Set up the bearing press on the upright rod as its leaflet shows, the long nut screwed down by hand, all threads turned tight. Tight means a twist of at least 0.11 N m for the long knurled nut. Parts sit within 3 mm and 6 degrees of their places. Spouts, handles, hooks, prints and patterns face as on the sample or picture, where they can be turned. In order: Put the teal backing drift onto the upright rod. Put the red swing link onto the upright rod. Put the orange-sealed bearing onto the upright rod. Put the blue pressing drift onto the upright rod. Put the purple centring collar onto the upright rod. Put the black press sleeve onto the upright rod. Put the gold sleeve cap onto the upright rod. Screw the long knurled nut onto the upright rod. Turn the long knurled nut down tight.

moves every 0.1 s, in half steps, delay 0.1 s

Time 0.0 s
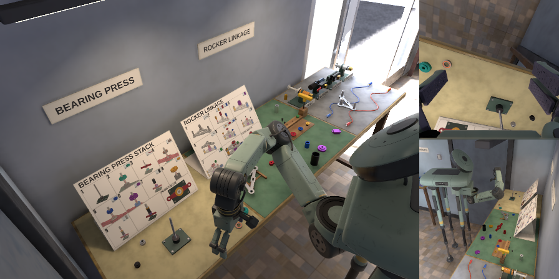C539 R499697370500600500448500415120e542663444

hold
B501498496
B504494484
B508488468
B512483453
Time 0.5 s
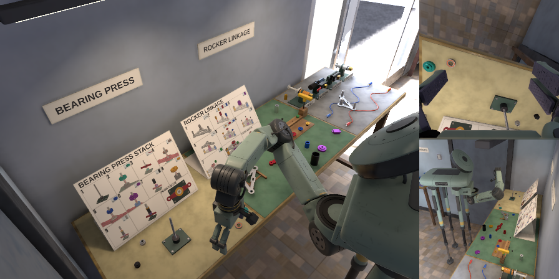C539 R500697375500600500445500416120e544663447

B515478442
B517475435
B517474430
B517474432
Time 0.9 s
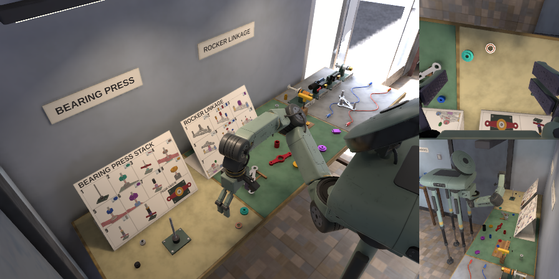C539 R507697409500600500432500427120e562663469

B515477438
B513480447
B510485459
B506491475
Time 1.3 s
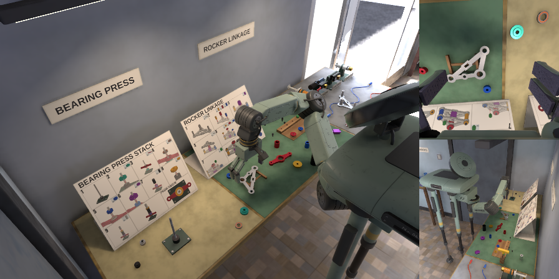C539 R522697442500600500419500441120e591663494

hold
hold
hold
hold
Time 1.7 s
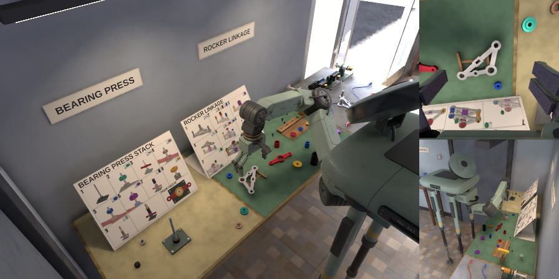C539 R524697444500600500418500442120e594663495

hold
hold
R499502498500502500460
R494506485500506500460
R489514467500512500460
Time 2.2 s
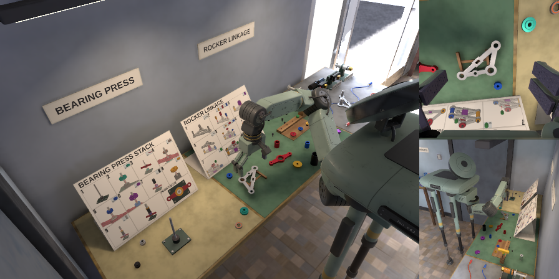C539 R524697444500600500418500443119e593663495

R482522446500522500460e458488491
R476530429500530500460e433498491
R472536417500532500460e415508490
R471540415500532500460e407514485
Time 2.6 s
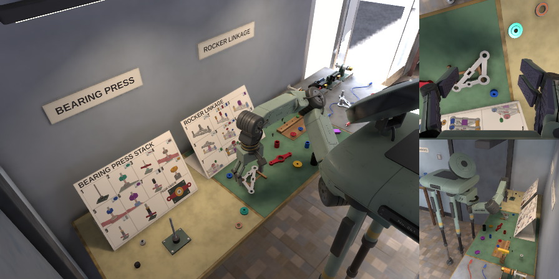C539 R520701434500600500410500456088e585661493

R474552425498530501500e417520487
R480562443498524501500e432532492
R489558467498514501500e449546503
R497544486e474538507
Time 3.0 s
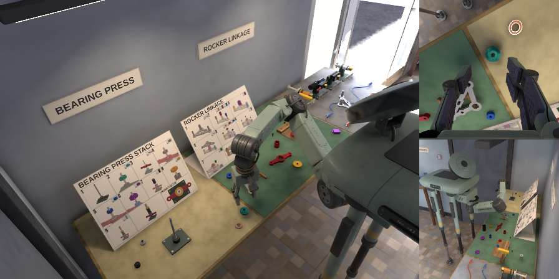C539 R515712418501600501403501476051e567665490

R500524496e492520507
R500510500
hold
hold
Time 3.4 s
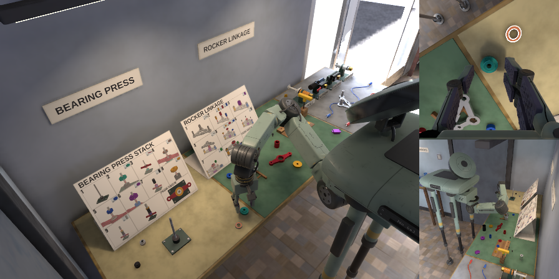C539 R514719416500600500402500478048e563670491

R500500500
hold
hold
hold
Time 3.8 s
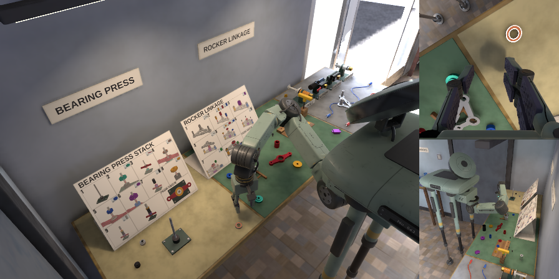C539 R514719416500600500402500478048e563670491

R511486508
R524470514
R539454522
R546446525500494500500
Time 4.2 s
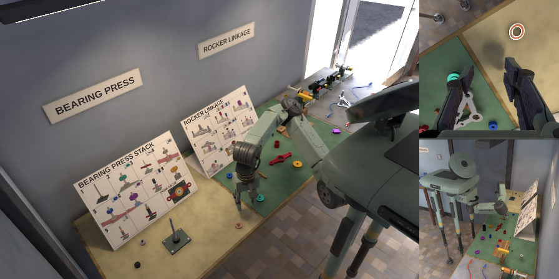C539 R516716418500600500403500478048e566670492

R535462522500482500500
R519484514502470499500
R510498510501464497500
R506504506499464498500e503510505
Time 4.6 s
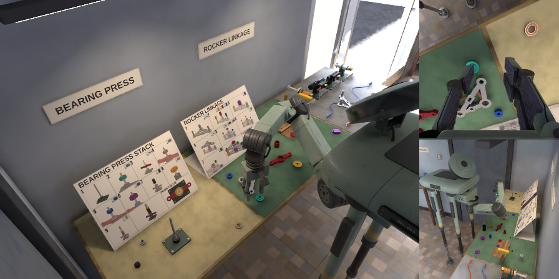C539 R524708422499600500406499466048e572671495

R506506506500464500500e513496502
R506504506500464500500e508502502
R503506505500464500500e497516504
R503506505500464500500e502510503
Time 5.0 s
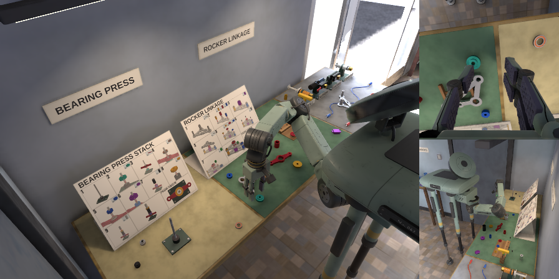C539 R525709423500600500418500442048e573672496

R503506505500464500500e511498503
R504508507500464500500
R505510509500464500500e512506505
R508514510500466500500e522496502
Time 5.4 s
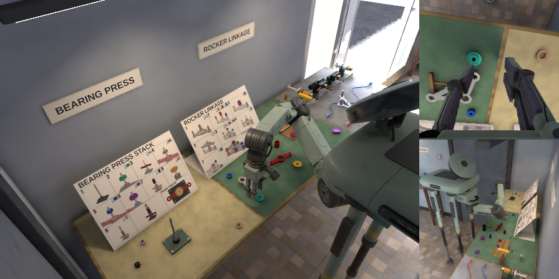C539 R526710425500600500437500423048e574674497

R513520516502468499500e525506509
R519528522500474500500e536514512
R520532523500486500500e550504511
R519528522e547504510
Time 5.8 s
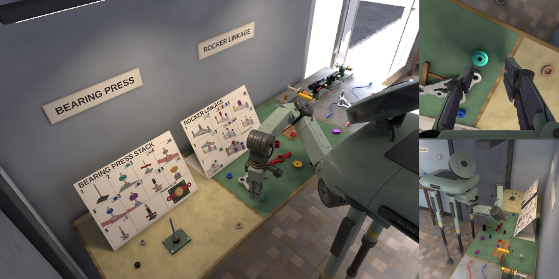C539 R528715428500600500456500410048e580676499

R512518514
R504508507500500500500
R501502502
hold
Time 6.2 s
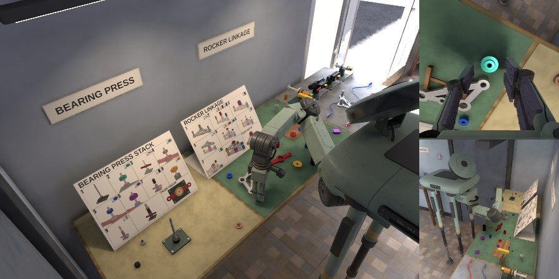C539 R531719431500600500458500409048e586677500

hold
hold
R500518500
R499534498
R499538498
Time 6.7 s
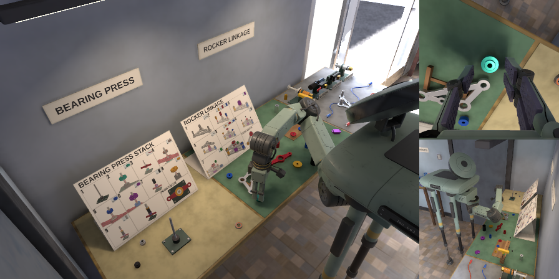C539 R531720431500600500458500409048e586678500

R499530498
R500516500
hold
hold
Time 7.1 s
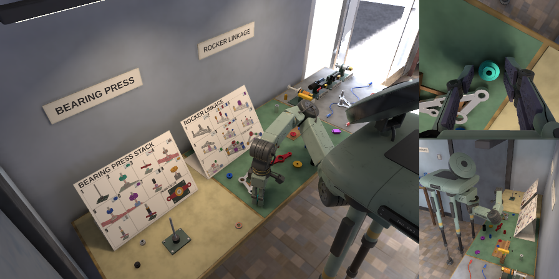C539 R531726431500600500458500409048e586681501

R500500500500500500480
hold
hold
hold
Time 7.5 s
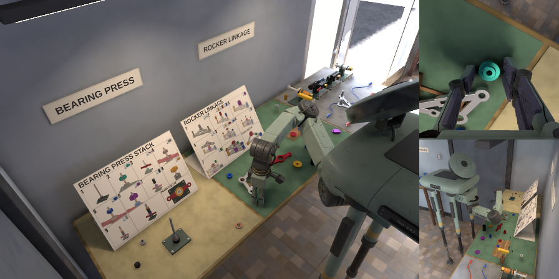C539 R531726431500600500458500409040e586681501

hold
hold
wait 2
R500478500
R496454497
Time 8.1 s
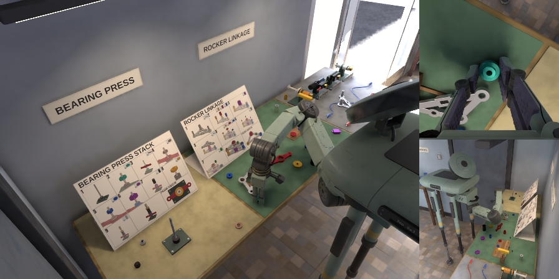C539 R531726431500600500458500409031e586680501

R480432488500504500500
R461426478500506500500
R435436465500510500500
R415450454500512500500e419438453
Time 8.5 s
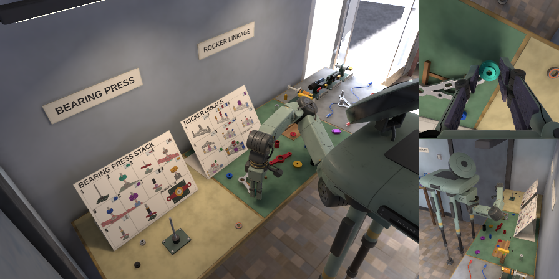C539 R525712428500600500455500411031e577670496

R406460450500514500500e417442445
R402460447499516503500e406468447
R406462450499516503500e403492449
R404464451501514502500e410488440
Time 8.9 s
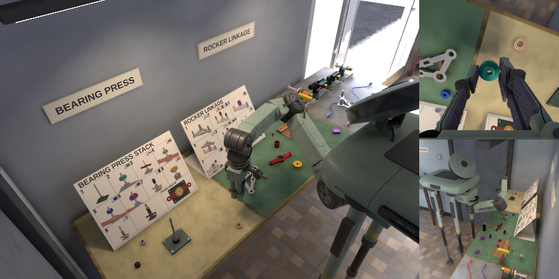C539 R508704418501600500447500415031e562662487

R403464449501514502500
R402462447499516503500
R405462448499516503500e420498426
R406462450501514502500e420506421
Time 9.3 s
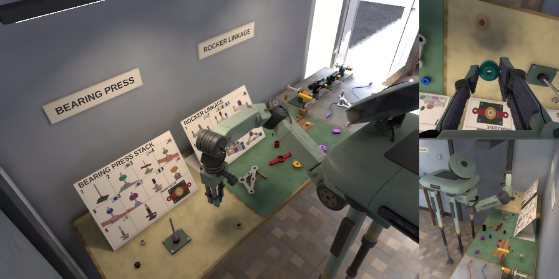C539 R485694406501600500437500423031e540659469

R404464451501514502500
R403464449501516502500
R404472451502514503500
R409480452500510504500
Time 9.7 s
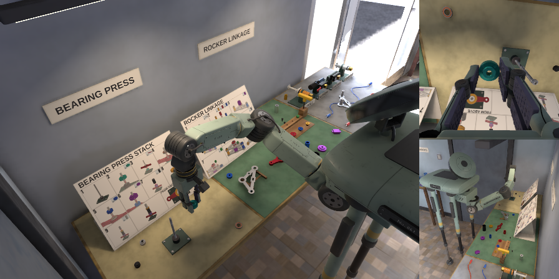C539 R467687397501600500430501429031e529658454

R427492463499506503500
R450502475501502502500
R471506489
R486504496
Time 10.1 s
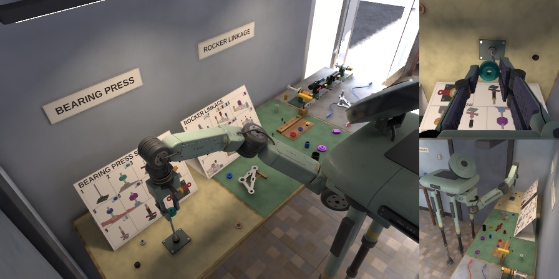C539 R452684388501600500426500432031e521659435

R496502500
hold
hold
R501514502
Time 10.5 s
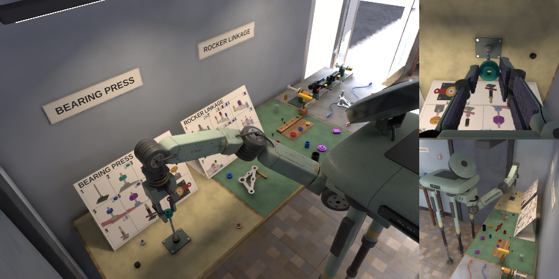C539 R450685388500600500426500432031e520659433

R503526501
R503528501
R500522500
R500516500
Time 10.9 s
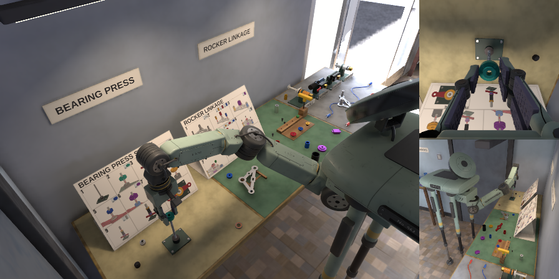C539 R451690388500600500426500432031e520661436

R500518500
R500524500501500502500
R500532500505500504500
R502542499511500512500
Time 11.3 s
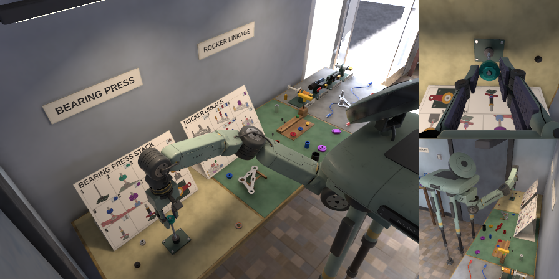C539 R451694388499600501426500432031e519662438

R503550498519500517500
R503556498523500521500
R503560496524500523500
R503558496523500521500e499510507
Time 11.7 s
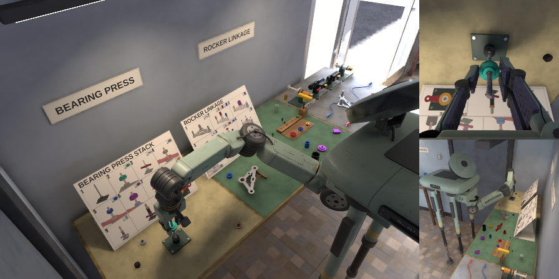C539 R451705388486598516426500432032e521663442

R503556496520500519500e491522505
R502550499511500512500e490526506
R500542500
R500532500
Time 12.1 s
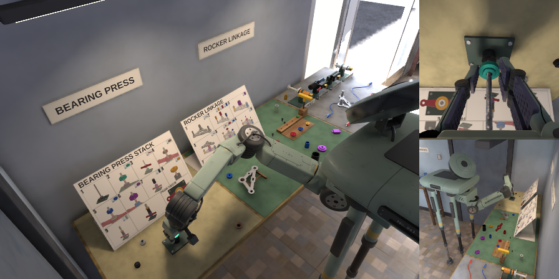C539 R452717387474593528426500432031e520666444

R500520500
R500510500
hold
hold
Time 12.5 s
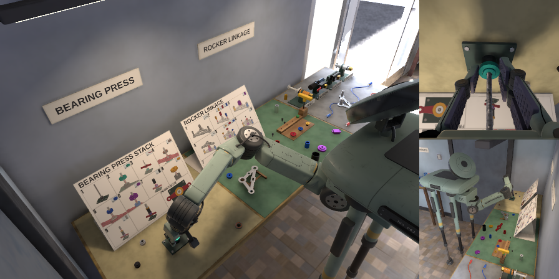C539 R451720387474593527426499432031e519668445

R500504500501500497515
hold
R498502501500500500500
hold
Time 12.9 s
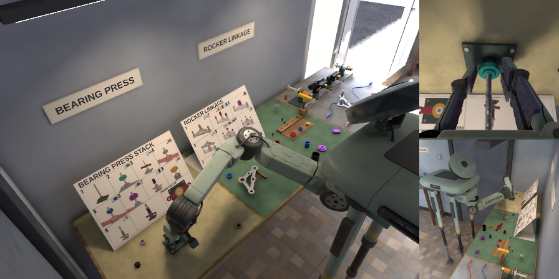C539 R451720387475593527426500432043e519668444

hold
hold
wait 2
R510484490
R524468477
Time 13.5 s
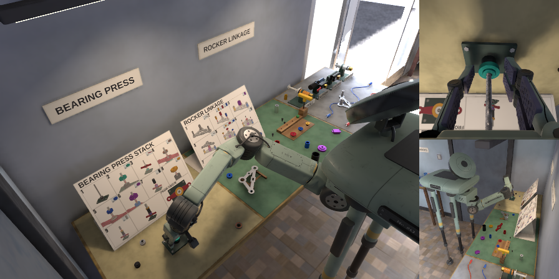C539 R451720387475593527426500432047e519668444

R542446468500504500500
R555436472499508498490
R572444506496518497500
R579462548495530496500
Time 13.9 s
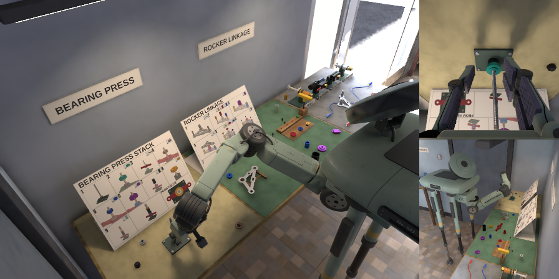C539 R461709382476593528424500435043e521662442

R580474574494536494500
R582478582493538495500
R581480583493538495500
R581480583493540495500
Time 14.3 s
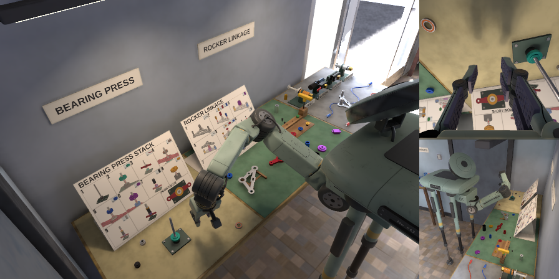C539 R479703397485595528410499457037e531657455

R582480582493540495500
R582482582493538495500
R583484584493538495500
R583488587492540498500
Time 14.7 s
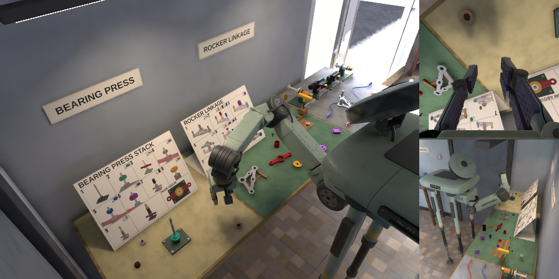C539 R496699414495597525401499483037e546654471

R581492583492540498500
R583496584492540498500
R583500584492540498500
R583502584493538499500
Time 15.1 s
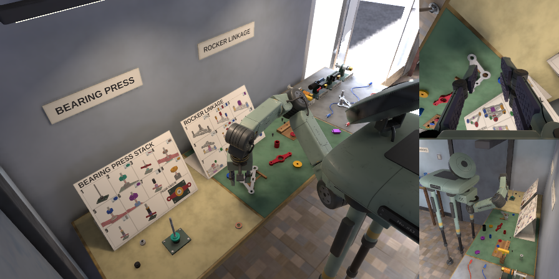C539 R513697431501598519401499511037e567656485

R581504583493538499500
R581508583493538499500
R583512584491540500500e633532522
R582516582492540502500e644522504
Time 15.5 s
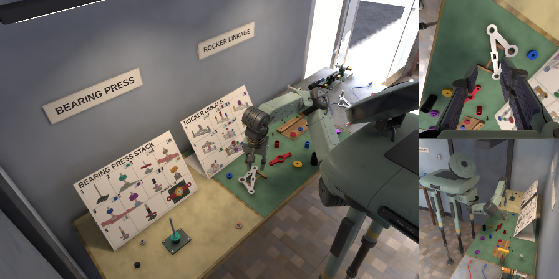C539 R532699451505599512409500541037e598664496

R582518582495540503500e652514486
R580522582495538503500e643516473
R577522581493536504500e635514459
R581522583493538504500e630516450
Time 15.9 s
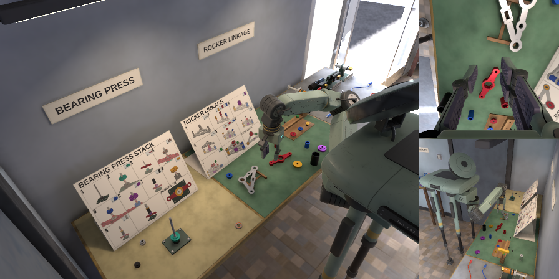C539 R547702466504600506422500563037e622667493

R579522580496538505500e617510439
R578524578496536505500e604512435
R569538571497532504500e584526449
R558550559497526504500e565526457
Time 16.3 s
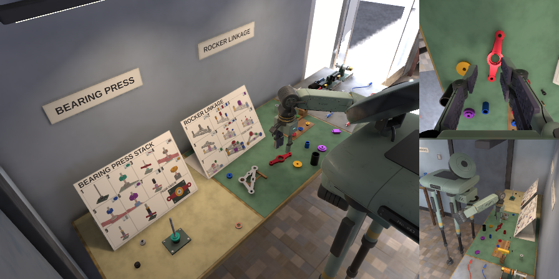C539 R564708483501600500442500581037e648671481

R534554536499518503500e543506462
R514544513e521500479
R502530503e508500493
R501514502e502502499
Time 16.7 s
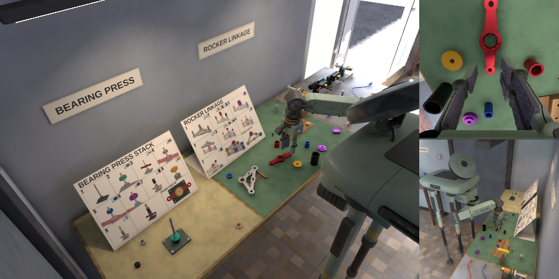C539 R571718489500600499451500587037e658674473

R500504500
hold
hold
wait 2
R498516501
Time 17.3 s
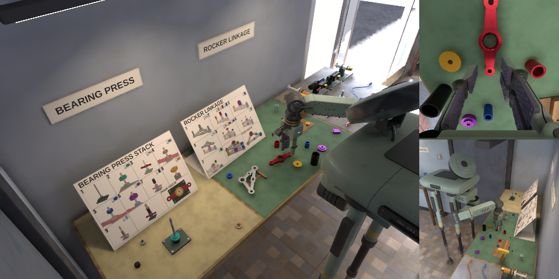C539 R571719489500600500451500587037e658674473

R498532501500502500500
R497536499
R497528499
R499516498
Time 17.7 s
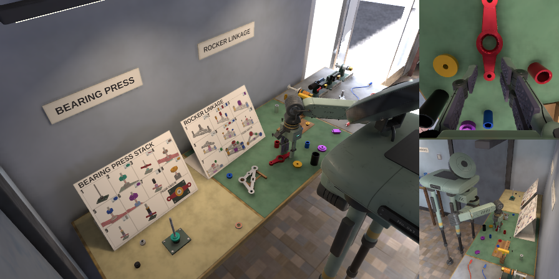C539 R570724490500600500452500588037e658676474

hold
hold
R501500502500500500477
hold
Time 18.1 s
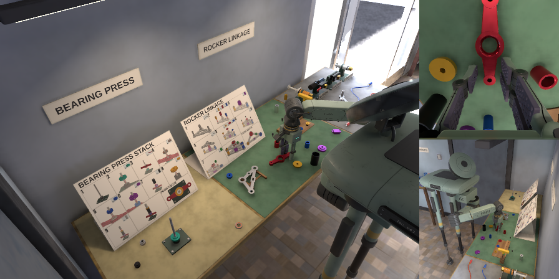C539 R570726489500600500452500587037e659677474

R500500500
hold
hold
hold
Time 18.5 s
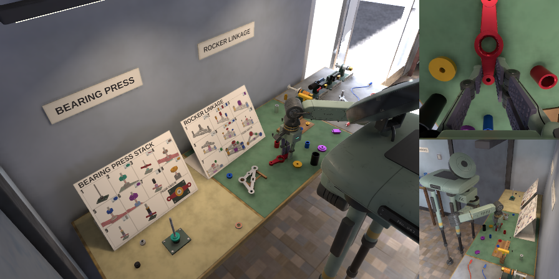C539 R570726489500600500452500587020e659677474

hold
hold
R500480500
R497456499
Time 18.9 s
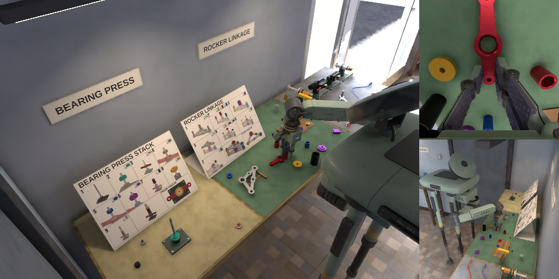C539 R570726489500600500452500587019e659677474

R486434487
R469424474500498500500
R449432457500496500500
R431444442500496500500
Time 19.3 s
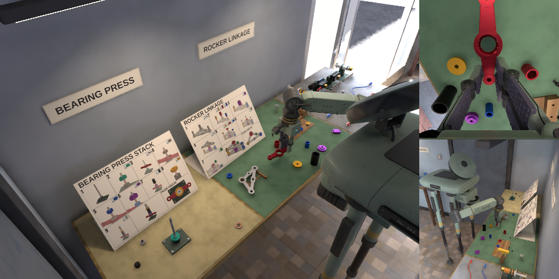C539 R566712486500600500451500587019e655670475

R422454434500496500500e425458535
R422456434498496501500e416472542
R419456433498494501500e404480546
R420458435e398484543
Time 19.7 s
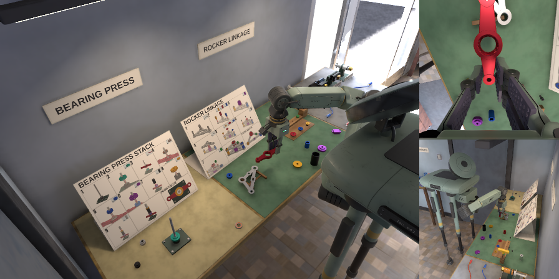C539 R550702472500600500448500585019e639661481

R420458435498496501500e390490541
R421458432498494501500e381494537
R421464432e382488522
R419468433501496502500e381486512
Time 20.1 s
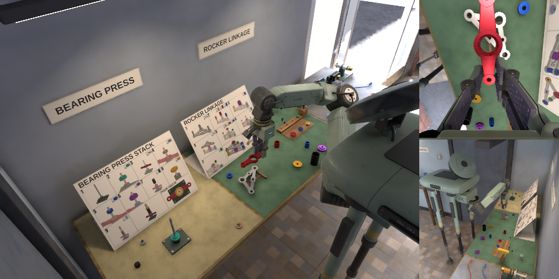C539 R533693458501600500445500583019e616658490

R415470430501494502500e376490503
R418474431e373500498
R417478429498496501500e383492483
R417482429498494501500e387494474
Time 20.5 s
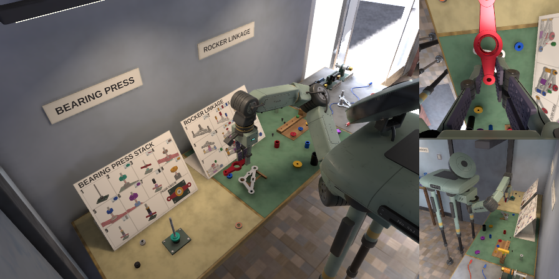C539 R515686443500600500442500582019e589655491

R416486428e385500466
R414490429499496503500e393500459
R414494429501494502500e391510453
R416496428e397510447
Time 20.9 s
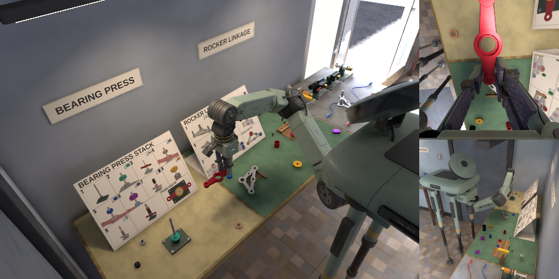C539 R495683426501600500439500579019e558655480

R414500429499496503500
R415500430499496503500
R414500429499494503500
R412500428499494503500
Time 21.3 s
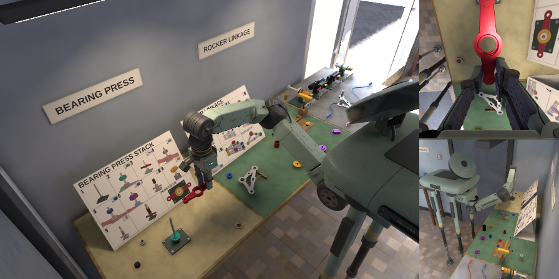C539 R479683412501600500437500578019e544655470

R414502431499496503500
R422506438
R441506451499498503500
R460506470
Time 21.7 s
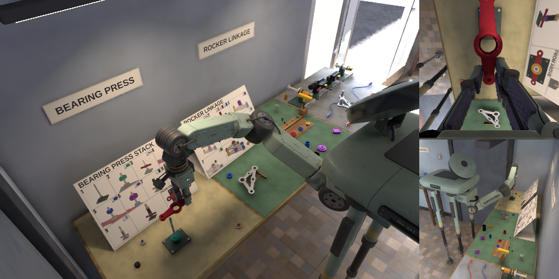C539 R462684398501600500435501576019e529656451

R478504485
R488502495
hold
R500500500
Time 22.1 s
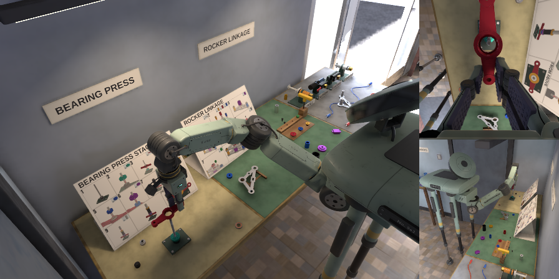C539 R458685395500600500435500576019e525657445

hold
hold
R501520502500502500500
R501544502500504500500
R501568502500504500500
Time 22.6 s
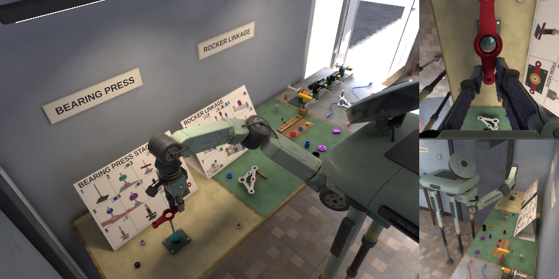C539 R458689395500600500436500576019e525658447

R501584502
R501596502
R498594501
R500576500
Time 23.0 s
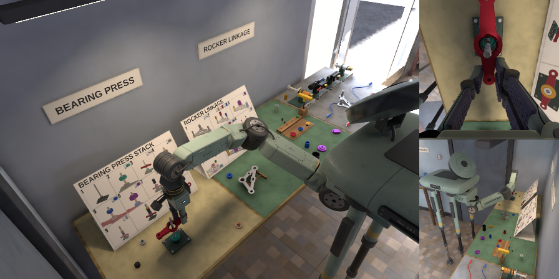C539 R458706395500600500436500577019e524664452

R500552500
R502532499
R500520500
R500510500
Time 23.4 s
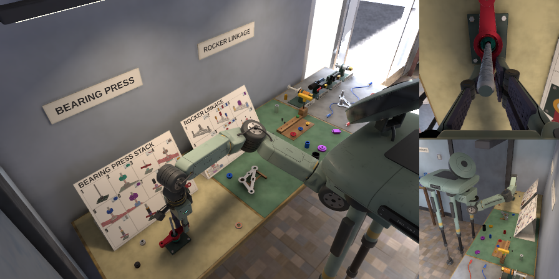C539 R458717395500600500436500577019e524669456

hold
hold
R500500500500500500515
hold
hold
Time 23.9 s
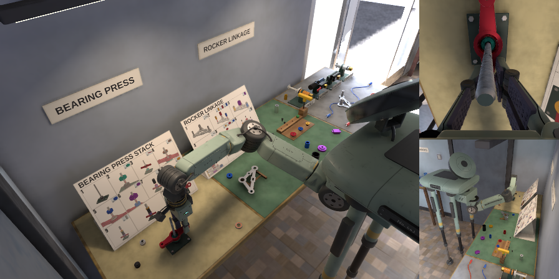C539 R458718395500600500436500577020e524670456

hold
hold
hold
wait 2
R510486510
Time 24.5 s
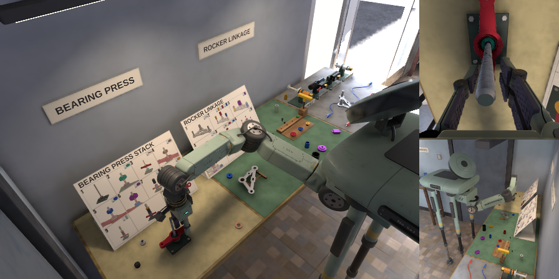C539 R458718395500600500436500577034e524670456

R524470519
R543448531
R556438535500502500507
R575436527500508500500
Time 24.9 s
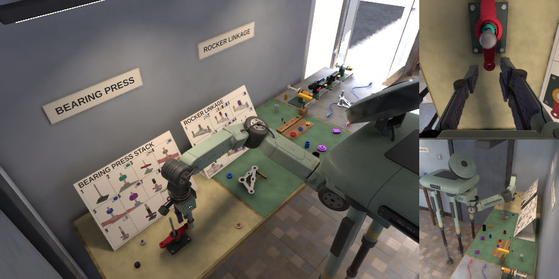C539 R463712398499600500436500577034e528667460

R592446513501516497500e552470540
R599468502501520497500e538496540
R604490497501524497500e538506543
R597524497499524498500e538508543
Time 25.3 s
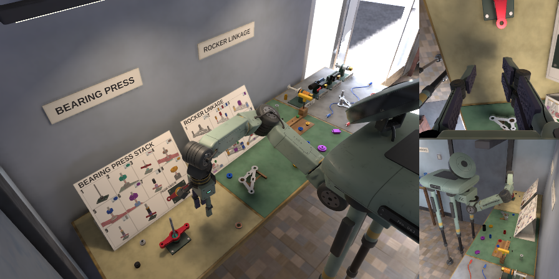C539 R484700402499600500446499584041e540662471

R589554496499524498500
R579572495499522498500
R571574495501520497500e511544535
R548560496499514498500e496552525
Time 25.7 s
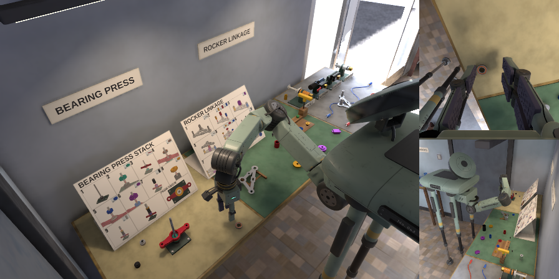C539 R502712401499600501461499592041e546666480

R524544498499508498500
R512526500
R506512499
hold
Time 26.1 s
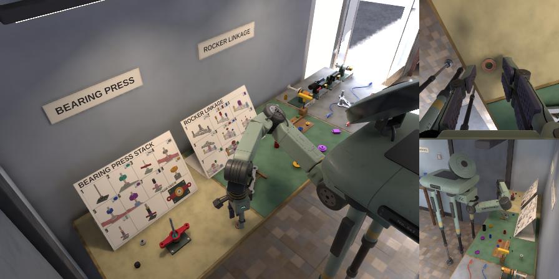C539 R507720401499600500466499594041e546670482

hold
hold
R500514500
R499526503
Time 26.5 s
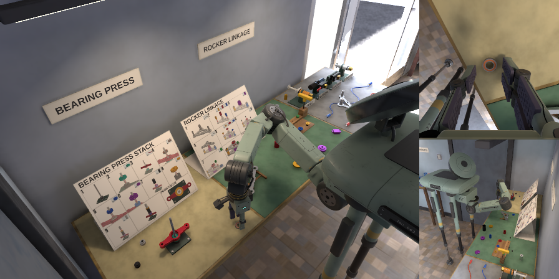C539 R507720401500600500466500594041e546670482

R499528503
R498522501
R500512500
hold
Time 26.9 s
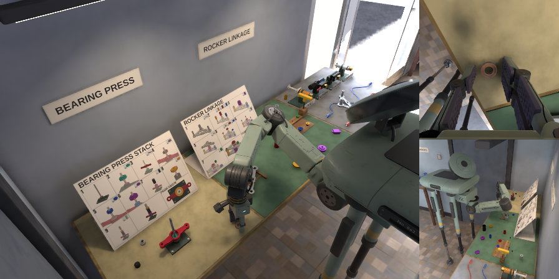C539 R507726401500600500466500594041e546672482

R500500500
R500500500500500500479
hold
hold
hold
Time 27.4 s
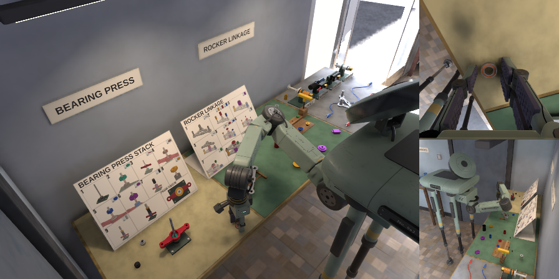C539 R507726401500600500466500594030e546673482

hold
hold
hold
hold
R500480500
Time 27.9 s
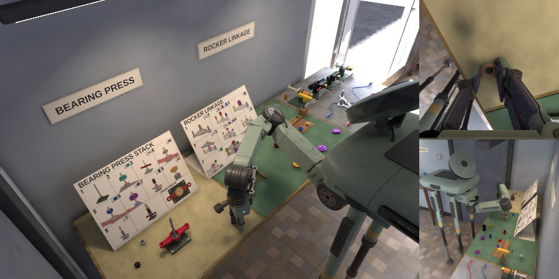C539 R507726401500600500466500594025e546673482

R497458499
R486434496500502500500
R468422492500504500500
R442424486500508500500
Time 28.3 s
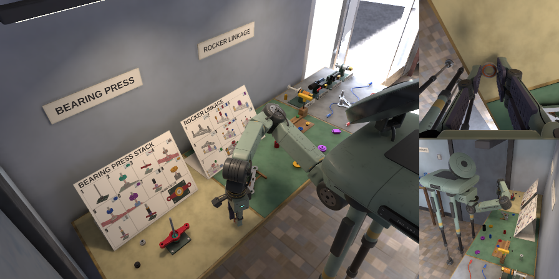C539 R505716401500600500467500594025e546669481

R421434482500512500500e461474451
R410442479500514500500
R409446480500514500500
R409444480501516502500
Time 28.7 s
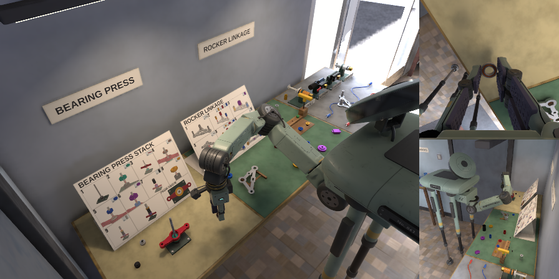C539 R489702397501600500475500597025e539663471

R408444478501516502500
R408444478501514502500
R406446479501514502500
R409458480500512504500
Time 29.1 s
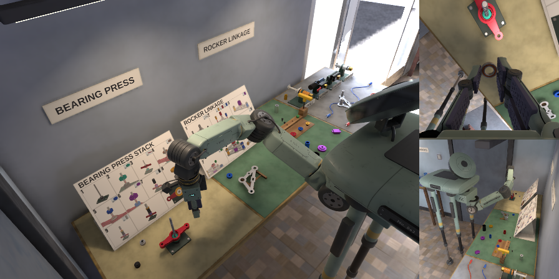C539 R469689392502600500486500599025e530658455

R411472481500510504500
R429486483
R450498489
R472504495
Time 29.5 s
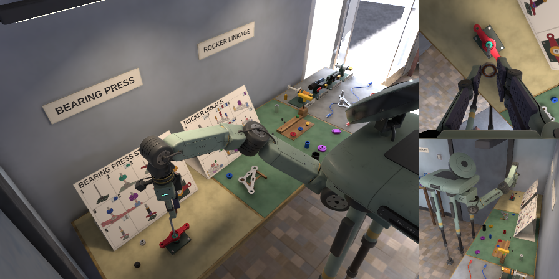C539 R453684388501600499491501600025e522657437

R486504499501500502500
hold
hold
hold
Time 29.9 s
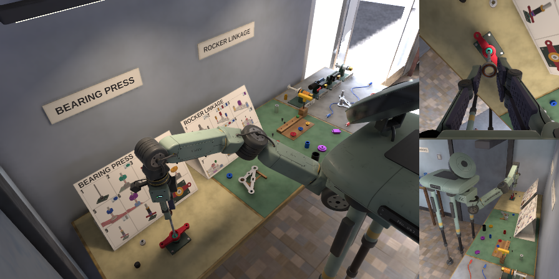C539 R450685388500600500491500600025e521658434

R500518500
R502542499
R500568500
R498582501
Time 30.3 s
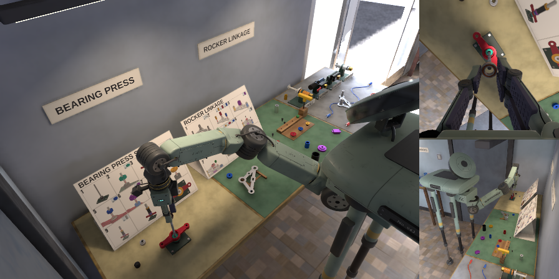C539 R450692388500600500491500600025e520661438

R500590500
R500586500
R500570500
R499548498
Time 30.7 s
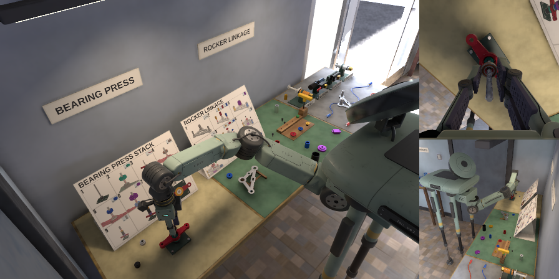C539 R450709388500600500491500600025e519667443

R500530500
R500518500
R500510500
hold
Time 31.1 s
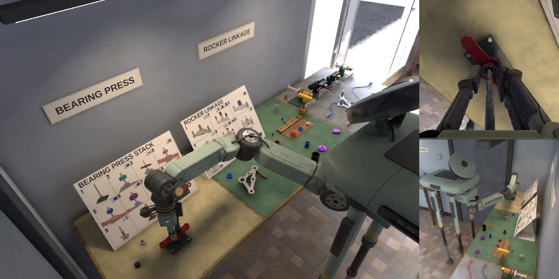C539 R450715388500600500491500600025e518670445

hold
R500500500500500500515
hold
hold
hold
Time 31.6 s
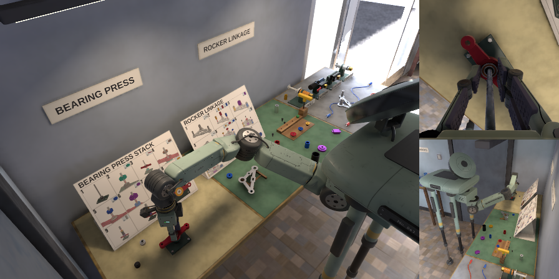C539 R450715388500600500491500600033e518670445

hold
hold
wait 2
R514486501
R532468505
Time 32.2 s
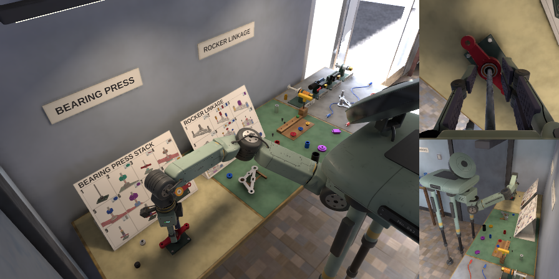C539 R450715388500600500491500600040e518670445

R554450511
R567442522500502500500
R568460549499506498500
R566480578501508497500
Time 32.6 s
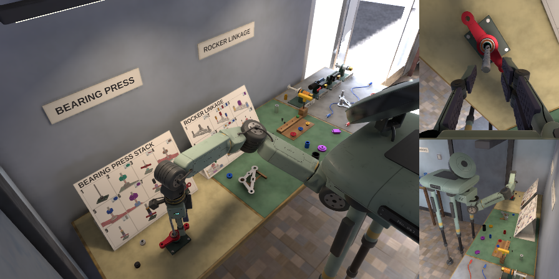C539 R462704391499600500492500600040e527663456

R560500595501510497500e562502587
R555506600499510498500
R555508602499510498500
R555508602501510497500
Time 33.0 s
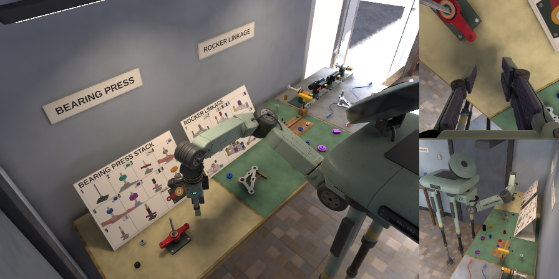C539 R473704408499600500498500600040e537663469

R556510604502510499500
R555510602500510500500
R555510602499510498500
R553508599501510497500
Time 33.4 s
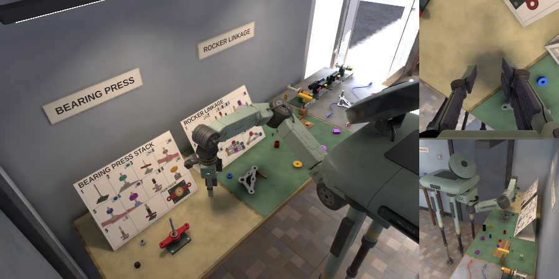C539 R485706430499600500506500600040e555665485

R554508601501512497500
R552512597501510497500e580526540
R549528592502510499500
R540542576502508499500
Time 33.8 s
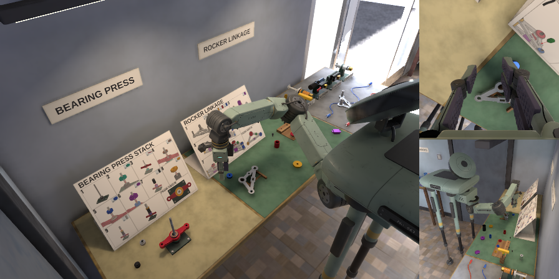C539 R497708451500600500514500599040e573669494

R525546545
R510542517500502500500
R502528503
R501514502
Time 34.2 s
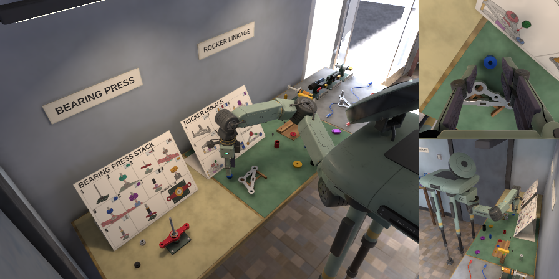C539 R502717462500600500517500598040e582675499

hold
hold
hold
R498518501
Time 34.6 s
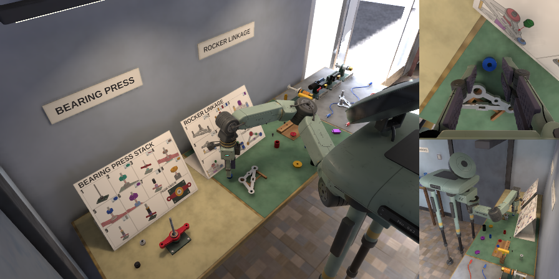C539 R502718462500600500518500598040e583676499

R498534501
R498536501
R498526501
R500516500
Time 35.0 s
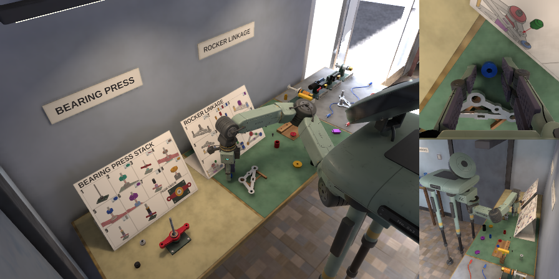C539 R502724462500600500518500598040e583679500

hold
hold
R500498500500500500479
hold
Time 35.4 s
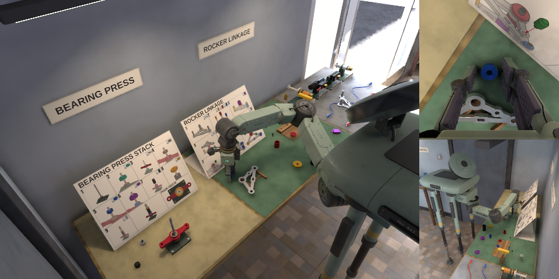C539 R502726462500600500518500598040e583680500

hold
hold
hold
hold
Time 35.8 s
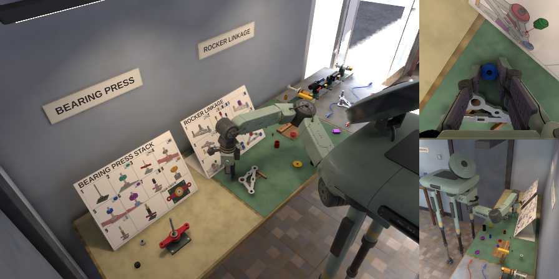C539 R502726462500600500518500598024e583679500

R500500500500500500493
R500500500500500500504
hold
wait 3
R500480500
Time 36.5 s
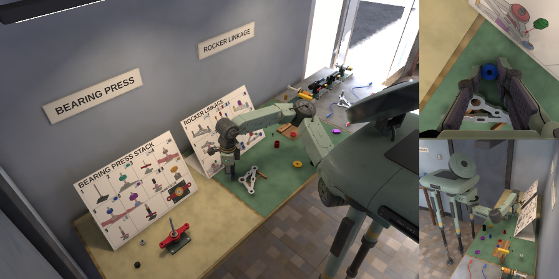C539 R502726462500600500518500598024e583680500

R496456497
R488434482
R475426463500498500500
R457434439500496500500
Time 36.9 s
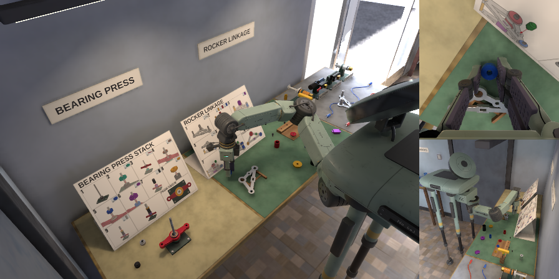C539 R501717461500600500518500598024e581675499

R445450421500494500500
R440462412500494500500e409472457
R439462410500496500500
R437460411500496500500
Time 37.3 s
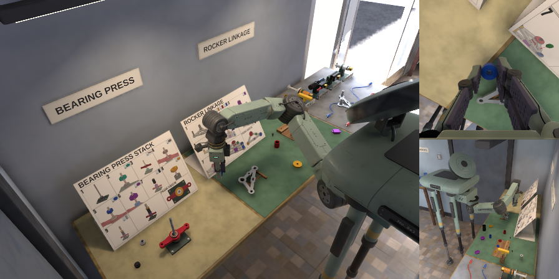C539 R490705446500600500514500599024e565667491

R437460411500494500500
R440462412499494503500
R440462412499496503500
R441460414499496503500
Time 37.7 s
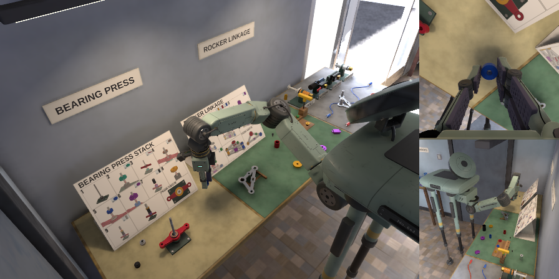C539 R476696424501600500510500599024e544660473

R438462413500494500500
R437462411501494502500
R438464413501496502500
R438468413499496503500
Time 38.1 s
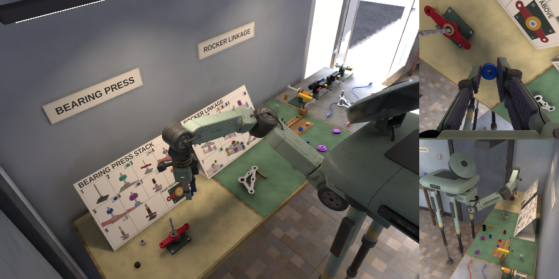C539 R462688406501600500506500600024e529656453

R444478419
R456492437
R469502457
R481504478
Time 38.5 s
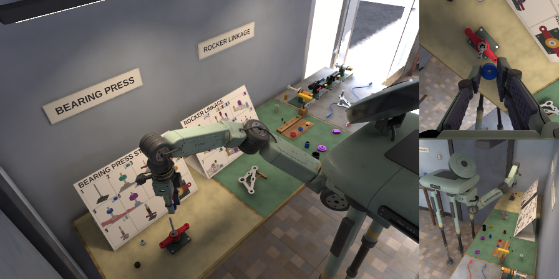C539 R453684391501600500505500600024e522657437

R491502491
R496500497
R499500498500498500500
R500502500
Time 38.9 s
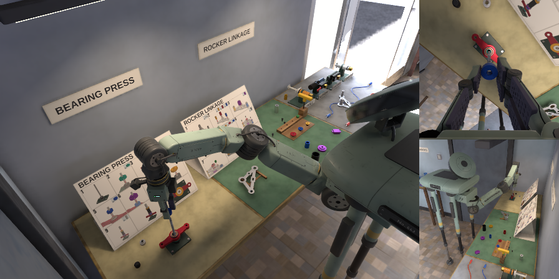C539 R450684388500600500505500600024e521657433

R501500502500500500500
R501502502
R501512502
R501524502
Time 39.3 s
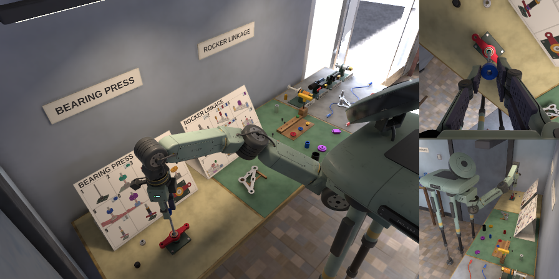C539 R450684388500600500504500600024e521657433

R500526500
R502522499
R502520499
R500522500
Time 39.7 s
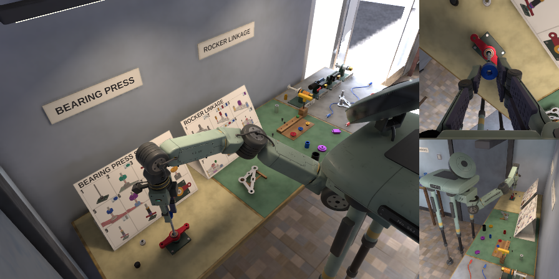C539 R450689388500600500504500600024e520659436

R500534500
R500552500
R499570503
R498580501
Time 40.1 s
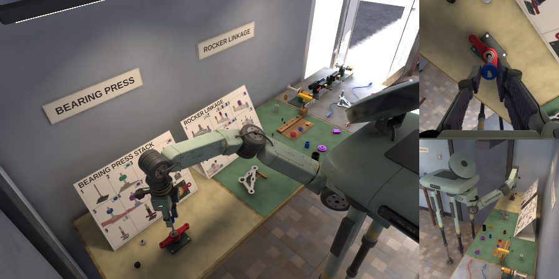C539 R451697388500600500504500600024e520662439

R500570500
R500554500
R500532500
R500520500
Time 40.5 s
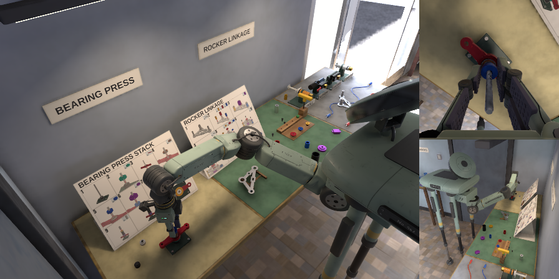C539 R450711388500600500504500600024e519668444

R500510500
hold
hold
hold
R500500500500500500515
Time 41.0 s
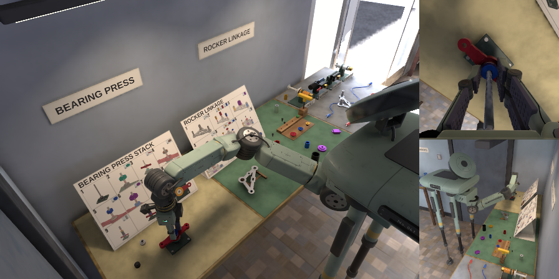C539 R450714388500600500504500600024e519669445

hold
hold
hold
hold
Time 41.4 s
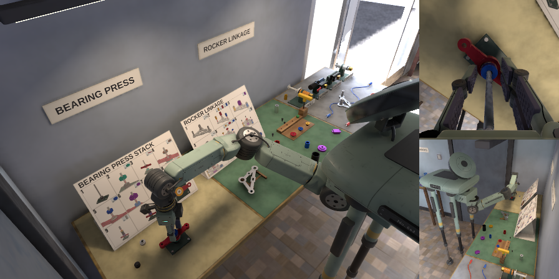C539 R450714388500600500504500600039e519669445

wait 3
R513486499
R530470500
R552450503
R569444509500500500514
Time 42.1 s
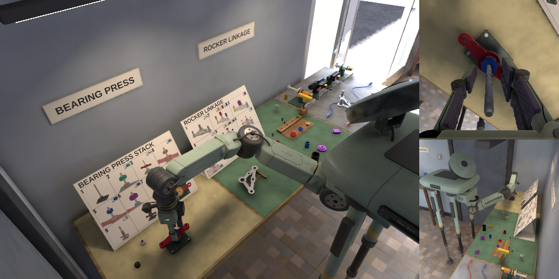C539 R453711388500600500504500600039e520667447

R578456530e544476558
R585476554499498498500
R586492571
R581500576501498497500
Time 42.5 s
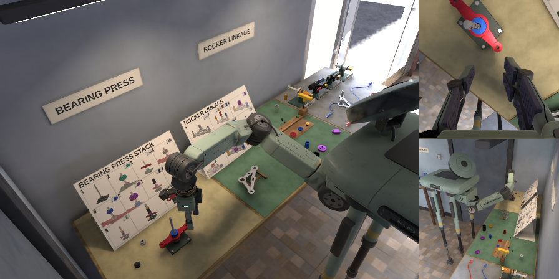C539 R469702394499600500504500600050e530662459

R580504579501498497500
R581506581
R581504581499498498500
R581504576499496498500
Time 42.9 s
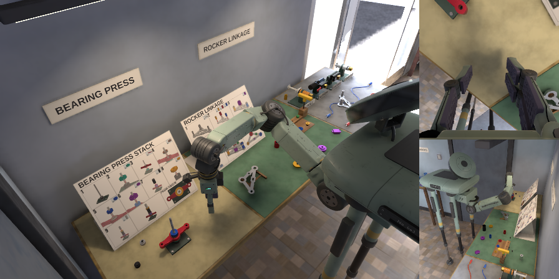C539 R489703413499600500503500600053e550662480

R581504576e582524562
R582504578501498497500e588528559
R582504578501498497500e591530552
R583504575501498497500e594532546
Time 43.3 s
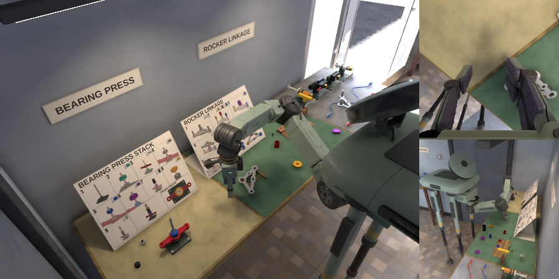C539 R504703427499600500501500600053e564666490

R587506575501496497500e605532540
R587504570e619510525
R586504569e628506516
R589504570500498500500e639504503
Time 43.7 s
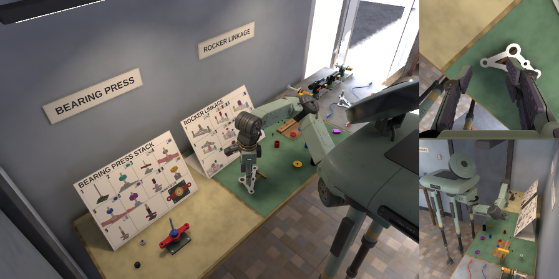C539 R524704444499600500499500600053e594671499

R591504569e645502490
R591504564501498497500e639500478
R592504563501496497500e642494460
R592504563e641492445
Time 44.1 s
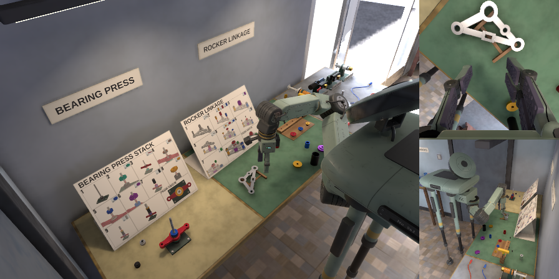C539 R541705456499600500498500600053e617672497

R596502561e636500436
R594504558501498497500e625496424
R596504557e616500417
R596504554500498500500e604500408
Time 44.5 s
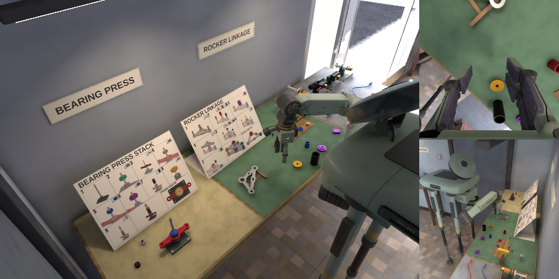C539 R563706470500600500495500600053e652672479

R597504556500498500500e594498402
R596504554502498499500e577498404
R596502554502498499500e562502410
R596504554501498497500e553498414
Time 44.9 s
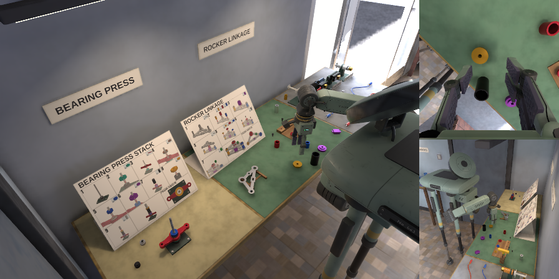C539 R581707480499600500494500600053e666673463

R599504555501496497500e540490416
R596506554e533496427
R587522550e527512446
R571540541e519506453
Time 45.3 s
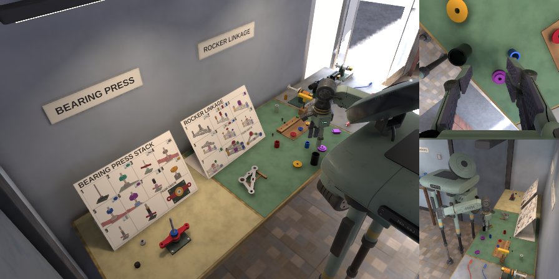C539 R602708492500600500492500600053e675672446

R544546526502498499500e512504468
R517540511e507508487
R503526505
R499514503
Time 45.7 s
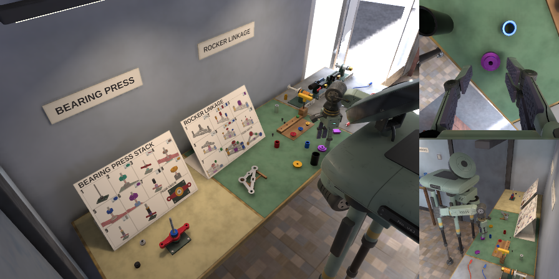C539 R612717497500600500491500600053e679675439

hold
hold
hold
hold
R500520500
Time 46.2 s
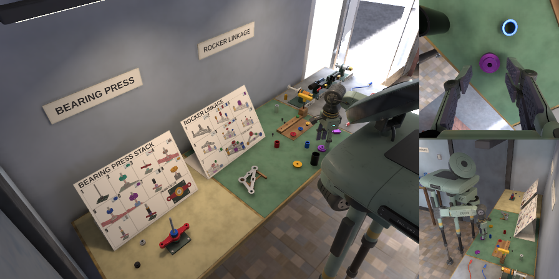C539 R612718498500600500491500600053e679675439

R498538501
R498540501
R498530501
R499516498
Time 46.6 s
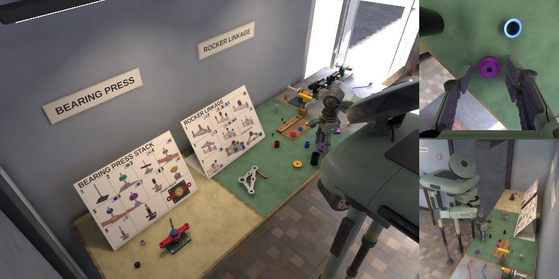C539 R612724498500600500491500600053e680678440

R500506500
hold
R500500500498500501477
hold
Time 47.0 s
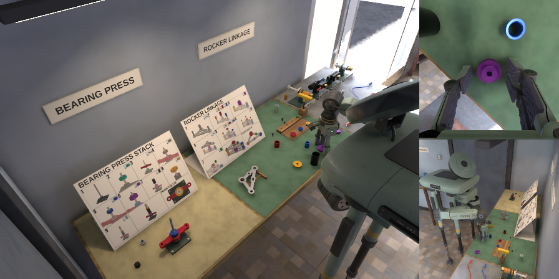C539 R612726498500600500491500600053e680679440

hold
hold
hold
hold
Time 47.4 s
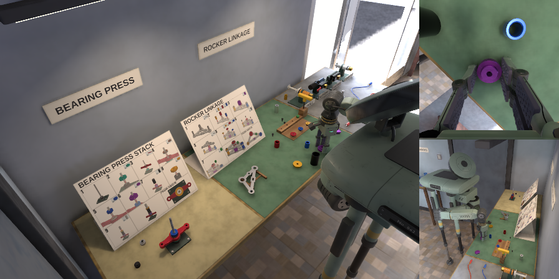C539 R612726498500600500491500600037e680679440

hold
hold
R499480498
R494458497
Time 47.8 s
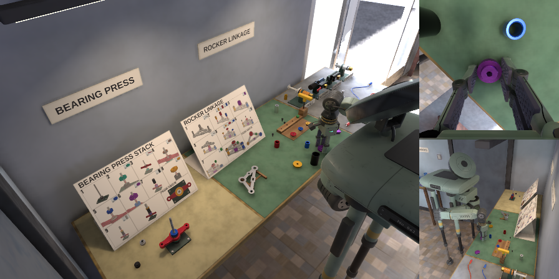C539 R612725497500600500491500600037e680679440

R478436489
R456428479500498500500
R433436466
R415452458500496500500e467462544
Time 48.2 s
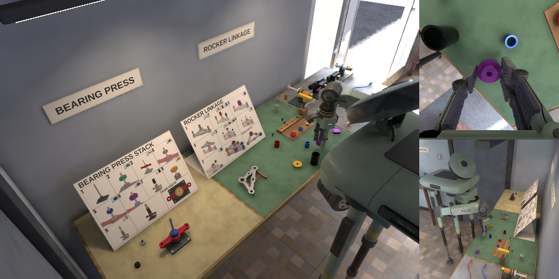C539 R605712494500600500491500600037e677673441

R406464454500494500500e462474560
R405466452e457486574
R405466452498496501500e449488581
R406468454498496501500e439496591
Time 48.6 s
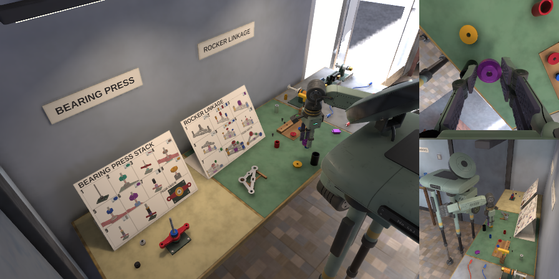C539 R583703483501600501487499599037e666665457

R406468454498496501500e427494591
R402468451498496501500e415490591
R404468451498496501500e409482578
R407470451499494503500e408464553
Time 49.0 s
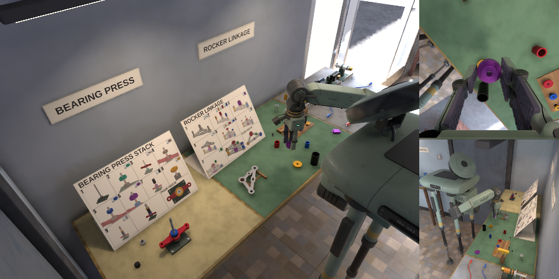C539 R565697475501600500484500599037e654663472

R406470450e407452534
R405472445500496500500e394468543
R407476444500496500500e379490554
R408478446499496503500e376498548
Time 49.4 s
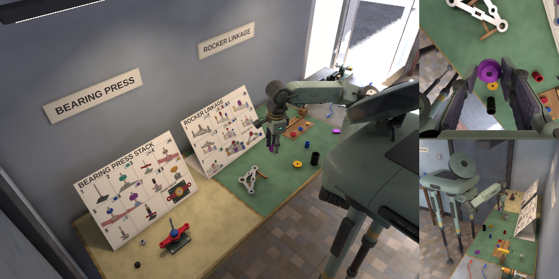C539 R545691463501600500481500598037e632655482

R409480443499496503500e374496533
R407482440499494503500e368498523
R408484437500494500500e365502513
R408486434500496500500e369498499
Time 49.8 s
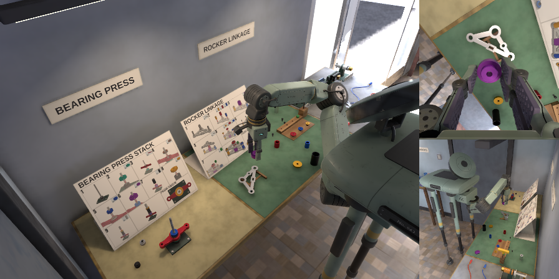C539 R523686449501600500477500597037e598655490

R413488434501496502500e378500490
R413490434499496503500e382500481
R412494432499496503500e389496470
R413496430499494503500e386506463
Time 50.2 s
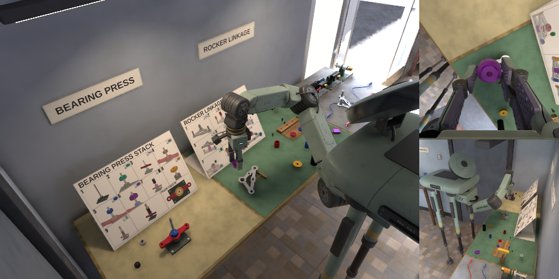C539 R505684435501600500475500597037e572654486

R417496429e393508456
R417500429498496501500
R416500428501496502500
R416500428501494502500e413504434
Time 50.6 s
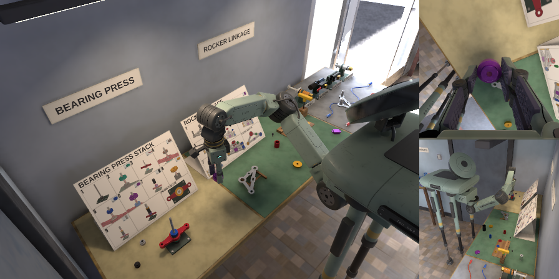C539 R489683421501600500472501596037e555654478

R416500428e408520432
R414502427499496503500e414518424
R415502426499496503500
R419500428499494503500
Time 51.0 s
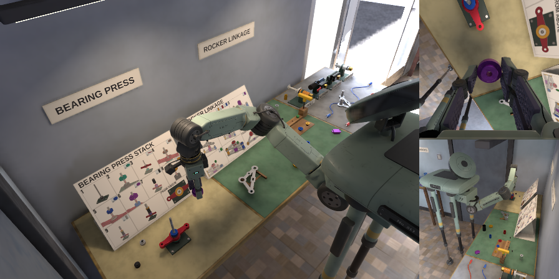C539 R471683405501600500469500595037e536656462

R417502434
R420504439
R438506454501498502500
R458506473
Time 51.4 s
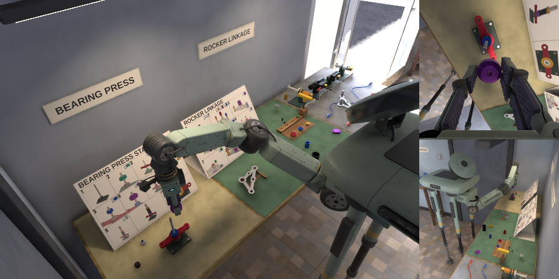C539 R454684390501600500466500594037e521658437

R475504489
R487502498499500503500
R496500500
hold
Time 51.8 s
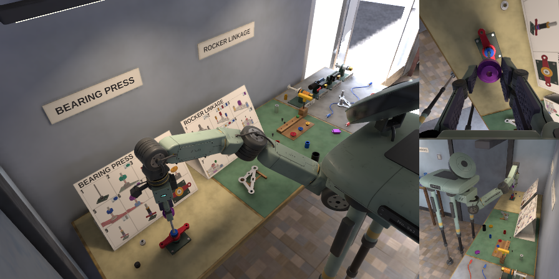C539 R450685388500600500466500594037e520659433

hold
R500514500
R500526500
R500528500
R501520502
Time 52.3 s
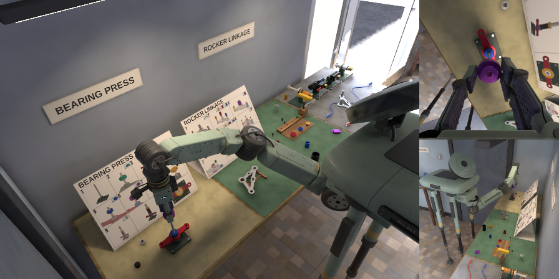C539 R450687388500600500466500594037e520660435

R501516502
R500518500
R500530500
R500542500
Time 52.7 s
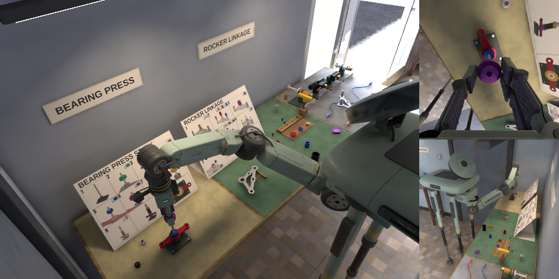C539 R450691388500600500466500594037e520662437

R500558500
R500570500
R500564500
R500546500
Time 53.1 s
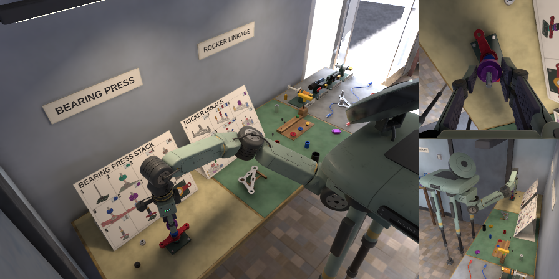C539 R450703388500600500466500594037e519667442

R500530500
R500518500
R498508501
hold
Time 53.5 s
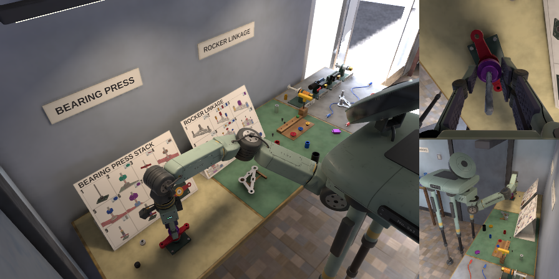C539 R450711388500600500466500594037e518670445

hold
R500502500500500500515
hold
hold
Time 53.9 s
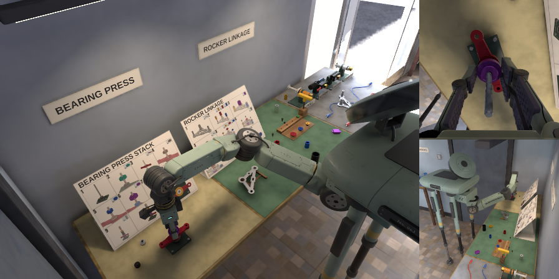C539 R450711388500600500466500594040e518670445

hold
hold
hold
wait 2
R516488507
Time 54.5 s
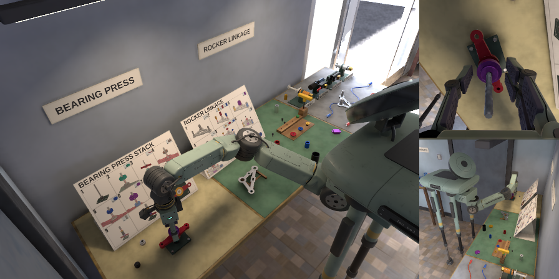C539 R450711388500600500466500594052e518670445

R535476513
R558458523
R574450530500500500496
R579454548500498500500
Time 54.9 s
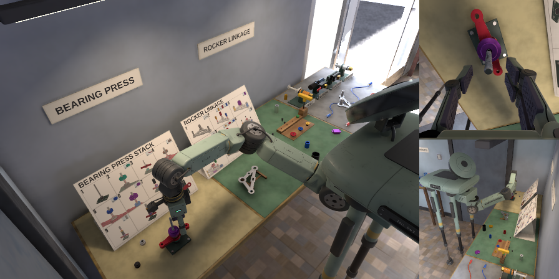C539 R459705392499600500466500594052e522667450

R578466566501496497500
R568484586501494497500
R561498597499494498500e563512584
R555504600499492498500e565522580
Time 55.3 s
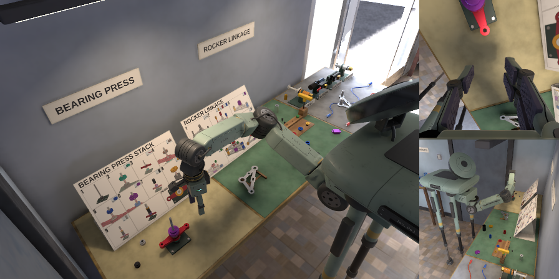C539 R476699409499600500462500593048e538663471

R555506602501492497500
R556504601501492497500
R556504601501492497500
R558504600501492497500
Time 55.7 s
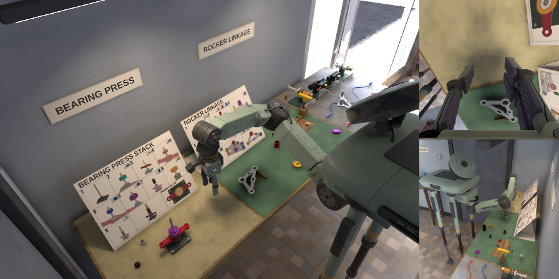C539 R488700430499600500457500590048e554668485

R560506599499492498500
R564506595500492500500e599504543
R570506589502492499500e605498536
R577502581502492499500e609494527
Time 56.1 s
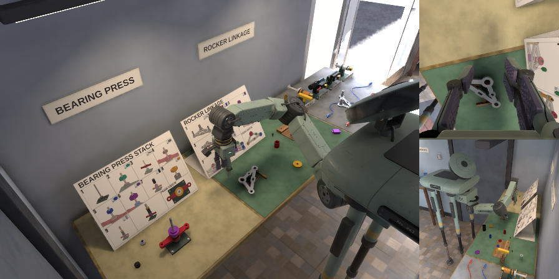C539 R499701448499600500453500588048e569670494

R584504577501492497500e615498521
R592506570501492497500e615504514
R598504560499492498500e623498503
R602504551499492498500e625500495
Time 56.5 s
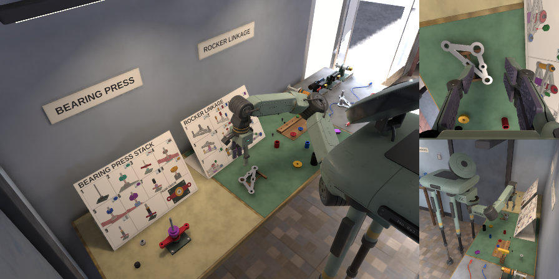C539 R518702463499600500447500585048e593670498

R606504542502490499500e629494481
R608506534502490499500e627502473
R610504526499492498500e626498460
R611504518499494498500e622510455
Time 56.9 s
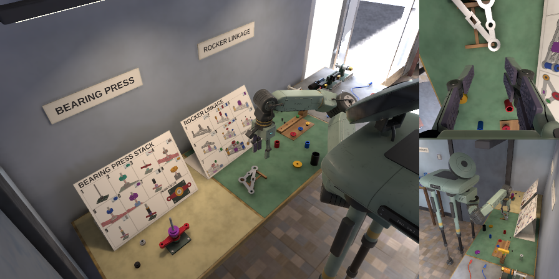C539 R541703472499600500442499581048e621670495

R612504511499494498500e619508443
R611504507499492498500e618504428
R613504506501492497500e620492403
R613504506499492498500e617490385
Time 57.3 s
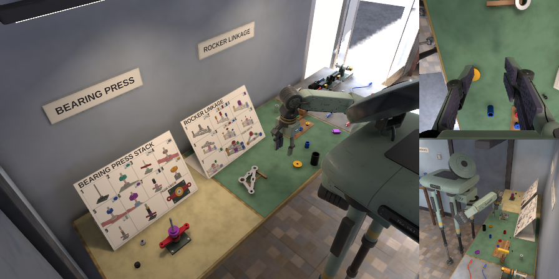C539 R565704474499600500437499578048e647672482

R612504504499492498500e602502384
R608504504499494498500e586508383
R601506505499494498500e572500378
R571510504499494498500e546490401
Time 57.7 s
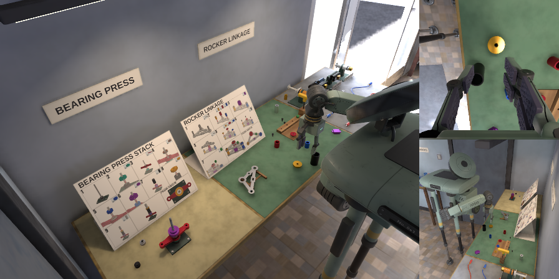C539 R588705475499600500434500575048e670673457

R545516503e525486429
R520514503e511494466
R508506502502500499500e503500489
R503502501
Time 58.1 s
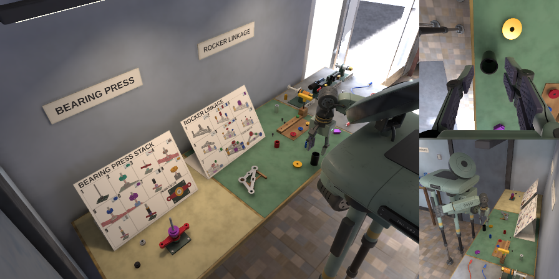C539 R597708476500600500432500573048e677671442

hold
hold
R500514500
R500528500
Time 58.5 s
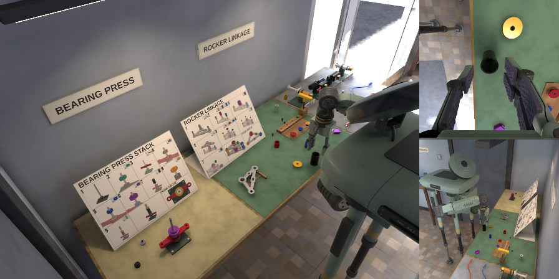C539 R597708476500600500432500573048e677672441

R500540500
R498544501
R500536500
R500524500
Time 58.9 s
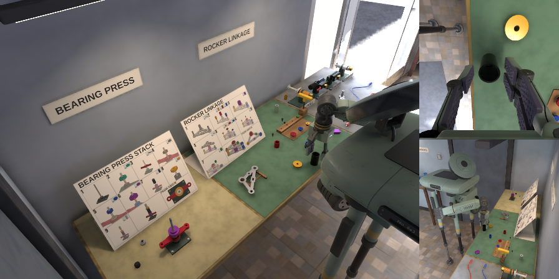C539 R597717476500600500432500573048e678675442

R500512500
hold
hold
R500500500500500500477
hold
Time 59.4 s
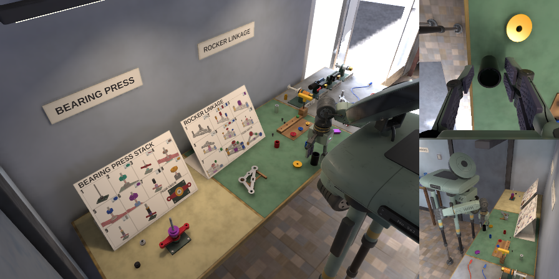C539 R597719476500600500432500573048e678677442

hold
hold
hold
hold
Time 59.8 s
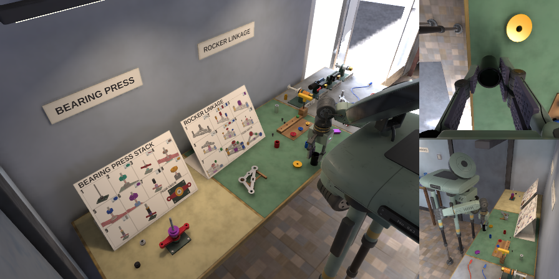C539 R597719476500600500432500573032e678677442

hold
hold
R500478500e495484496
R497456499e492474498
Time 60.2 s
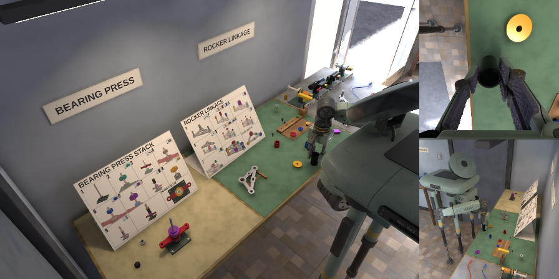C539 R597719476500600500432500573031e678677442

R481436499e480458513
R458428498e465448536
R427438497500498500500e448450568
R406456495498496501500e433470601
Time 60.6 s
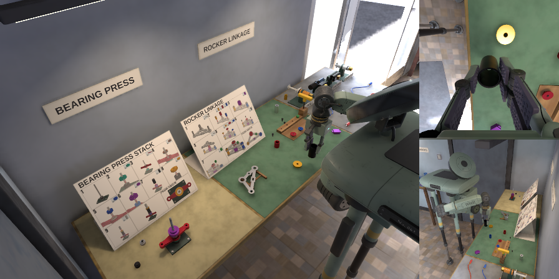C539 R591705475500600500432500573031e674669445

R394464495498496501500e416488625
R391466494500496500500e401494626
R396468494e398486600
R393466493501496502500e397466571
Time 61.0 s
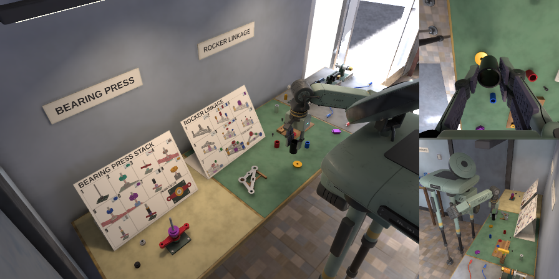C539 R569697474501600500430501571031e657664469

R391464494e398454547
R396464494501496502500e394470548
R395466492e388480546
R395470488499496503500e385490544
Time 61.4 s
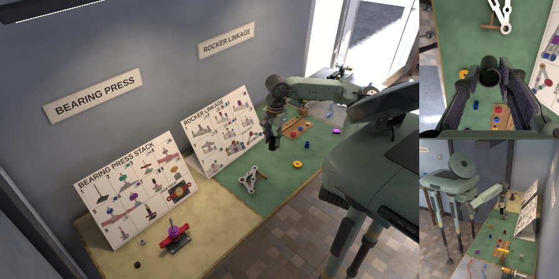C539 R546689473501600500428500569031e634656482

R396470478e384488530
R395470471501496502500e377496525
R401474466e382494513
R401476459501496502500e380500507
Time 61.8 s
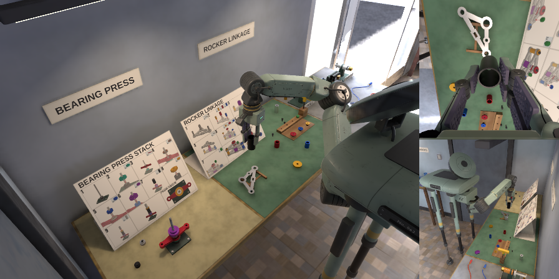C539 R521682467500600500426500567031e602654490

R406478450501496502500e386494492
R409482443501496502500e395488480
R413484434501496502500e393498477
R416488428499496503500e397500471
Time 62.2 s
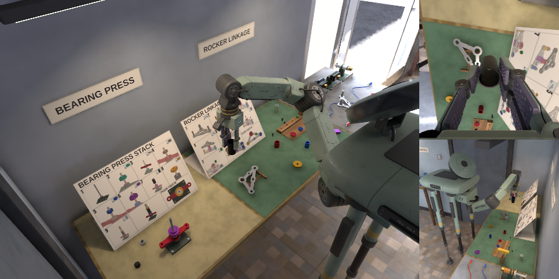C539 R503678457501600500424500565031e583652488

R420492421498496501500e404492459
R427492417e407496456
R434494411501496502500e407508456
R438498409e415506449
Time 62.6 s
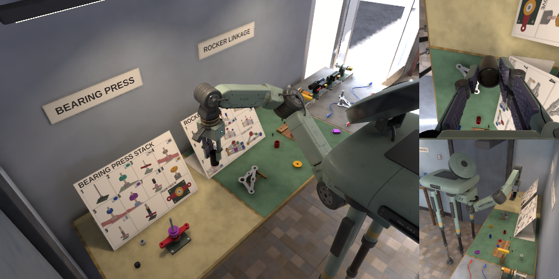C539 R485676437501600500422501563031e557652477

R439500406501496502500e423496440
R441500407e434492434
R441500402499496503500
R443500406498496501500
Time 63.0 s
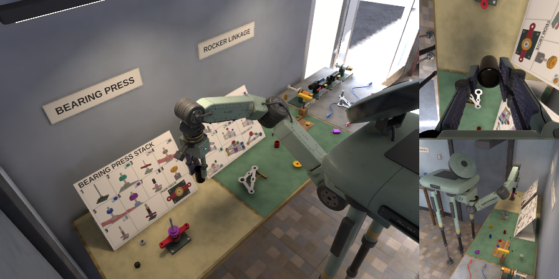C539 R472676417501600500421500561031e541651463

R442500404
R440500405499498503500
R436502414499496503500
R436504426
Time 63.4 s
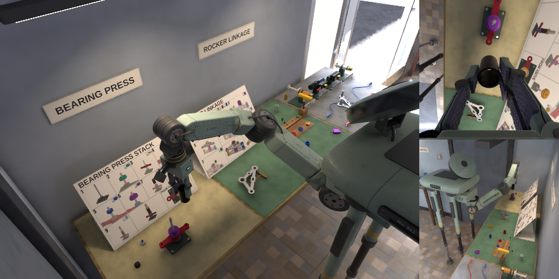C539 R460676397501600500419501559031e527652443

R446506448
R459506468
R477502488
R487502498501500502500
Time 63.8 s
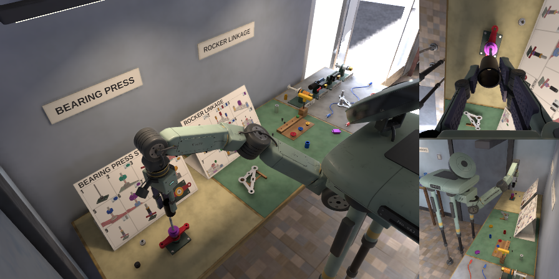C539 R451677389500600500419501559031e522655431

R496500500
hold
hold
hold
R500516500
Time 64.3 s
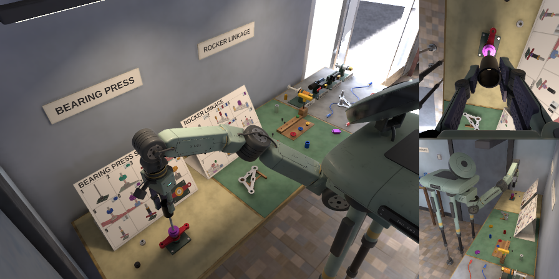C539 R450677388500600500419500559031e521655429

R500534500
R500554500
R500564500
R500572500
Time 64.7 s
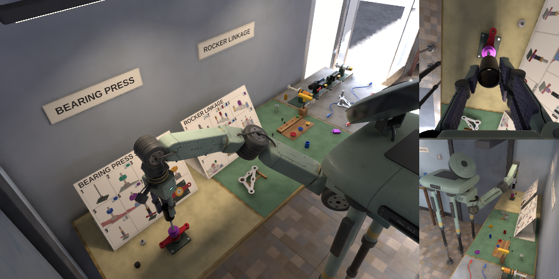C539 R450684388500600500419500559031e521657433

R498570501
R500552500
R501536502
R500522500
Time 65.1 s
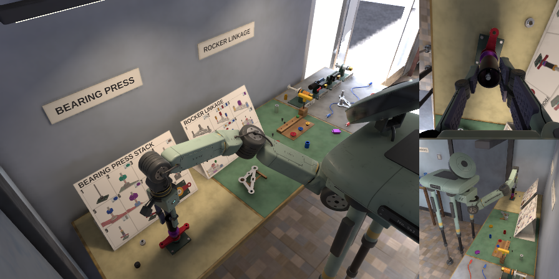C539 R450699388500600500419500559031e520663440

R498514501
R500506500
hold
hold
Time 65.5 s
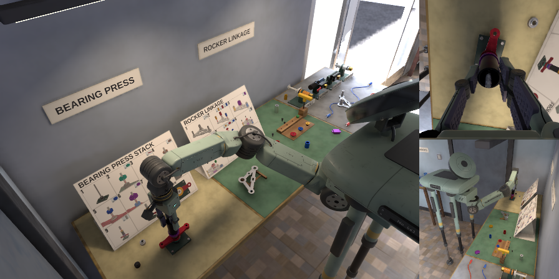C539 R450701388500600500419500559031e520664441

hold
R498502501500500500515
hold
hold
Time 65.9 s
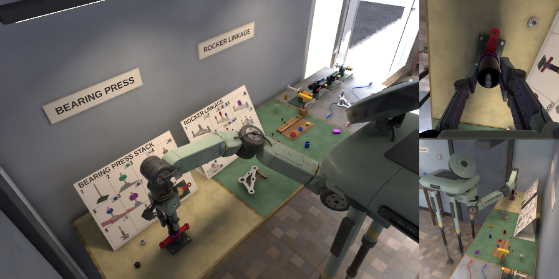C539 R450701388500600500419500559035e520664441

hold
hold
hold
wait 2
R513494516
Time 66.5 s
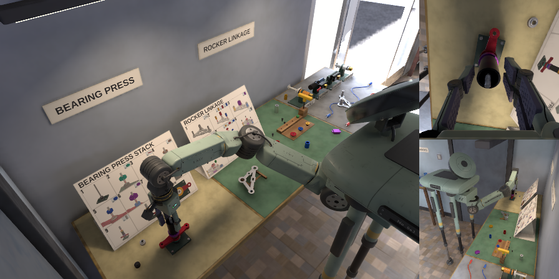C539 R450701388500600500419500559046e520664441

R526486534
R540476556
R552472569500500500507
R566480578499498498500
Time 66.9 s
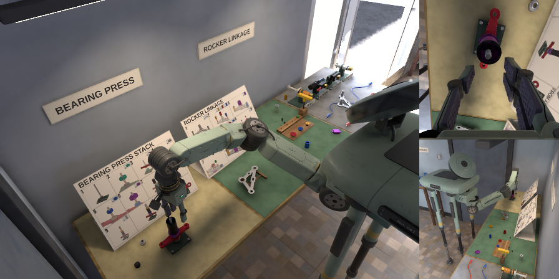C539 R458697399499600500419499559047e527661453

R574492580
R581502581499498498500
R584508577
R586510576501496497500
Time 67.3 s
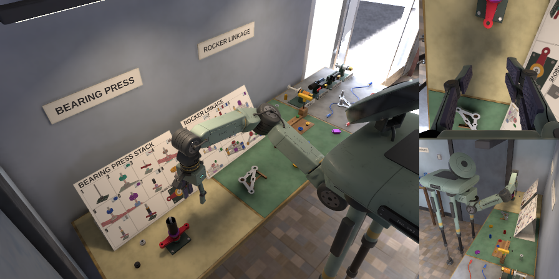C539 R472697413499600500419499558053e538660467

R586512576
R587512575501496497500
R588512572
R590510571499498498500
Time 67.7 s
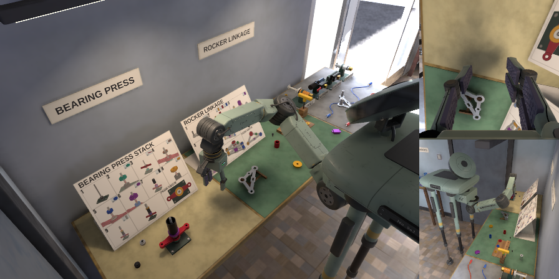C539 R493699431499600500417499556053e560662486

R592512570499498498500
R591512564501496497500
R594512562501496497500
R595510559
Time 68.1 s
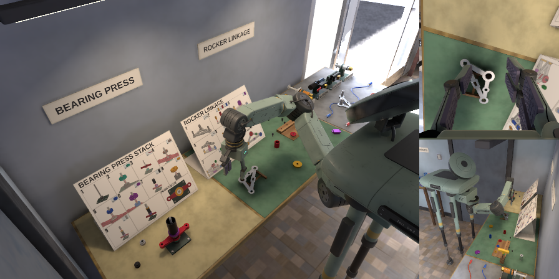C539 R512702445499600500416499554053e582668496

R598510557499496498500e622516517
R601512554e630506503
R601510549501498497500e637500490
R603512546501498497500e642498476
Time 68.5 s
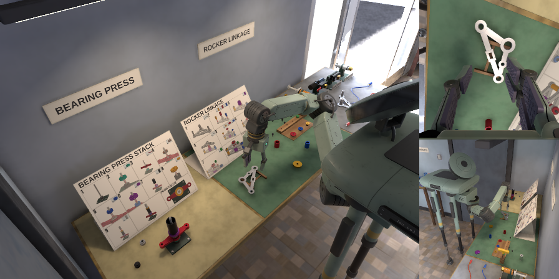C539 R531704455499600500415499553053e602671498

R604510543499496498500e640500463
R603510541499496498500e638506453
R605510540e635508439
R605510540501498497500e634502421
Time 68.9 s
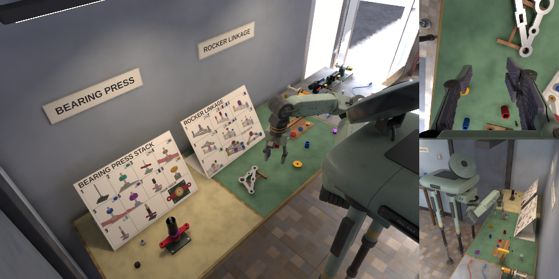C539 R555706465499600500414499551053e639673488

R605514540501496497500e630492400
R590528535e609504407
R576544529500498500500e587510413
R549548518e555514442
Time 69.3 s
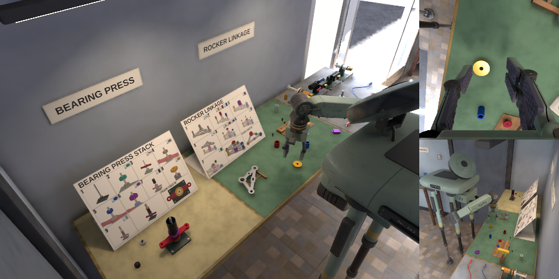C539 R573711472500600500413500549053e658673473

R520540507e522514478
R504528503
R501514502
hold
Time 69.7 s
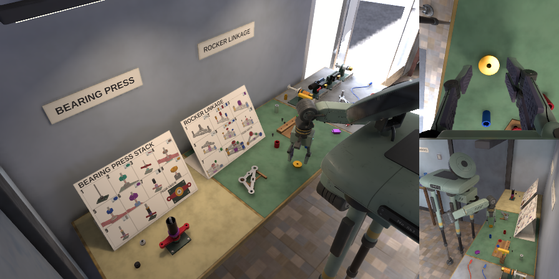C539 R578718473499600500413500549053e666676465

hold
hold
R500516500
R500532500
R498534501
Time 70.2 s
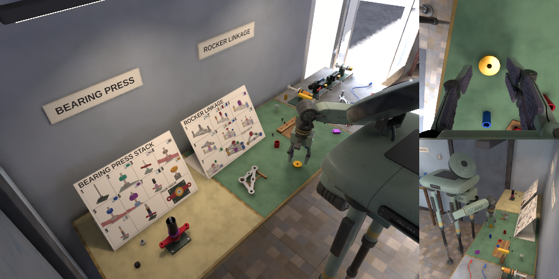C539 R578720473500600500413500549053e666677465

R498526501
R500514500
hold
hold
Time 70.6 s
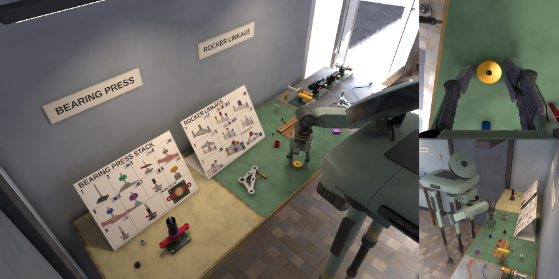C539 R578726473500600500413500549053e667680466

R500500500500500500477
hold
hold
hold
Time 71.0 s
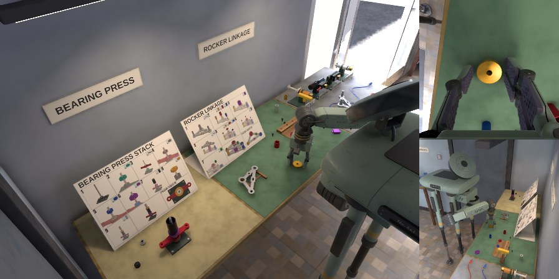C539 R578726473500600500413500549047e667680466

hold
hold
hold
hold
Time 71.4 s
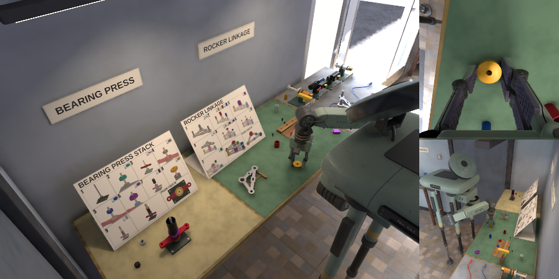C539 R578726473500600500413500549037e667680466

R500480500
R497458499
R484436493500498500500
R466426484e462440514
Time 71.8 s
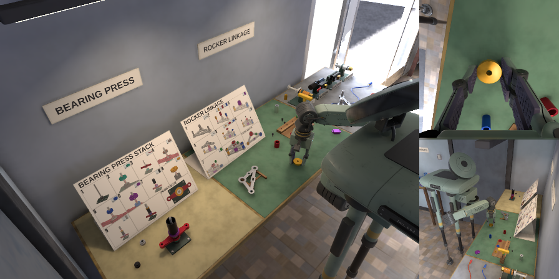C539 R577720473499600500413499549037e666678466

R440434474499496498500e441424526
R419448465e417442553
R409458459500496500500e402458566
R409460459501496502500e395470566
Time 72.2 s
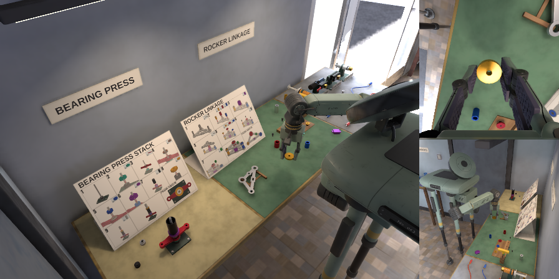C539 R561705466501600500411501546037e648663476

R409460459499494503500e389476559
R406460458498494501500e379484558
R408460457e372488550
R408460457501496502500e372490537
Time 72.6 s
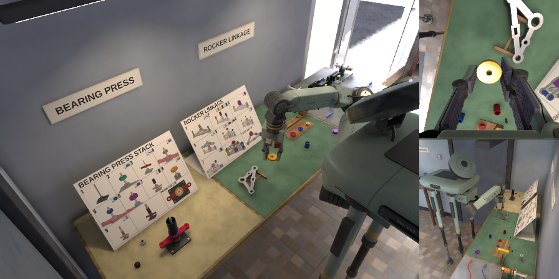C539 R541697457501600500410501543037e622658488

R411464456501494502500e372494525
R409468452e376488512
R410470449498496501500e376492503
R410472445501494502500e378490490
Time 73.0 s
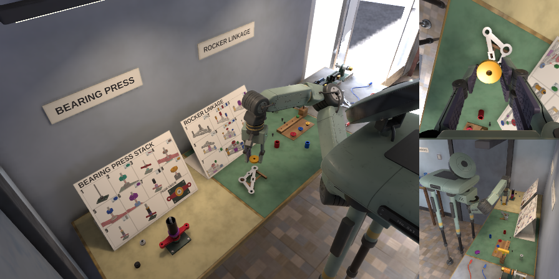C539 R524690449501600500409501540037e602656491

R411478442501494502500e378500486
R410480438e382494474
R412482437499496503500e386500467
R413484434499494503500e391504460
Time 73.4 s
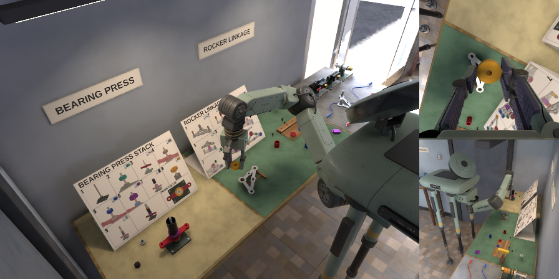C539 R505685436501600500407501537037e576655488

R416490432e402500451
R415494430501496502500
R419498428501494502500
R420498426499494503500
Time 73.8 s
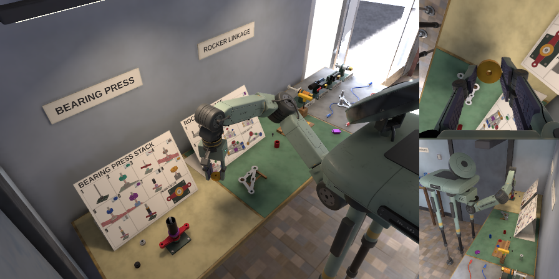C539 R487683421501600500406501534037e554654477

R422500426499494503500
R422500426
R420502426499496503500
R420502426499494503500
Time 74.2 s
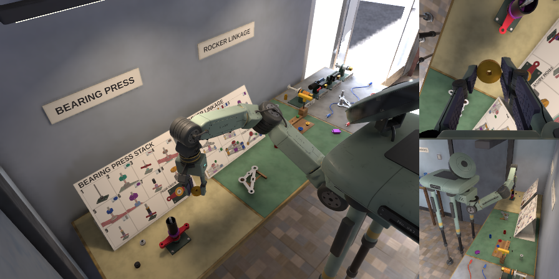C539 R471683405501600500405501531037e537653461

R420504430
R425504439
R442506457501498502500
R459506472
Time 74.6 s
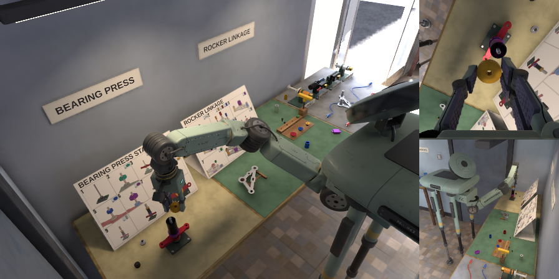C539 R455683391501600500404501528037e524656441

R477504488
R489502497
hold
hold
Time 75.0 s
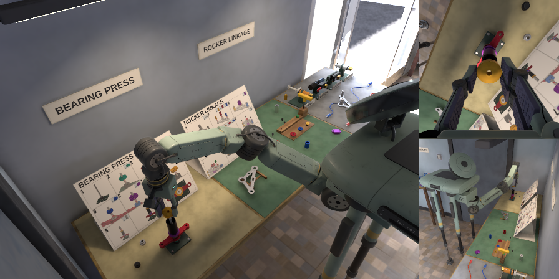C539 R450684388500600500404500528037e521658433

hold
R500512500
R500524500
R500528500
R502520499
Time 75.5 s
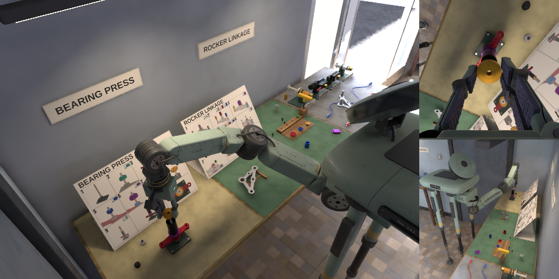C539 R450687388500600500404500528037e521658434

R502516499
R500516500
R500520500
R500522500
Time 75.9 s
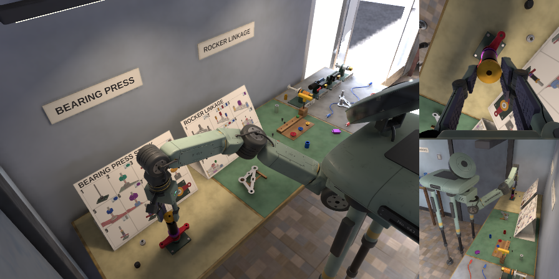C539 R450691388500600500404500528037e520660437

R500518500
R500514500
hold
hold
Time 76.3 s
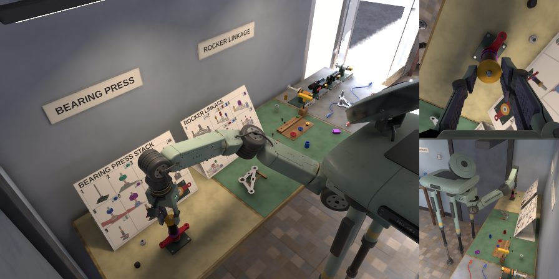C539 R450695388500600500404500527037e520661438

hold
R498502501500500500515
hold
hold
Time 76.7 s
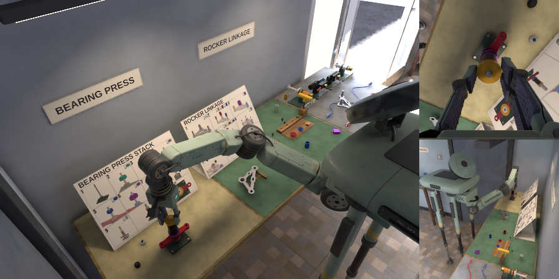C539 R450695388500600500404500528038e520662438

hold
hold
hold
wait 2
R507488517
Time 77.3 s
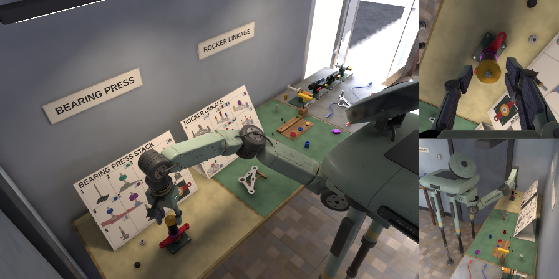C539 R450695388500600500404500528052e520662438

R511476535
R517458559
R524450576500500500485
R539456586
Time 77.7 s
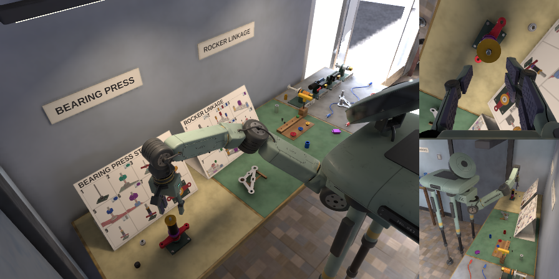C539 R453689397500600500404500528052e523659443

R555472586499498498500
R570490585499496498500
R578506578500496500500
R584512577500496500500
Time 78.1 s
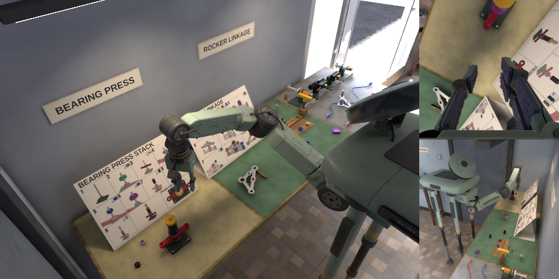C539 R467685417499600500403499526037e538656464

R586514576
R583514575501496497500
R584514577501496497500
R584514577499496498500
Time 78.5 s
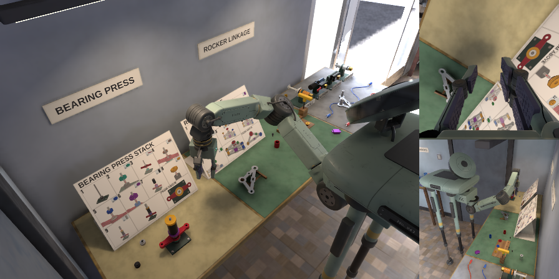C539 R483687431499600500403499523037e551657477

R583514575498496497500
R583514575500496496500
R582514578501496497500
R580514582499496498500
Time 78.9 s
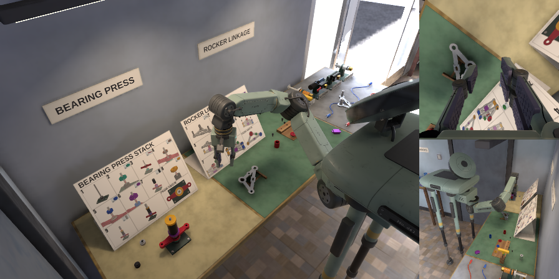C539 R501690447499600500402499521037e570662490

R578514583499496498500e602518528
R573514583501496497500e607506516
R573514585502496499500e609500506
R572514588500496500500e606504501
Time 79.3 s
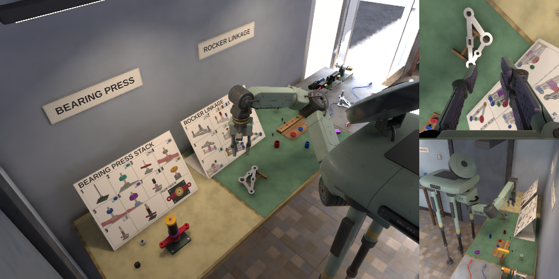C539 R519693467499600500401499517037e597667497

R570514589499496498500e601502492
R566514589501496497500e589502487
R560512592502496499500e576510488
R561512597502496499500e573502482
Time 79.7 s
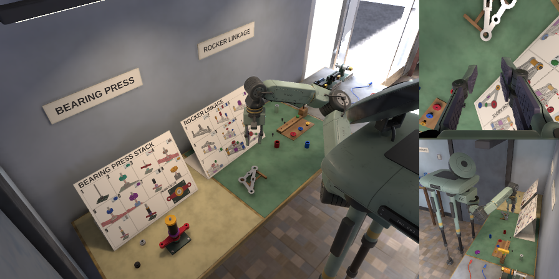C539 R532696484500600500401500515037e613667495

R558514596500496500500e562506484
R555514600500496500500e554500482
R553514599502496499500e540498482
R550514603502496499500e528502489
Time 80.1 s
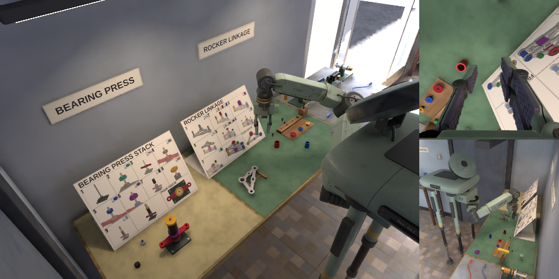C539 R544699505500600499401500512037e627669492

R547512602502496499500
R543514602502496499500
R541514603502496499500e503496496
R539514604502496499500e495490498
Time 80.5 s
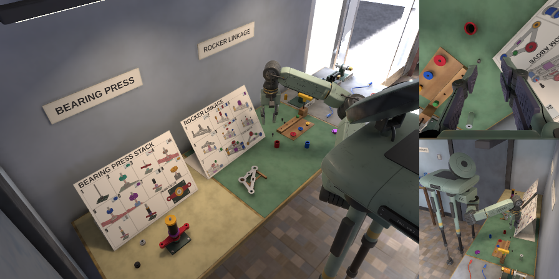C539 R554701526500600499400500509037e631671491

R540512606503496501500e484500509
R537514608503496501500
R537514608502496499500
R538514605502496499500
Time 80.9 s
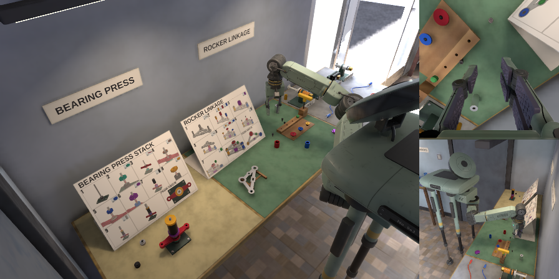C539 R563704549500600499400500506037e628671492

R538514605503496501500
R535514604503496501500
R530514595
R522518568503498498500
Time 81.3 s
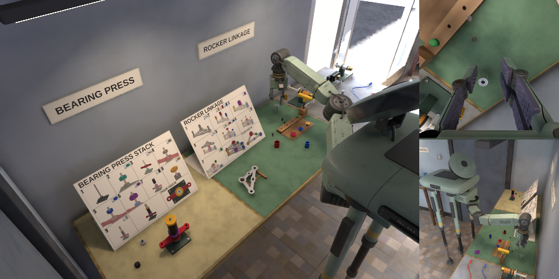C539 R571707571499600499400499503037e618674497

R512520542503498498500
R504514520
R500508509
hold
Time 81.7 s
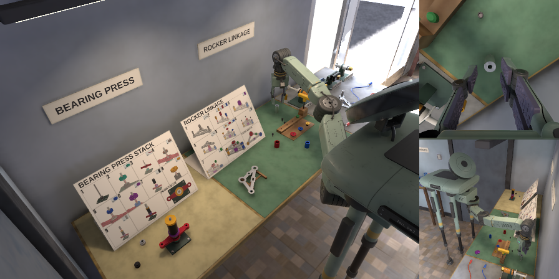C539 R574710579500600499400500502037e608676499

hold
hold
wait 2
R497498499
hold
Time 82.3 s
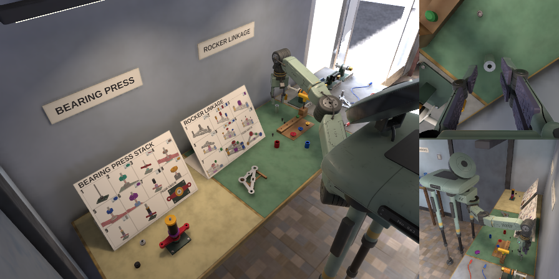C539 R574710579500600500400500502037e609676499

hold
hold
R500514500
R500530500
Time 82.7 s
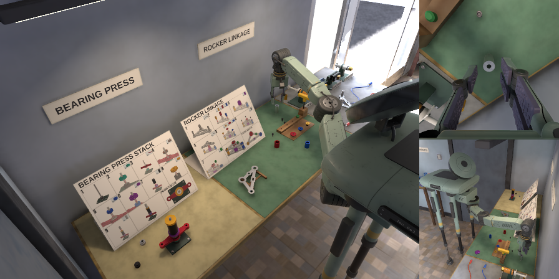C539 R574711579500600500400500502037e609676499

R501540502
R501542502
R500534500
R500524500
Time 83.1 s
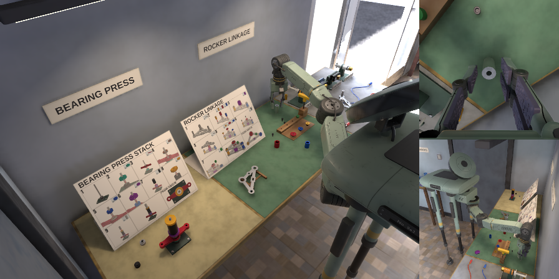C539 R574719579500600500400500502037e612679500

R500512500
R500504500
hold
R500500500500500500477
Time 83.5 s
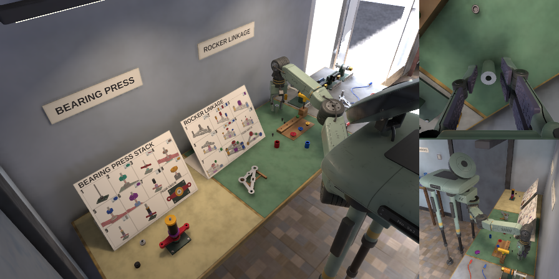C539 R574721579500600500400500502037e613681500

R500500500
hold
hold
hold
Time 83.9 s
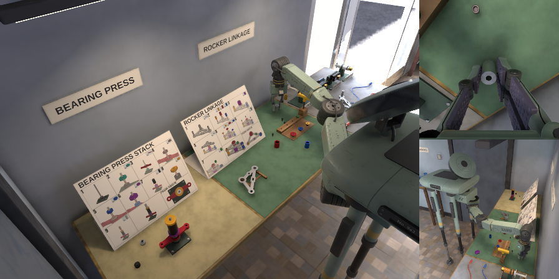C539 R574721579500600500400500502021e613681500

hold
hold
R500500500500500500493
R500500500500500500504
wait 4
R509484491
R519464480
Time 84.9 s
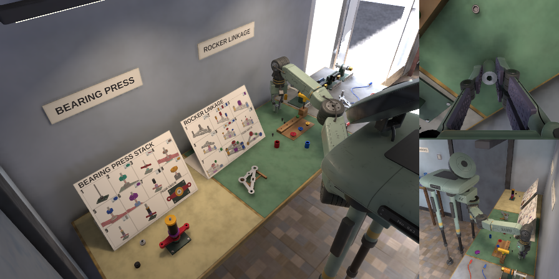C539 R574721579500600500400500502020e613681500

R532440466
R537424455
R535418444498498501500
R523420435498494501500
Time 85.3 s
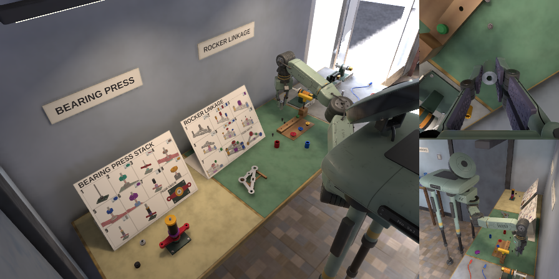C539 R580708571500600501400500502020e625673495

R489444423497484499500
R456466412497476499500
R436484410497474499500
R431488408498472501500
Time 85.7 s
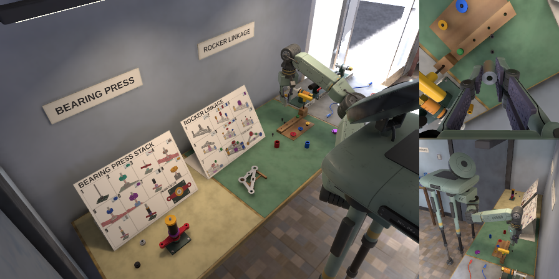C539 R578697557500600501400500492020e631669491

R432490410498472501500
R430490411498472501500
R427488410498472501500
R429488409498472501500
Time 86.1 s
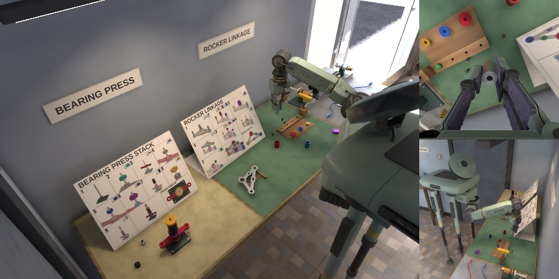C539 R562695535500600501405501469020e632667489

R429490409498472501500
R428490407498472501500e469486506
R426490408498470501500e463484507
R429488409498470501500e458484507
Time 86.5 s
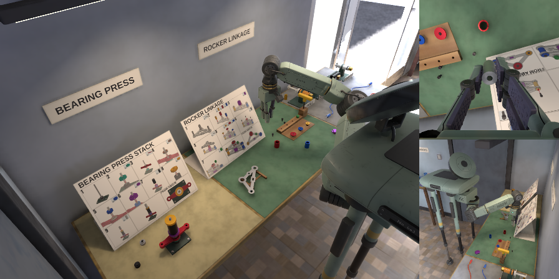C539 R547692516500600501413501451020e626664490

R430490411498472501500
R431490413498472501500
R430488411498472501500
R431488408498472501500
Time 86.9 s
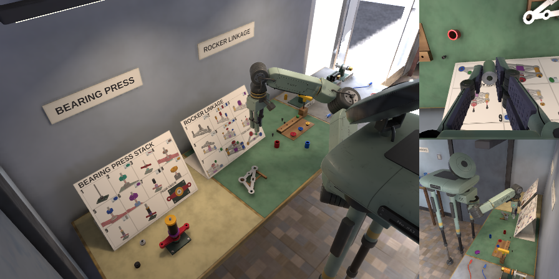C539 R535691499500600501424501436020e618662492

R432490410498472501500e432478501
R429490409498472501500
R429490409500472500500
R432490410500472500500
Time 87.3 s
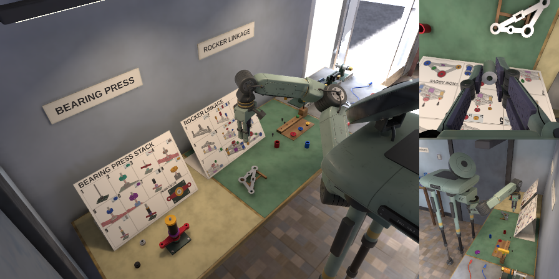C539 R520688480500600500438500421020e604658492

R434488413498474501500
R433488412498474501500e402506493
R432490410498472501500e396508487
R431490413501472502500
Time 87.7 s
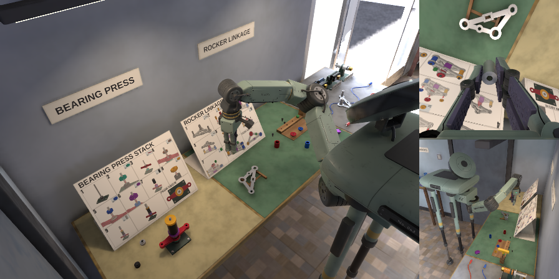C539 R505686461501600500456500410020e584656490

R432488410501472502500
R432490410499472503500
R433490412498472501500
R433490412498472501500
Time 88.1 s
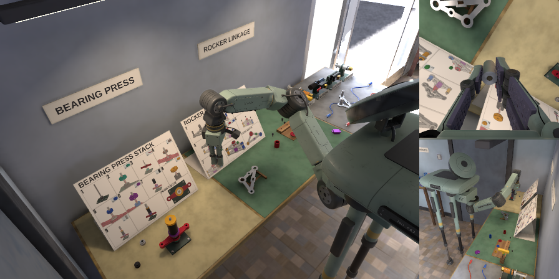C539 R490683442500600500475500403020e564655483

R432490410501472502500
R431490413501474502500
R431490413499474503500e426494424
R430488411499472503500
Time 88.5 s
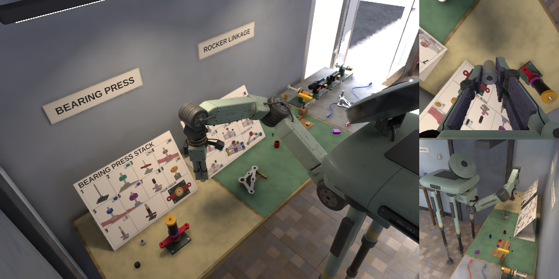C539 R474681420501600500498500400020e541654465

R433488412501472502500
R433490412501472502500
R434496415499478503500
R439498419499482503500
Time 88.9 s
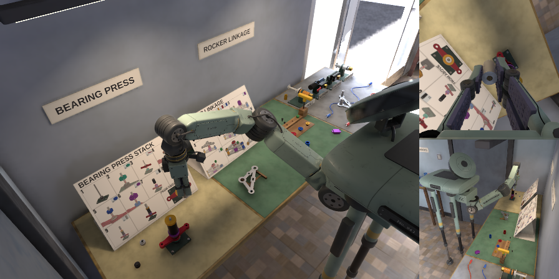C539 R461679403501600500516500401020e529654450

R453502437
R469504457501496502500
R482504480
R491502491
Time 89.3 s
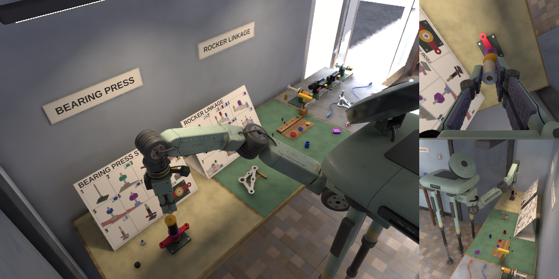C539 R451679389500600500524500403020e521656432

hold
hold
hold
hold
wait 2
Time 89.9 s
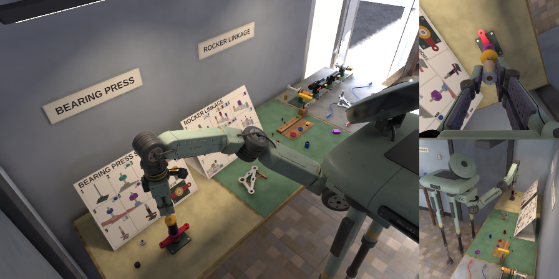C539 R450679388500600500524500403020e521657430

hold
R503504501500494500500
R503506501500486500500
R503510501500480500500
R502512499499476498500
R502514499499478498500
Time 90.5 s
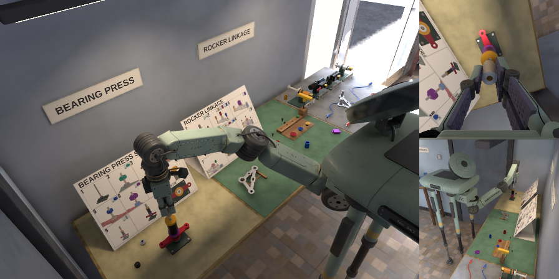C539 R451681388500600500532500405020e521657432

R500514500500482500500
R501514502
R500516500
R500514500
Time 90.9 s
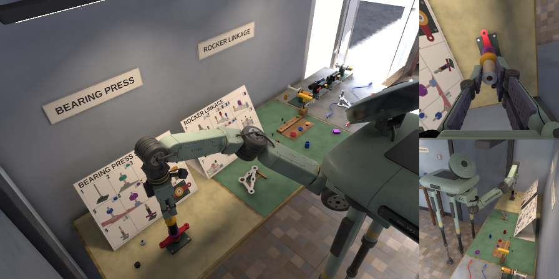C539 R451684388500600500544500410020e520659434

R500510500
R500506500
hold
hold
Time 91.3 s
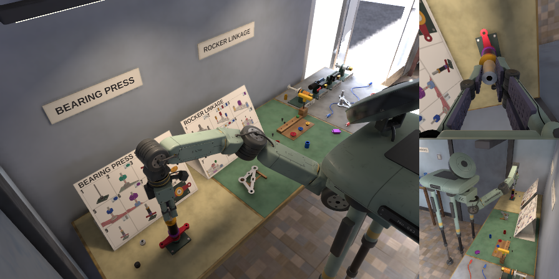C539 R451686388500600500544500410020e520660435

R500504500500546500500
R500504500500592500500
R500504500500612500500
R500504500500614500500e509484500
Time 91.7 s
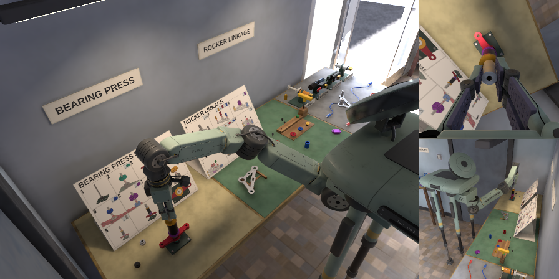C539 R451686388500600500494500400020e521658435

R500504500500618500500
R500504500499614498500
R500504500499614498500
R500504500500618500500e501498502
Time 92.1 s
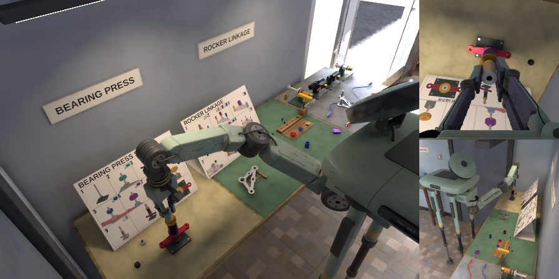C539 R451686388500600500421500439020e522655434

R500504500500614500500
R500504500499614498500
R501504502499618498500e498502501
R501504502502616499500
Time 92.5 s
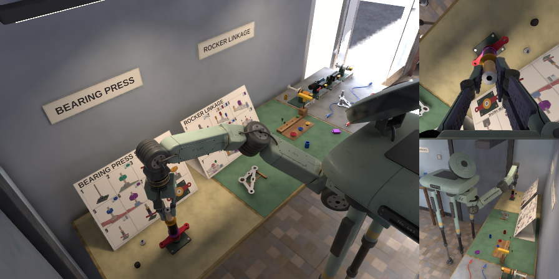C539 R451686388500600500400500507020e523655434

R501504502501614497500
R501504502499616498500e497504502
R501504502500618500500
R501504502499614498500
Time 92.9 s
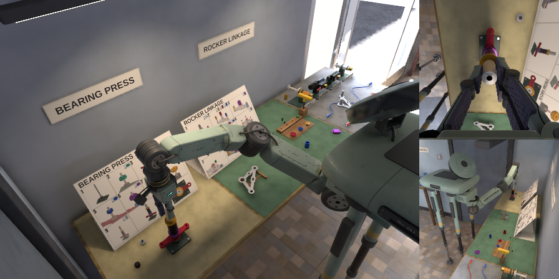C539 R450686388499600500447500585020e523655434

R501504502499614498500e497506502
R501504502501614497500
R501504502501614497500
R501504502502616499500e497504504
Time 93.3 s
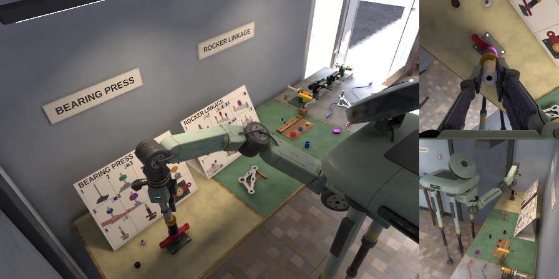C539 R450686388500600500517500599020e523655434

R501504502500616500500
R501504502499614498500
R501504502499616498500e498504501
R503504501501616497500
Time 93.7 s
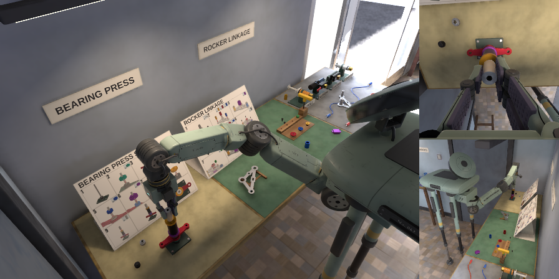C539 R450686388500600499585501553020e523654434

R503504501501614497500
R503504501501616497500
R503504501499616498500e503496501
R503504501499608498500
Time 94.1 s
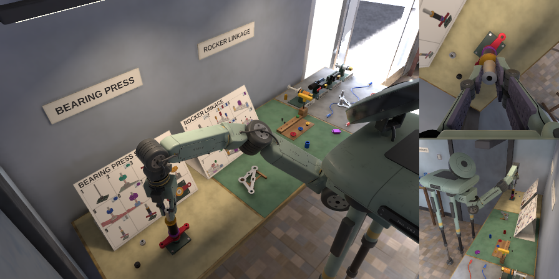C539 R451686388500600500596500474020e524653434

R501504502501570497500e497504499
R500504500501526497500
hold
hold
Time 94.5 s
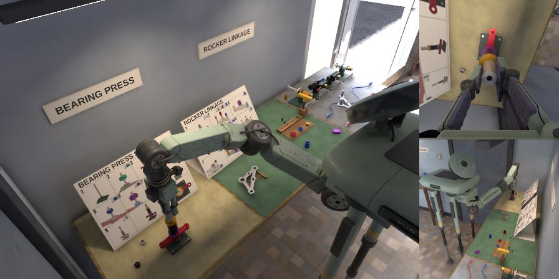C539 R451686388500600500577500437020e524653434

R501504502500500500510
hold
hold
hold
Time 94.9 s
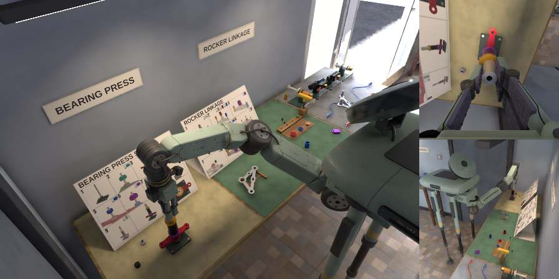C539 R451686388499600500577500437020e524653434

hold
hold
R499500498500492500500
R499500498500454500500
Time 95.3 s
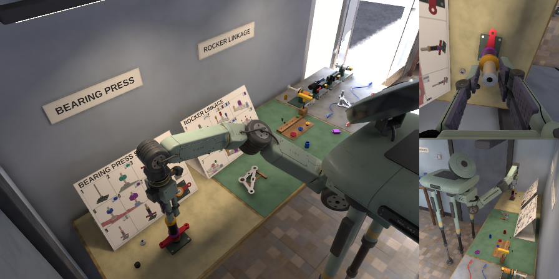C539 R451686389500600500579500438030e524653434

R500500500500412500500
R500500500500390500500
R500500500500388500500
R499500498500384500500
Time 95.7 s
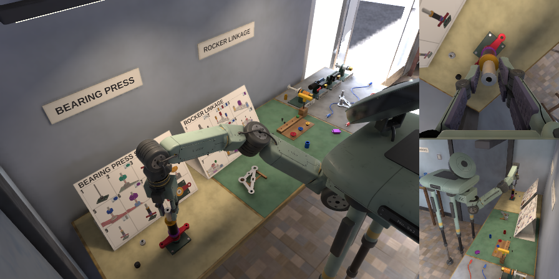C539 R451686388500600500600500494030e523655435

R500500500500384500500
R500500500500386500500
R499500498500384500500
R499500498500384500500
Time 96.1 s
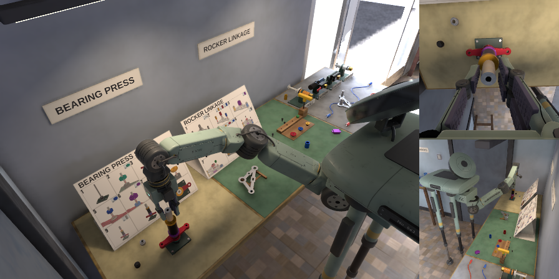C539 R451686388500600500570500571030e521658435

R500500500501386502500
R500500500500386500500
R500500500500386500500
R501500497500386500500
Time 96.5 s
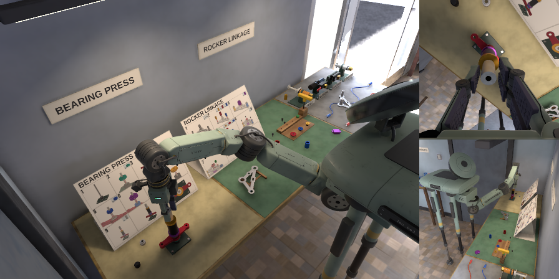C539 R450686388500600500495500600030e519660435

R500500500500384500500
R502500499500386500500
R500500500500388500500
R502500499500384500500
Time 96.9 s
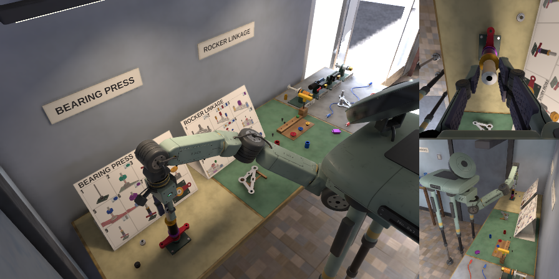C539 R451686388500600500422500563030e518662435

R502500499500384500500
R500502500500386500500
R500500500500386500500
R500500500500388500500
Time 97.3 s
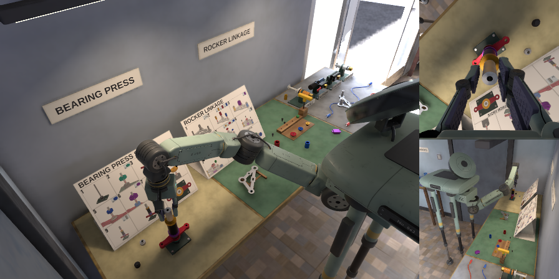C539 R451686388500600500403500474030e517665435

R501500502500386500500
R501500502500386500500
R501500502500384500500e501500502
R500500500500386500500
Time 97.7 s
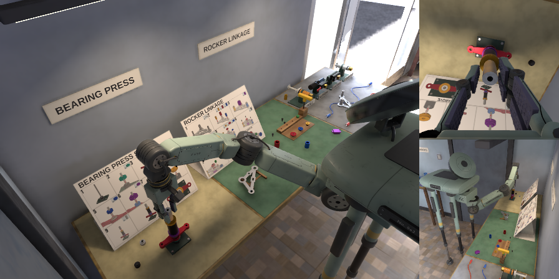C539 R451686388500600500446500416030e517666435

R500500500500386500500
R500502500500386500500e500498500
R498500501500392500500
R498498501500432500500
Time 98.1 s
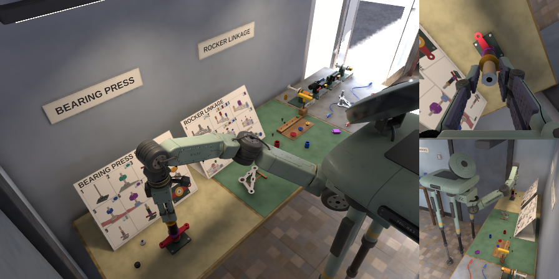C539 R451686388500600500525500403030e517666435

R500500500500474500500
R500502500
hold
R500500500500502500470
hold
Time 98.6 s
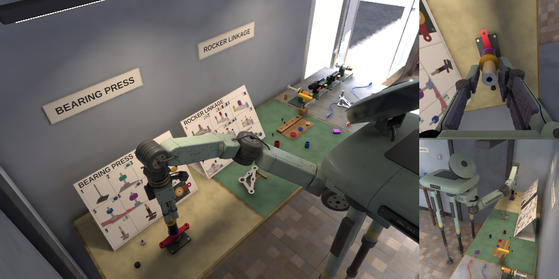C539 R451686388500600500545500411030e517666435

hold
hold
hold
hold
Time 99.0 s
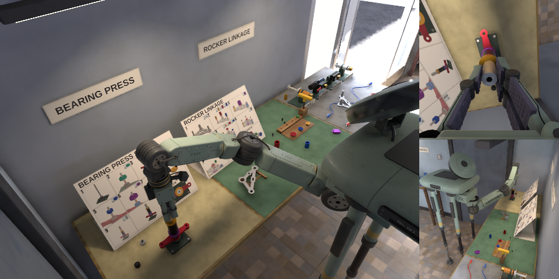C539 R451686388500600500544500410020e517666435

R500500500500508500500
R500500500500546500500
R500500500500588500500
R500500500500610500500
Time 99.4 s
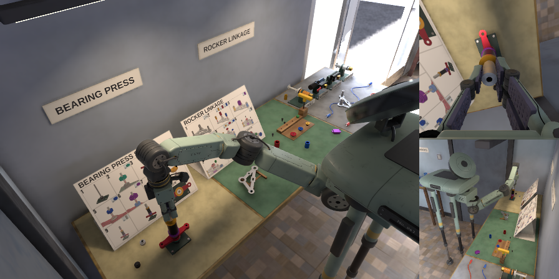C539 R451686388500600500532500405020e517665435

R500500500500612500500
R500500500500614500500
R500500500500614500500
R500500500500612500500
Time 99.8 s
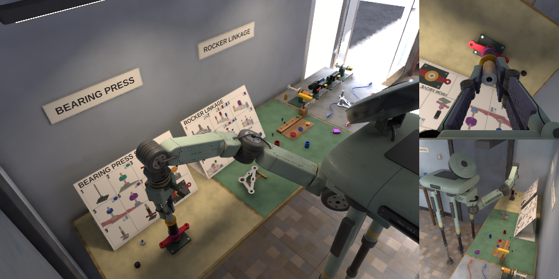C539 R451686388500600500452500412020e518664435

R498500501500614500500
R499500503500616500500
R501500502500612500500
R501500502500612500500
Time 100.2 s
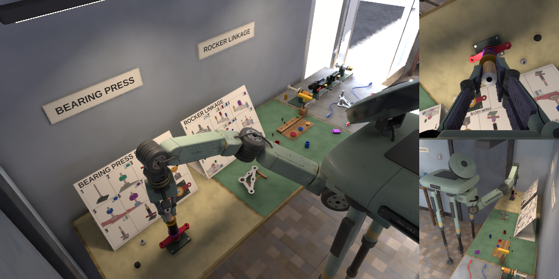C539 R451686388500600500403500477020e519662435

R501500502500614500500
R501500502499614498500
R501500502499614498500
R501500502501614497500
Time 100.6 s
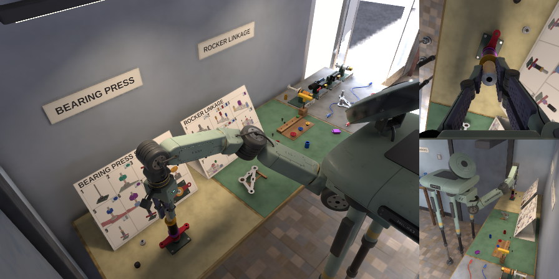C539 R450687388499600500417500556020e520659435

R502500503501614497500
R504500503499614498500
R503500501499614498500
R503500501499614498500
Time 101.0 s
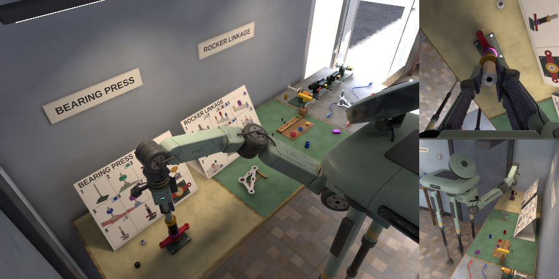C539 R450687388499600500486500599020e522657434

R503500501499614498500e503496501
R503500501499614498500
R503500501499616498500
R503500501500614500500e499502503
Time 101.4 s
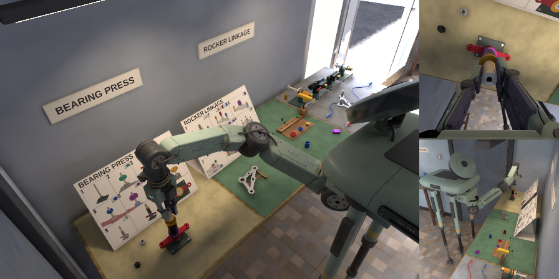C539 R450687388500600500564500577020e522655434

R503500501500612500500
R502500499499616498500e499506503
R502500499499614498500e497506502
R502500499500614500500
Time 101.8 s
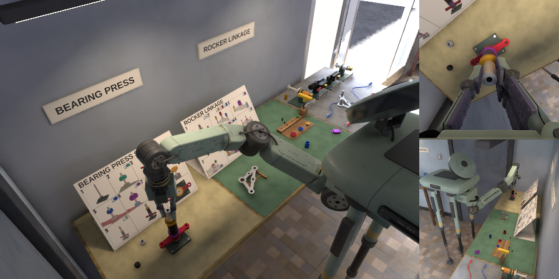C539 R450687389500600500600500504020e523655434

R502500499500606500500
R500500500500566500500
R500500500500524500500
hold
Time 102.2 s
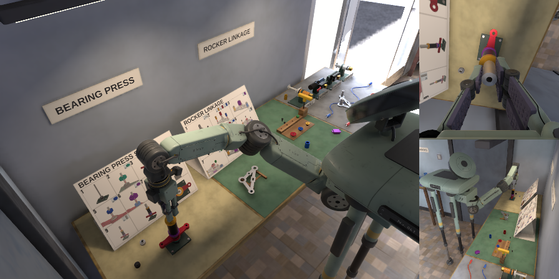C539 R451687388500600500579500438020e523654434

hold
R500500500500500500510
hold
hold
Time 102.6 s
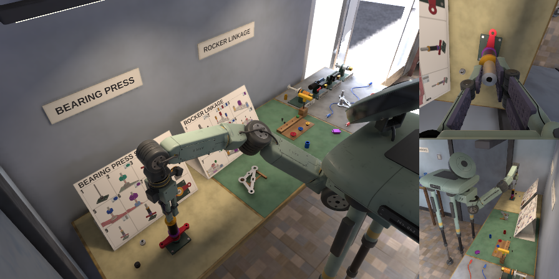C539 R451687388500600500577500437021e523654434

hold
R500500500500492500500
R500500500500454500500
R500500500500412500500
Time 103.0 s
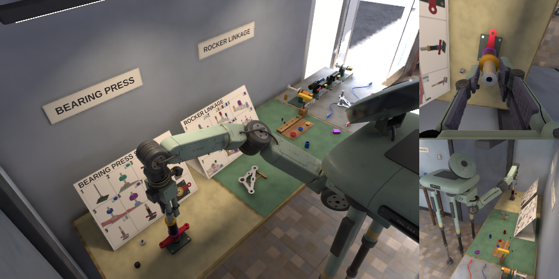C539 R451687388500600500579500438030e523654434

R498502501500390500500
R497502499500384500500
R499500498500386500500
R501500497500386500500
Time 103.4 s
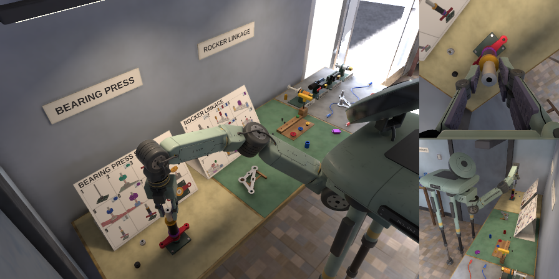C539 R450687388500600500599500516030e521657435

R500500500500386500500
R500500500500388500500
R500500500500386500500
R499500498500388500500
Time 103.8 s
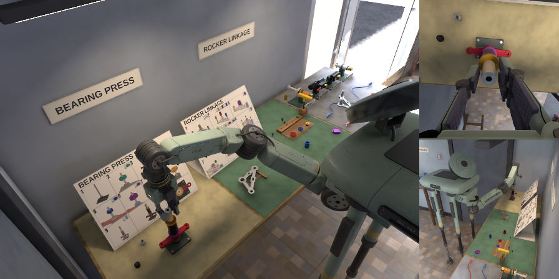C539 R451687388500600500562500578030e520659435

R499500498500386500500
R502500499500386500500
R500500500500386500500
R500500500500384500500
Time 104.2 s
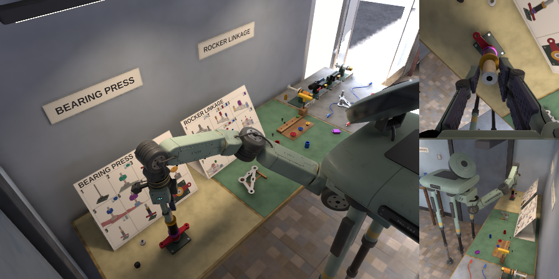C539 R451687388500600500484500599030e519661435

R502500499500386500500
R502500499500384500500
R500500500500386500500
R500502500500386500500
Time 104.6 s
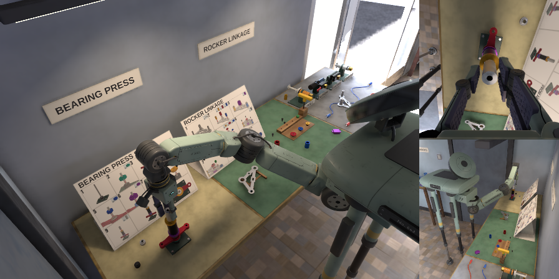C539 R451687388500600500416500555030e518663435

R500500500500386500500
R502500499500386500500
R500500500500384500500
R501500502500384500500
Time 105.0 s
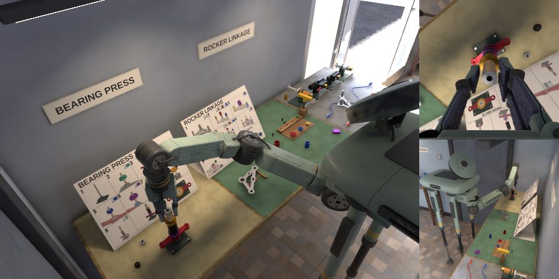C539 R451687388500600500403500474030e517665435

R501500502500386500500
R501500502500386500500
R500500500500386500500e503496501
R500500500500386500500
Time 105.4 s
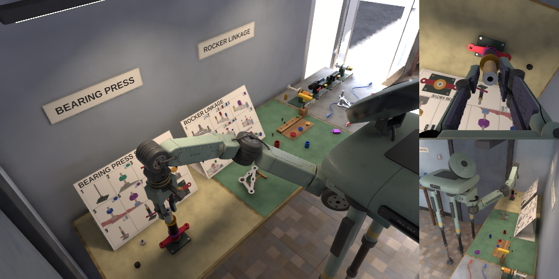C539 R451687388500600500464500407030e517666435

R500500500500386500500
R498502501500392500500e500500500
R498500501500432500500
R500498500500474500500
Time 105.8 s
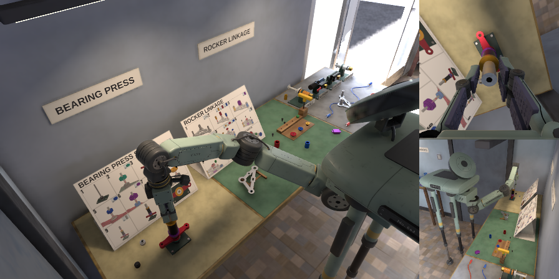C539 R451687388500600500534500406030e517666435

hold
hold
R500500500500500500470
hold
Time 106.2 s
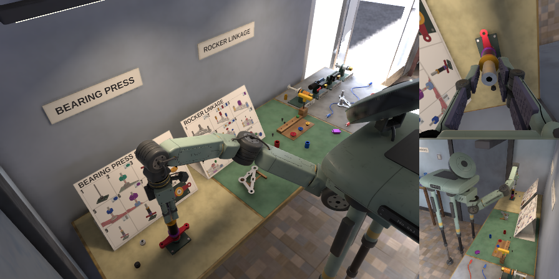C539 R451687388500600500545500410030e517666435

hold
hold
hold
hold
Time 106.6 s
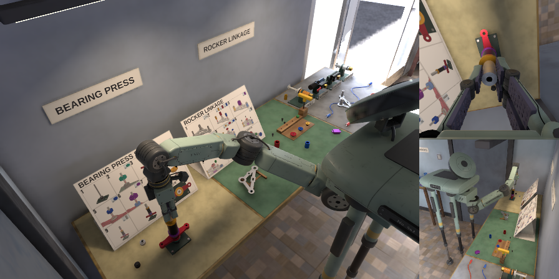C539 R451687388500600500545500410020e517666435

R500500500500508500500
R500500500500546500500
R500500500500588500500
R500500500500610500500
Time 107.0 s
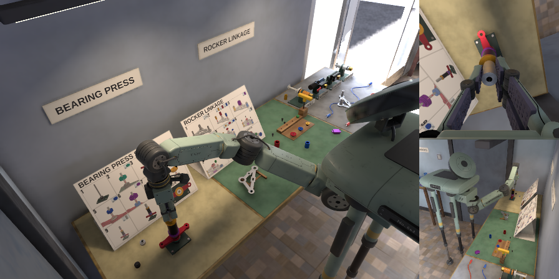C539 R451687388500600500524500403020e517665435

R500500500500614500500
R500500500500616500500
R500500500500614500500
R500500500500614500500
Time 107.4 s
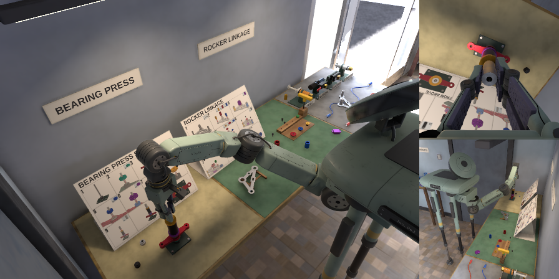C539 R451687388500600500444500417020e518664435

R500500500500612500500
R500500500500614500500
R501500502500616500500
R501500502500616500500
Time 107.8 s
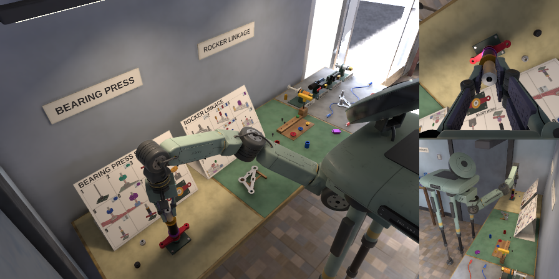C539 R451687388500600500401500487020e519662435

R501500502500614500500
R501500502499614498500
R501500502499614498500
R501500502501614497500
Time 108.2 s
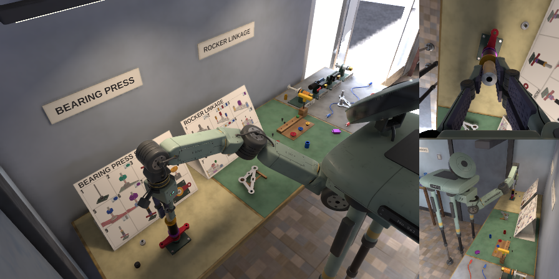C539 R450687388499600500424500565020e520659435

R501500502501614497500
R503500501500612500500
R503500501500614500500
R503500501499612498500
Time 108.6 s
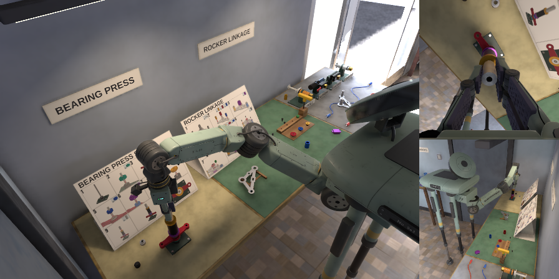C539 R450687388499600500497500600020e522657435

R503500501499614498500e502498499
R503500501499614498500
R503500501499614498500
R503500501499614498500e497504504
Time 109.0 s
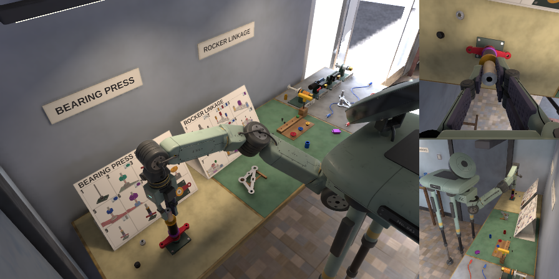C539 R450687388500600500579500562020e523655434

R503500501499614498500
R502500499499612498500
R502500499500612500500
R502502499500614500500e504494500
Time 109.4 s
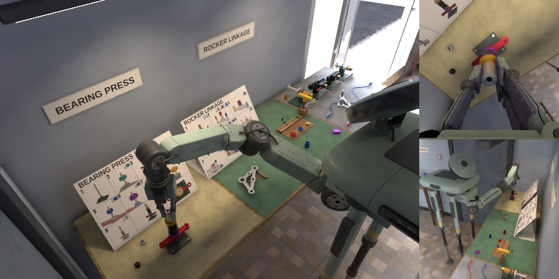C539 R451687388500600500600500494020e523654434

R502502499500608500500
R502500499500568500500
R500500500500528500500
hold
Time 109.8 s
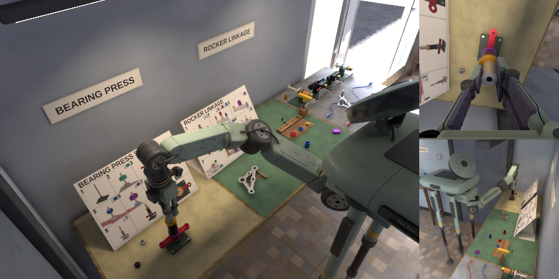C539 R451687388500600500577500437020e524653434

hold
R500500500500498500510
hold
hold
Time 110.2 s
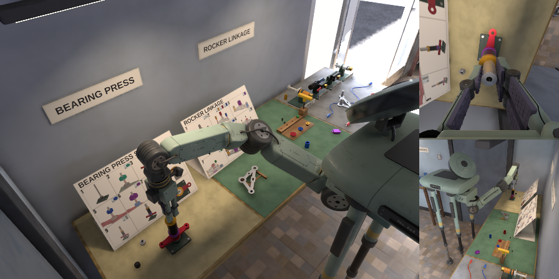C539 R451687388500600500577500437024e524653434

hold
R500500500500492500500
R500500500500454500500
R500500500500412500500
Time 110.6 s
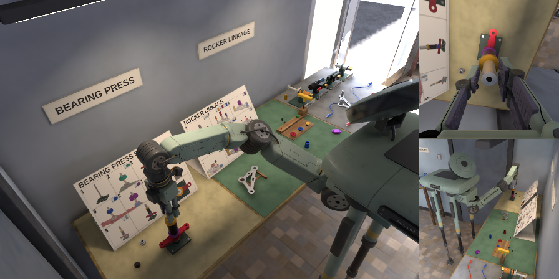C539 R451687388500600500581500441030e524653434

R498502501500390500500
R498502501500388500500
R500500500500386500500
R499500498500384500500
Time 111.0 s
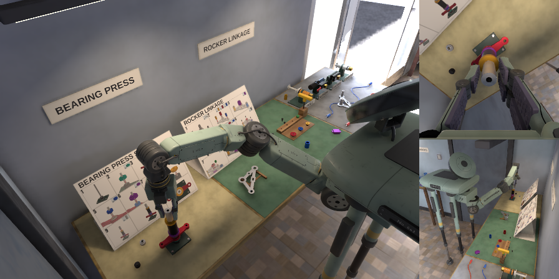C539 R451687389500600500599500516030e522656435

R499500498500386500500
R499500498500386500500
R500500500500386500500
R502500499500386500500
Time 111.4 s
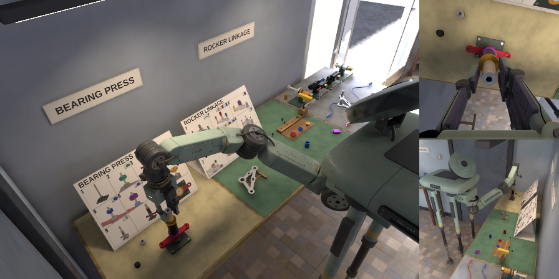C539 R450687388500600500555500584030e521658435

R500500500500384500500
R499500498500384500500
R499500498500388500500
R502500499500388500500
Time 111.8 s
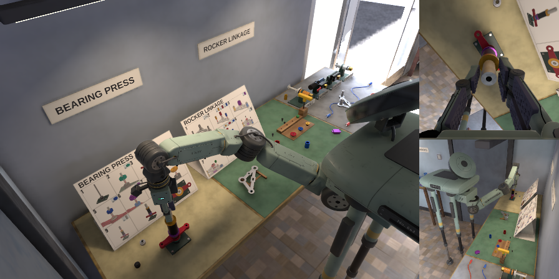C539 R450687388500600500474500597030e519661435

R502500499500384500500
R502500499500386500500
R500500500500386500500
R500500500500386500500
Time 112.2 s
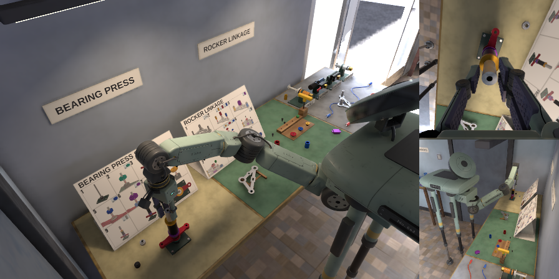C539 R451687388500600500406500535030e518663435

R500502500500388500500
R502502499500386500500
R502500499500386500500
R501500502500386500500
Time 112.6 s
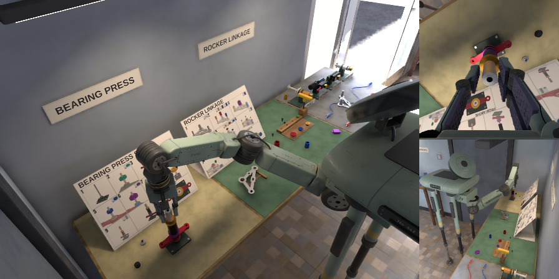C539 R451687388500600500407500463030e517665435

R501500502500386500500
R501500502500386500500
R498500501500388500500
R498500501500386500500e502498499
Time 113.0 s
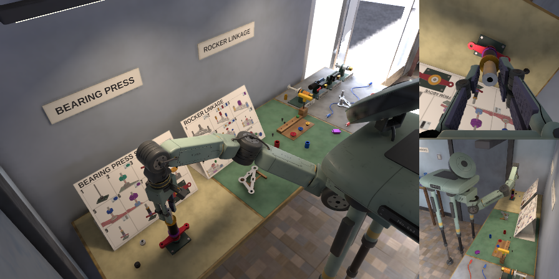C539 R451687388500600500464500407030e517666436

R500500500500386500500
R501498502500394500500
R500500500500434500500
R500500500500472500500
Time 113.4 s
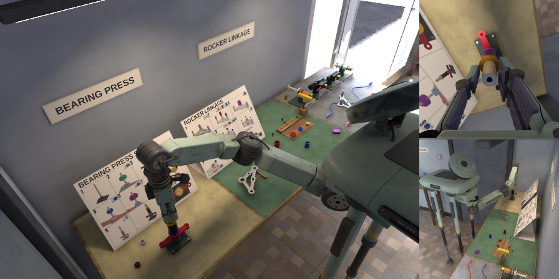C539 R451687389500600500540500408030e517666435

hold
R500500500
R499500498500502500470
hold
R500500500
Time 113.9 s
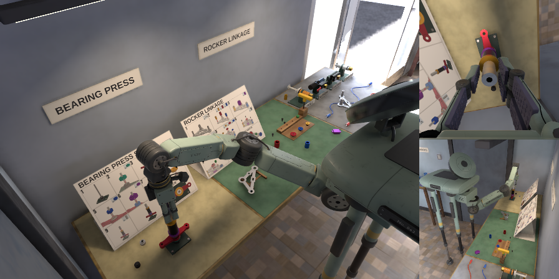C539 R451687388500600500544500410029e517666435

hold
hold
hold
R500500500500506500500
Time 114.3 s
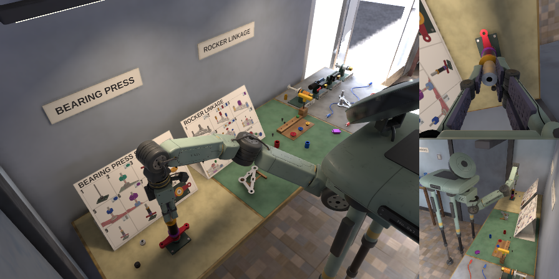C539 R451687388500600500544500410020e517666435

R500500500500544500500
R500500500500586500500
R500500500500606500500
R500500500500610500500
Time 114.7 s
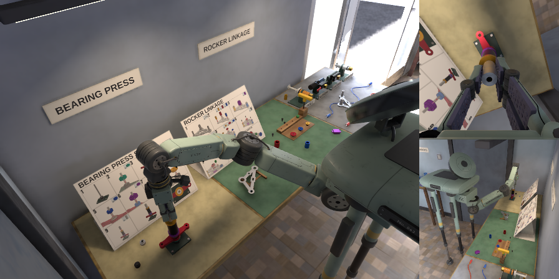C539 R451687388500600500514500401020e517666435

R500500500500612500500
R500500500500610500500
R500500500500610500500
R500500500500612500500
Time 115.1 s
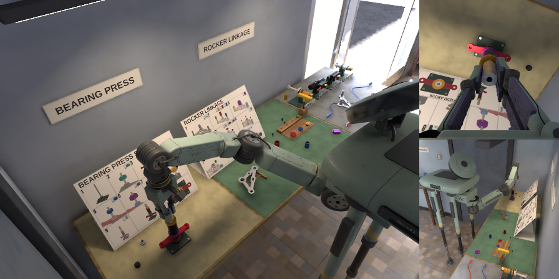C539 R451687388500600500438500421020e518664436

R500500500500612500500
R500500500500612500500
R500500500500612500500
R501500502500612500500
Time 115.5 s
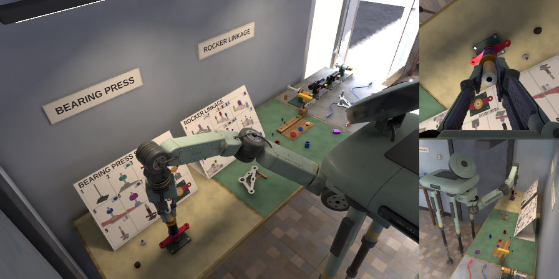C539 R451687388500600500401500490020e519662435

R501500502500610500500
R501500502500612500500
R501500502499610498500e510482497
R501500502499612498500
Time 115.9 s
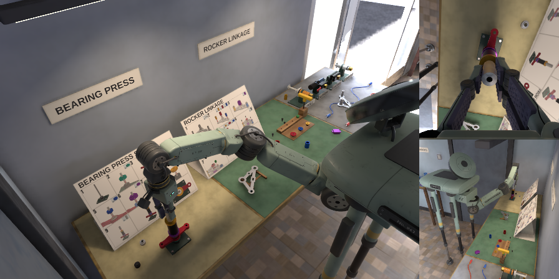C539 R450687388500600500432500573020e521659435

R501500502500610500500
R501500502499610498500
R503500501499612498500
R503500501500612500500
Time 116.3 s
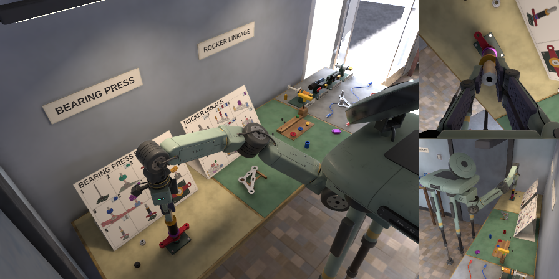C539 R450687388500600500496500600020e522657435

R503500501500610500500e498498501
R503500501499610498500
R503500501499610498500e500500500
R503500501499610498500e497506502
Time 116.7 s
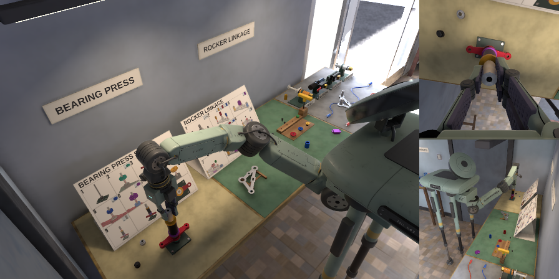C539 R450687388500600500570500571020e523655435

R503500501499608498500
R502500499500610500500
R502500499500612500500
R502500499499604498500
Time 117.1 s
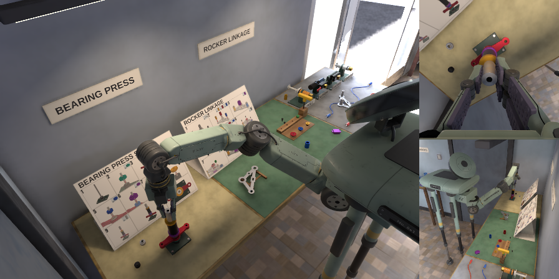C539 R450687388500600500600500499020e523655435

R502500499499564498500
R502500499500524500500
hold
hold
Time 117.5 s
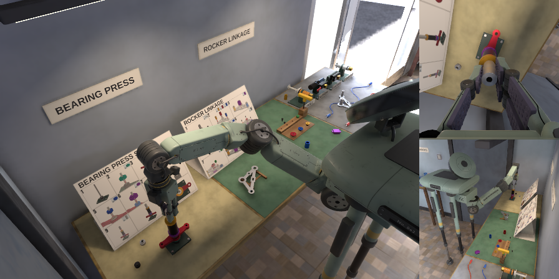C539 R451687388499600500587500451020e524653434

R500500500499518498500e496508500
R500500500499534498500
R500500500500528500500
hold
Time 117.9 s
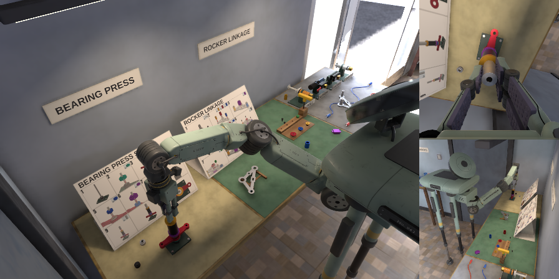C539 R451687388500600500580500441020e524653434

hold
hold
R500500500500500500510
hold
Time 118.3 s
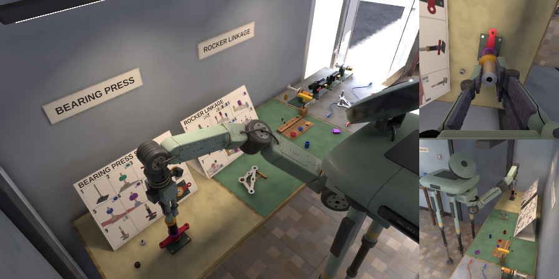C539 R451687388500600500577500437020e524653434

hold
hold
R500500500500474500500
R500500500500430500500
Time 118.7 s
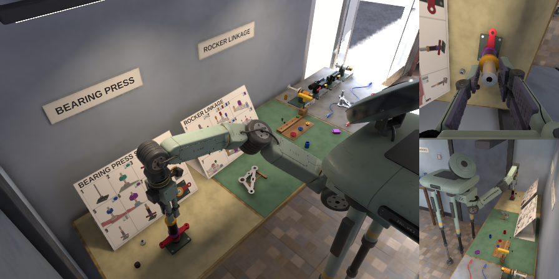C539 R451687388500600500578500438030e524653434

R500500500500398500500
R500500500500388500500
R500500500500386500500
R497502499500386500500
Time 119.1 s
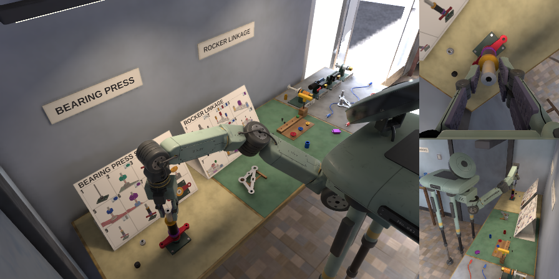C539 R451687388500600500600500507030e523656435

R499500498500388500500
R500500500500386500500
R500500500500386500500
R499500498500386500500
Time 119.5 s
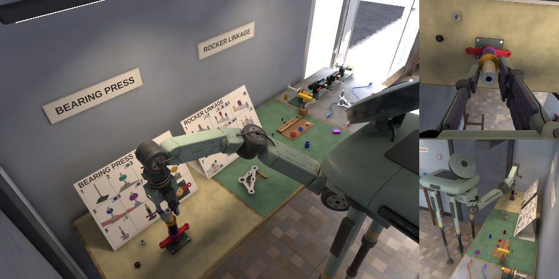C539 R450687388500600500563500578030e521659435

R499500498500384500500
R502500499500386500500
R500500500501388502500
R502500499500384500500
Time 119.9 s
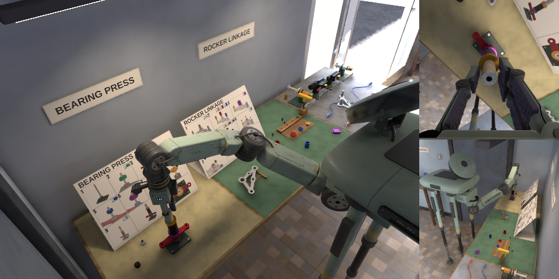C539 R450687388500600500473500596030e519661435

R500502500500412500500
R500500500500456500500
R500500500500488500500
hold
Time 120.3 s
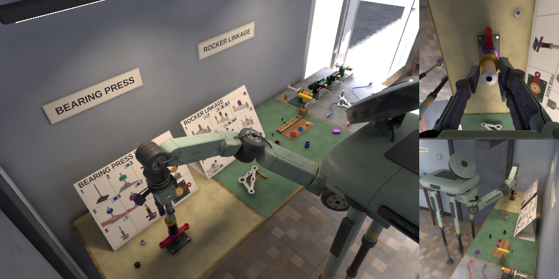C539 R451687388500600500437500578030e519662435

hold
R500500500500500500470
hold
hold
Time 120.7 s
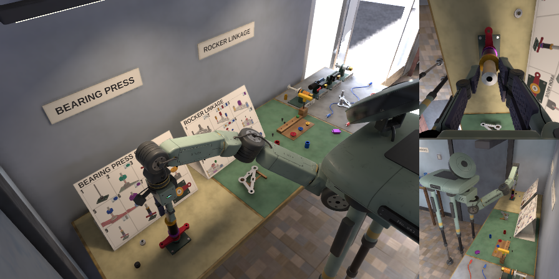C539 R451687388500600500437500578026e519663435

hold
hold
hold
R500500500500524500500
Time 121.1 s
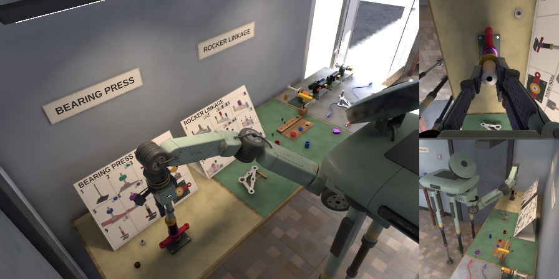C539 R451687388500600500437500578020e519663435

R500500500500566500500
R500500500500596500500
R498500501500606500500
R498500501500608500500
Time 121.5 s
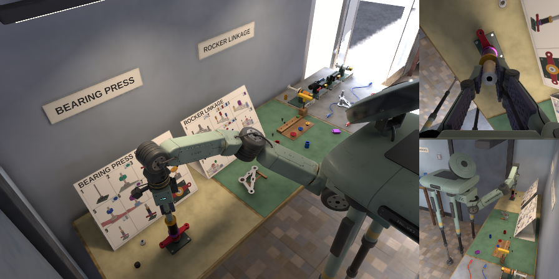C539 R451688388500600500492500600019e519661435

R498500501500608500500
R498500501500610500500
R499500503500606500500
R501500502500608500500
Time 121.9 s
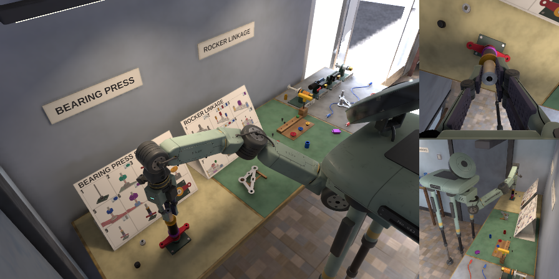C539 R450688388500600500565500576019e521659435

R501500502500610500500
R501500502500608500500e502492499
R501500502502608499500
R501500502499610498500
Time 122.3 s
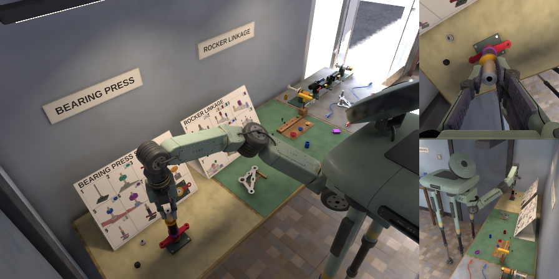C539 R450688388500600500600500509021e522657435

R501500502500612500500
R501500502500586500500
R501500502502544499500
hold
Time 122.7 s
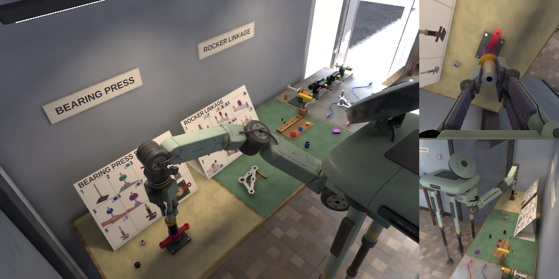C539 R450688388500600500588500452020e523654435

hold
R501500502500520500500
R501500502500536500500
R501500502500530500500
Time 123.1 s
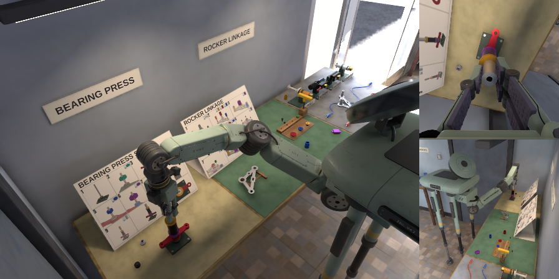C539 R450688388500600500583500444020e523654435

hold
hold
R501500502500502500521
hold
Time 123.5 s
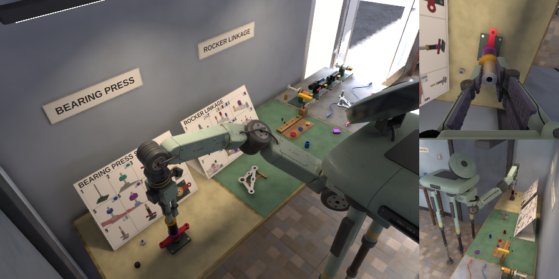C539 R451688388500600500578500438020e524654435

R500500500
hold
hold
hold
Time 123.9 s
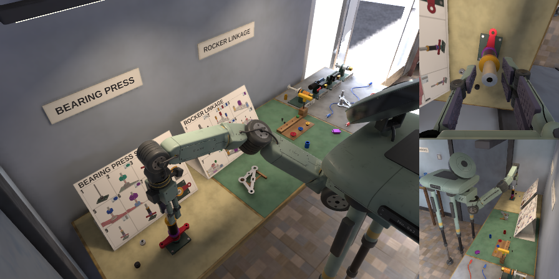C539 R451688388500600500578500437041e524654435

R500498500
R500484500
R502468499
R504448500e494498476
R513438502502496499500e496502480
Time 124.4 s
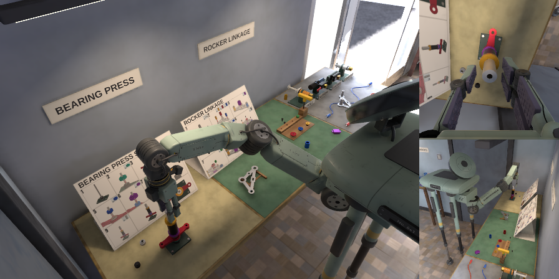C539 R451684388500600500578500437041e524653433

R541450507502488499500e508496518
R569468512500478500500e522492561
R583486518500476500500e531494581
R579496515499476498500
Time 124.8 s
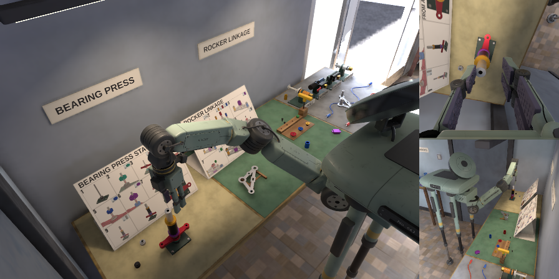C539 R459674390500600500583500444041e525652437

R563500511499480498500
R543500508499486498500
R523502503
hold
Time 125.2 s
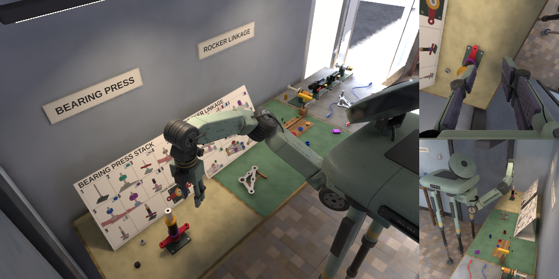C539 R472673392499600499590500456041e531651449

hold
hold
hold
hold
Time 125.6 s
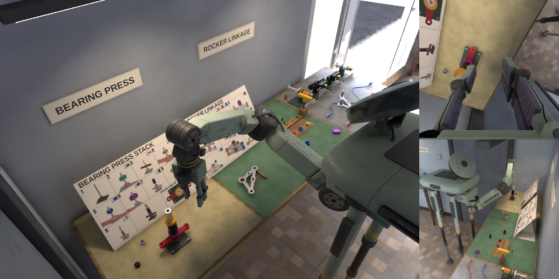C539 R473674392500600499590500456041e532651450

hold
hold
hold
hold
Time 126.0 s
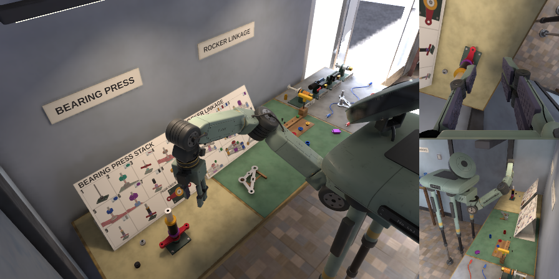C539 R473674392500600499590500456041e532651450

hold
hold
hold
hold
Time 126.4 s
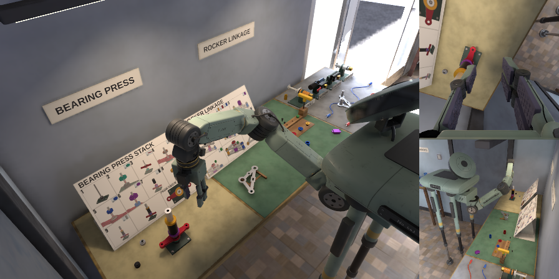C539 R473674392500600499590500456041e532651450

done
